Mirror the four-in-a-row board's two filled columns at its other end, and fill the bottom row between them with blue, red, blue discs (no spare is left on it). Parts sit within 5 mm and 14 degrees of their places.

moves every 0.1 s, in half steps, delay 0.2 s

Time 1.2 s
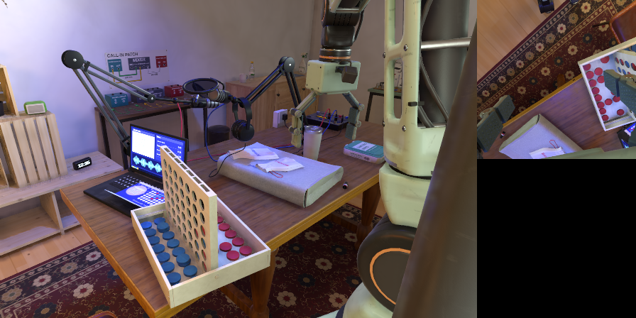C523 R551559422500600500407500463138e543468337

hold
B501497500
B504491500
B508483500
B511476501
B512472501
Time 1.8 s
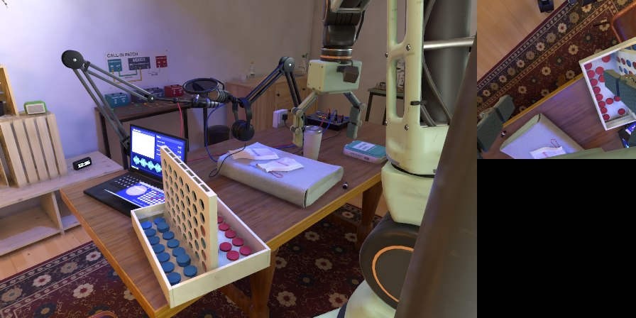C523 R552559424500600500407500463138e544468338

B512472501
B510476501
B508482500
B504490500
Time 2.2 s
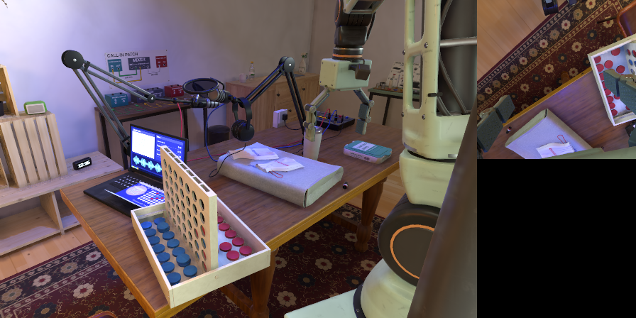C523 R562559433500600500407500463138e553468347

B505497500
B513500500
B527498500
B541496500
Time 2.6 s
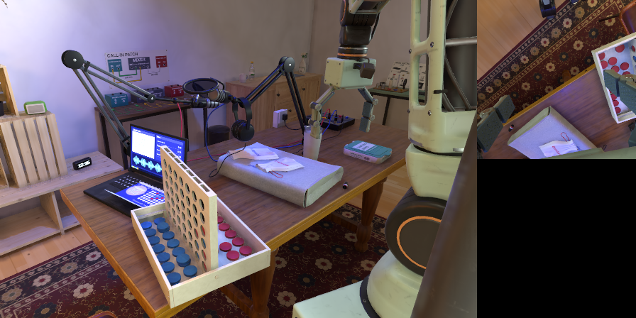C523 R564559437499600500407500463138e557468352

B551495500
B557494500
B559493500
B555494500
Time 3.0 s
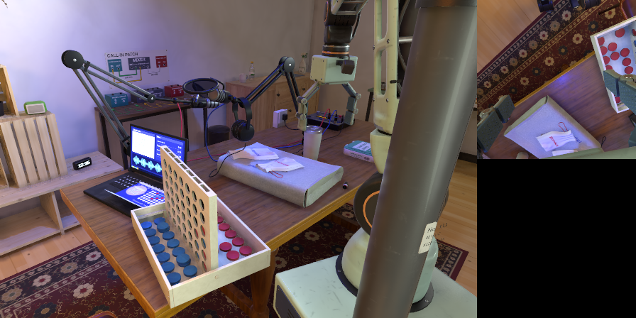C523 R558559455500600500407500463138e552468367

B548495500
B538496500
B524498499
B510499499
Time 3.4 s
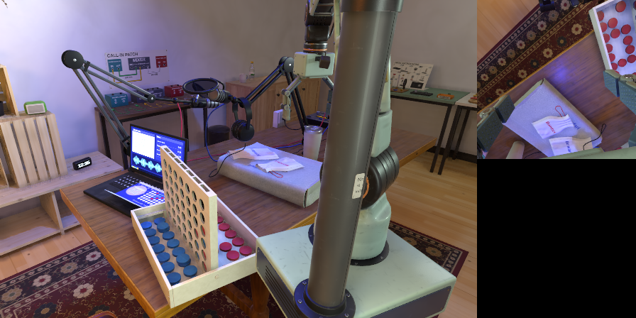C523 R552559478500600500407500463138e545468391

hold
hold
hold
hold
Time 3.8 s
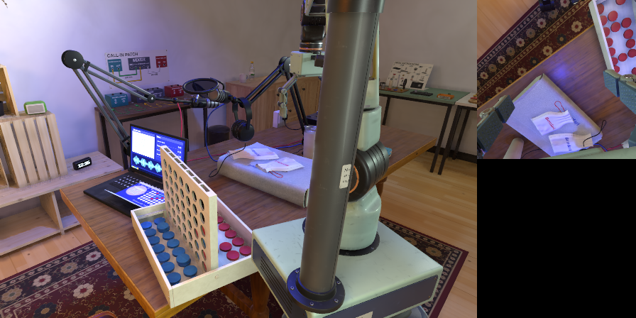C523 R551559482500600500407500463138e543468398

hold
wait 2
Re487502502
Re476502502
Re471504503
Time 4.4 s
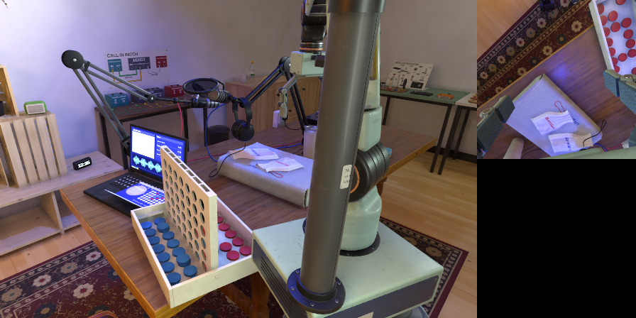C523 R551559482500600500407500463138e543468397

Re469506504
R502502501e464508506
Re458510506
Re451512508
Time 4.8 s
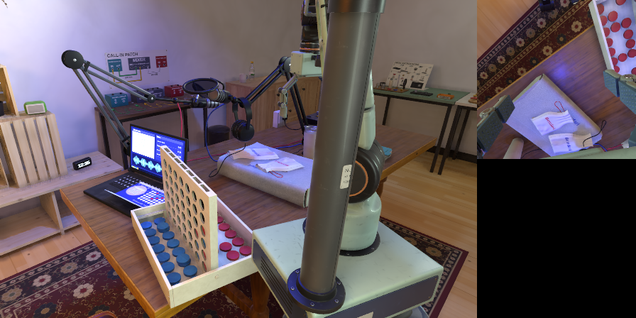C523 R551559482500600500407500463138e537469398

R501500498e445516511
R501500498498500499460e442520514
R484502492500504500460e463510496
R455504482504508501460
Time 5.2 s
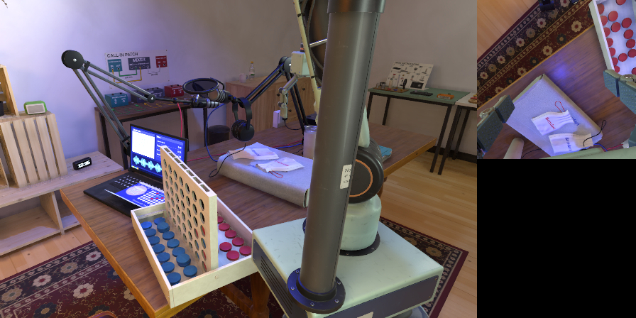C523 R551559482500600500407500462138e527472399

R431504467506510502460
R415506460506512500460e468504434
R403508458506514500460e448516431
R401508457506514502460e443522432
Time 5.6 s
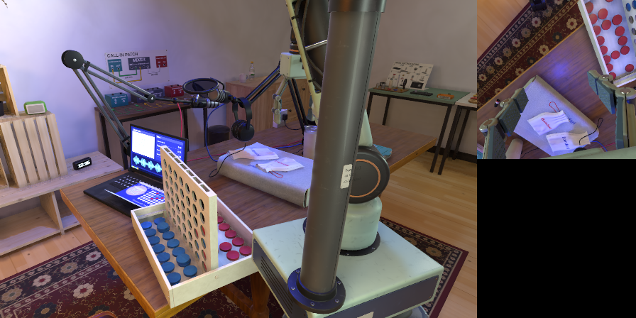C523 R540560477499600503405500468094e522472393

R403506456505514504472
R403506458506514502500
R403508458506514502500
R401508457508514503500
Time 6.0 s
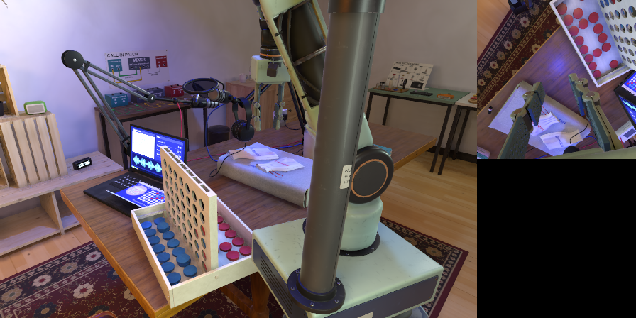C523 R518561468499600509402501479044e510477377

R404508458507514505500
R403506458505514504500
R403508458505514504500
R404510458508514503500e467548444
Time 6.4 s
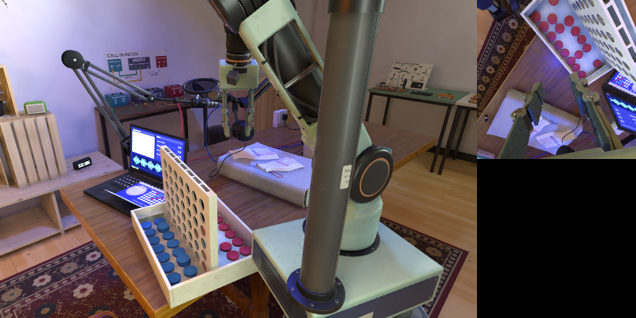C523 R496563459498599515400500490044e500485362

R406512459508514503500e467552448
R402516459507514505500e473550455
R402522459505514504500e476550460
R406526461506514502500
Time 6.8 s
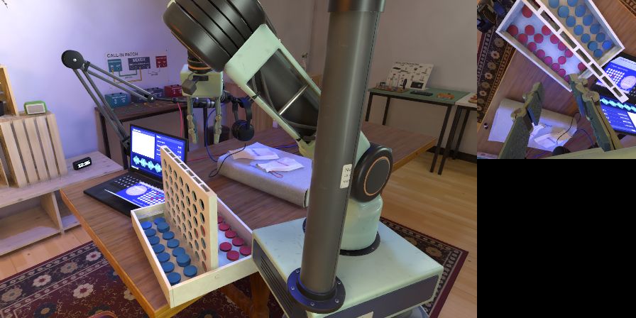C523 R475565449499598521400499501044e492496349

R406532461508514503500
R408536460507512505500
R410538460507512505500e479554476
R409538462507512505500e475558481
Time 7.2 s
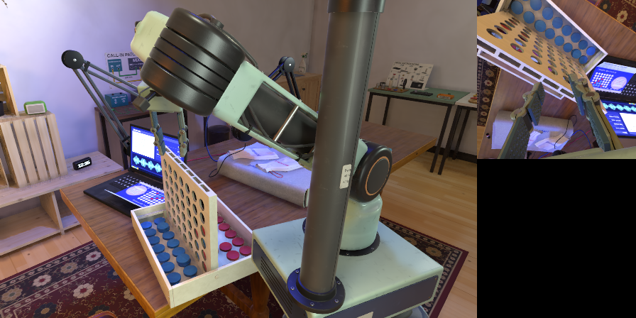C523 R453572440501597526401498512044e487508341

R418536467505512504500e479550488
R437528474503510503500e485536495
R463516485
R485506495501500503500
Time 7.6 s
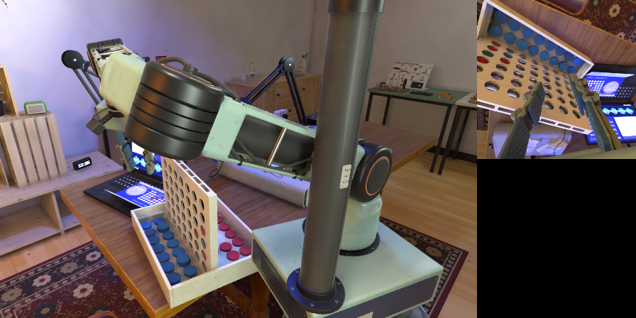C523 R435580432502595530402496521044e482520337

hold
hold
hold
R501504503500502500509
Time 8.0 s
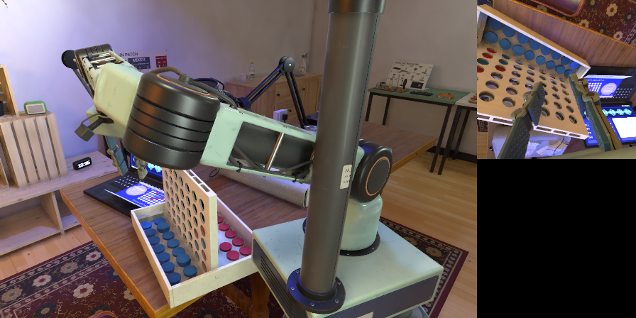C523 R432581431502595531403494522044e480523337

R501524515497510501500
R500548530496518501500
R501568545496526501500
R503580552495530502500e458548549
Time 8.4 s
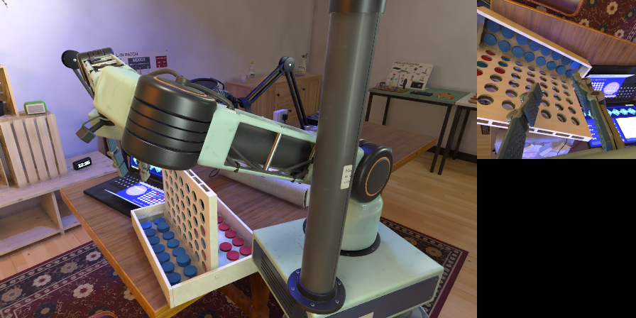C523 R432585433503595530404494527053e479524338

R504586554495532502500
R504588556493534502500
R504586554493534502500
R504588556495534502500e471550566
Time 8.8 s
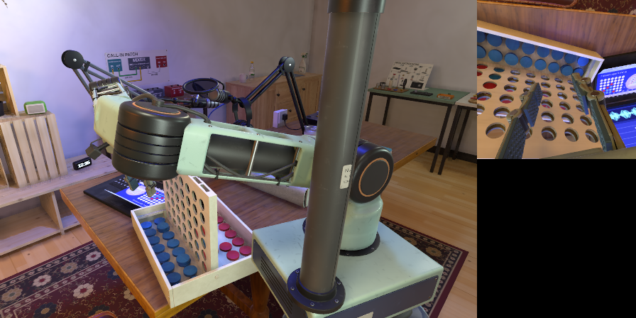C523 R432603444509597524413496549053e471533349

R502586554495532502500e474554569
R502586554494532504500e479550571
R502586556494534504500
R501584551495532502500
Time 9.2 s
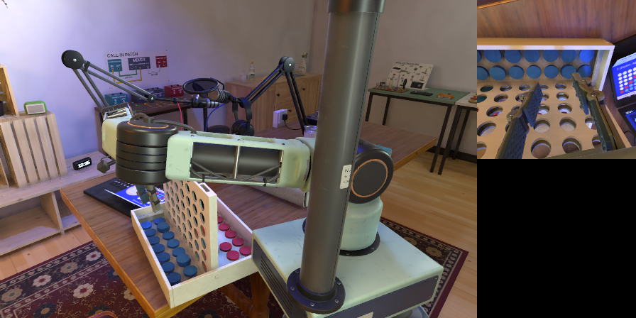C523 R433622457514598516429498570053e464544365

R502570543497526503500
R501550532499520504500
R500524517
R500508506499502502500
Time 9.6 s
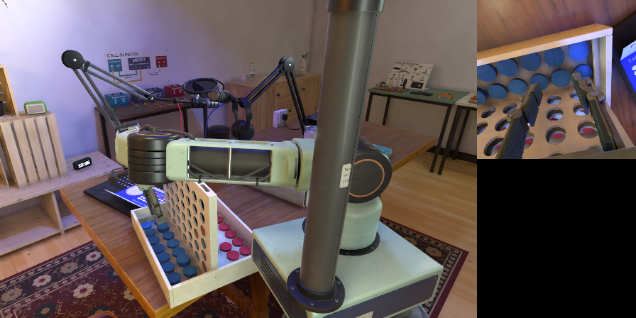C523 R434639467515598509446501584053e461553382

hold
hold
R505518504e499516497
R513534506
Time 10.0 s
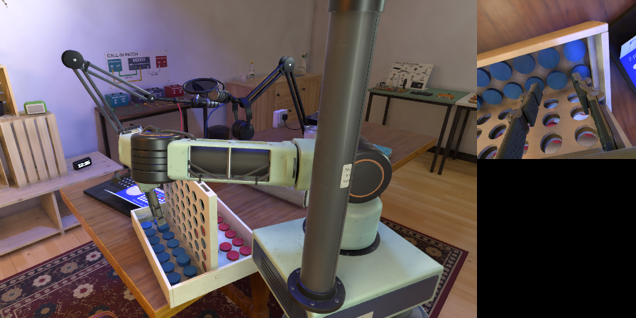C523 R434641469515599508449501586053e461555385

R511536506
R504528501
R500516500
hold
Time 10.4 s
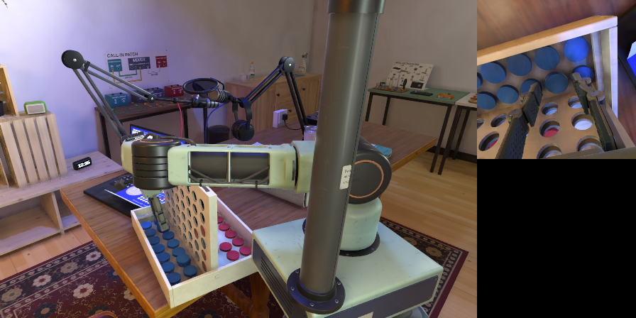C523 R435648470515599508449501586053e461558386

hold
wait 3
R499500497
hold
hold
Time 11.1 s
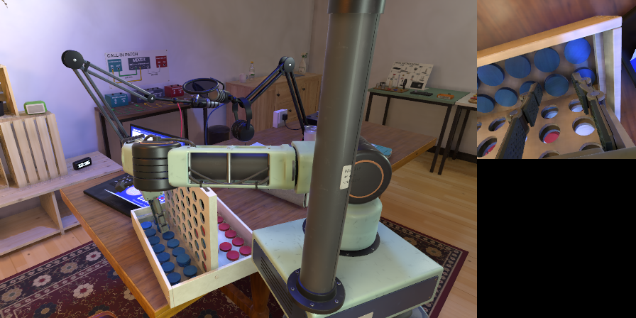C523 R435649470515599508448500586053e461559386

hold
R500500500500500500460
R500500500500500500460
R500500500500500500460
R500500500500500500460
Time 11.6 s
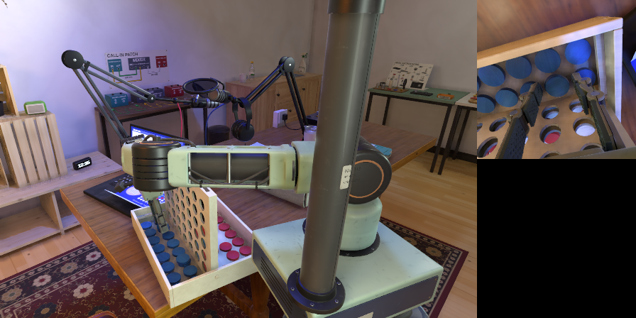C523 R435649469515599508448500586050e461559386

R500500500500500500490
R500500500500500500490
R498484499499500502490
R491456495499500504500
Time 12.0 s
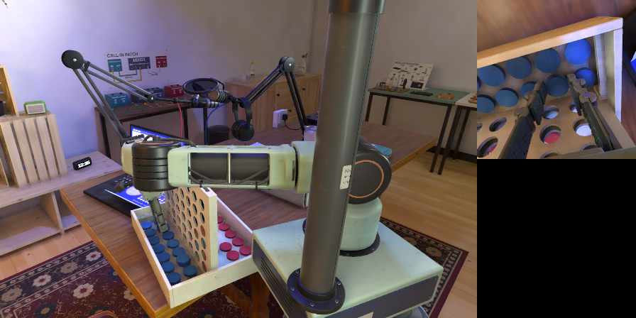C523 R435649469515599508448500586038e461559386

R483428488495500507500e501458492
R474412478492500510500e501448490
R472400476488500515500e506430494
R476398479486500521500e510422501
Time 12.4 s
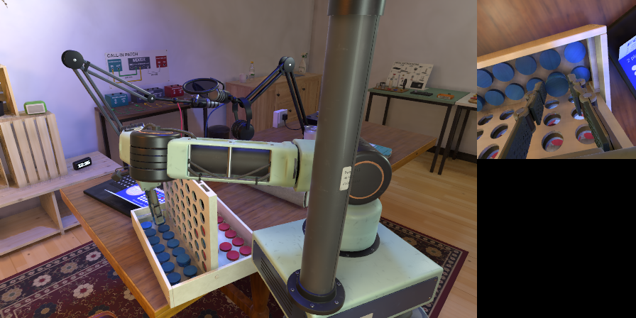C523 R432638467510599506448500586038e461553384

R486398487483500524500e515424505
R498400493482500528500
R509410499479500531500
R516418501478500533500e527428533
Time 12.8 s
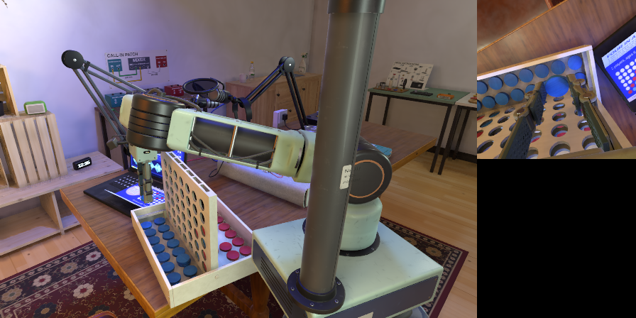C523 R428615464494600496448500586038e463537383

R520424505481500531500
R520426505481500531500
R519424507479500531500
R519424507479500531500e535452546
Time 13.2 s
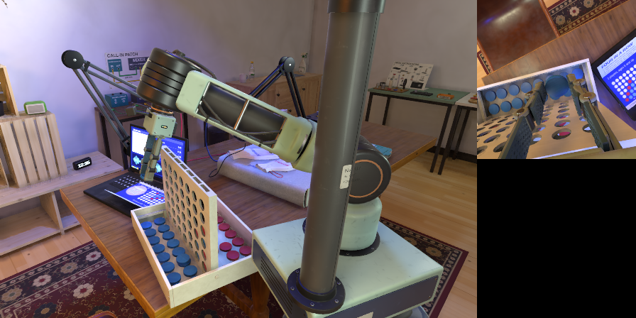C523 R432596464469593482448499586038e469521390

R521430507481500531500e533462545
R525438509480500533500e537462551
R531454513478500533500e550458564
R538472518479500531500e558460575
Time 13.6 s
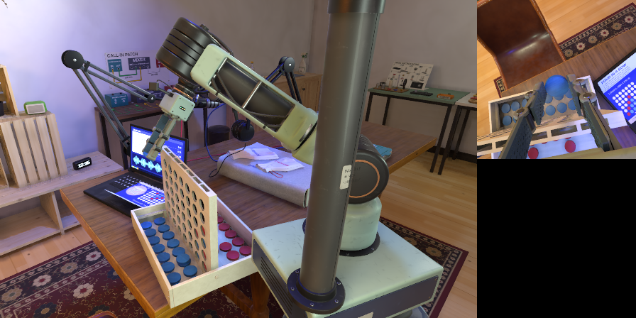C523 R437580465448579469449500586038e477509399

R545490522481500531500e561472585
R550504526481500531500e561488591
R546510527482500528500e554502587
R539510522486500523500e547508571
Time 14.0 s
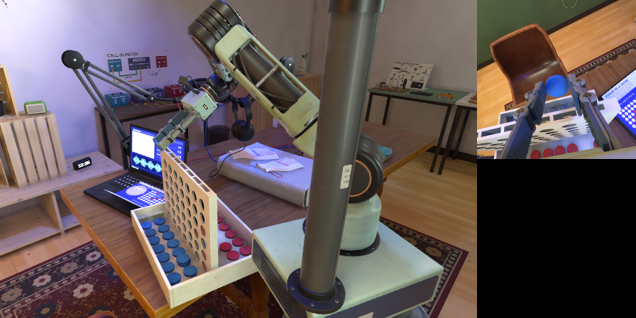C523 R446575470430558458449500586038e489501415

R525508513493500514500e533508545
hold
R500500500500500500500
R500500500
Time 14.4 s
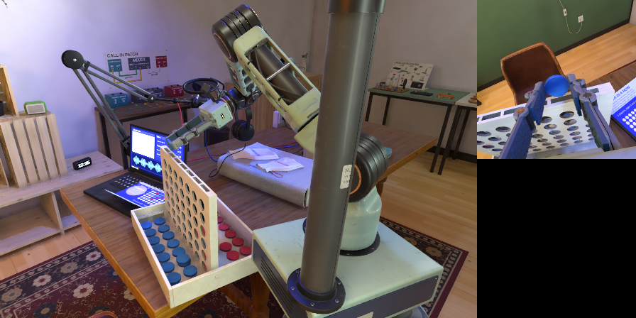C523 R453577474423543454449500586038e499502430

hold
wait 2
R500502500
hold
hold
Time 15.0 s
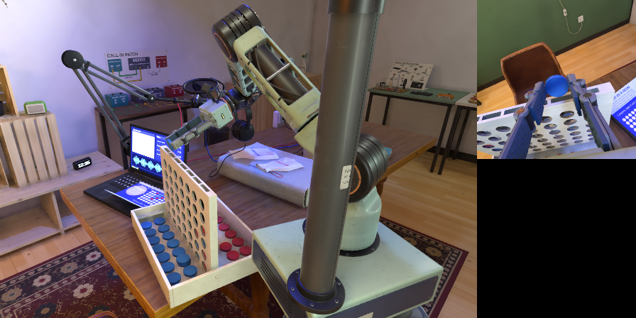C523 R453577474423544454449500586038e499502431

hold
R504506501501500503500
R506514500503502503500e510496508
R504514499e514492507
R499508497e511492504
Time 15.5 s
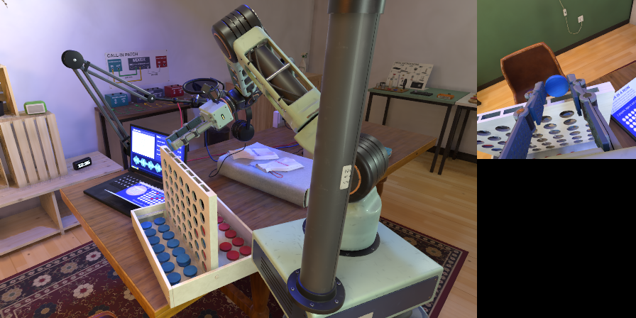C523 R453578474422543454449499586038e499502431

R493508495
R491510495499500502500
R496510499492500512500e514516528
R503508503485498524500e532528554
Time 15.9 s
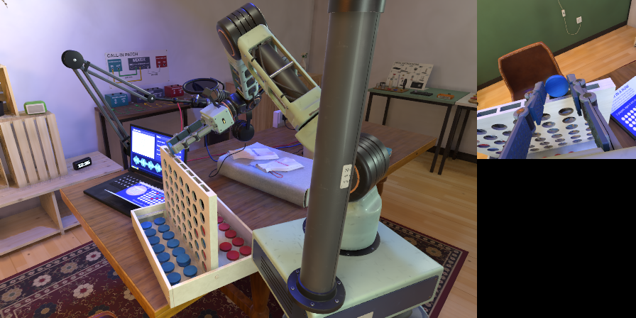C523 R453581474422543455450498586038e501501432

R509508505482500532500e538538566
R509510505483500530500e536540561
R505506504489500519500e525528538
hold
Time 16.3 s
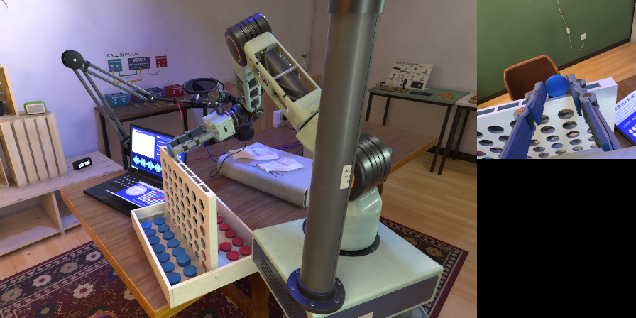C523 R454583474417526451449498586038e507507441

hold
hold
hold
R500500500500500500515
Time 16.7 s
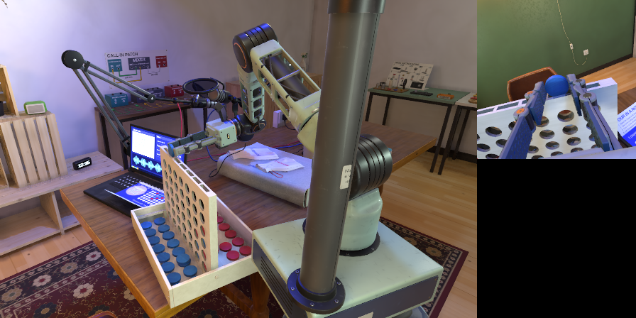C523 R454583474415516450449498586038e510510446

hold
hold
hold
R499498497501500498500
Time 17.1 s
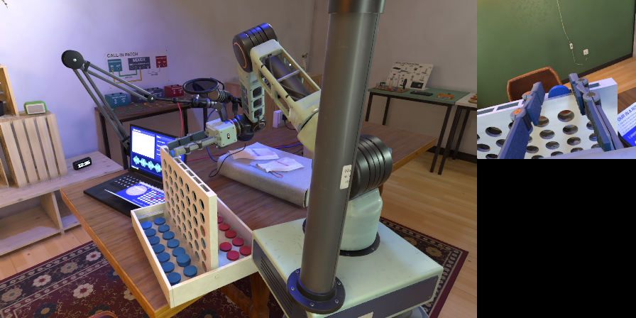C523 R454584474415516450449498586051e510510446

R494484492502500494500e509472486
R487472483506500487500e516450472
R478474473512500479500
R470484464516500472500
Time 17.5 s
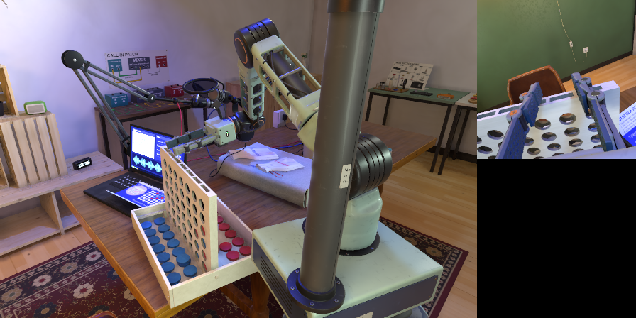C523 R453581473415520451450498586053e510508445

R468488459519498469500
R471490460519498469500
R475500462518500468500
R482512462518500468500
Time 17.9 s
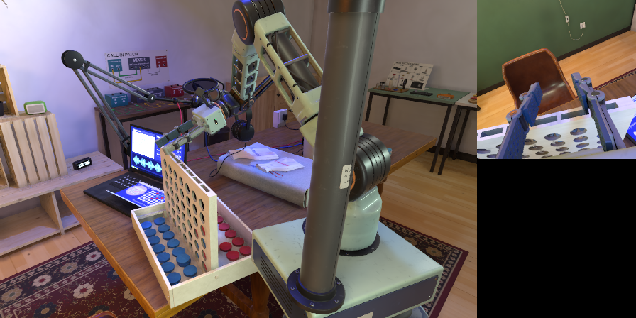C523 R447578465422543454449498586053e510494431

R488526462519500469500
R492540461519500469500
R497550461519500469500
R501554462519500469500
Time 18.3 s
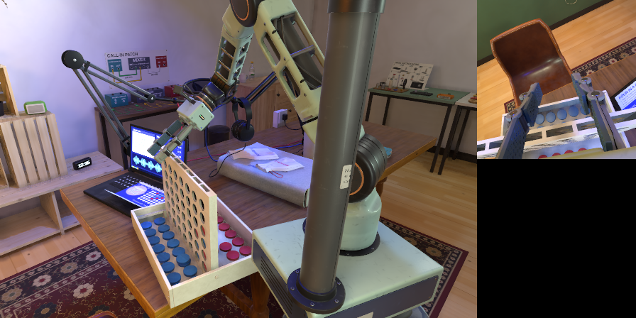C523 R443581457435566462449499586053e509485416

R503556461519500469500e479494446
R501556462519500469500
R501558462519500469500
R502556463519500469500
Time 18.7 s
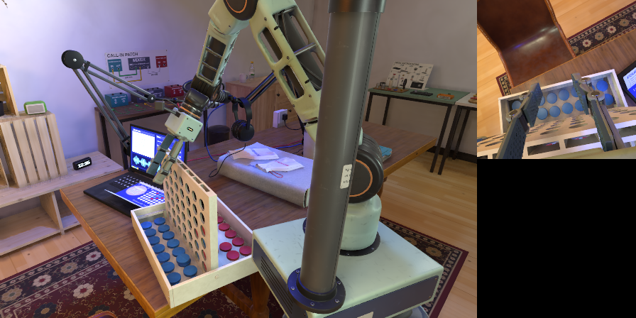C523 R443594448453584473449499586053e506482404

R501556462519500469500
R501556460518500468500
R504560463517500470500
R510564465519500471500
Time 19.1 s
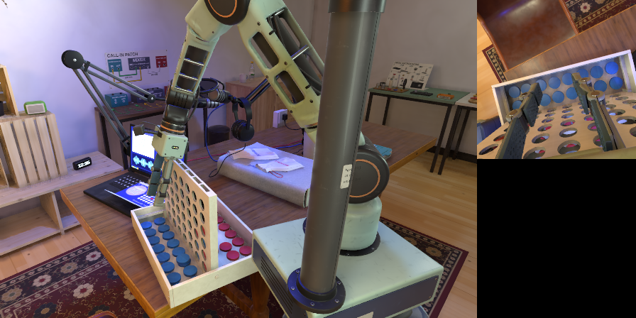C523 R443606440475596486449499586053e499484393

R522574467519500471500
R533584471517500470500e443560438
R545590480516500474500e444564447
R549584487514498479500
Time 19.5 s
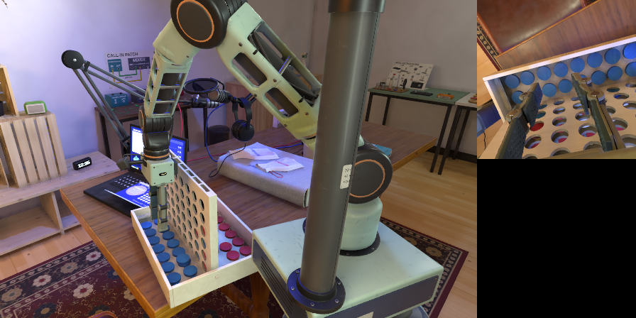C523 R446622432497600499449500586053e488492381

R545568492510498484500
R534552493506500487500
R518528496
R506508500501500498500
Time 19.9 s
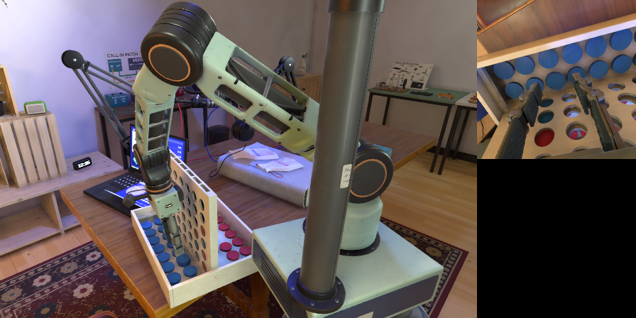C523 R456639429513599507448500586053e478505372

hold
hold
hold
hold
R504518506
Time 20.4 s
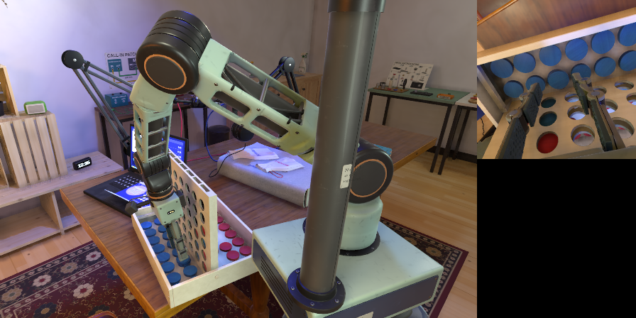C523 R458641429515599508448500586053e476507371

R507536509500502500500
R506538506
R501528503
R502516501
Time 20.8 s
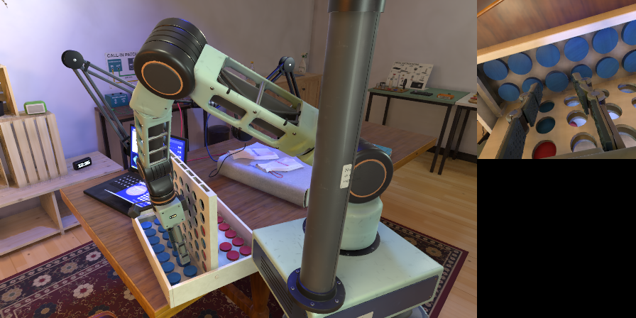C523 R458646430515599508449501586053e475510373

hold
hold
hold
R500500500500500500460
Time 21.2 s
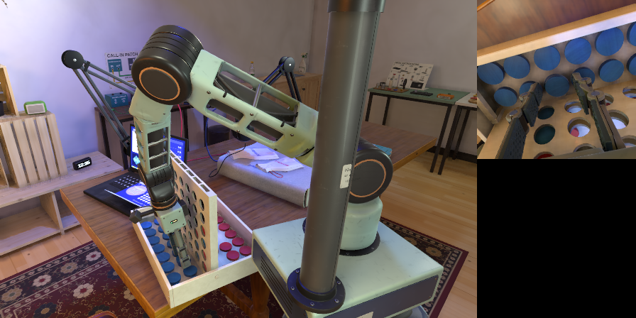C523 R459649431515599508449500586053e473512374

R500500500500500500460
R500500500500500500460
R500500500500500500460
R500500500502500501490
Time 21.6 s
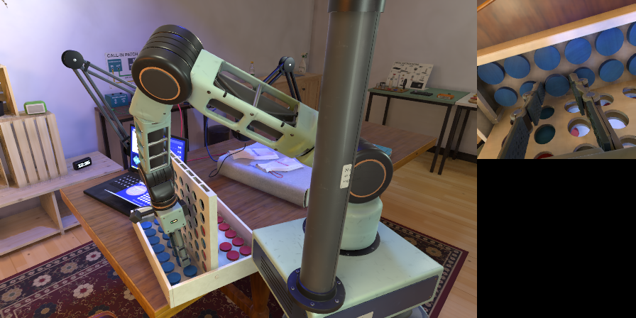C523 R459649431515599508449500586039e473512374

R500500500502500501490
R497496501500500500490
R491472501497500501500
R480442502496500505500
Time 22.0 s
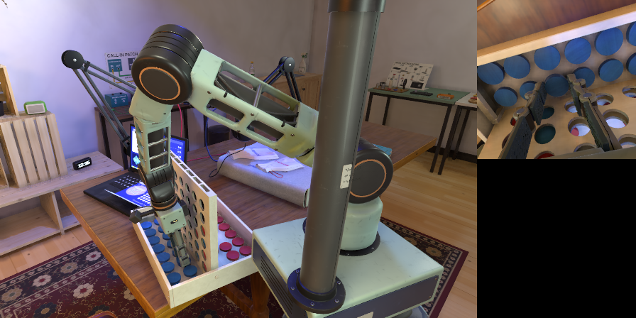C523 R459649431514599509449500586038e473512374

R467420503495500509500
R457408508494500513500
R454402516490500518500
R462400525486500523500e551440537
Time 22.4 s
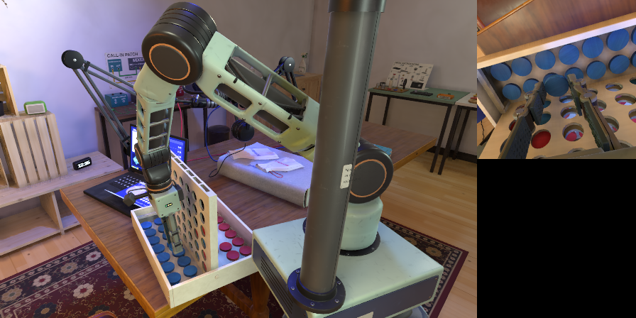C523 R453635431509599506449499586039e478504374

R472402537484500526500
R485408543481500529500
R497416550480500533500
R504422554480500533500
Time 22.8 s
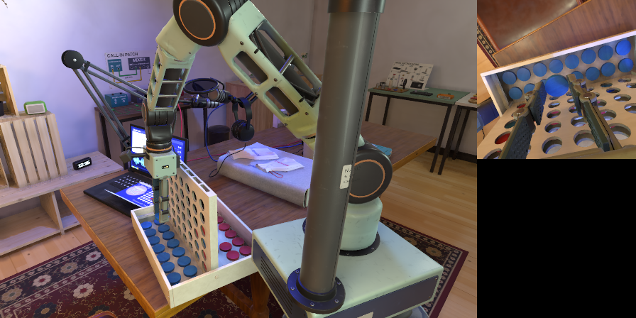C523 R446613438491600496449499586038e489491381

R506424555480500533500
R506426555480500533500
R508426556480500533500
R509426554480500533500e524502553
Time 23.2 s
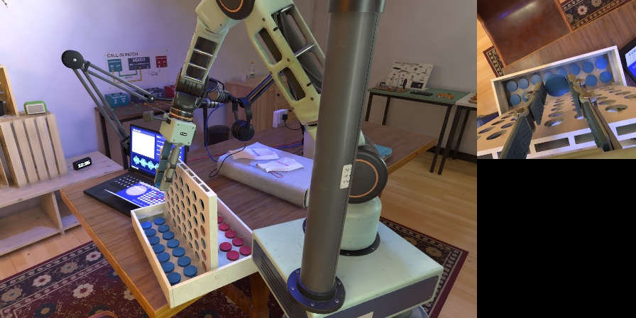C523 R447596449467592482449499586038e503482396

R508434551480500533500
R508446551480500533500
R511466548480500533500
R513484543480500533500
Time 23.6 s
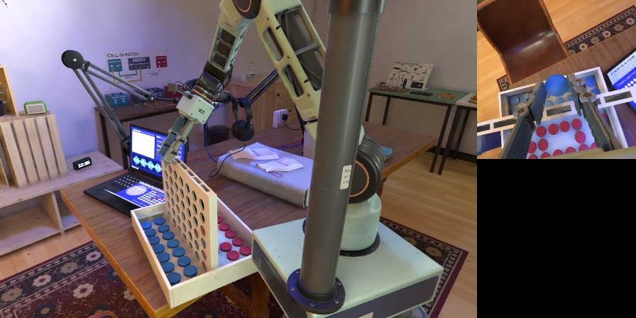C523 R449580461445577469449498586038e509482408

R515502537480500533500
R513514534481500531500
R512516527482500528500
R510512520488500521500
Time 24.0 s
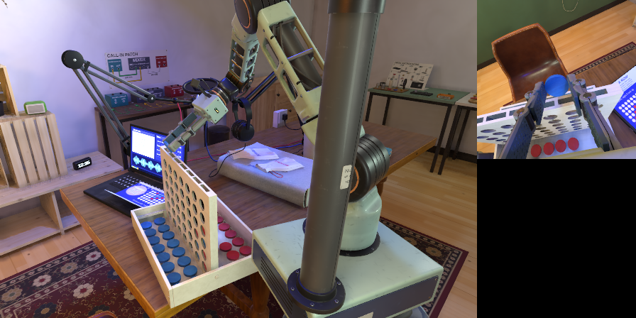C523 R452577470428556459449498586038e511488424

R505506510494500511500
hold
hold
hold
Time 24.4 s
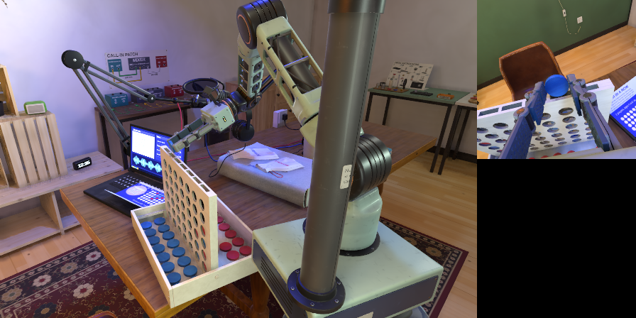C523 R454579474422543455449498586038e512496435

R498506499500502500500
R496510499
R493512495
R491510495499500502500
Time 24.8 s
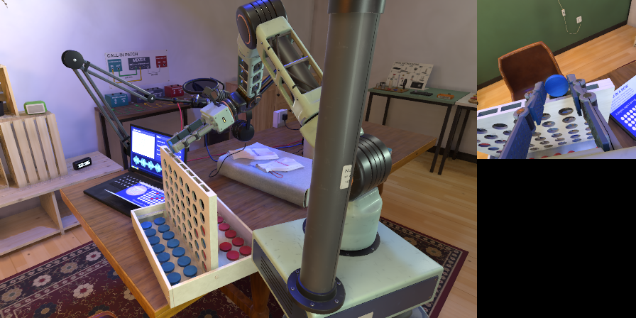C523 R454580474422543455450498586038e512496435

R496510499492500512500
R505510504485500524500
R508512507481500531500
R509510505481500529500
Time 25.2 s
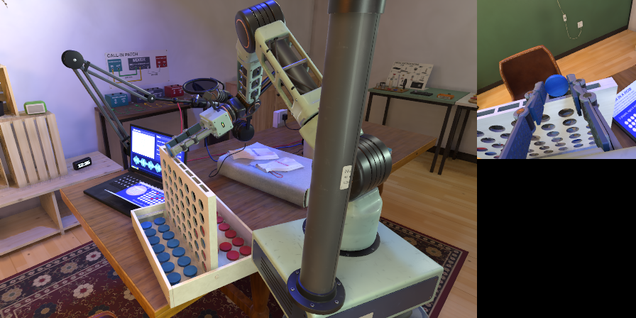C523 R453582473419537454450498586038e511499437

R505506504489500519500
hold
hold
R501500498500500500510
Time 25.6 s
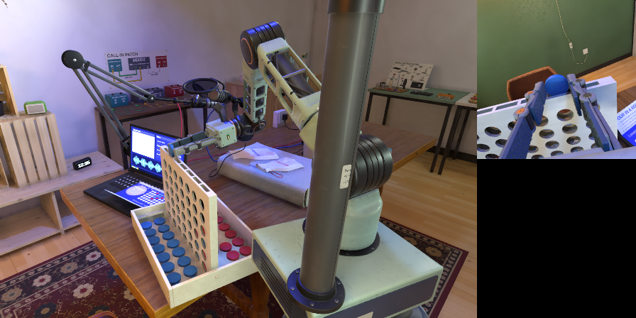C523 R454584475415516451450498586038e514509448

R500502500500500500509
hold
hold
R502498501
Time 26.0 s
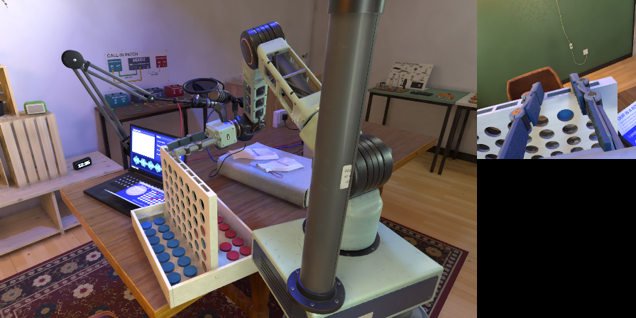C523 R454584475415516451450498586047e514509448

R506484502504500495500
R509470503506500487500
R516470503512500479500
R521482507516500472500
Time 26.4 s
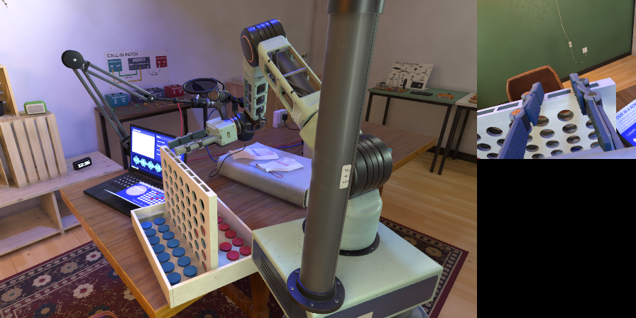C523 R455582475415520451450498587047e514508447

R524494510519500471500
R525508509519500471500
R523530506518500468500
R521552505518500468500
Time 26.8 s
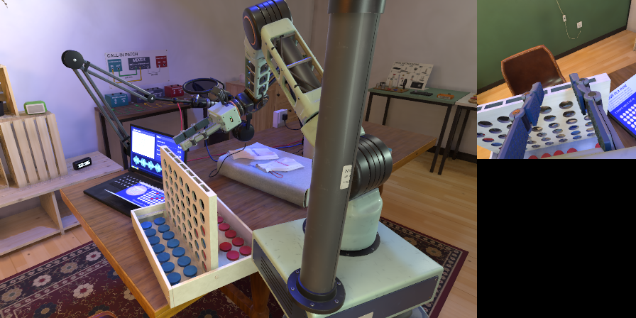C523 R460579477421542455450498587047e515497438

R520572505519500469500
R520586503519500471500e466506482
R522592503519500469500
R520594503519500469500
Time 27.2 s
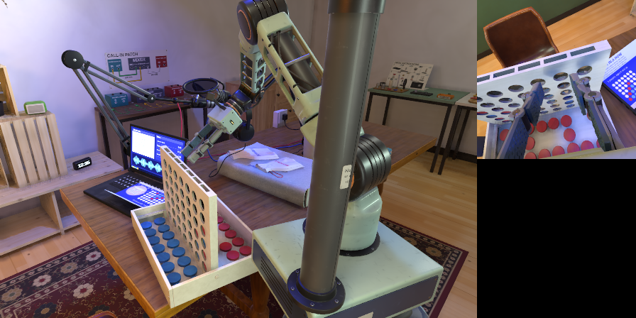C523 R464592478434565463450498587047e512494433

R520592503518500468500
R520592505519500469500
R518594502519500469500e448526478
R516594501519502469500
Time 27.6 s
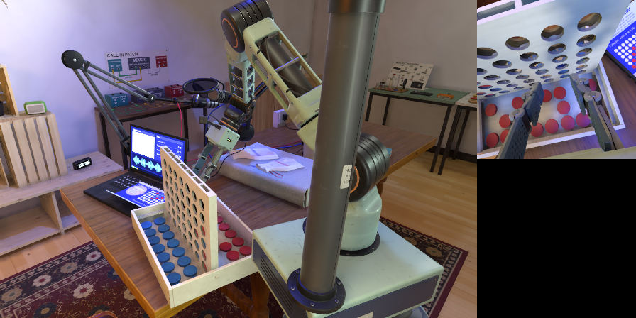C523 R469612479451583473449498586047e504497430

R514594503519502469500
R516592503519500469500
R512576502516500474500
R508556501513500481500
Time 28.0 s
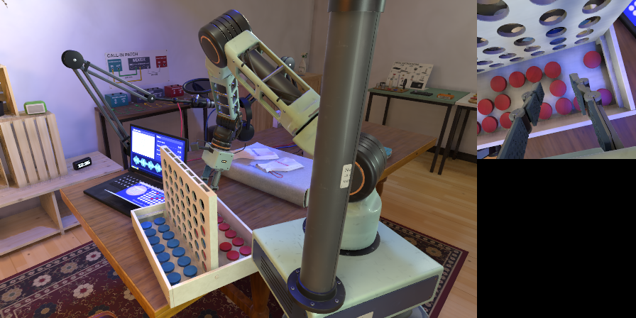C523 R472633479472595485450498586047e493505426

R504528501508500490500
R503508499
R500500500
hold
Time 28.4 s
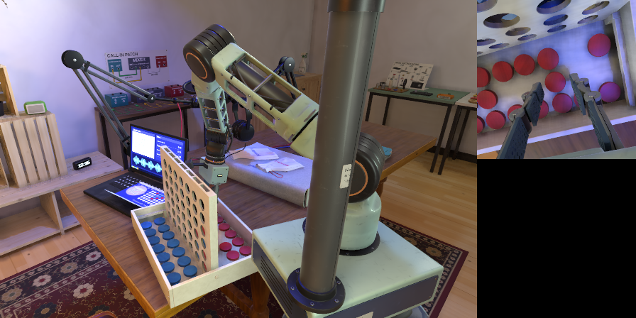C523 R474643479484598492449498586047e485512423

R500502500
R501518496e491516501
R501534492498500499500e488524504
R500536494
R501528498
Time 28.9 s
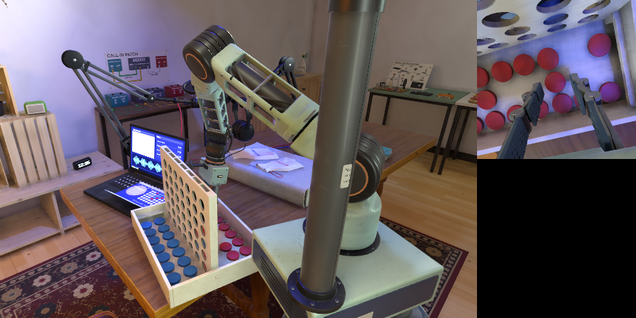C523 R474645479484598493449498586047e484513423

R500514500
R500504500
hold
R500500500
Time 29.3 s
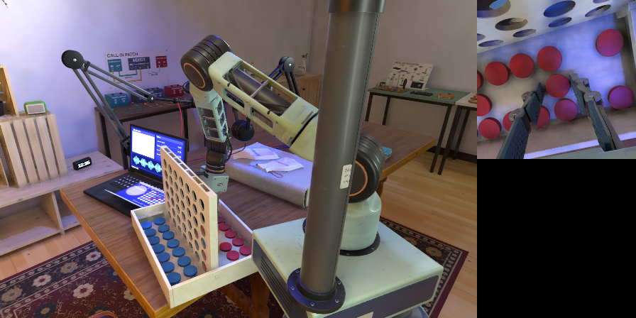C523 R474651478484598492449499586047e483517425

R500500500500500500460
R500500500500500500460
R500500500500500500460
R500500500500500500490
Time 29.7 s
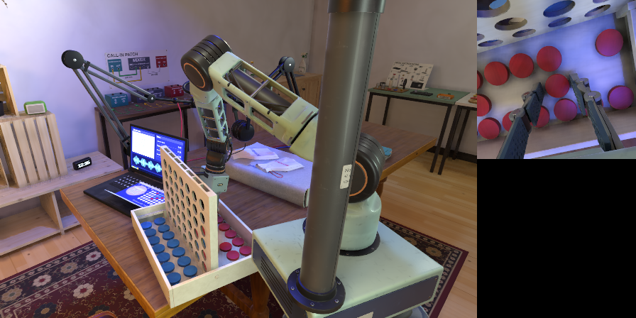C523 R474651478484598492449499586045e483517425

R500500500500500500490
R500500500500500500490
R499494502
R497470501498500506500
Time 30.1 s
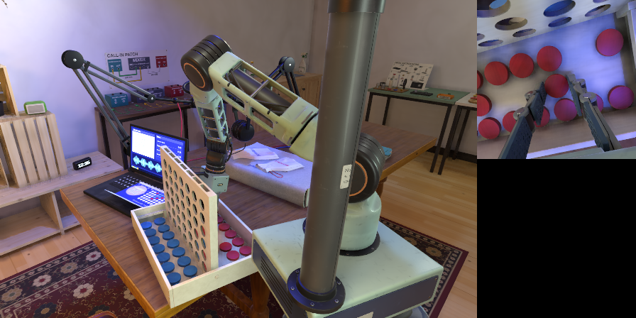C523 R474651478484598492449499586038e483517425

R496440501494500511500
R496414501486500521500
R493400502481500529500e556448522
R492394504478498533500
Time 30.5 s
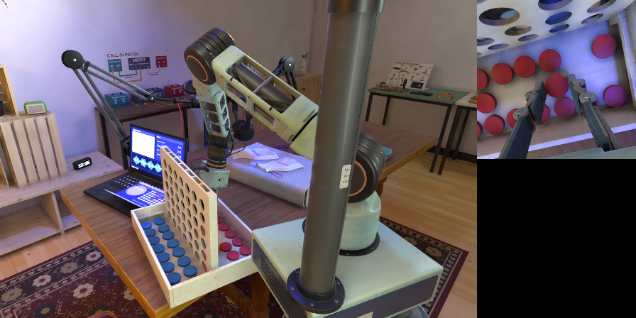C523 R473644478480597490449498586038e486512425

R490394503478498533500
R487396502480500533500
R485398499480500533500
R481398500479500535500e544482520
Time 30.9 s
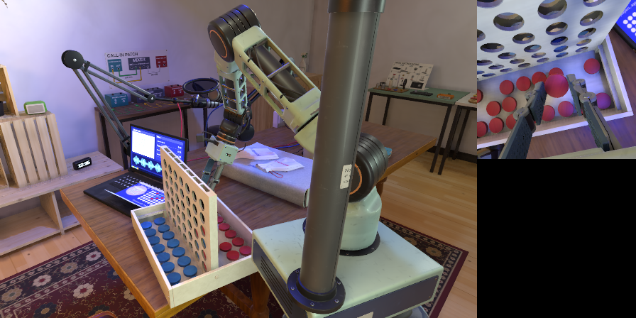C523 R472622479459588477449499586038e499501429

R479400499477500534500
R474406495478498533500
R470408494479498535500
R470420494479500535500
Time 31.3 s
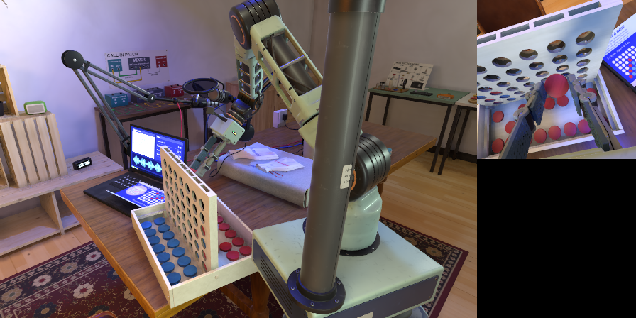C523 R468599479439571466450499587038e509496433

R470434494479500535500
R470456494479500535500
R473478493480500533500
R474498491480500533500e498546542
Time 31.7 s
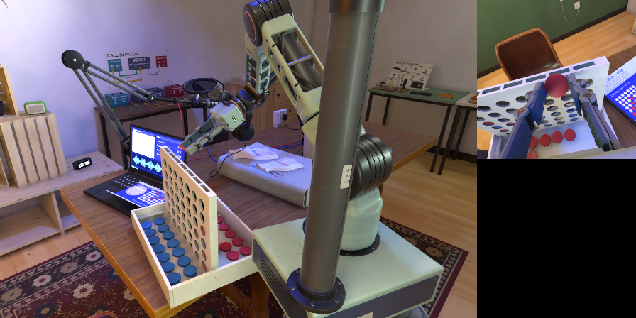C523 R462581477424548456449498586038e516495437

R475512491480500533500
R479516493484500528500e508548543
R485510495488502521500e520532534
R493504495494502511500e515516518
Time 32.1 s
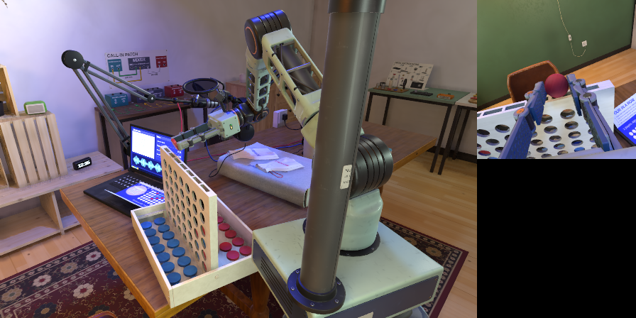C523 R456580475416521451449499586038e516505446

Re506506506
hold
hold
R498508499
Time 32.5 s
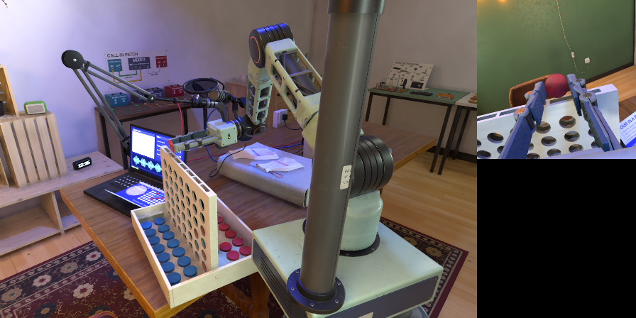C523 R455581475414509450450498587038e519509451

R496512499
R493514495
R491512495499500502500
R497508497491500514500e513528524
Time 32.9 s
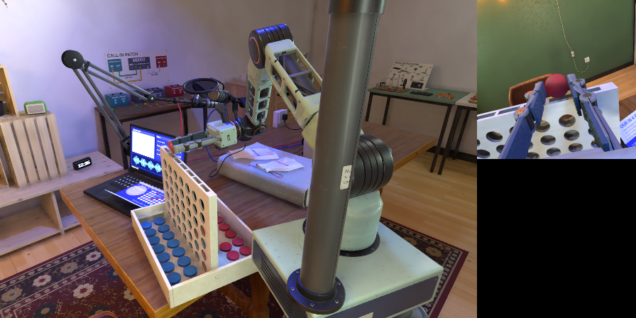C523 R454582475414510450450498587038e519510451

R504506501485500524500e533550545
R506510506482500532500e541566552
R507510505483500530500e539570547
R503506503490500518500e525542526
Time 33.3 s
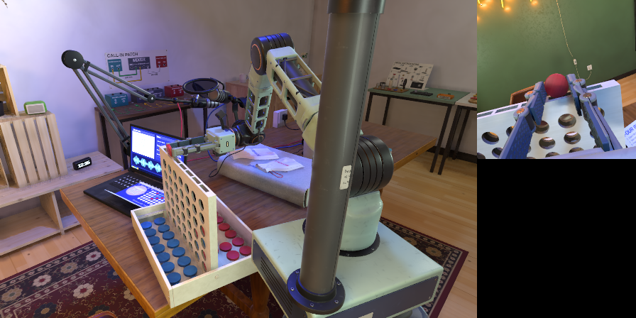C523 R454585474413498450450498587038e522516456

hold
hold
R500500500500500500510
R500500500500500500509
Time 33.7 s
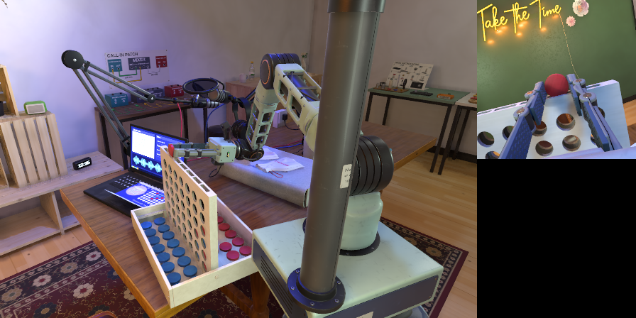C523 R454586475415482450450498586038e527526462

hold
hold
hold
hold
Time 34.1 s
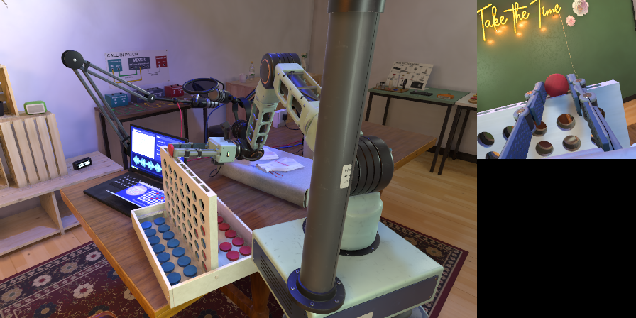C523 R454586475415482450450498587038e527525462

hold
hold
R502498501
R511484498503498497500e517478495
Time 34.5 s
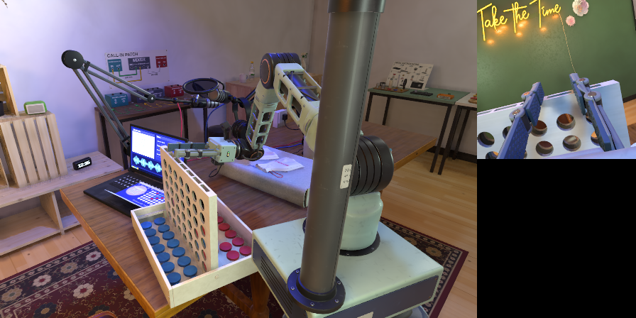C523 R454586475415482450450498587047e527525462

R522470493511494493500e531456490
R536472489520490486500e536442483
R545488486524488481500e533442480
R545504480526486479500e519450477
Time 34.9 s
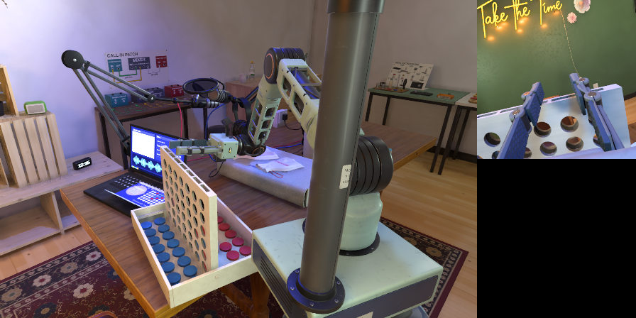C523 R457583474416486448448496586047e530521461

R542518477528486480500e503456473
R537532473528484480500
R531544471526484479500
R530550470526486479500
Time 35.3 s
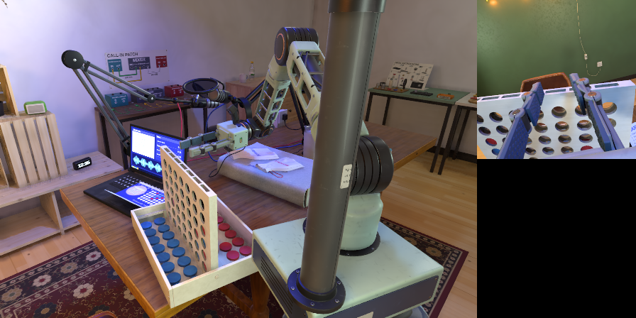C523 R466583470420509441440489579047e535509456

R530552468527486478500
R530552468527486478500
R528552469528486480500
R530552468529486478500
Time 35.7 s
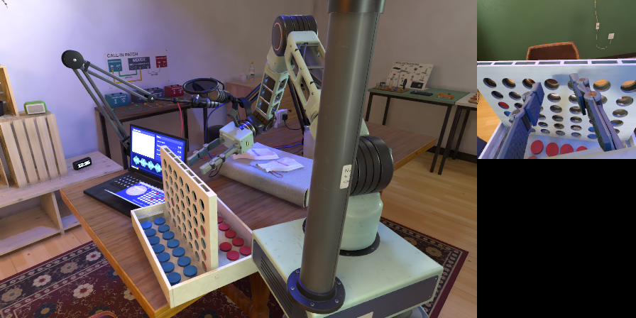C523 R473593463430534437430484569047e532503451

R530552468529484478500
R530552470527484478500
R530552470527486478500
R530552470529486478500
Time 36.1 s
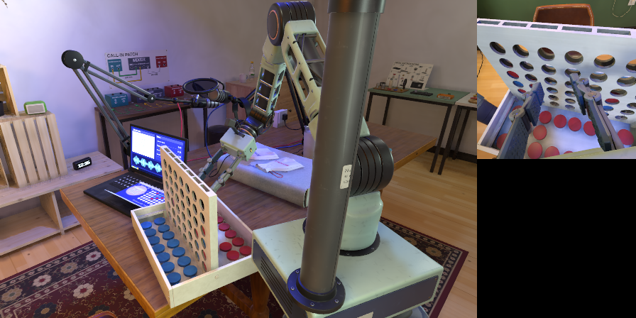C523 R480605456444557440421482558047e528496444

R530552470528486480500
R530556470527486478500
R529558472527486478500
R527562471528486480500
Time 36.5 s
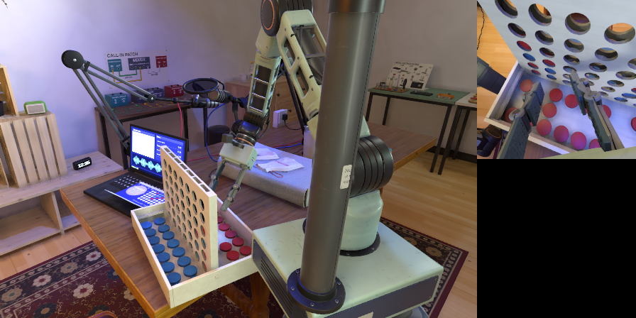C523 R486617449460576449413485546047e524491437

R529564472528486480500
R526568473529486478500
R524566474527488478500
R522554478523490483500
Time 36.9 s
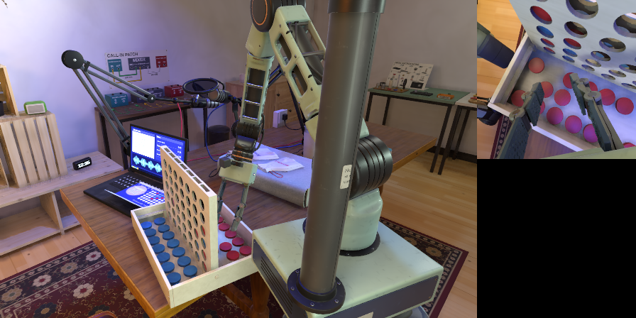C523 R492631443478590463406491534047e518489431

R518540485517492487500
R509520493509494493500
hold
hold
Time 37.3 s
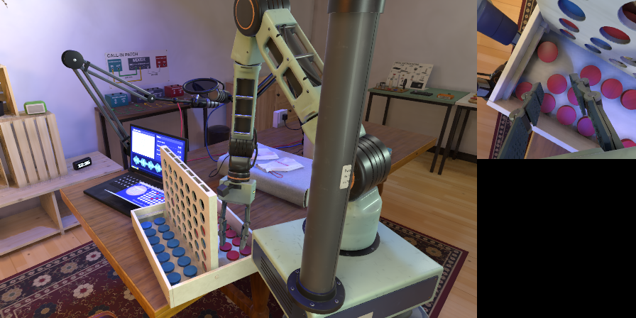C523 R497643438492597478403498526047e510491428

R500500500
R500504500
R499518497504502499500
R497532497509502499500
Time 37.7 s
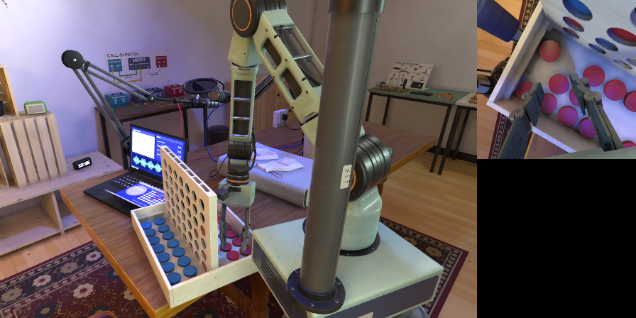C523 R497644438494598479403499525047e509492427

R499534497
R500528500503500499500
R499514502
hold
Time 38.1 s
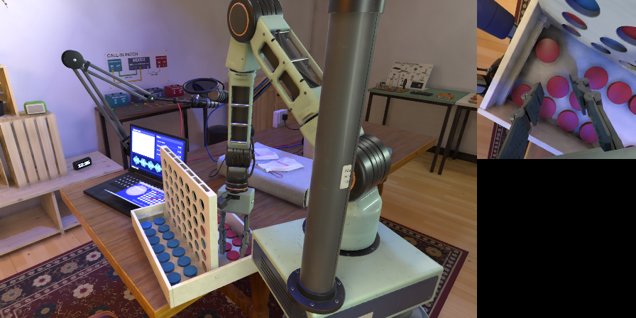C523 R497650437495598482403499525047e508495430

R500500500
hold
R500500500500500500460
R500500500500500500460
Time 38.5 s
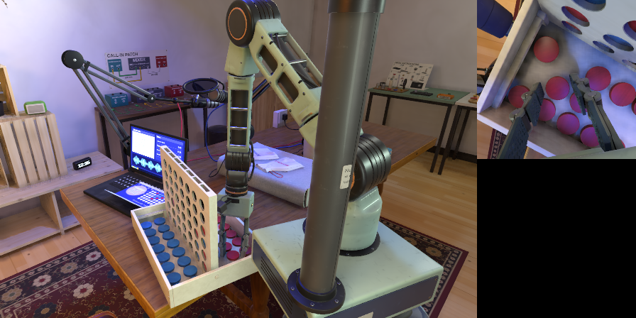C523 R497651438495598483403499525047e507497432

R500500500500500500460
R500500500500500500461
hold
hold
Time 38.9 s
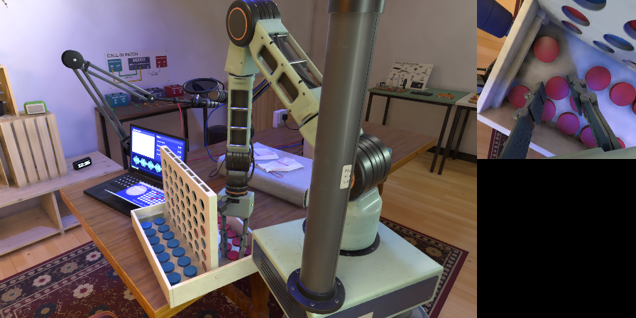C523 R497651438495598483403499525039e507497432

R500496500e496498494
R495474507497502503500e502484482
R489450513492506506500e517470476
R481430525483510511500e533466484
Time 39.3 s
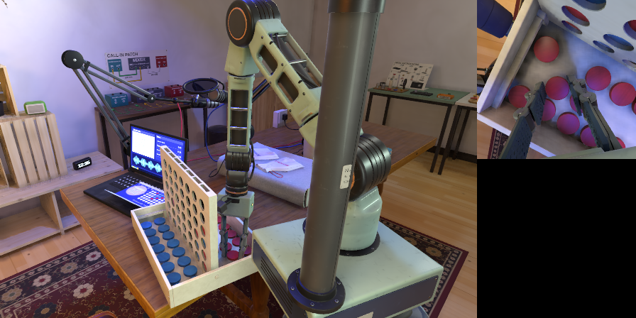C523 R497651438495598483403499525038e507496431

R474418539477514517500e542472496
R472414545474516519500e542480506
R470414544474516519500e540486512
R468416544474516519500e535494516
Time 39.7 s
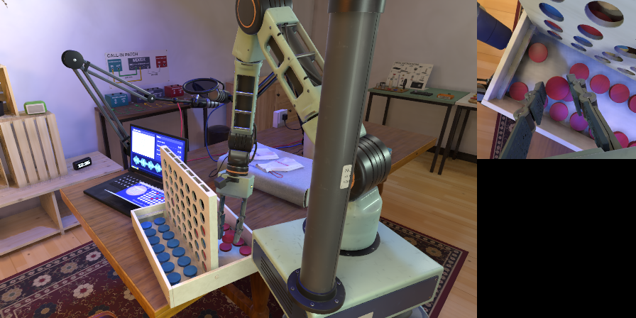C523 R493637443485595473406494533038e513489427

R468416542472516520500e531502519
R468418544474516521500e528506524
R465422545474518521500
R462430542474518521500
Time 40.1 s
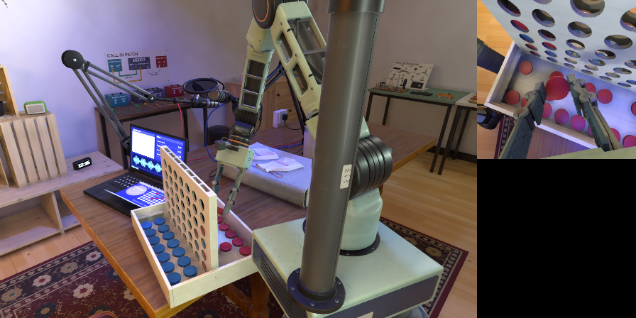C523 R486617453468585459411489545038e521487430

R460436543473518522500
R460440543473516522500
R458444541474516521500
R456448542474518521500
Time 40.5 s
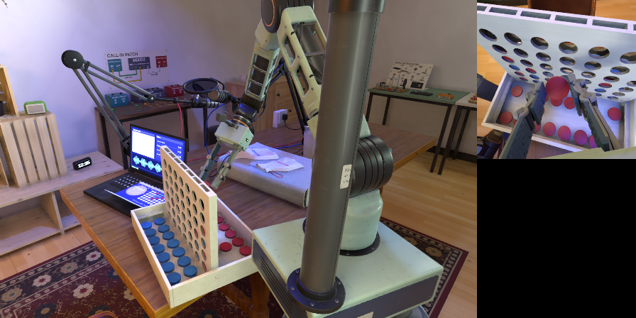C523 R478601462451571449420486558038e525490436

R456448542473518522500
R458448542473518522500
R458450542474518521500
R453458539474518521500
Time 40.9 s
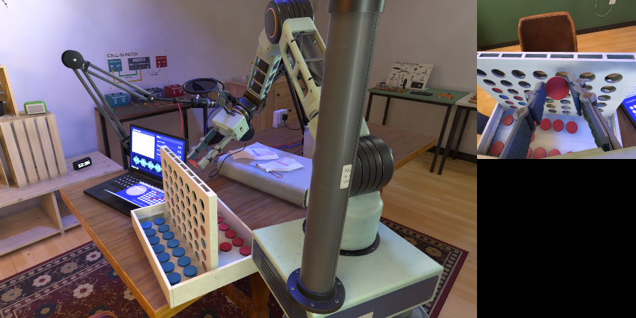C523 R469589471435551444429487570038e528496444

R449468537474518521500
R448484533474516521500
R446496528476516521500
R452504521480516516500
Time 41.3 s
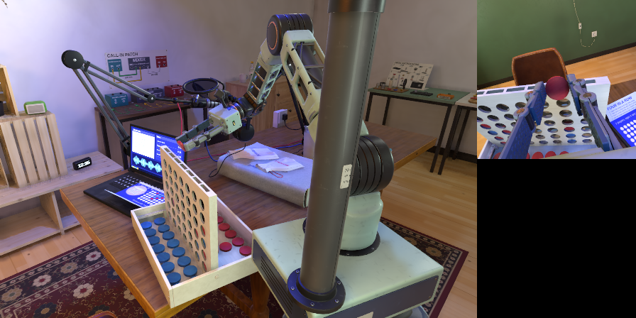C523 R460580480422530445440492580038e529504451

R462508517485512512500
R480506508494508506500
hold
R501500498500500500500
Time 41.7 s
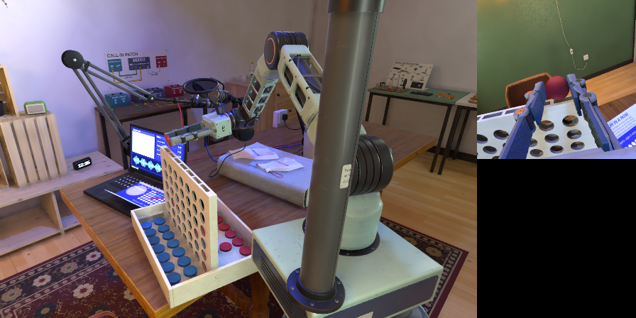C523 R450580485415511449449498586038e529513457

R500500500
hold
hold
R497506497
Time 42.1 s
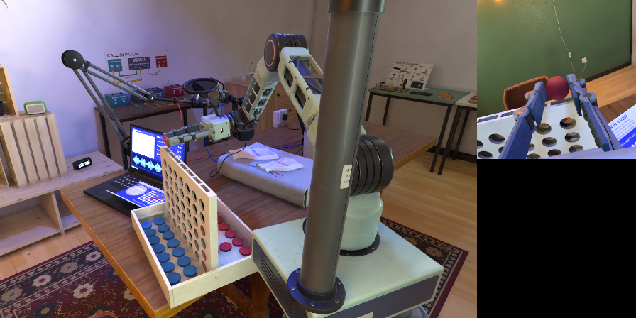C523 R449580485414510450450498587038e529514457

R494514498
R492514497
R491512495497500503500
R497510497491500514500
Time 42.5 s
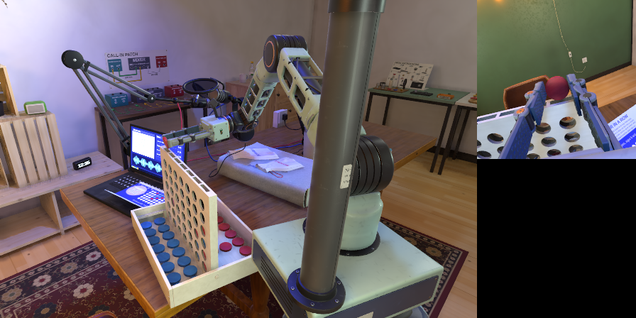C523 R448582485414510450450498586038e528515458

R503508503485500524500e505556527
R508510507483500530500e508572532
R507510505483500530500e511572529
R505508504489502519500e507546517
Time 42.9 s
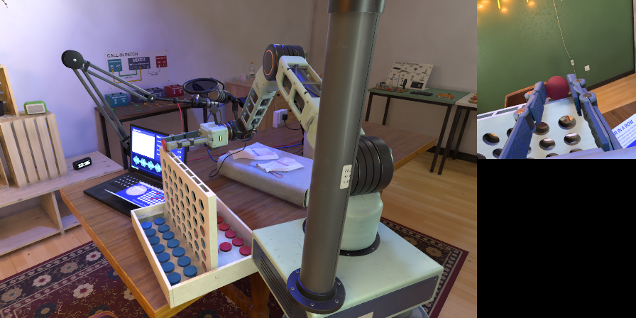C523 R448584484414499450450499586038e529522461

R502502501495500507500
hold
hold
R500502500500500500510
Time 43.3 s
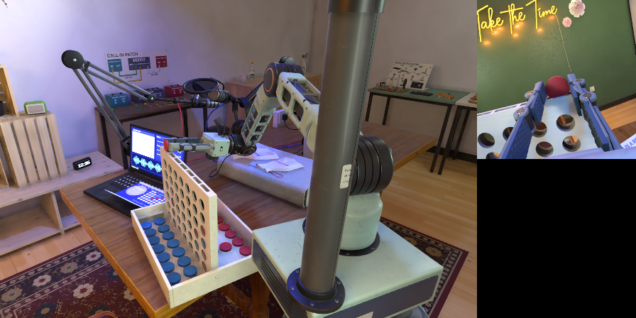C523 R449585485415482450450498587038e530532465

R500502500500500500509
R500500500
hold
R502496501
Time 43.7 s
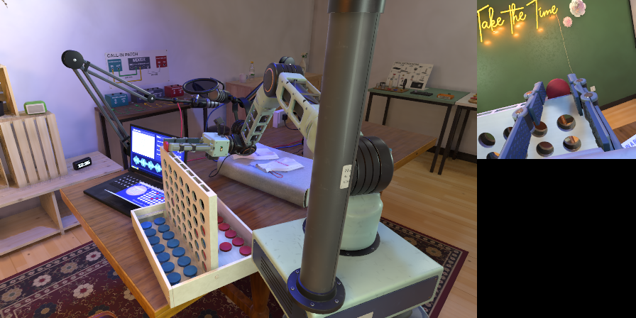C523 R449586485415482450450498586045e530532465

R511484498504500495500
R524470491507500486500
R539474486512500477500
R549490481516500472500
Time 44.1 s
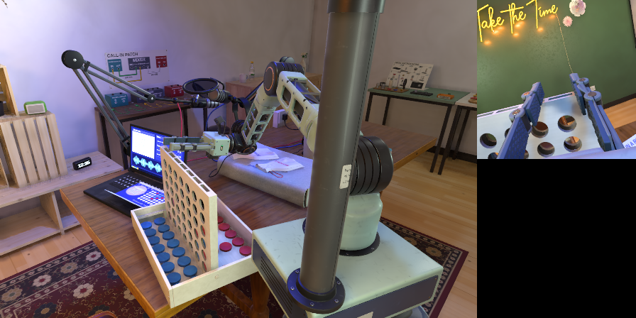C523 R450584485415484450450498586047e530530465

R550510477519500469500
R546524472520498467500
R538540469518498466500
R535552468518498468500
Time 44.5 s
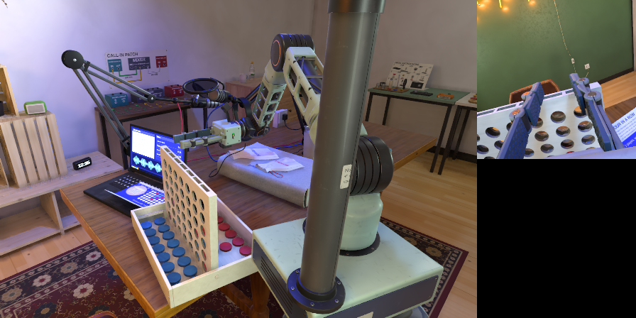C523 R459582481413507451451499587047e533512457

R531556464519498469500
R533558465520498467500
R533558465520498467500
R533558465518498466500
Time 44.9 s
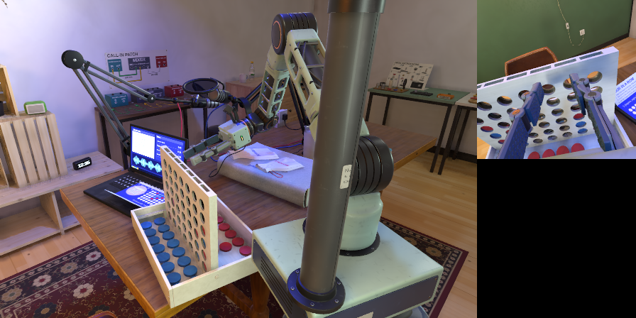C523 R467592474418534454450499587047e532501449

R533558465518500466500
R533556465520500467500e473468455
R533556467520498467500
R533558467518498466500
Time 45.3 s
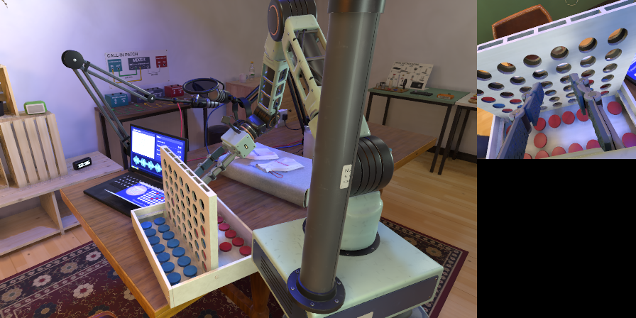C523 R474605466430559460450499587047e528493441

R532560469518500466500
R531564466518500466500
R530568468520500467500
R529570470520500467500
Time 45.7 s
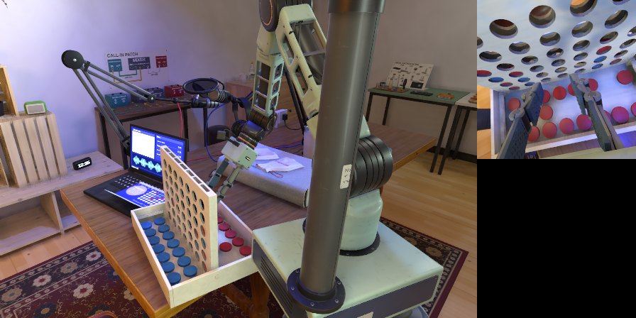C523 R481618459447580470450499587047e523488432

R530572470518500466500
R529570472518500468500
R523560476516500472500
R517544483514500479500
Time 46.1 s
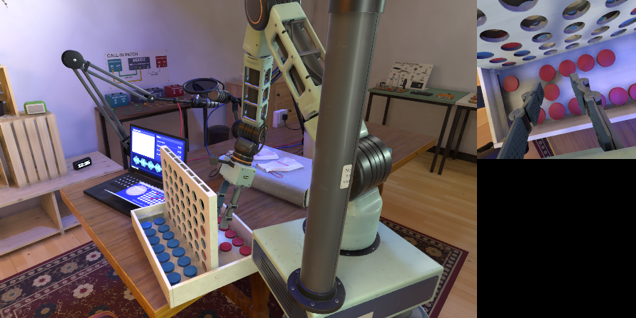C523 R488634452469593482450500587047e515488427

R510524491506498489500
R503508499501500496500
hold
hold
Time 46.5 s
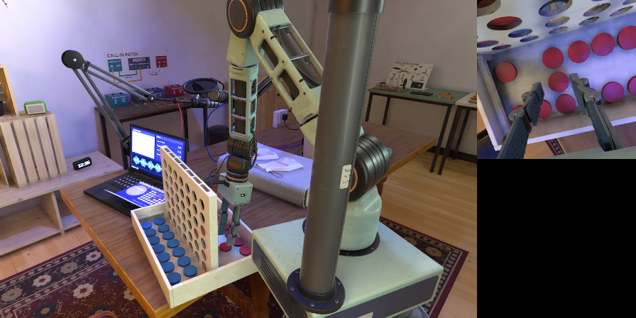C523 R492644448484598491450500586047e507492426

hold
hold
R498518499
R497534501500498500500
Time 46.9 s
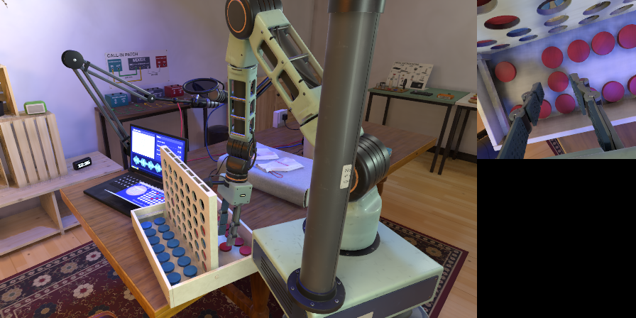C523 R491644448484598491450500587047e507492425

R499536502
R500526500
R501514498
hold
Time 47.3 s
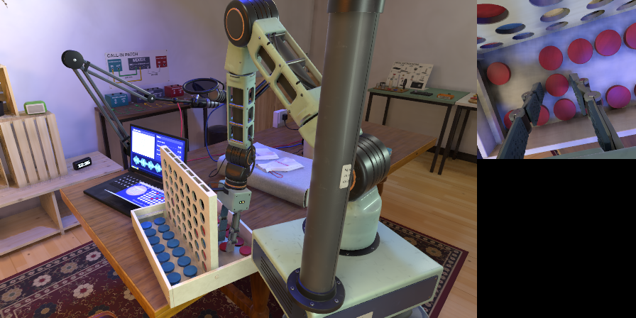C523 R491650448485598491449500586047e506496430

hold
hold
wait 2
R500500500500500500460
R500500500500500500460
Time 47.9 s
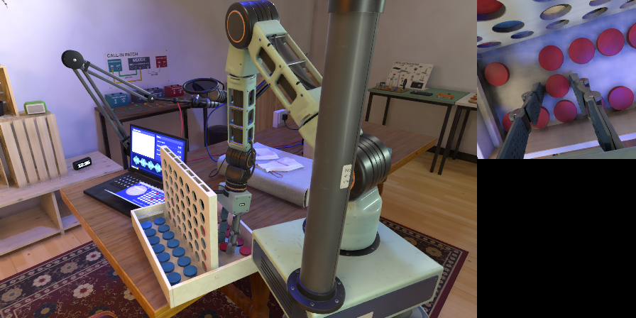C523 R491651448484598491449500586047e506497432

R500500500500500500460
R500500500500500500490
R500500500500500500490
R500500500500500500490
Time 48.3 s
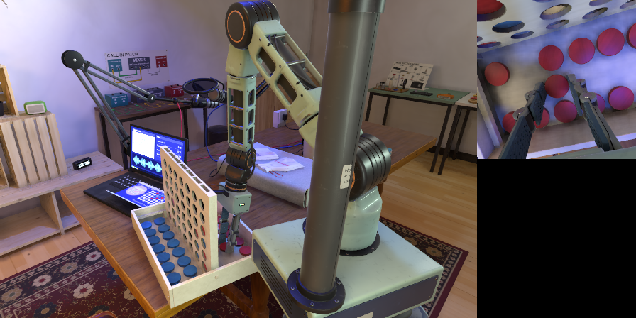C523 R491651448484598491449500586038e506497432

R499484504499500502500
R495456507497500508500
R487430512490500516500
R479412522485500524500e540460478
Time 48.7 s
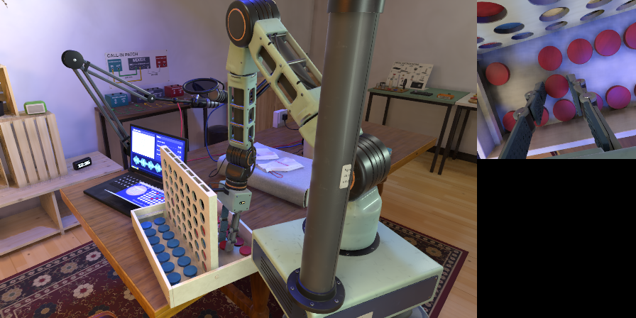C523 R491649449483598491449499586038e507496431

R470406532481500529500
R464410536480500533500
R460416541480500533500
R457418544479500535500
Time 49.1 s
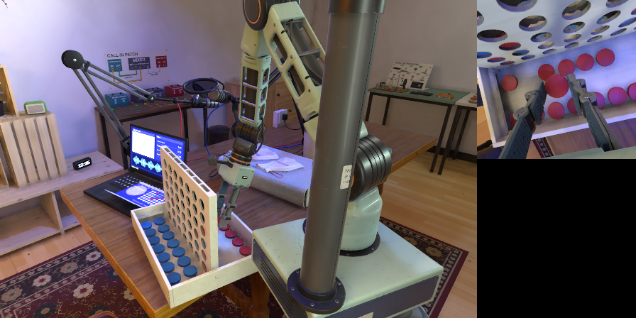C523 R486629454465592481449499586038e515488427

R457422544479500535500
R457422544479500535500
R457424544479500535500
R457424544479500535500
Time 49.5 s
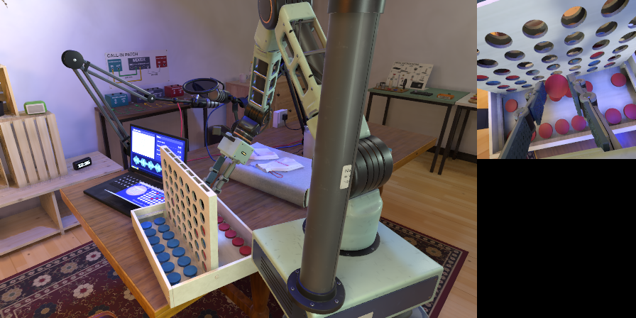C523 R477611463444576468450499586038e523487432

R455422544479502535500
R457422544479502535500
R455426544479500535500
R453432543479500535500
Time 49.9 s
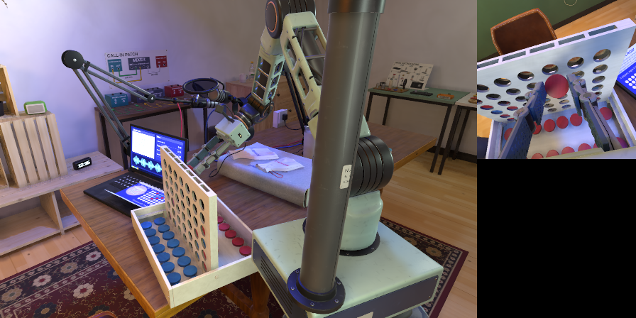C523 R468594473428555458450499586038e527492440

R449450537481502536500
R444470533481502536500
R445488530482502532500
R452502521484502526500
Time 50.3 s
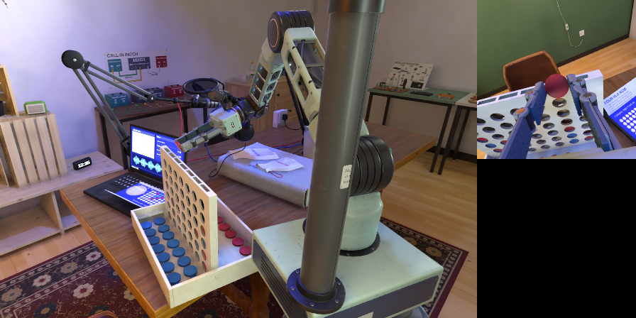C523 R458581481417529452449499586038e530501449

R466506512490502518500
R485506505
R497502501499502502500
hold
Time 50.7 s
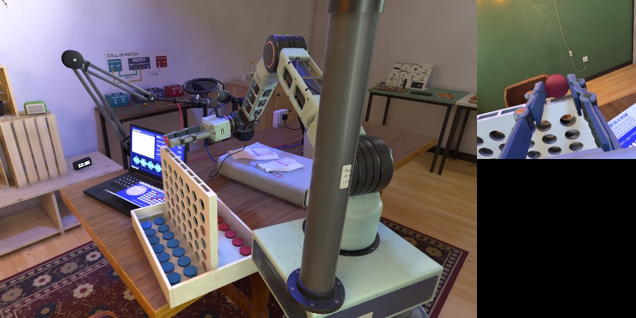C523 R449581485414510450449499586038e529515458

hold
R496506499
R495510496
R491510495
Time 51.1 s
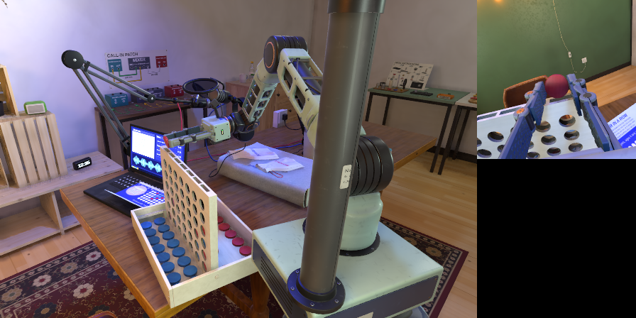C523 R449582485414510450450498587038e529515458

R491510495499500502500e489508500
R496510499493500514500
R503510503484500526500
R508510507481500531500
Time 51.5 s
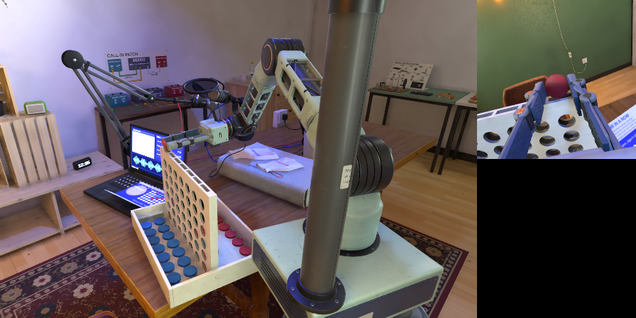C523 R447584484414508450450498587038e527516458

R507510505483500530500
R504506501489502519500
R502502501
R500500500500500500500
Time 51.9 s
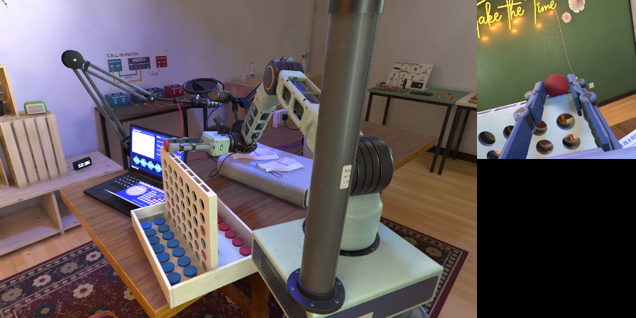C523 R449586485415483450450498587038e530531465

hold
R500502500
R500500500500500500510
R500500500500500500509
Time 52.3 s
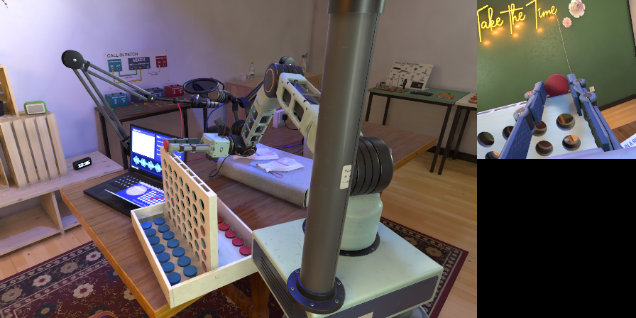C523 R449586485415482451450498587038e530533466

hold
hold
hold
hold
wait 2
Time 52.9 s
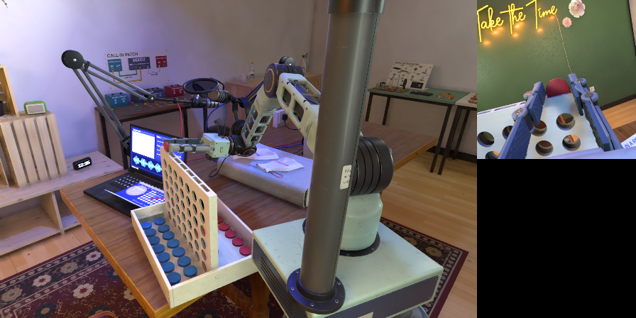C523 R449586485415482451450498587046e530533466

R500498500501500498489
R499484497505500493500
R498472495506500487500
R494474494512500479500
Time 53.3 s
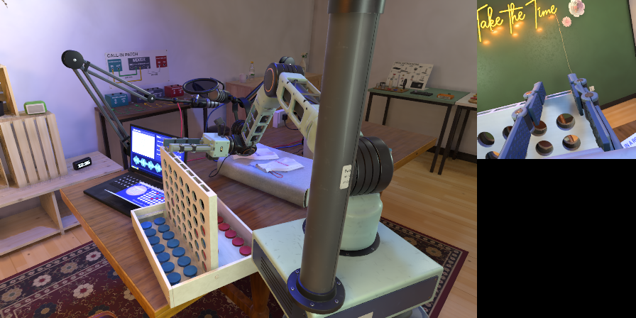C523 R449586485415483451450498587037e530532465

R490486492516500472500
R488490492519500469500
R488490492520500467500
R490490492518500466500
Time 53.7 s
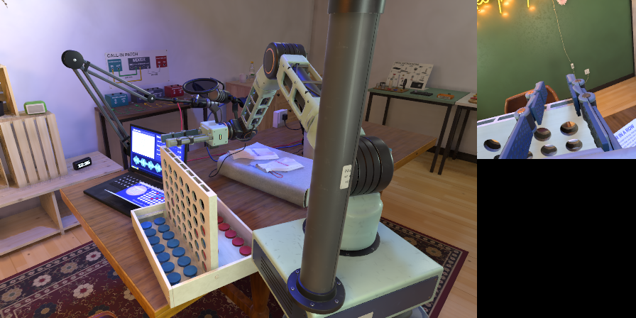C523 R447581484413503450450498587036e529519460

R490490492518500466500e473438448
R490490492519500469500
R489490490519500469500
R490490492518500468500
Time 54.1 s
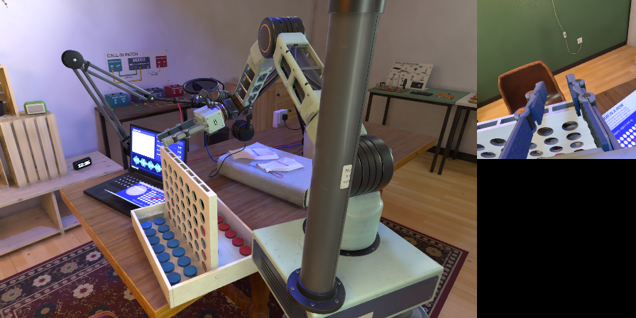C523 R445579482417531453450499587036e524504450

R490494492518500468500
R487506489520500467500
R482516485520500467500
R480528485519500469500
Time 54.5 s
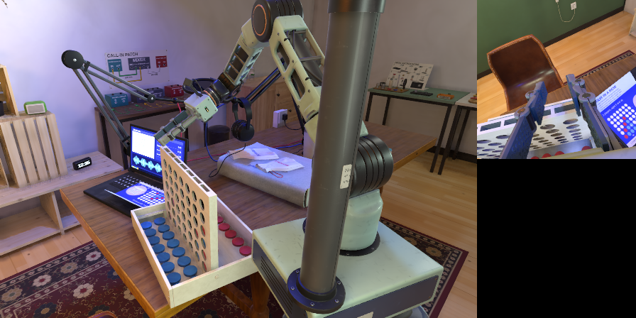C523 R442577480428556459450499587036e520494439

R478538484519500469500
R477544481518500468500
R476548479518500466500
R476550479520500467500
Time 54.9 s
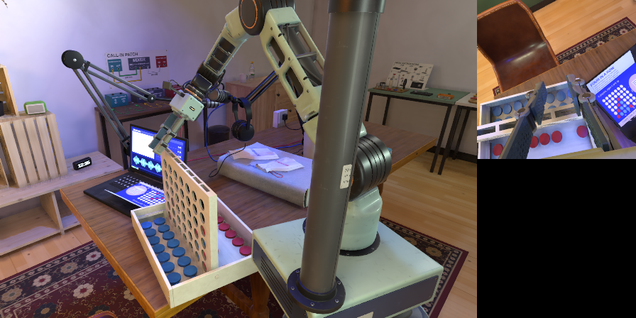C523 R438584476445577469450499587036e513490429

R476548479519500469500
R477548481519500469500
R479554482519500469500
R483558483519500469500
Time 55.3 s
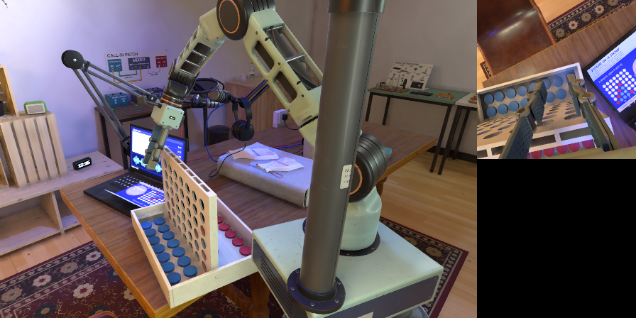C523 R432595472466592481450500586036e503492421

R488564485520500467500
R493572489519500469500
R499580491519500469500
R506586496519500469500
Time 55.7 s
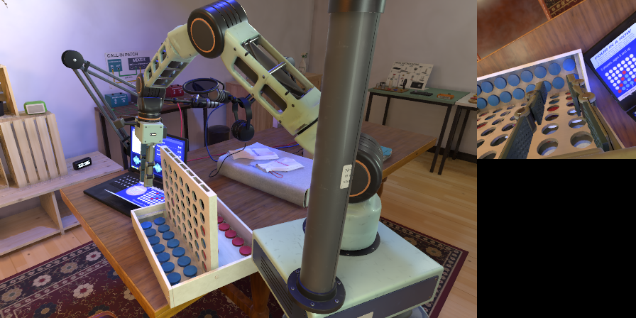C523 R429608469490599494450500586036e489499413

R508590496519500469500
R509592499519500469500
R509588499519500469500
R507576498516500474500
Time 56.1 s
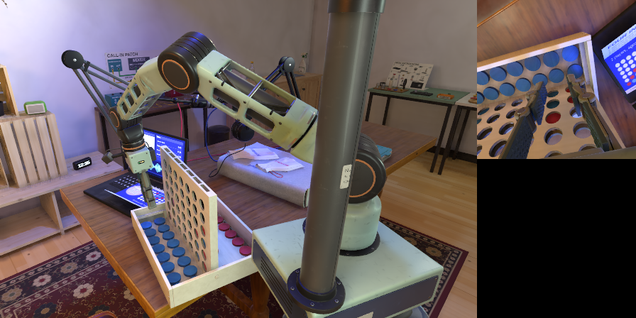C523 R430627467514599508450500586036e476515406

R505556498513498481500
R504528499
R503508499503500499500
R500500500
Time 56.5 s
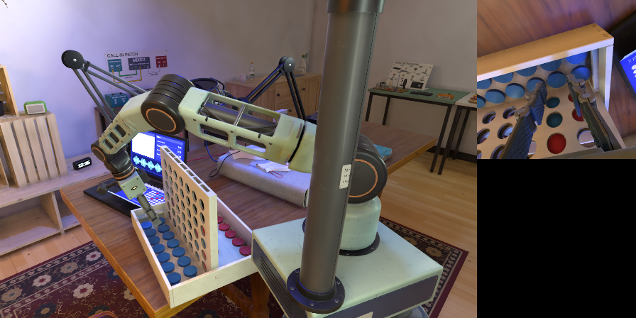C523 R431642467532593519449500586036e467534402

hold
R500502500
R504514501498500499500
R506528502499500497500
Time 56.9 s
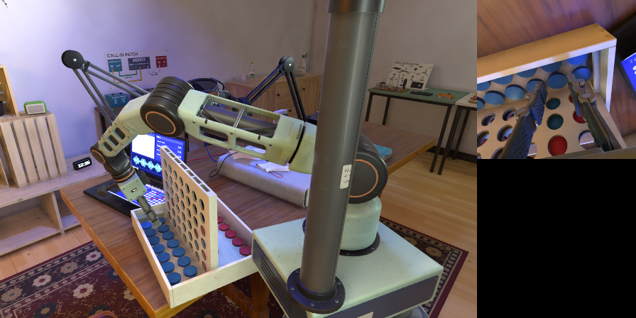C523 R431643467532593519449500586036e466535401

R504532501
R500526500
R496516499
R495510496
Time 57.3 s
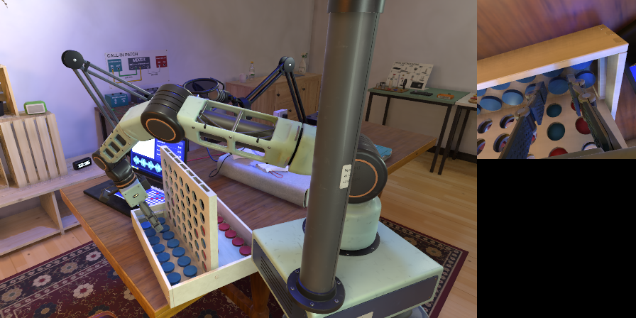C523 R432648467533593519449501586036e466539403

hold
R498500499500500500508
R498500499
hold
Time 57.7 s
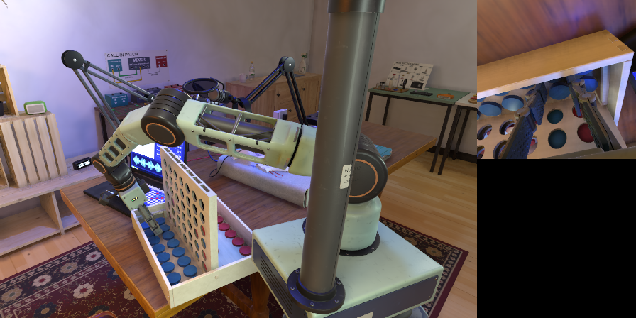C523 R431650467533593519449501586036e465541403

hold
R500500500499500502500
R498500499498500506500
R496500499495500507500
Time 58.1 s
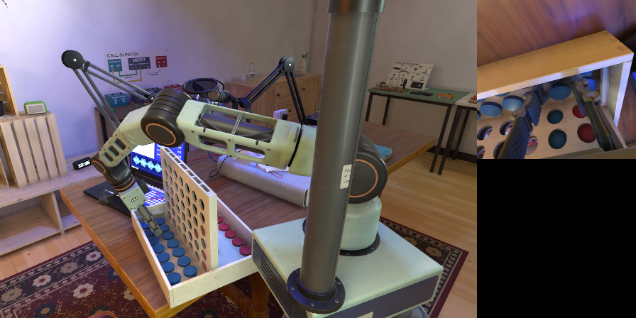C523 R431650467533593519450501586044e465541403

R497500497495500509500e504484501
R495502496494500511500
R495502496494500513500
R495502496492500512500
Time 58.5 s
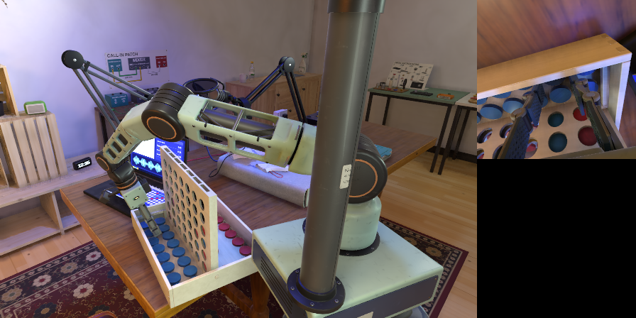C523 R430650466527595516449500586044e466538403

R494502498492500512500
R493502495491500514500
R493502495490500516500
R493502495490500516500
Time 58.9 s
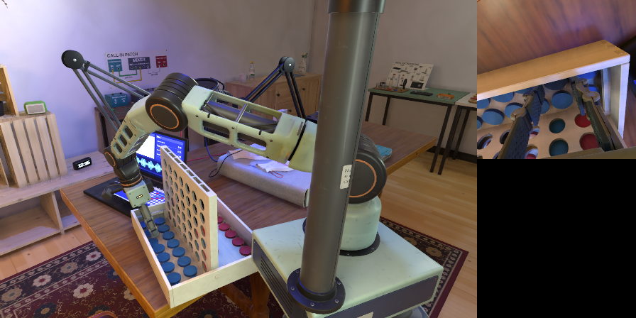C523 R429651465518598510449501586044e468534406

R495502496493500514500
R493502495494500513500
R496502499495500507500
hold
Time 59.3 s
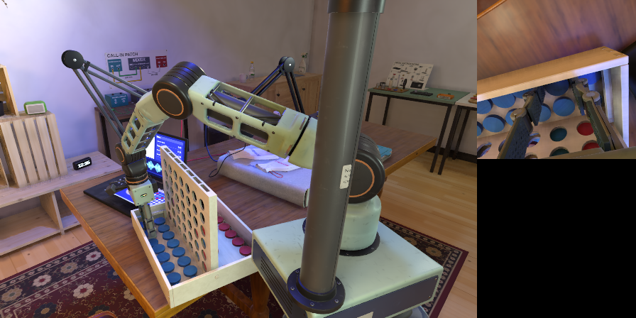C523 R428651465507600504449500586044e471529410

hold
hold
R500500500500500500460
R500500500500500500460
R501500498500500500460
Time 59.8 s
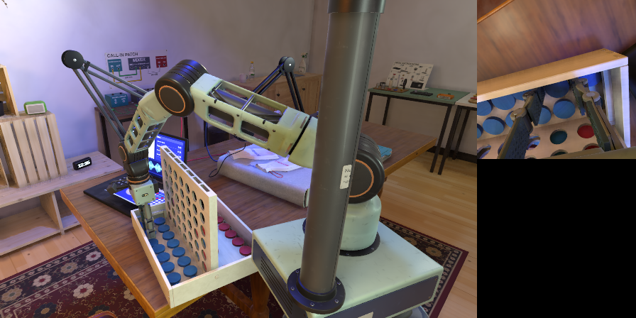C523 R427651465505600503449500586044e472528412

hold
R500494500
R499470502
R499440504
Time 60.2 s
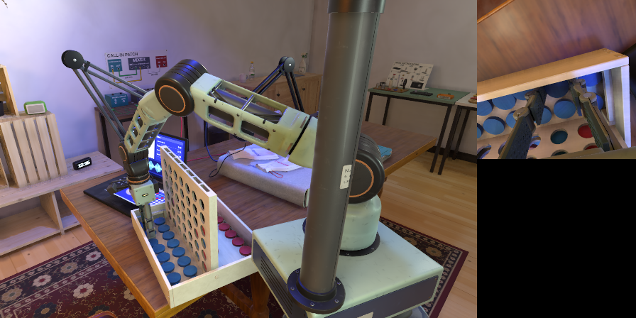C523 R427651464505600503449500586038e472528412

R499412504
R500396506499502502500
R501392509495502507500
R504396512492500512500
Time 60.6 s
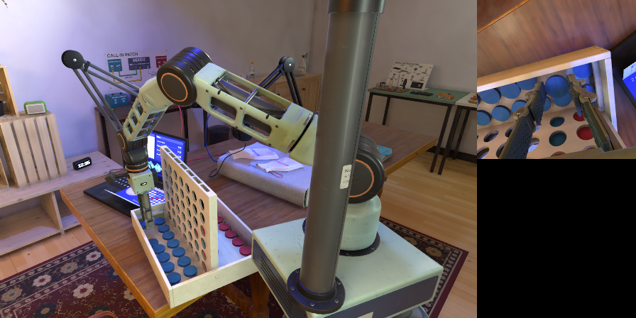C523 R427639465504600503449500586038e474520410

R513402517487500519500
R519410519484500526500
R521422520481500531500
R519434519480500533500
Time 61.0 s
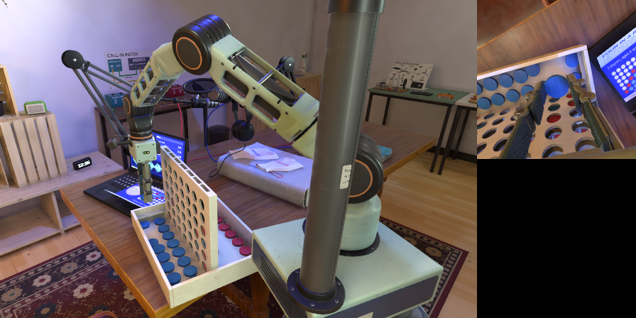C523 R428616468495600498450499587038e484505411

R518440521480500533500
R521440520481500531500e557476537
R521440518481498531500e553482536
R521440518480498533500e553488537
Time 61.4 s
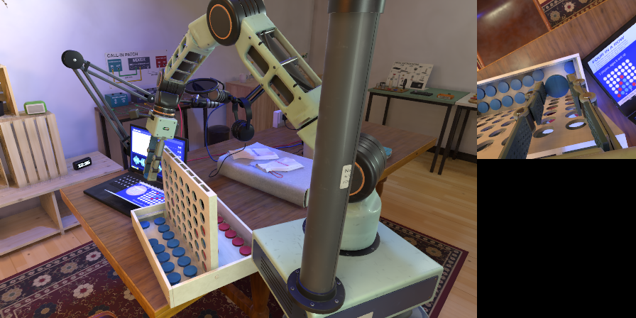C523 R433601472470594484450499587038e500494420

R522440521478500533500
R522442521478500533500
R521448520480500533500
R521458518480500533500
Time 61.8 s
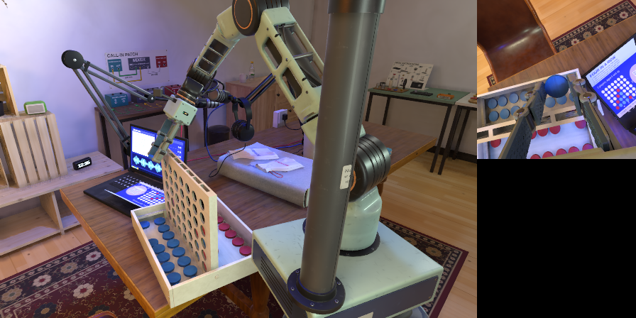C523 R438587476449581471450499587038e511490427

R521476518481500531500
R522492521480500533500
R523506519480500533500
R523514519482500532500
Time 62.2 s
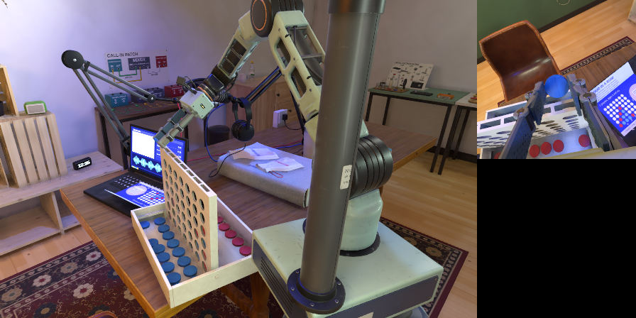C523 R443578480431561461450499587038e520492436

R518514515486500527500
R514512509488500521500
R507506505
R502502501497500503500
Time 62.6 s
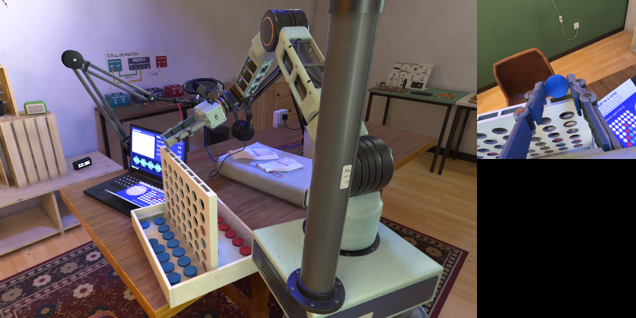C523 R448580484419538455450498587038e526502448

hold
hold
R498506499
R493510495500498500500
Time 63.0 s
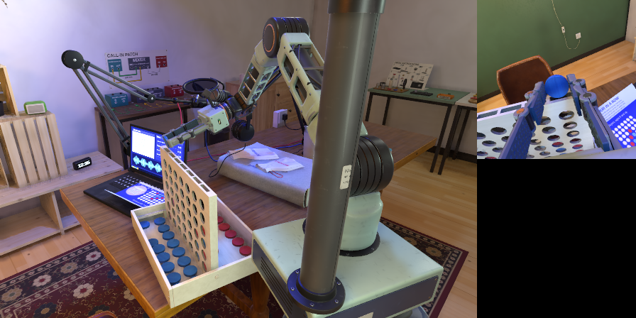C523 R448580485417532453450498587038e527505451

R489510494
R491510495499500502500
R498508499492500512500
R504510501485500524500
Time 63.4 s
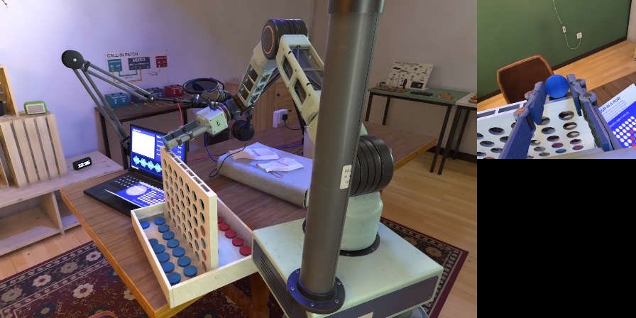C523 R447582484418532453450499586038e526506451

R508512507481500531500
R509512505481500529500
R505506504489500519500
hold
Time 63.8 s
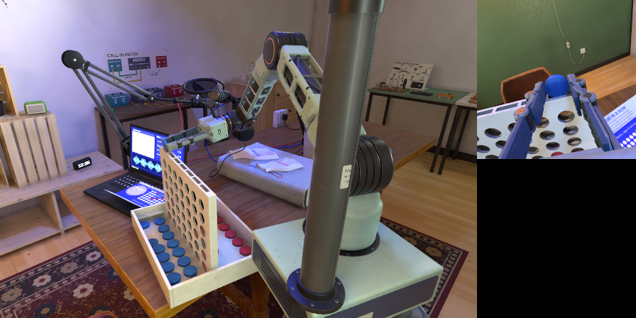C523 R448584484414514450450499586038e529515458

hold
hold
R500500500500500500510
R500500500500500500509
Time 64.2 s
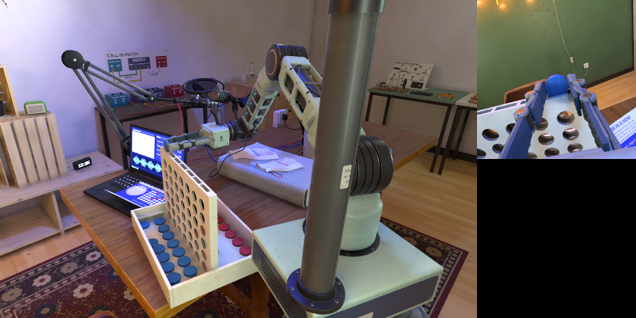C523 R448585485414504450450499586038e530520461

hold
hold
R503498499501500498486
R512484496504500495500
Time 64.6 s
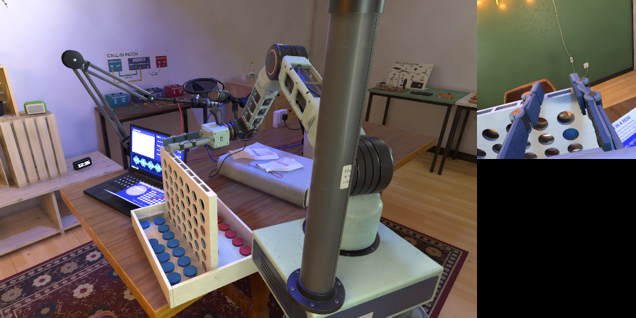C523 R448585485414504450450499586047e530520461

R527470490506500487500
R546478484512500479500
R558498478516500472500
R560522472519498469500
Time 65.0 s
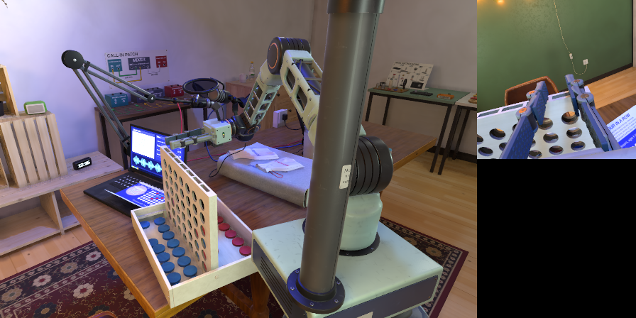C523 R451582484414510450450499587033e532514458

R556542467519498469500e492448457
R550560465518498468500
R547568463518498468500
R547570463518498466500
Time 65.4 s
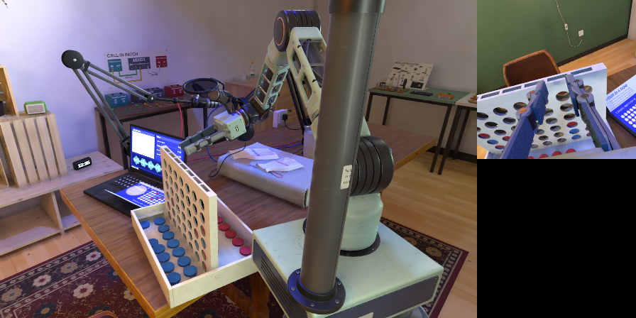C523 R464586478419535454450498587033e533499448

R547570463518500466500
R547570461519500469500
R547572461520498467500
R545572463518498466500
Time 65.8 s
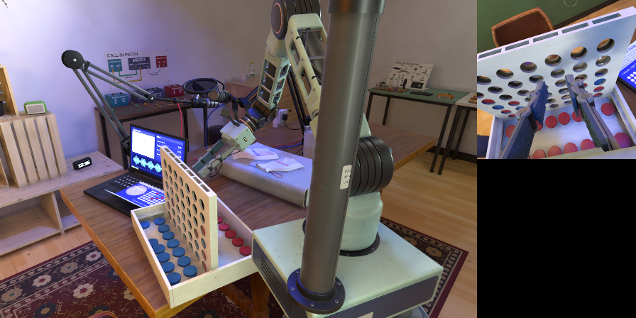C523 R474601470430559460450499587033e530492441

R544574465518500466500
R544576465518500466500
R542578466518498468500
R539582467519498469500
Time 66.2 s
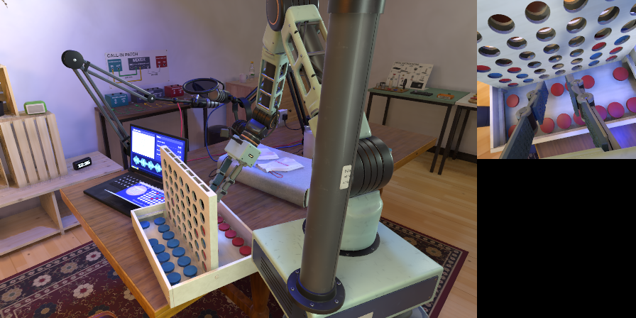C523 R484617461447579470450499587033e527488434

R537584466519500469500
R529572472516500472500
R520552479512500479500
R510528489506500489500
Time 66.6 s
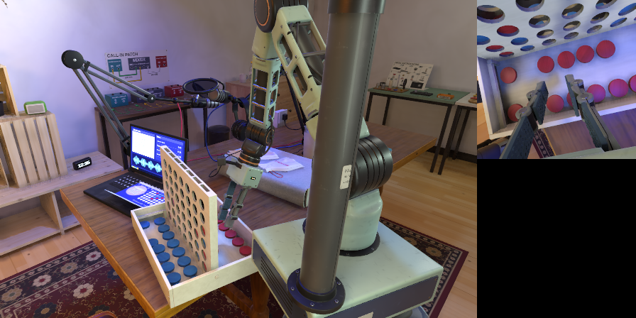C523 R493636454467593482450499586033e520490433

hold
R502500501501500498500
hold
hold
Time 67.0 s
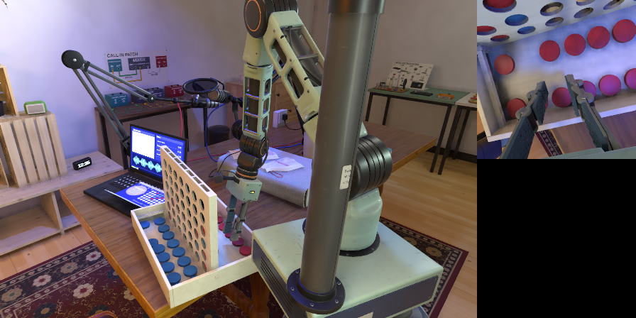C523 R495643451476596487450499586033e516492433

R500516500e494512513
R500530500e493524525
R500532500e499524527
R502526501e503520522
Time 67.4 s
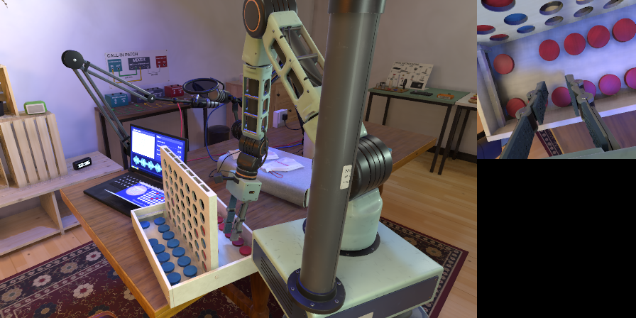C523 R495644451477596487449500586033e515493433

R505516504e505514517
R507508505e505506510
R505502504
R502500501500500500511
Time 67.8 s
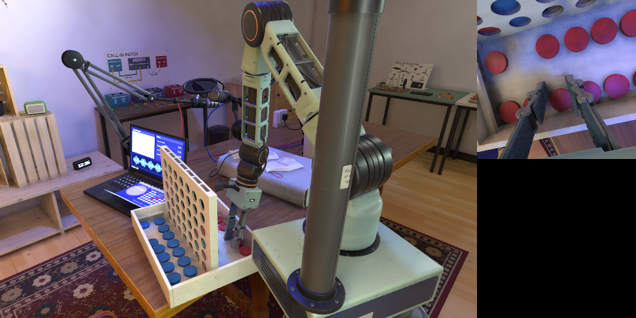C523 R496650451477597487449500586033e515497438

R500500500
R500500500
hold
hold
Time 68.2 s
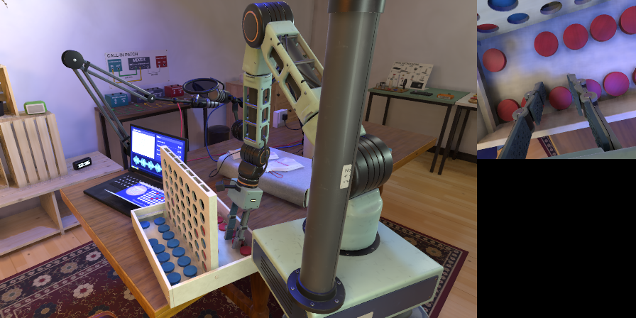C523 R497650452477596487450500586044e515498439

R504500501503500497500
R505502504505500493500
R507502505506500489500
R509504505506500487500
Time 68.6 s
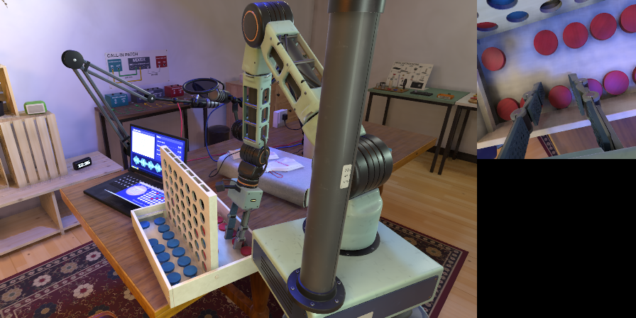C523 R497650452479597488450499586044e515497439

R511504506508500488500
R510504508509500486500
R509504505507500486500
R507504505506500487500
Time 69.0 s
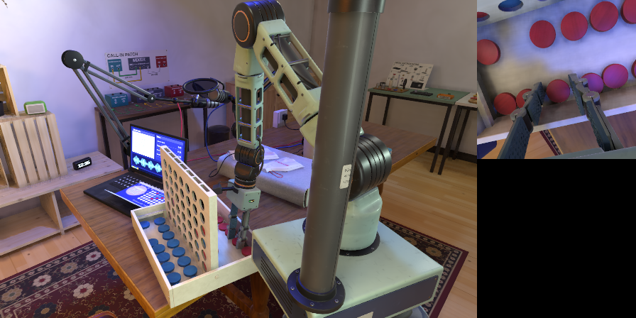C523 R499651453488599493450499586044e510497435

R505502504505500493500
hold
hold
hold
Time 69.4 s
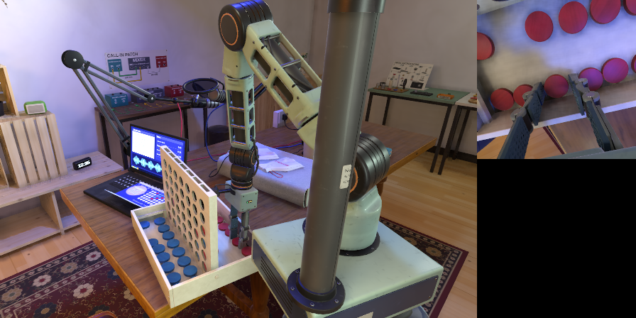C523 R500652454495600497449500586044e503498430

R500500500500500500460
R500500500500500500460
R500500500500500500460
R500500500500500500490
R500500500500500500490
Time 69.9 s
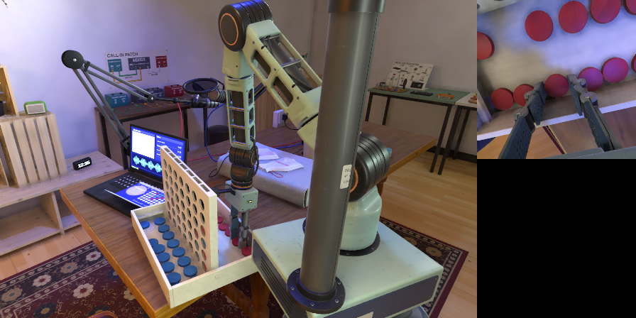C523 R500652454495600497449500586039e503498429

R500500500500500500490
R499484502499500502500
R496454505497500508500
R486428510490500516500
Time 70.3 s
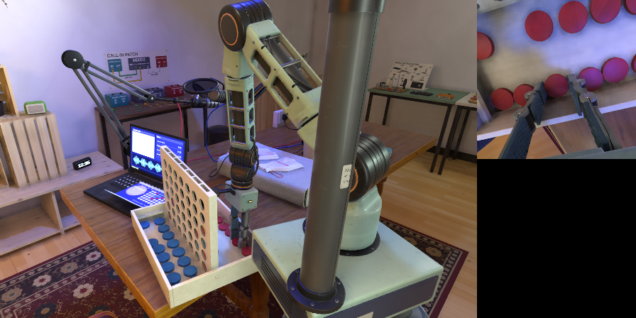C523 R500652454495600497449500586038e503498429

R476410519485500524500
R465406528481500529500
R455410531481500531500
R448414533478500533500
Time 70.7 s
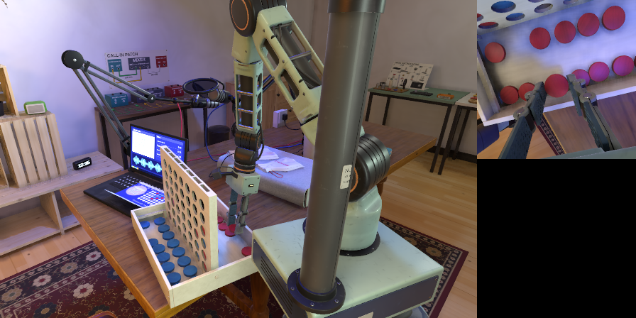C523 R497637457483598492449499586038e511489425

R446418534479500535500
R443420535479500535500
R443422535479500535500
R443424535479500535500
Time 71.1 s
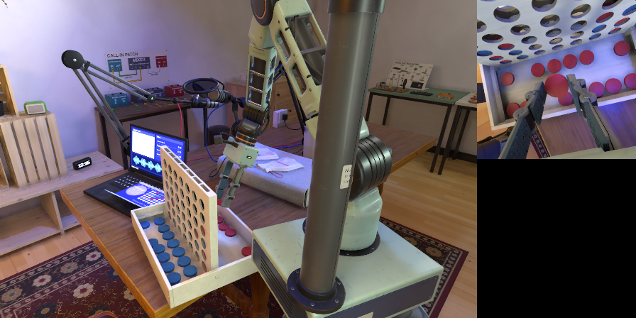C523 R487618464461589478450499586038e520485426

R443422537479500535500
R443420537479500535500e509524535
R443420537479502535500
R441426535481502536500
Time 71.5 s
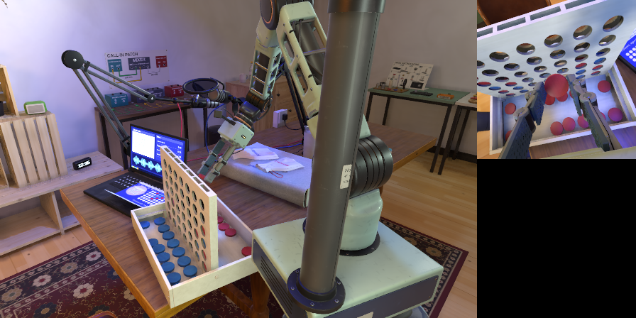C523 R475600471441573465449499586038e524488433

R441434535481500536500
R438448531479500535500
R434468530479502535500
R440490526482502534500
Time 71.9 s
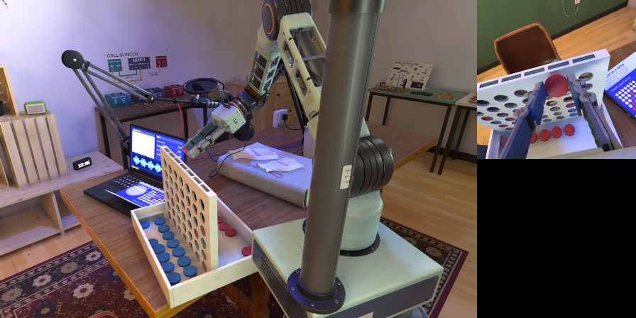C523 R463584479425550456449499586038e525494441

R448504520484502528500
R466508512490502518500
R483504505
R497500501499502502500
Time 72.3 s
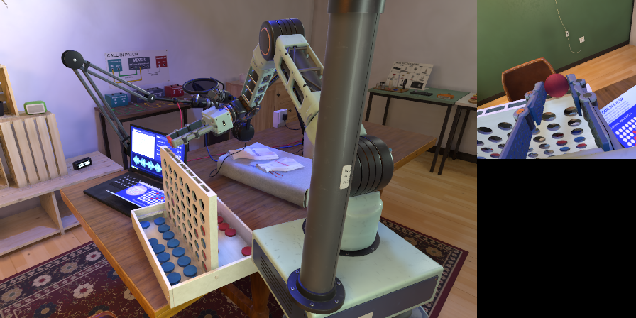C523 R451580484417525451449499586038e525507452

hold
hold
R496506499
R495512496
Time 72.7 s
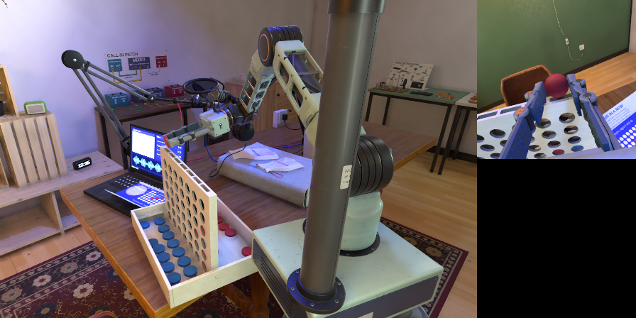C523 R449581485415522451450499586038e525509453

R493512495
R493510495499500502500
R497510497494500513500
R503510503485500524500
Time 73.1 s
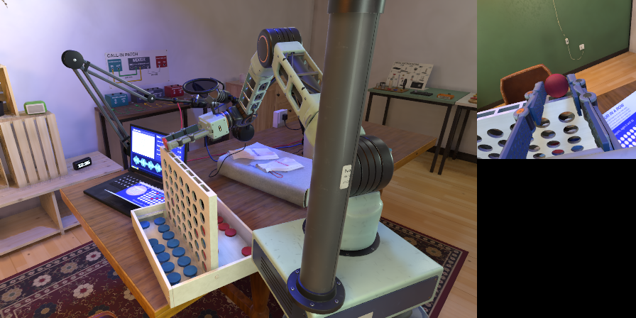C523 R448583484415522451450499586038e524510454

R506510506481500531500
R507510505482500532500
R504506501489500519500
R502502501
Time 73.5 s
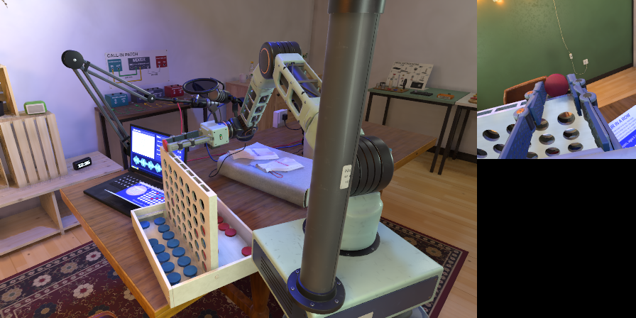C523 R448585485414504450450499586038e526520460

hold
hold
R500500500500500500510
R500500500500500500509
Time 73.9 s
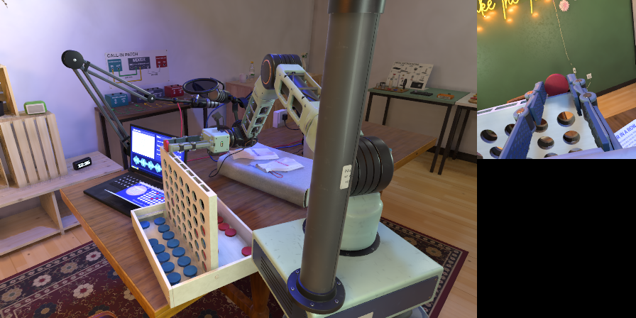C523 R449586485414494450450498586038e528526463

hold
hold
R500498500501500498486
R497484497504500495500
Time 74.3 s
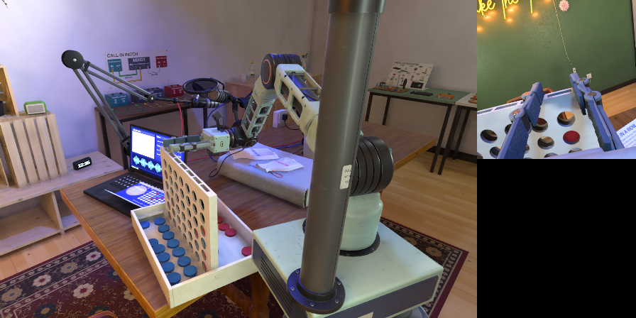C523 R449586485414494450450498586047e528526463

R494470494508500488500e490450475
R491472490512500479500e483434464
R487482489516500472500e481430457
R484488490518500468500e481432451
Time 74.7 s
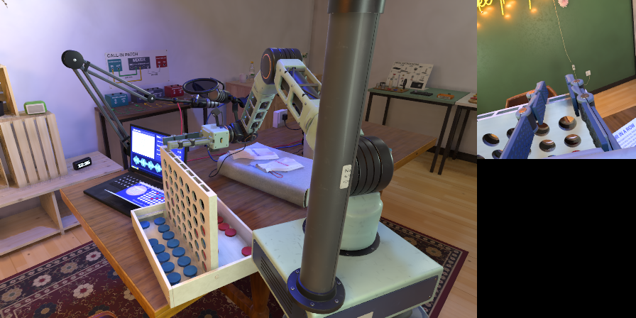C523 R448582484414499450450498586033e527520460

R485488488518500466500e480436447
R484490486519500469500e479442446
R482496485519500469500
R478508484519500469500
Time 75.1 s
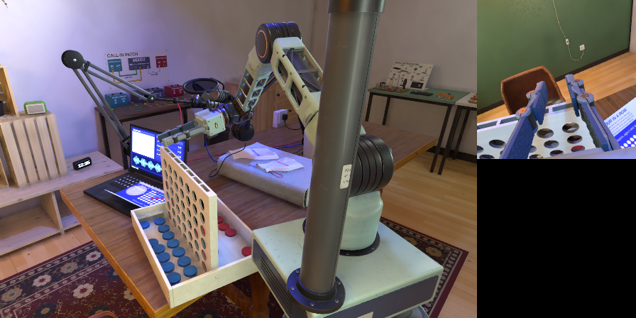C523 R445579482416526452450499586033e522506450

R474518483518500468500
R471530479518500468500
R470536477519500469500
R468540476519500469500
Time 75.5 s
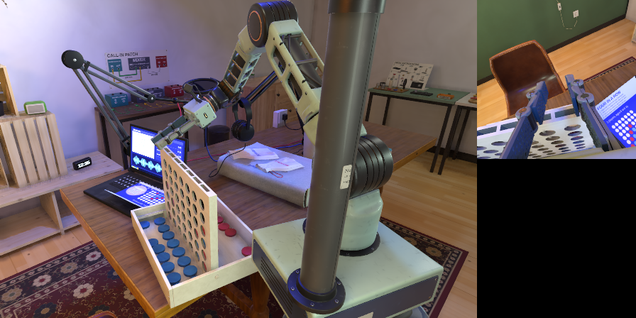C523 R440580478426551457450499586033e517496439

R468540476519500469500
R468542476519500469500
R468540476520500467500
R468540476520500467500
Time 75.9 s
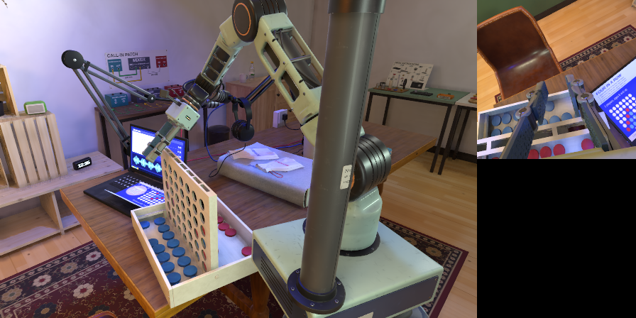C523 R433589473441573466449500586033e509493429

R470544477519500469500
R476550479519502469500
R483556483519502469500
R491568488519500469500
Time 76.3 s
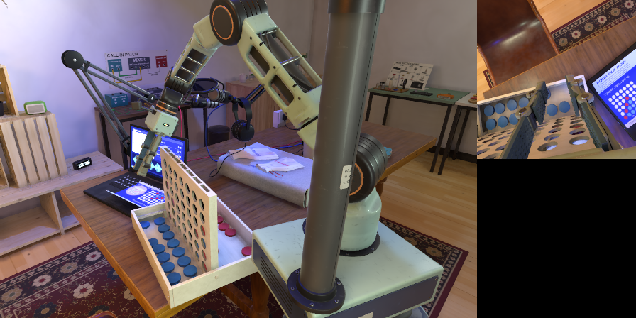C523 R426598468461589477449500586033e498495420

R500580494518500468500
R511590500517500470500
R520598503519500471500e440566466
R526602505519500471500
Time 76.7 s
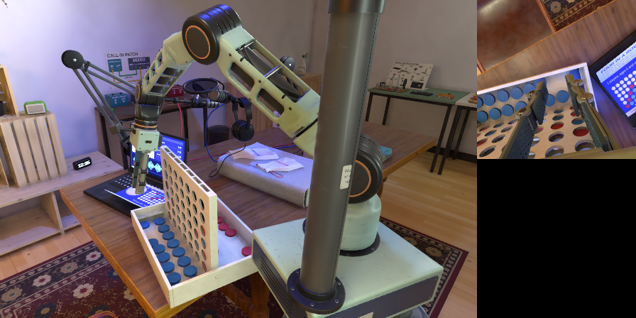C523 R424613465484598490450500586033e485504412

R526600505519500471500
R523584506515500476500
R515562505510500482500
R509532503507500492500
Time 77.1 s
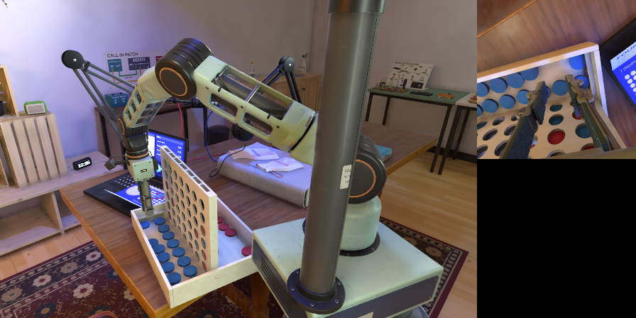C523 R429635466507600503450501586033e473520406

hold
R501498498500498500500
hold
R498500499500500500500
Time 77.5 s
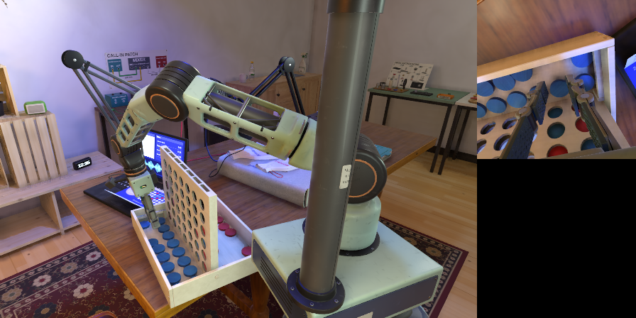C523 R431643467515598509450500587033e469528404

R500500500
R500502500
R500516500
R500530500
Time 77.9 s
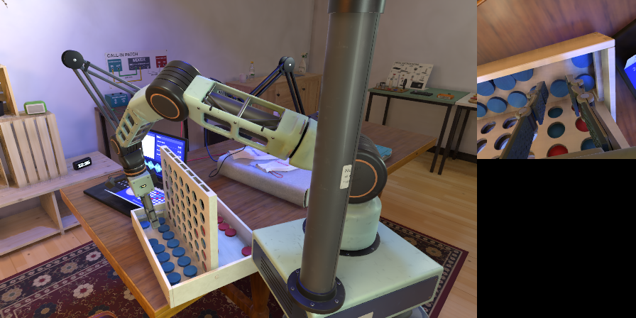C523 R431643467515598509449500586033e469528404

R500532500
R500524500
R503516503
R507510505
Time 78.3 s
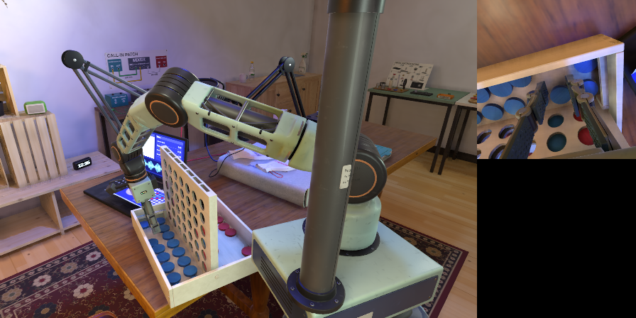C523 R431649467516598509449501586033e468531405

R505504504
R502500501499500502511
hold
hold
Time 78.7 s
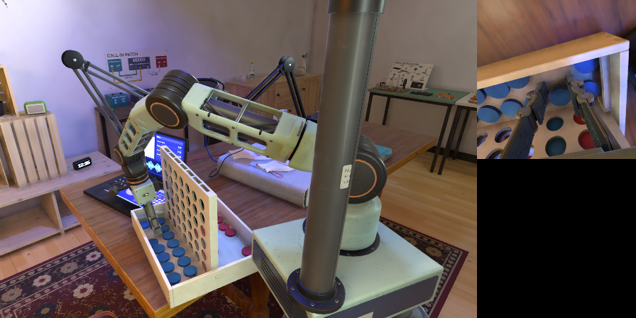C523 R432651467515598508449500586033e468532405

hold
R502500501
R511500506
R518502510
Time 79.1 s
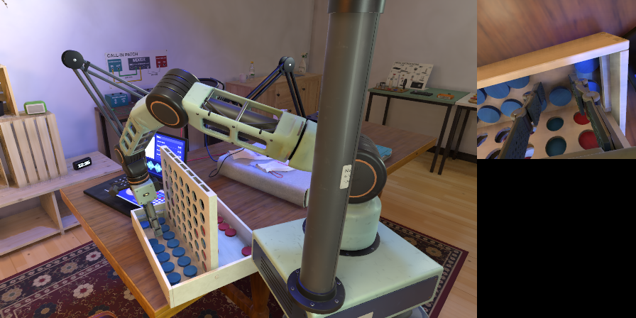C523 R432651467515599508449500586044e468532406

R521502514
R521500512
R514500507
hold
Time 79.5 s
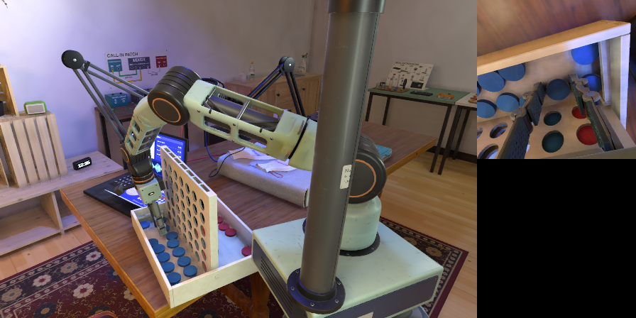C523 R436651469515599508449500586044e469531407

R500500500501500498500
hold
hold
R500500500500500500460
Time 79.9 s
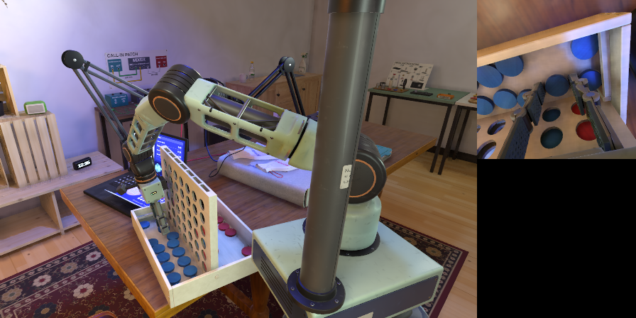C523 R437651470515598509449500586044e469530407

R500500500500500500460
R500500500500500500460
R500500500500500500490
R498496499500500500490
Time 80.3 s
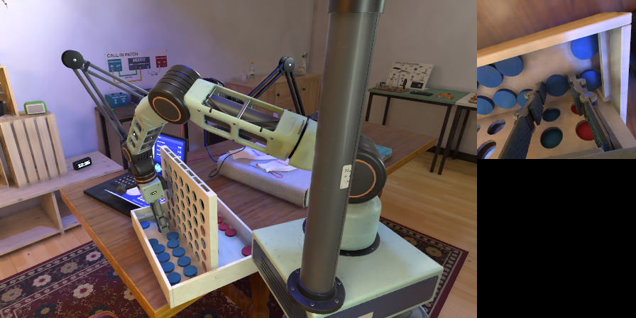C523 R437651470515598509449500586039e469530407

R495474496499500502490
R490446492498500506500
R485424482495500509500
R477412475492500510500
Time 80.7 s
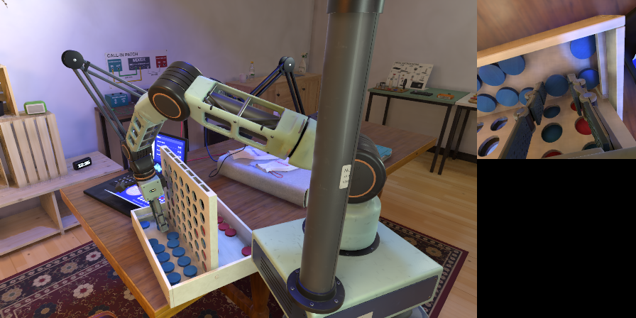C523 R436647470514599508449500586038e470528407

R478404473491500514500
R488404475490500518500
R500404481486500523500
R509406486483500526500
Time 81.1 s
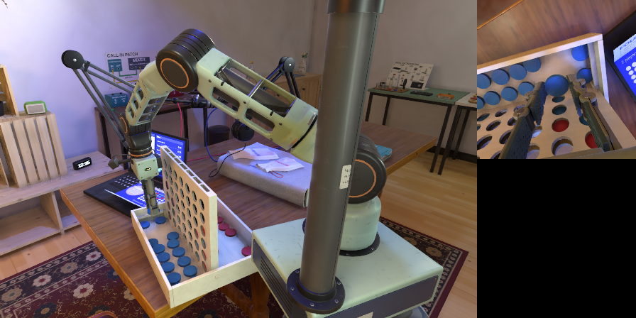C523 R432627464504600503449499586038e476513404

R520416492482500528500e570428518
R529424497481500529500
R534430499481500529500
R537430502481500529500
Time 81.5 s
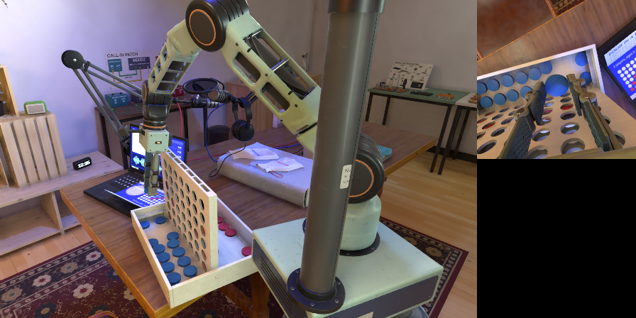C523 R435608461483598492449499586038e490495406

R537432502479500529500
R535432502479500529500
R535434502481500529500
R536436500481498529500
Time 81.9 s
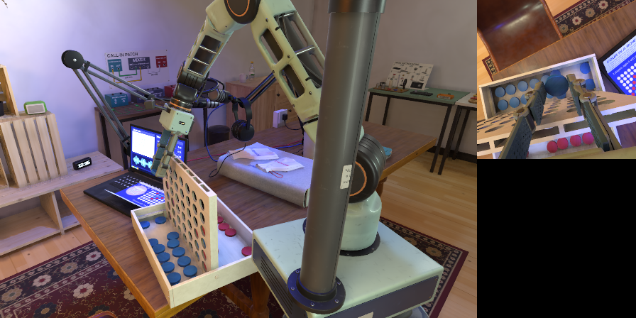C523 R443592462461590479450499587038e507484411

R535446502481498529500
R535462504481500529500
R532480505481500531500
R532494507481500531500
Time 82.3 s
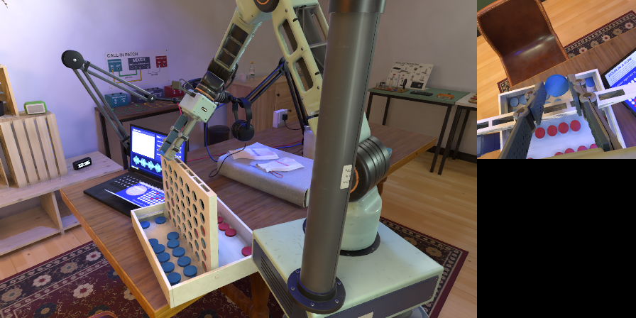C523 R451579462443575468450498587038e519480415

R530506506481498529500
R528514505482498528500
R523514506485500524500e500532549
R517510506489500519500
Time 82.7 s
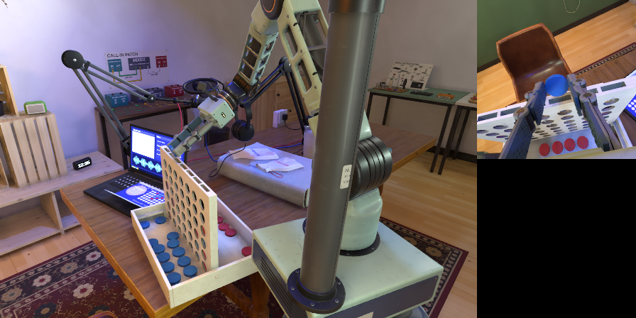C523 R457578463427555459450498586038e523483425

R508504501495500509500
hold
hold
hold
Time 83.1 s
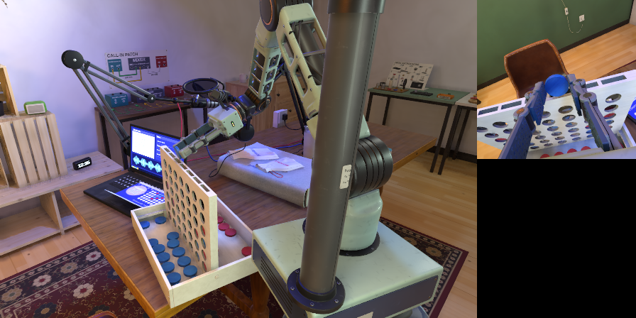C523 R461580464422543456450498587038e524488433

R496504501
R490506499
R489508496
R491510495499500504500
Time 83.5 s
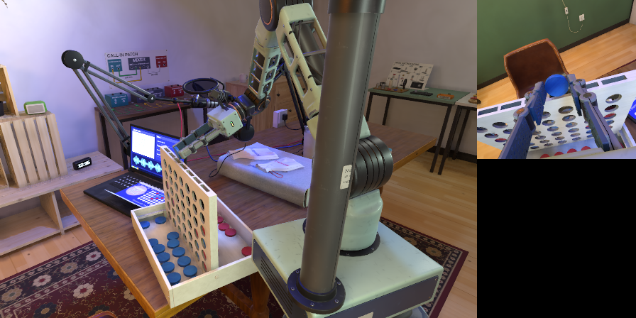C523 R460580464422544456450498587038e523488433

R499510497491500514500
R506510502485500524500
R508510507481500531500
R509510505481500531500
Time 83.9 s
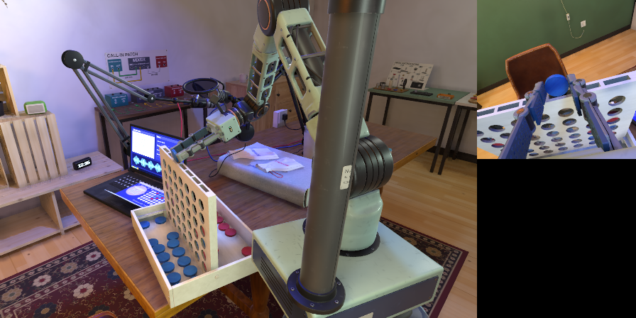C523 R459583463419536454450499587038e523491436

R505506504489500519500
R502502501
hold
hold
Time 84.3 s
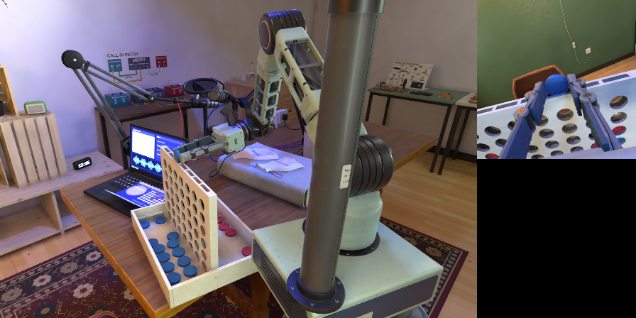C523 R460584465414516451450499587038e525501447

R500500500500500500510
R500500500500500500509
hold
hold
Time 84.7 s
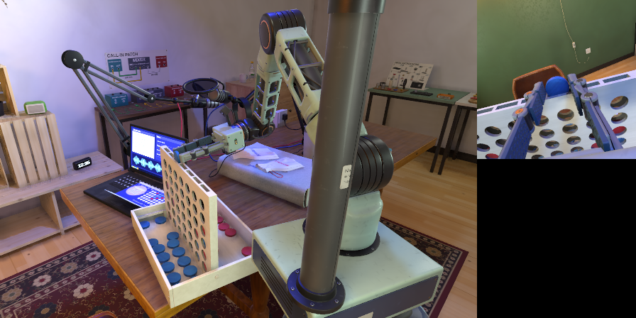C523 R460584464414517451450498587045e525501447

R502498501501500498486
R506482506505500493500
R514470515506500487500
R522482529512500479500
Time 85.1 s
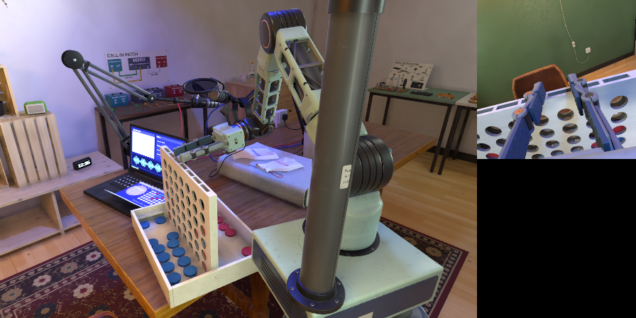C523 R461584465415518451450499587036e525501447

R525510536516500472500
R521538537519500469500
R515560535519500469500
R512576534518500468500e467510497
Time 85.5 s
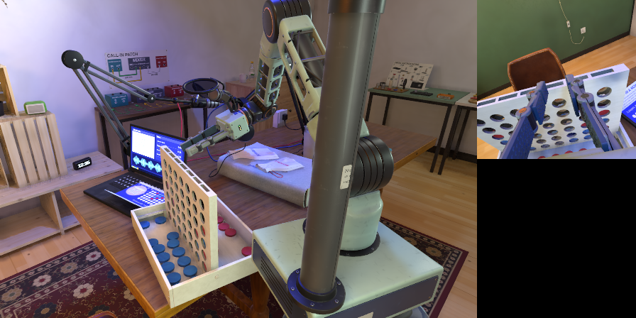C523 R465583471419537454450499587033e526495441

R508584530518500468500
R507588530520500467500
R508586530520500467500
R511586529520502467500
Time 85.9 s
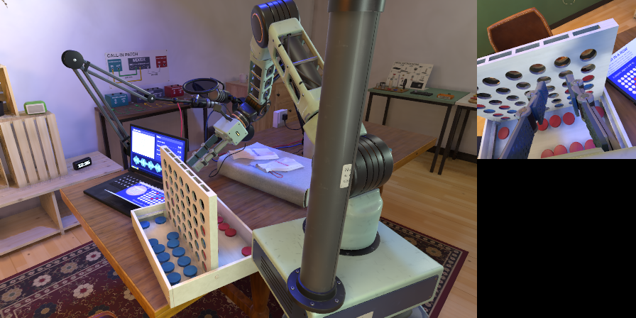C523 R468600478432561460449499586033e520497441

R508586530522502467500
R509588529522500467500
R509586529520500467500e444534489
R508586526519502469500e441538486
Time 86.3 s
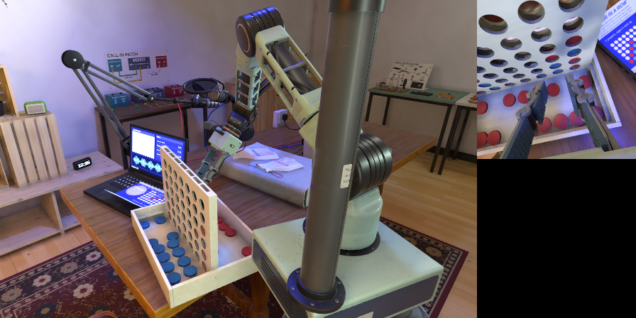C523 R470619485449581471449499586033e511501440

R507584523519502469500
R507570517518500472500
R502552511514500479500
R501528504
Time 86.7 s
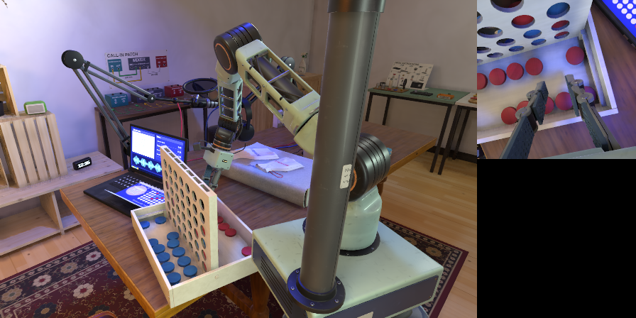C523 R471637490470594483449500586033e499510439

R500510500503500497500
R500500500
hold
hold
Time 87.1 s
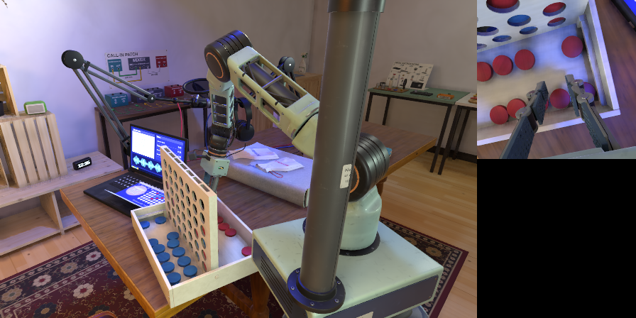C523 R472643491477596487449499586033e494514437

hold
R503514497500500500497
R505528498
R503532499
R503526499
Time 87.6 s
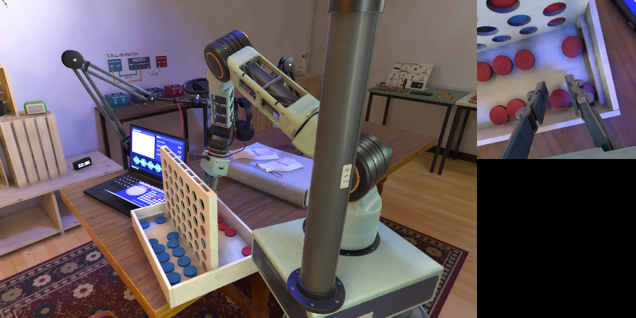C523 R472644491477596487449499586033e494515437

R504518501
R507510505
hold
R502502501500500500514
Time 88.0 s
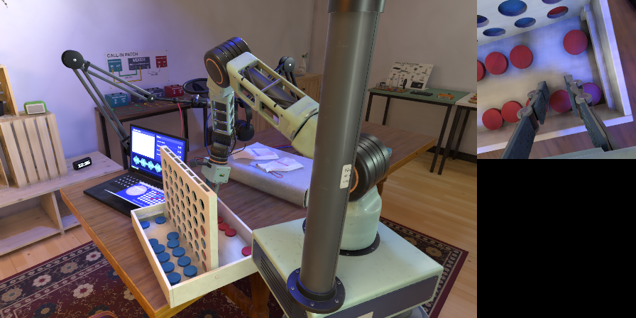C523 R472649491477596487449499586030e494518439

hold
hold
hold
R500500500501500498500
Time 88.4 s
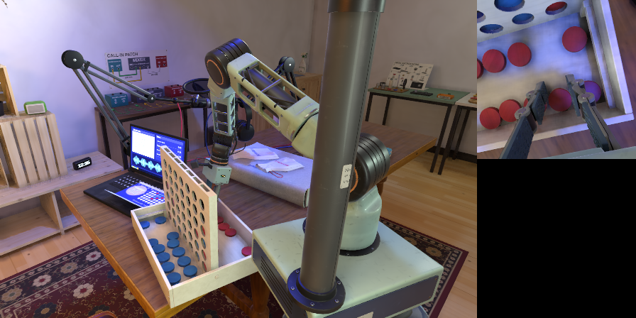C523 R473650491477596487449499586040e494519440

R501500503501500496500
R505502504505500493500
R509502505506500489500
R509502505506500487500
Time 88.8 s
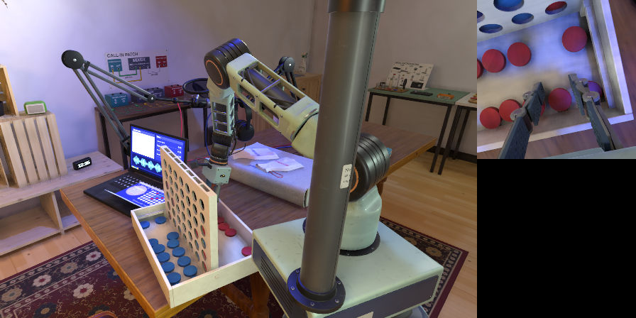C523 R473650491478597488449500586044e494519439

R509504505508500488500
R513504506509500486500
R513504506507500486500
R509504505506500487500
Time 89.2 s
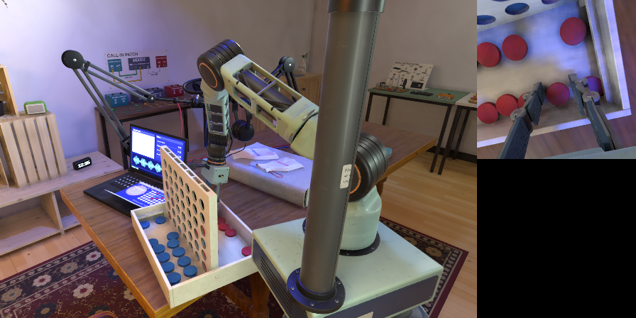C523 R475651493486599493449499586044e490519436

R503502503505500493500
hold
hold
hold
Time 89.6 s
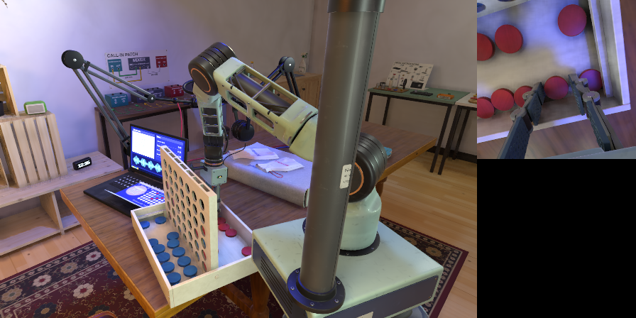C523 R477651494495600497449500586044e486521432

R500500500500500500460
R500500500500500500460
R500500500500500500460
R500500500500500500461
hold
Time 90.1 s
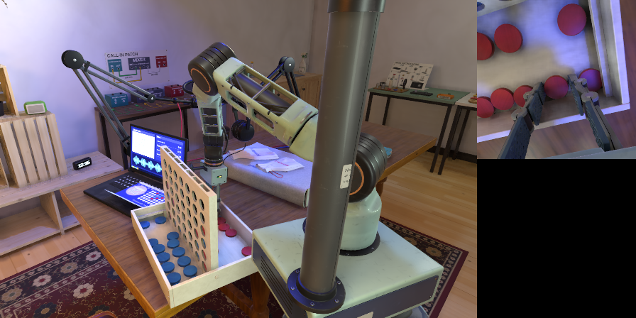C523 R477651494495600497449500586039e486521432

hold
R501484498499500502500
R503456492495500507500
R505426487490500516500e537442498
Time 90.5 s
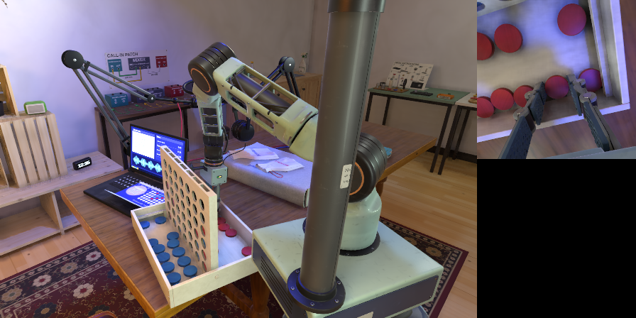C523 R477651494495600497449500586038e486521432

R507404479485500524500e557428505
R509394475481500531500e571424508
R509394474478500533500
R507394473478500533500
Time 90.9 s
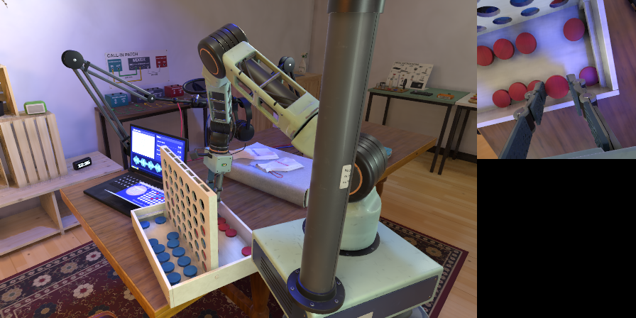C523 R478637491484598492449499586038e494509431

R502398469478500533500
R499404466478498533500
R494412462477498534500
R489422458477500534500
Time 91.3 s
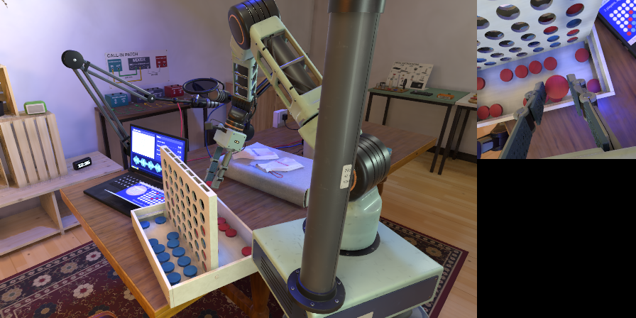C523 R479614485460589478450499587038e509495432

R482428455479500535500
R479432452480498533500e526488498
R477434450478498533500e519490500
R477440450478500533500e520494505
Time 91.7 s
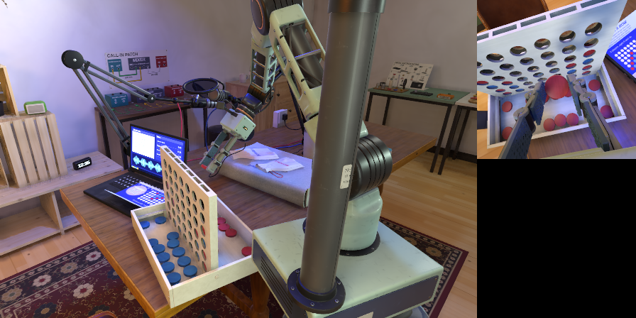C523 R477596476440572466450498587038e520489432

R479448452480500533500
R475460451479500535500
R473476450479498535500
R475492455481498529500
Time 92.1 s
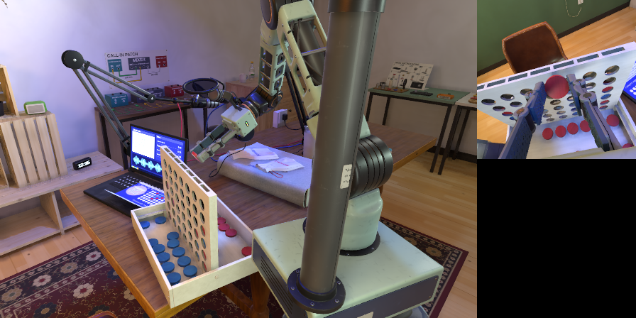C523 R472582465425550457450499587038e524487431

R479504463485500524500
R485506476490500516500
R495504490495500507500
hold
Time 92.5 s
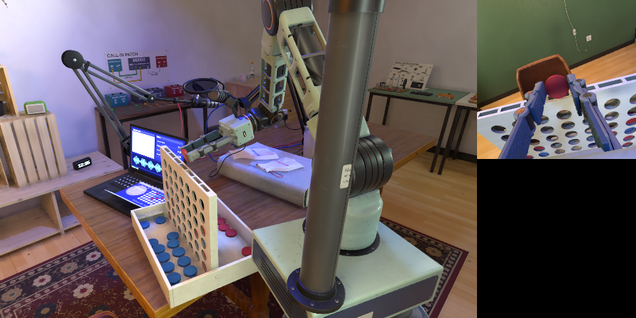C523 R467580455416525452450498586038e524491437

R500500500
hold
hold
R498506499
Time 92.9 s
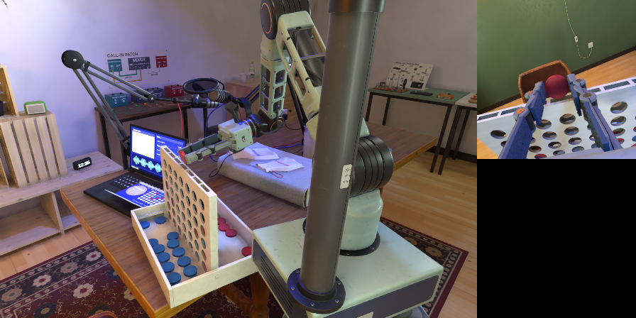C523 R466580454415522451450499586038e524492439

R494512498
R491512495
R491510495499502502500
R497510497494502513500
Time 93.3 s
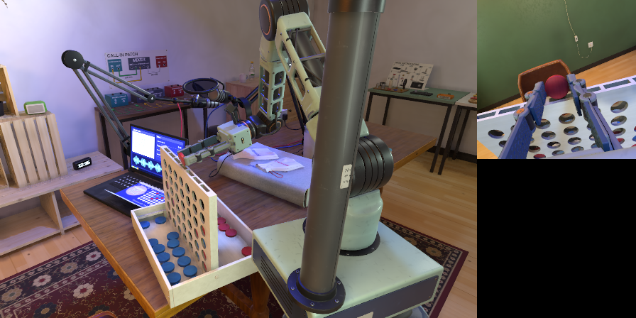C523 R465582454416522451450499586038e524493439

R506510502485500524500
R508512507481498531500
R506510506483500530500e526570564
R503506503489500519500e526542541
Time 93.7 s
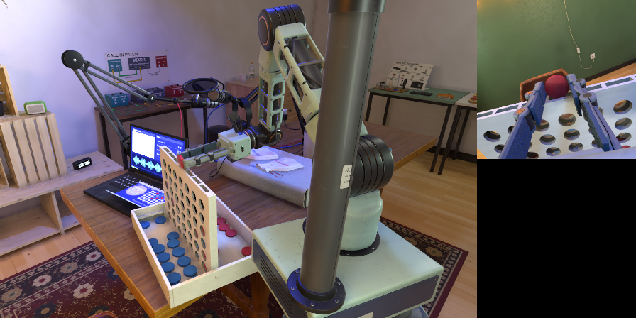C523 R465584454414508450450499587038e524499445

hold
hold
hold
hold
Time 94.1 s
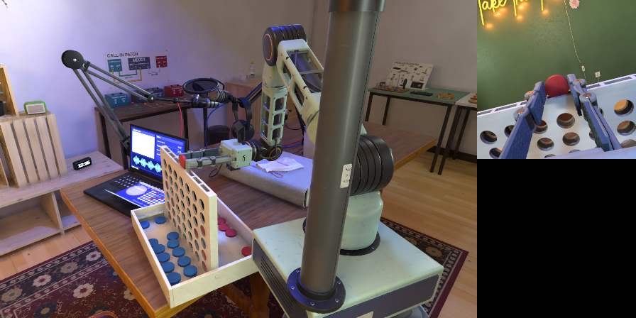C523 R466585454414494450450498586038e527509454

R500500500500500500510
R500500500500500500509
hold
hold
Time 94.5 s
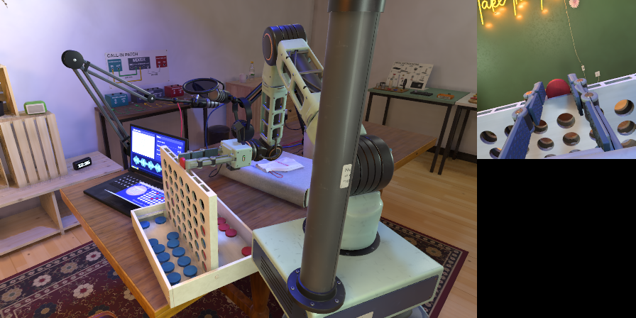C523 R466585454414494450450498586046e527509454

R501498498500500500483
R499484497504500495500
R496472494509500486500
R493476491514500477500
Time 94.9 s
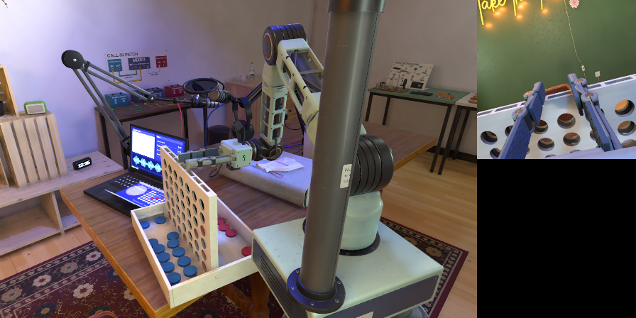C523 R466585454414495450450498587036e527509454

R493486489517500470500
R493490491518500468500
R491490490519500469500
R491490490520500467500
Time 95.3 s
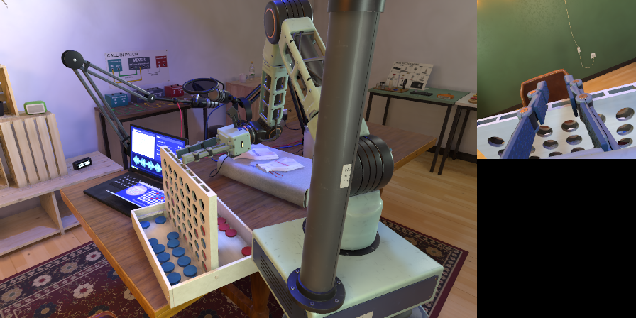C523 R464580452414516451450498586030e527495443

R491490488520500467500
R493490489518500466500
R491490490518500466500
R489494488519500469500
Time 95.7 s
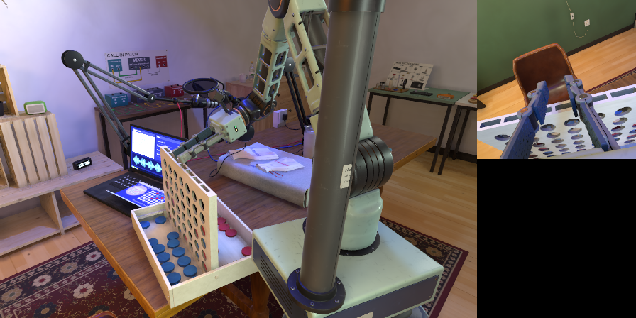C523 R462578450422543455450499586030e527482427

R489502488519500469500
R487516483520500467500
R484528480520500467500
R481538474519500469500
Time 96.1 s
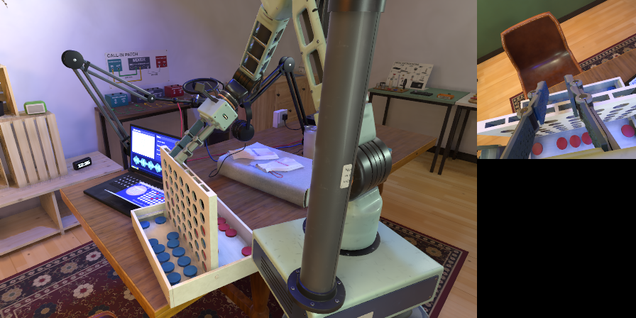C523 R460578447436567463450499586030e529474412

R482546473519500469500
R480552472519500469500
R480552472519500469500
R480552472520500467500
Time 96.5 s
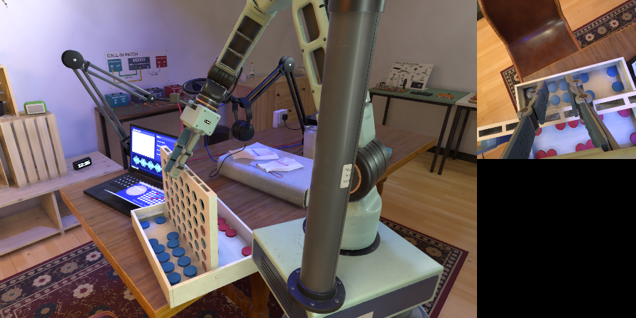C523 R456587441455585474449499586030e527472403

R480554472520500467500
R484558473519502469500
R490564475519502469500
R496572480519500469500e420538463
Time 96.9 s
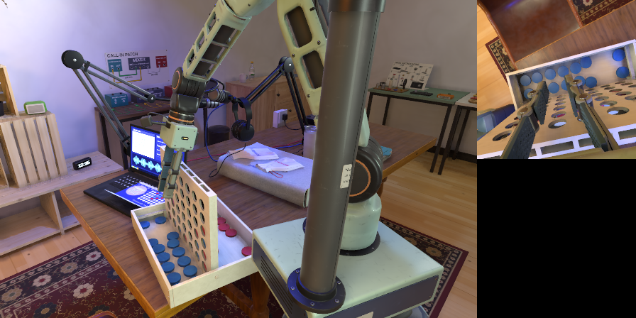C523 R452599435478597487449500586030e518474399

R502582482519500469500
R507588486519500469500
R513592488519500469500
R517596489519500469500
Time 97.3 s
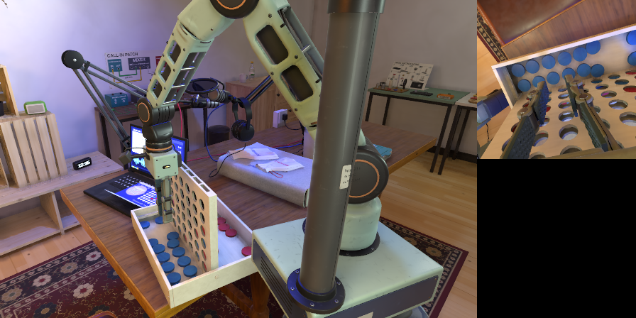C523 R451616431503600501450500586030e501483391

R518594489519500471500
R516582491516500474500
R509558493513500481500
R506532496
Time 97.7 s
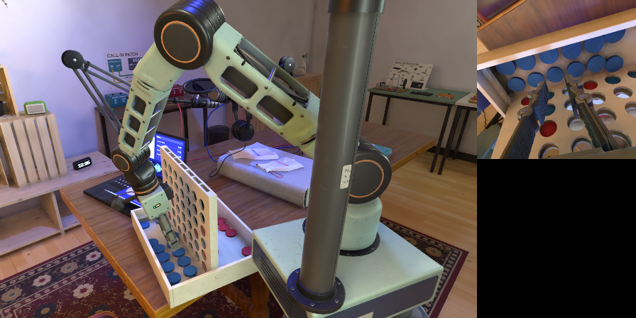C523 R455637428526595515450501586030e481500382

R503510499503498499500
hold
hold
hold
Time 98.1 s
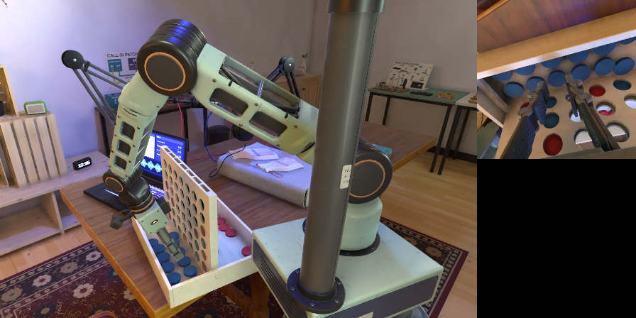C523 R455642428532593519449500586030e475510377

hold
R497514501498502499500
R496530501
R497532501501500498500
R499526497
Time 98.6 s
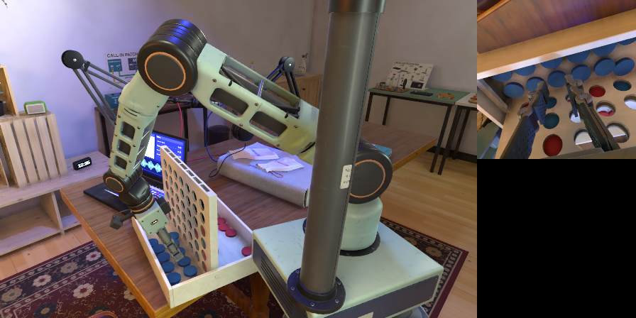C523 R455643428532593519450500586030e474510377

R495518496
R493512495
hold
R499500497500500500514
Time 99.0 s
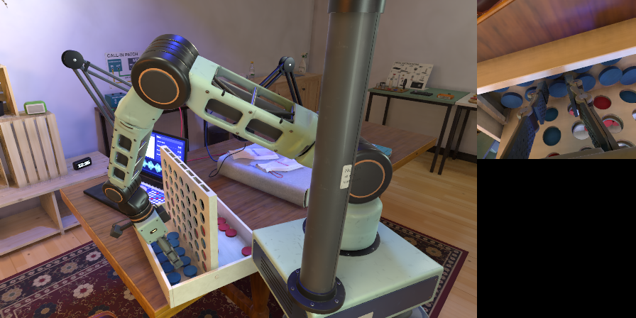C523 R454649428533592519450500586030e471515378

R500500500
hold
hold
R500500500499500502500
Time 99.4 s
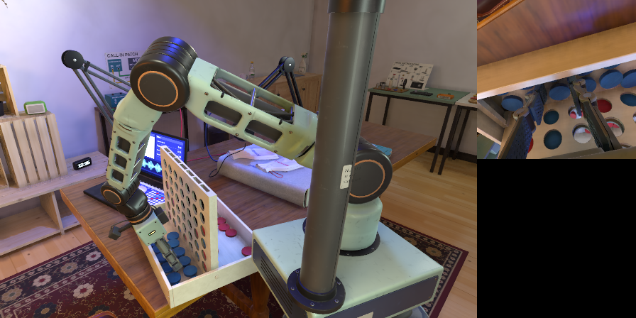C523 R454650427533592519450500586044e471516377

R498500499496500505500
R497500497495500507500
R494500498495500509500
R494500498494500511500
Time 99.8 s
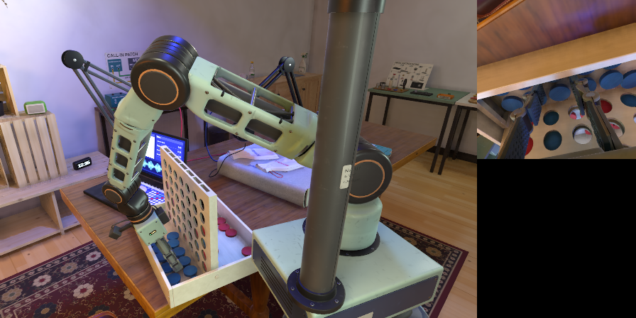C523 R454650427532593518449501586044e471515378

R495502496494500513500
R493502495491502514500
R493504495491500514500
R491502495491500514500
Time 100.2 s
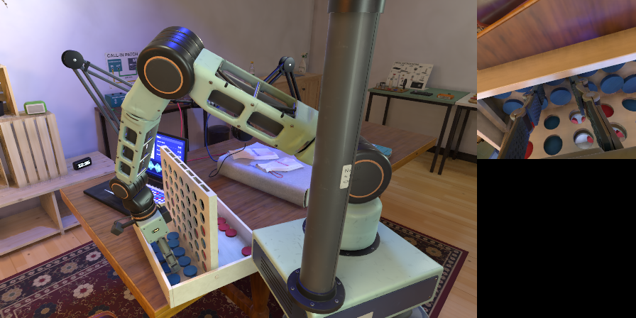C523 R453650426524596514449500586044e473511382

R492502493491500514500
R493502495491500514500
R493502495491500514500
R492502497494500513500
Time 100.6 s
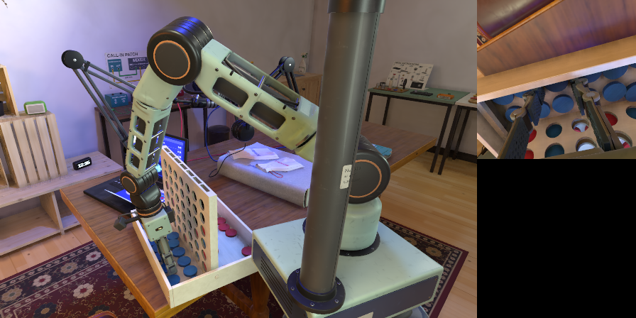C523 R451651425514599508450500586044e476507389

R496500499495500507500
hold
hold
hold
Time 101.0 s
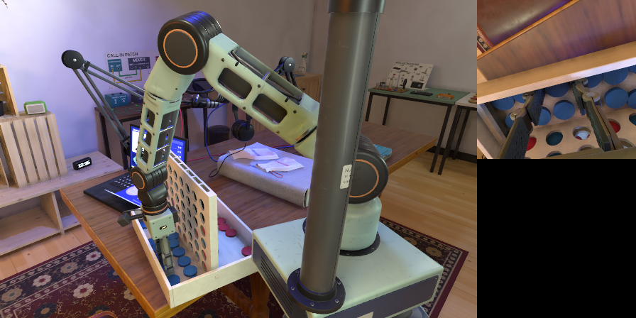C523 R449651425506600503450500586044e479505395

R500500500500500500460
R500500500500500500460
R500500500500500500460
hold
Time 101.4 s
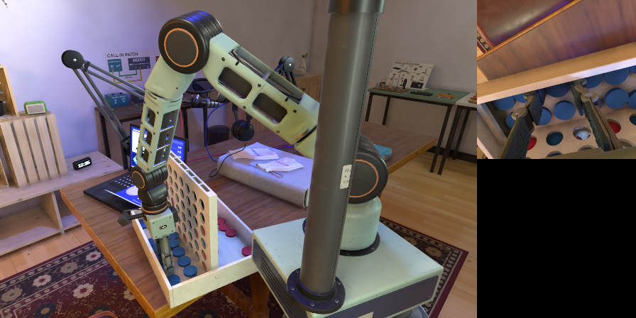C523 R449651425505600502449501586039e479505396

R502496501
R501470503
R501438504
R502412505501500503500
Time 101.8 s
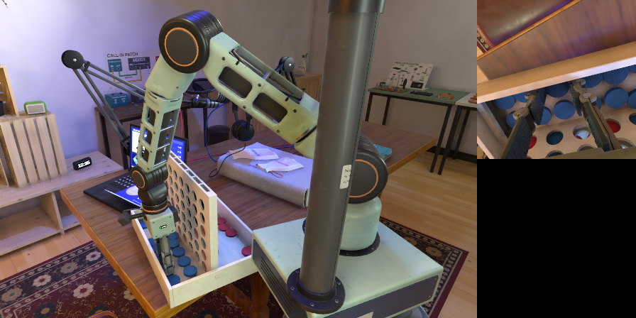C523 R450650425506600502449501586038e479504396

R504398508
R507390511496500505500
R512392515492502510500
R517398519487502519500
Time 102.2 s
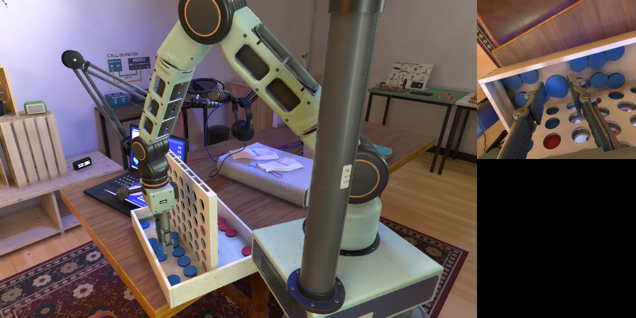C523 R450630426503600503449499586038e489492392

R521400520484500526500
R522412521481498529500
R523422519481500531500
R522428521481500531500
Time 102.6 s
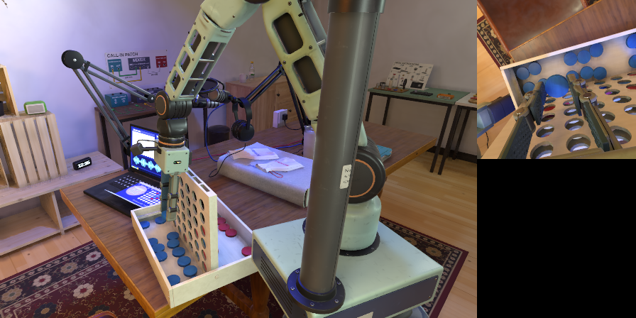C523 R454607430486599493450499587038e510478395

R524428521479500531500
R524428521479500531500
R523428519481500531500
R522436516480498533500
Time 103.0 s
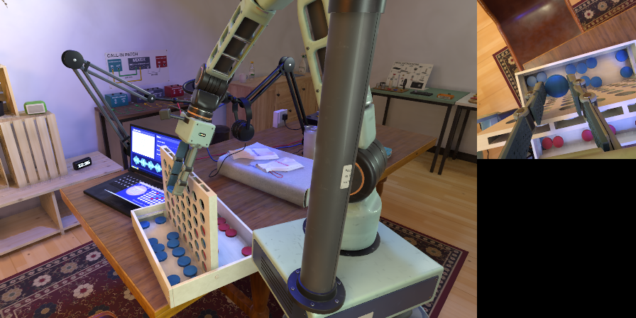C523 R460591434463590479450499587038e529471399

R521450518480498533500
R521470518478500533500
R520486515479500531500
R517502512481498531500
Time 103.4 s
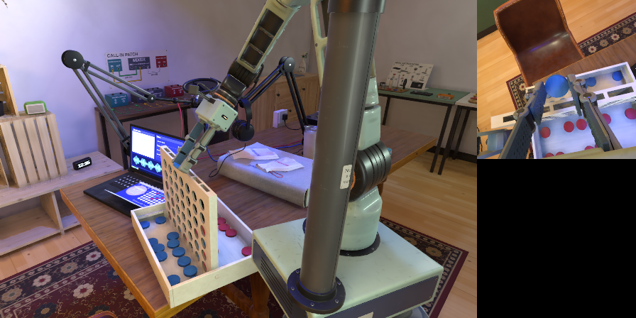C523 R465578438441574468450498587038e537470400

R517512512480498533500
R518514515480500533500
R519514513481500531500
R516512510484500526500
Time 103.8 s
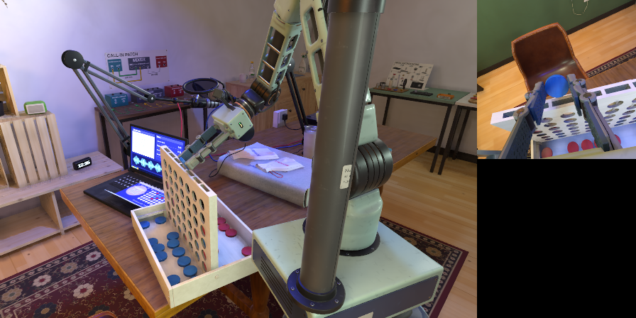C523 R469578442426552458450498587038e534474413

R512508508488500521500
R507504505
R502502501497500503500
hold
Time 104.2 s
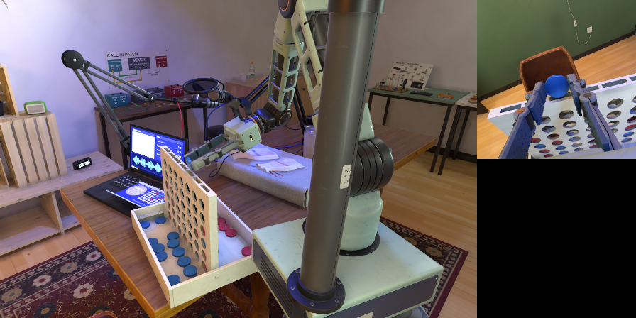C523 R472580444418533454450498587038e532482429

R498500499500500500500
R498502499
R497504497
R495508496
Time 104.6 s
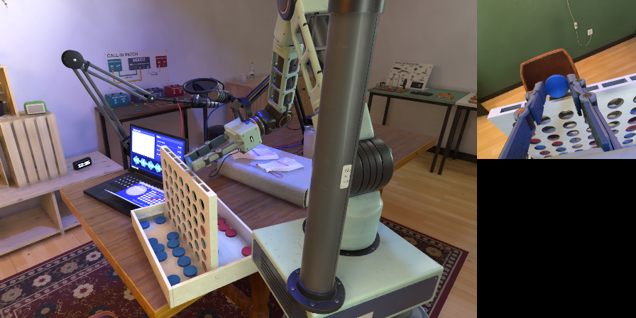C523 R472580444417532453450498587038e532483430

R493510495
R491510495499500502500
R496510499492500512500
R505510504485500524500e490554564
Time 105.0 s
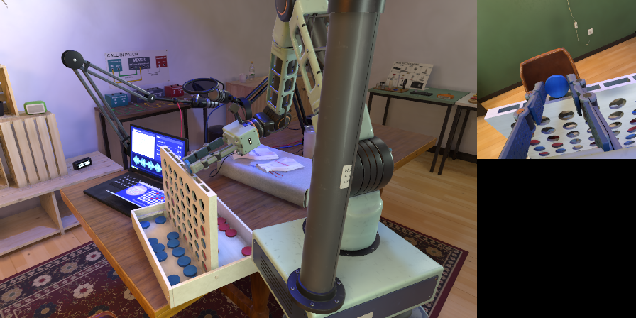C523 R471582443417532453450498587038e531484431

R508510507481500531500
R507510505481500529500
R506506502489500519500
R502502501497500508500
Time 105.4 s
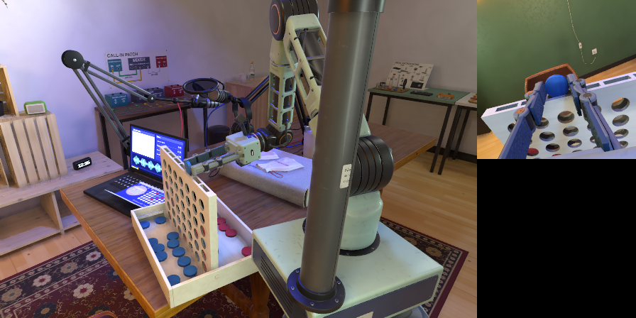C523 R472584444414511451450499587038e530493442

hold
hold
hold
R500500500500500500512
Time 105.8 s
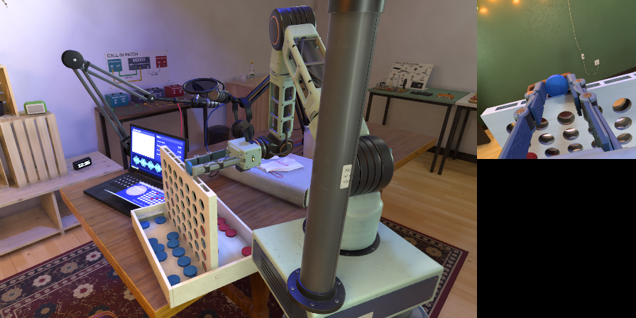C523 R472585444413505450450498587038e530499448

hold
hold
hold
R501498503500500500540
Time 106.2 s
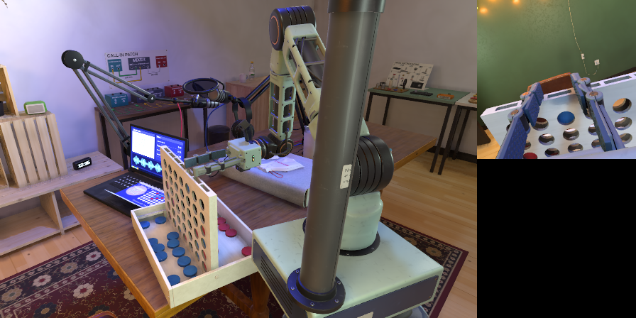C523 R472585444413505450450498587050e530499448

R507482509501500498540
R518468521501500496540
R535468544504500495540
R550476564505500493540
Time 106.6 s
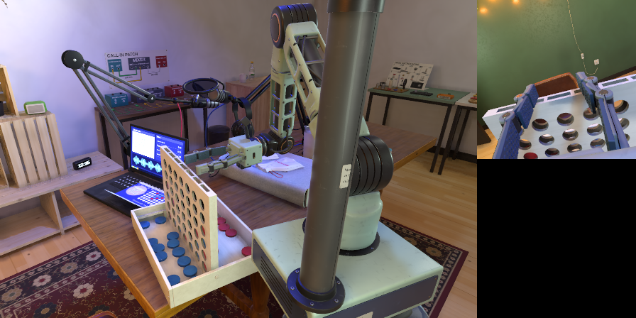C523 R473582445413506450450498587074e531498447

R557480575505500491540
R555478574505500491529
R553478572505500491500
R552482569505502493500e539504509
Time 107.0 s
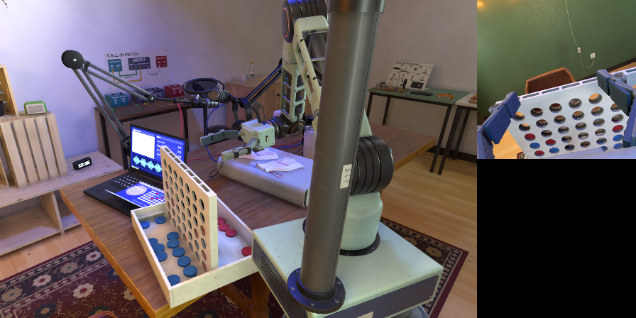C523 R484577459414513451450498587130e536495445

R543484558504502495500e537506511
R532488541504500495500e529504508
R514494522
hold
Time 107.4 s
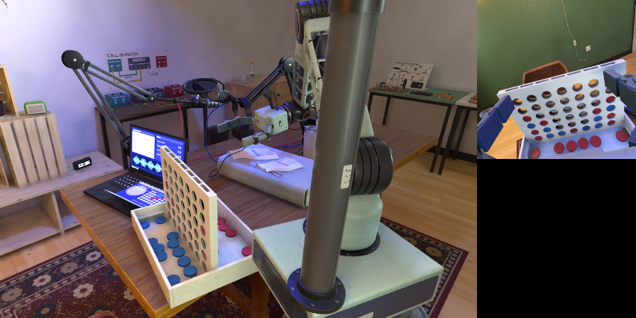C523 R495573473415519451450498587138e543495447

R500500500
hold
hold
hold
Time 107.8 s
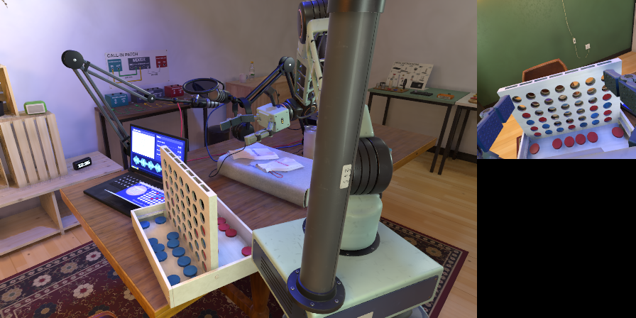C523 R496572474415520451450498586138e545495447

hold
hold
hold
hold
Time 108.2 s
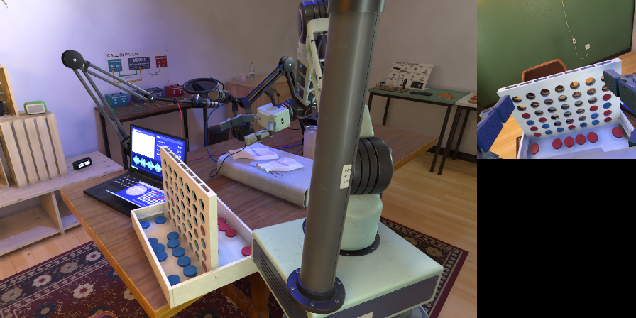C523 R496572474415520451450498587138e545495447

hold
hold
hold
hold
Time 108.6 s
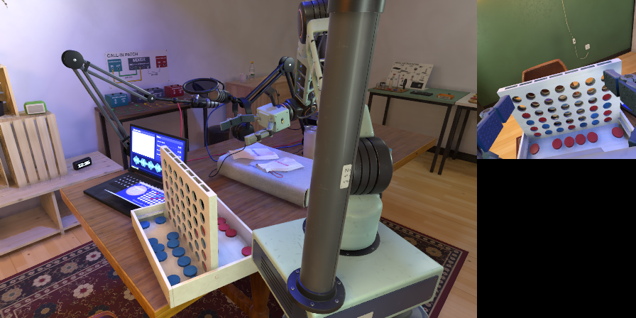C523 R496572474415520451450498587138e545495447

done
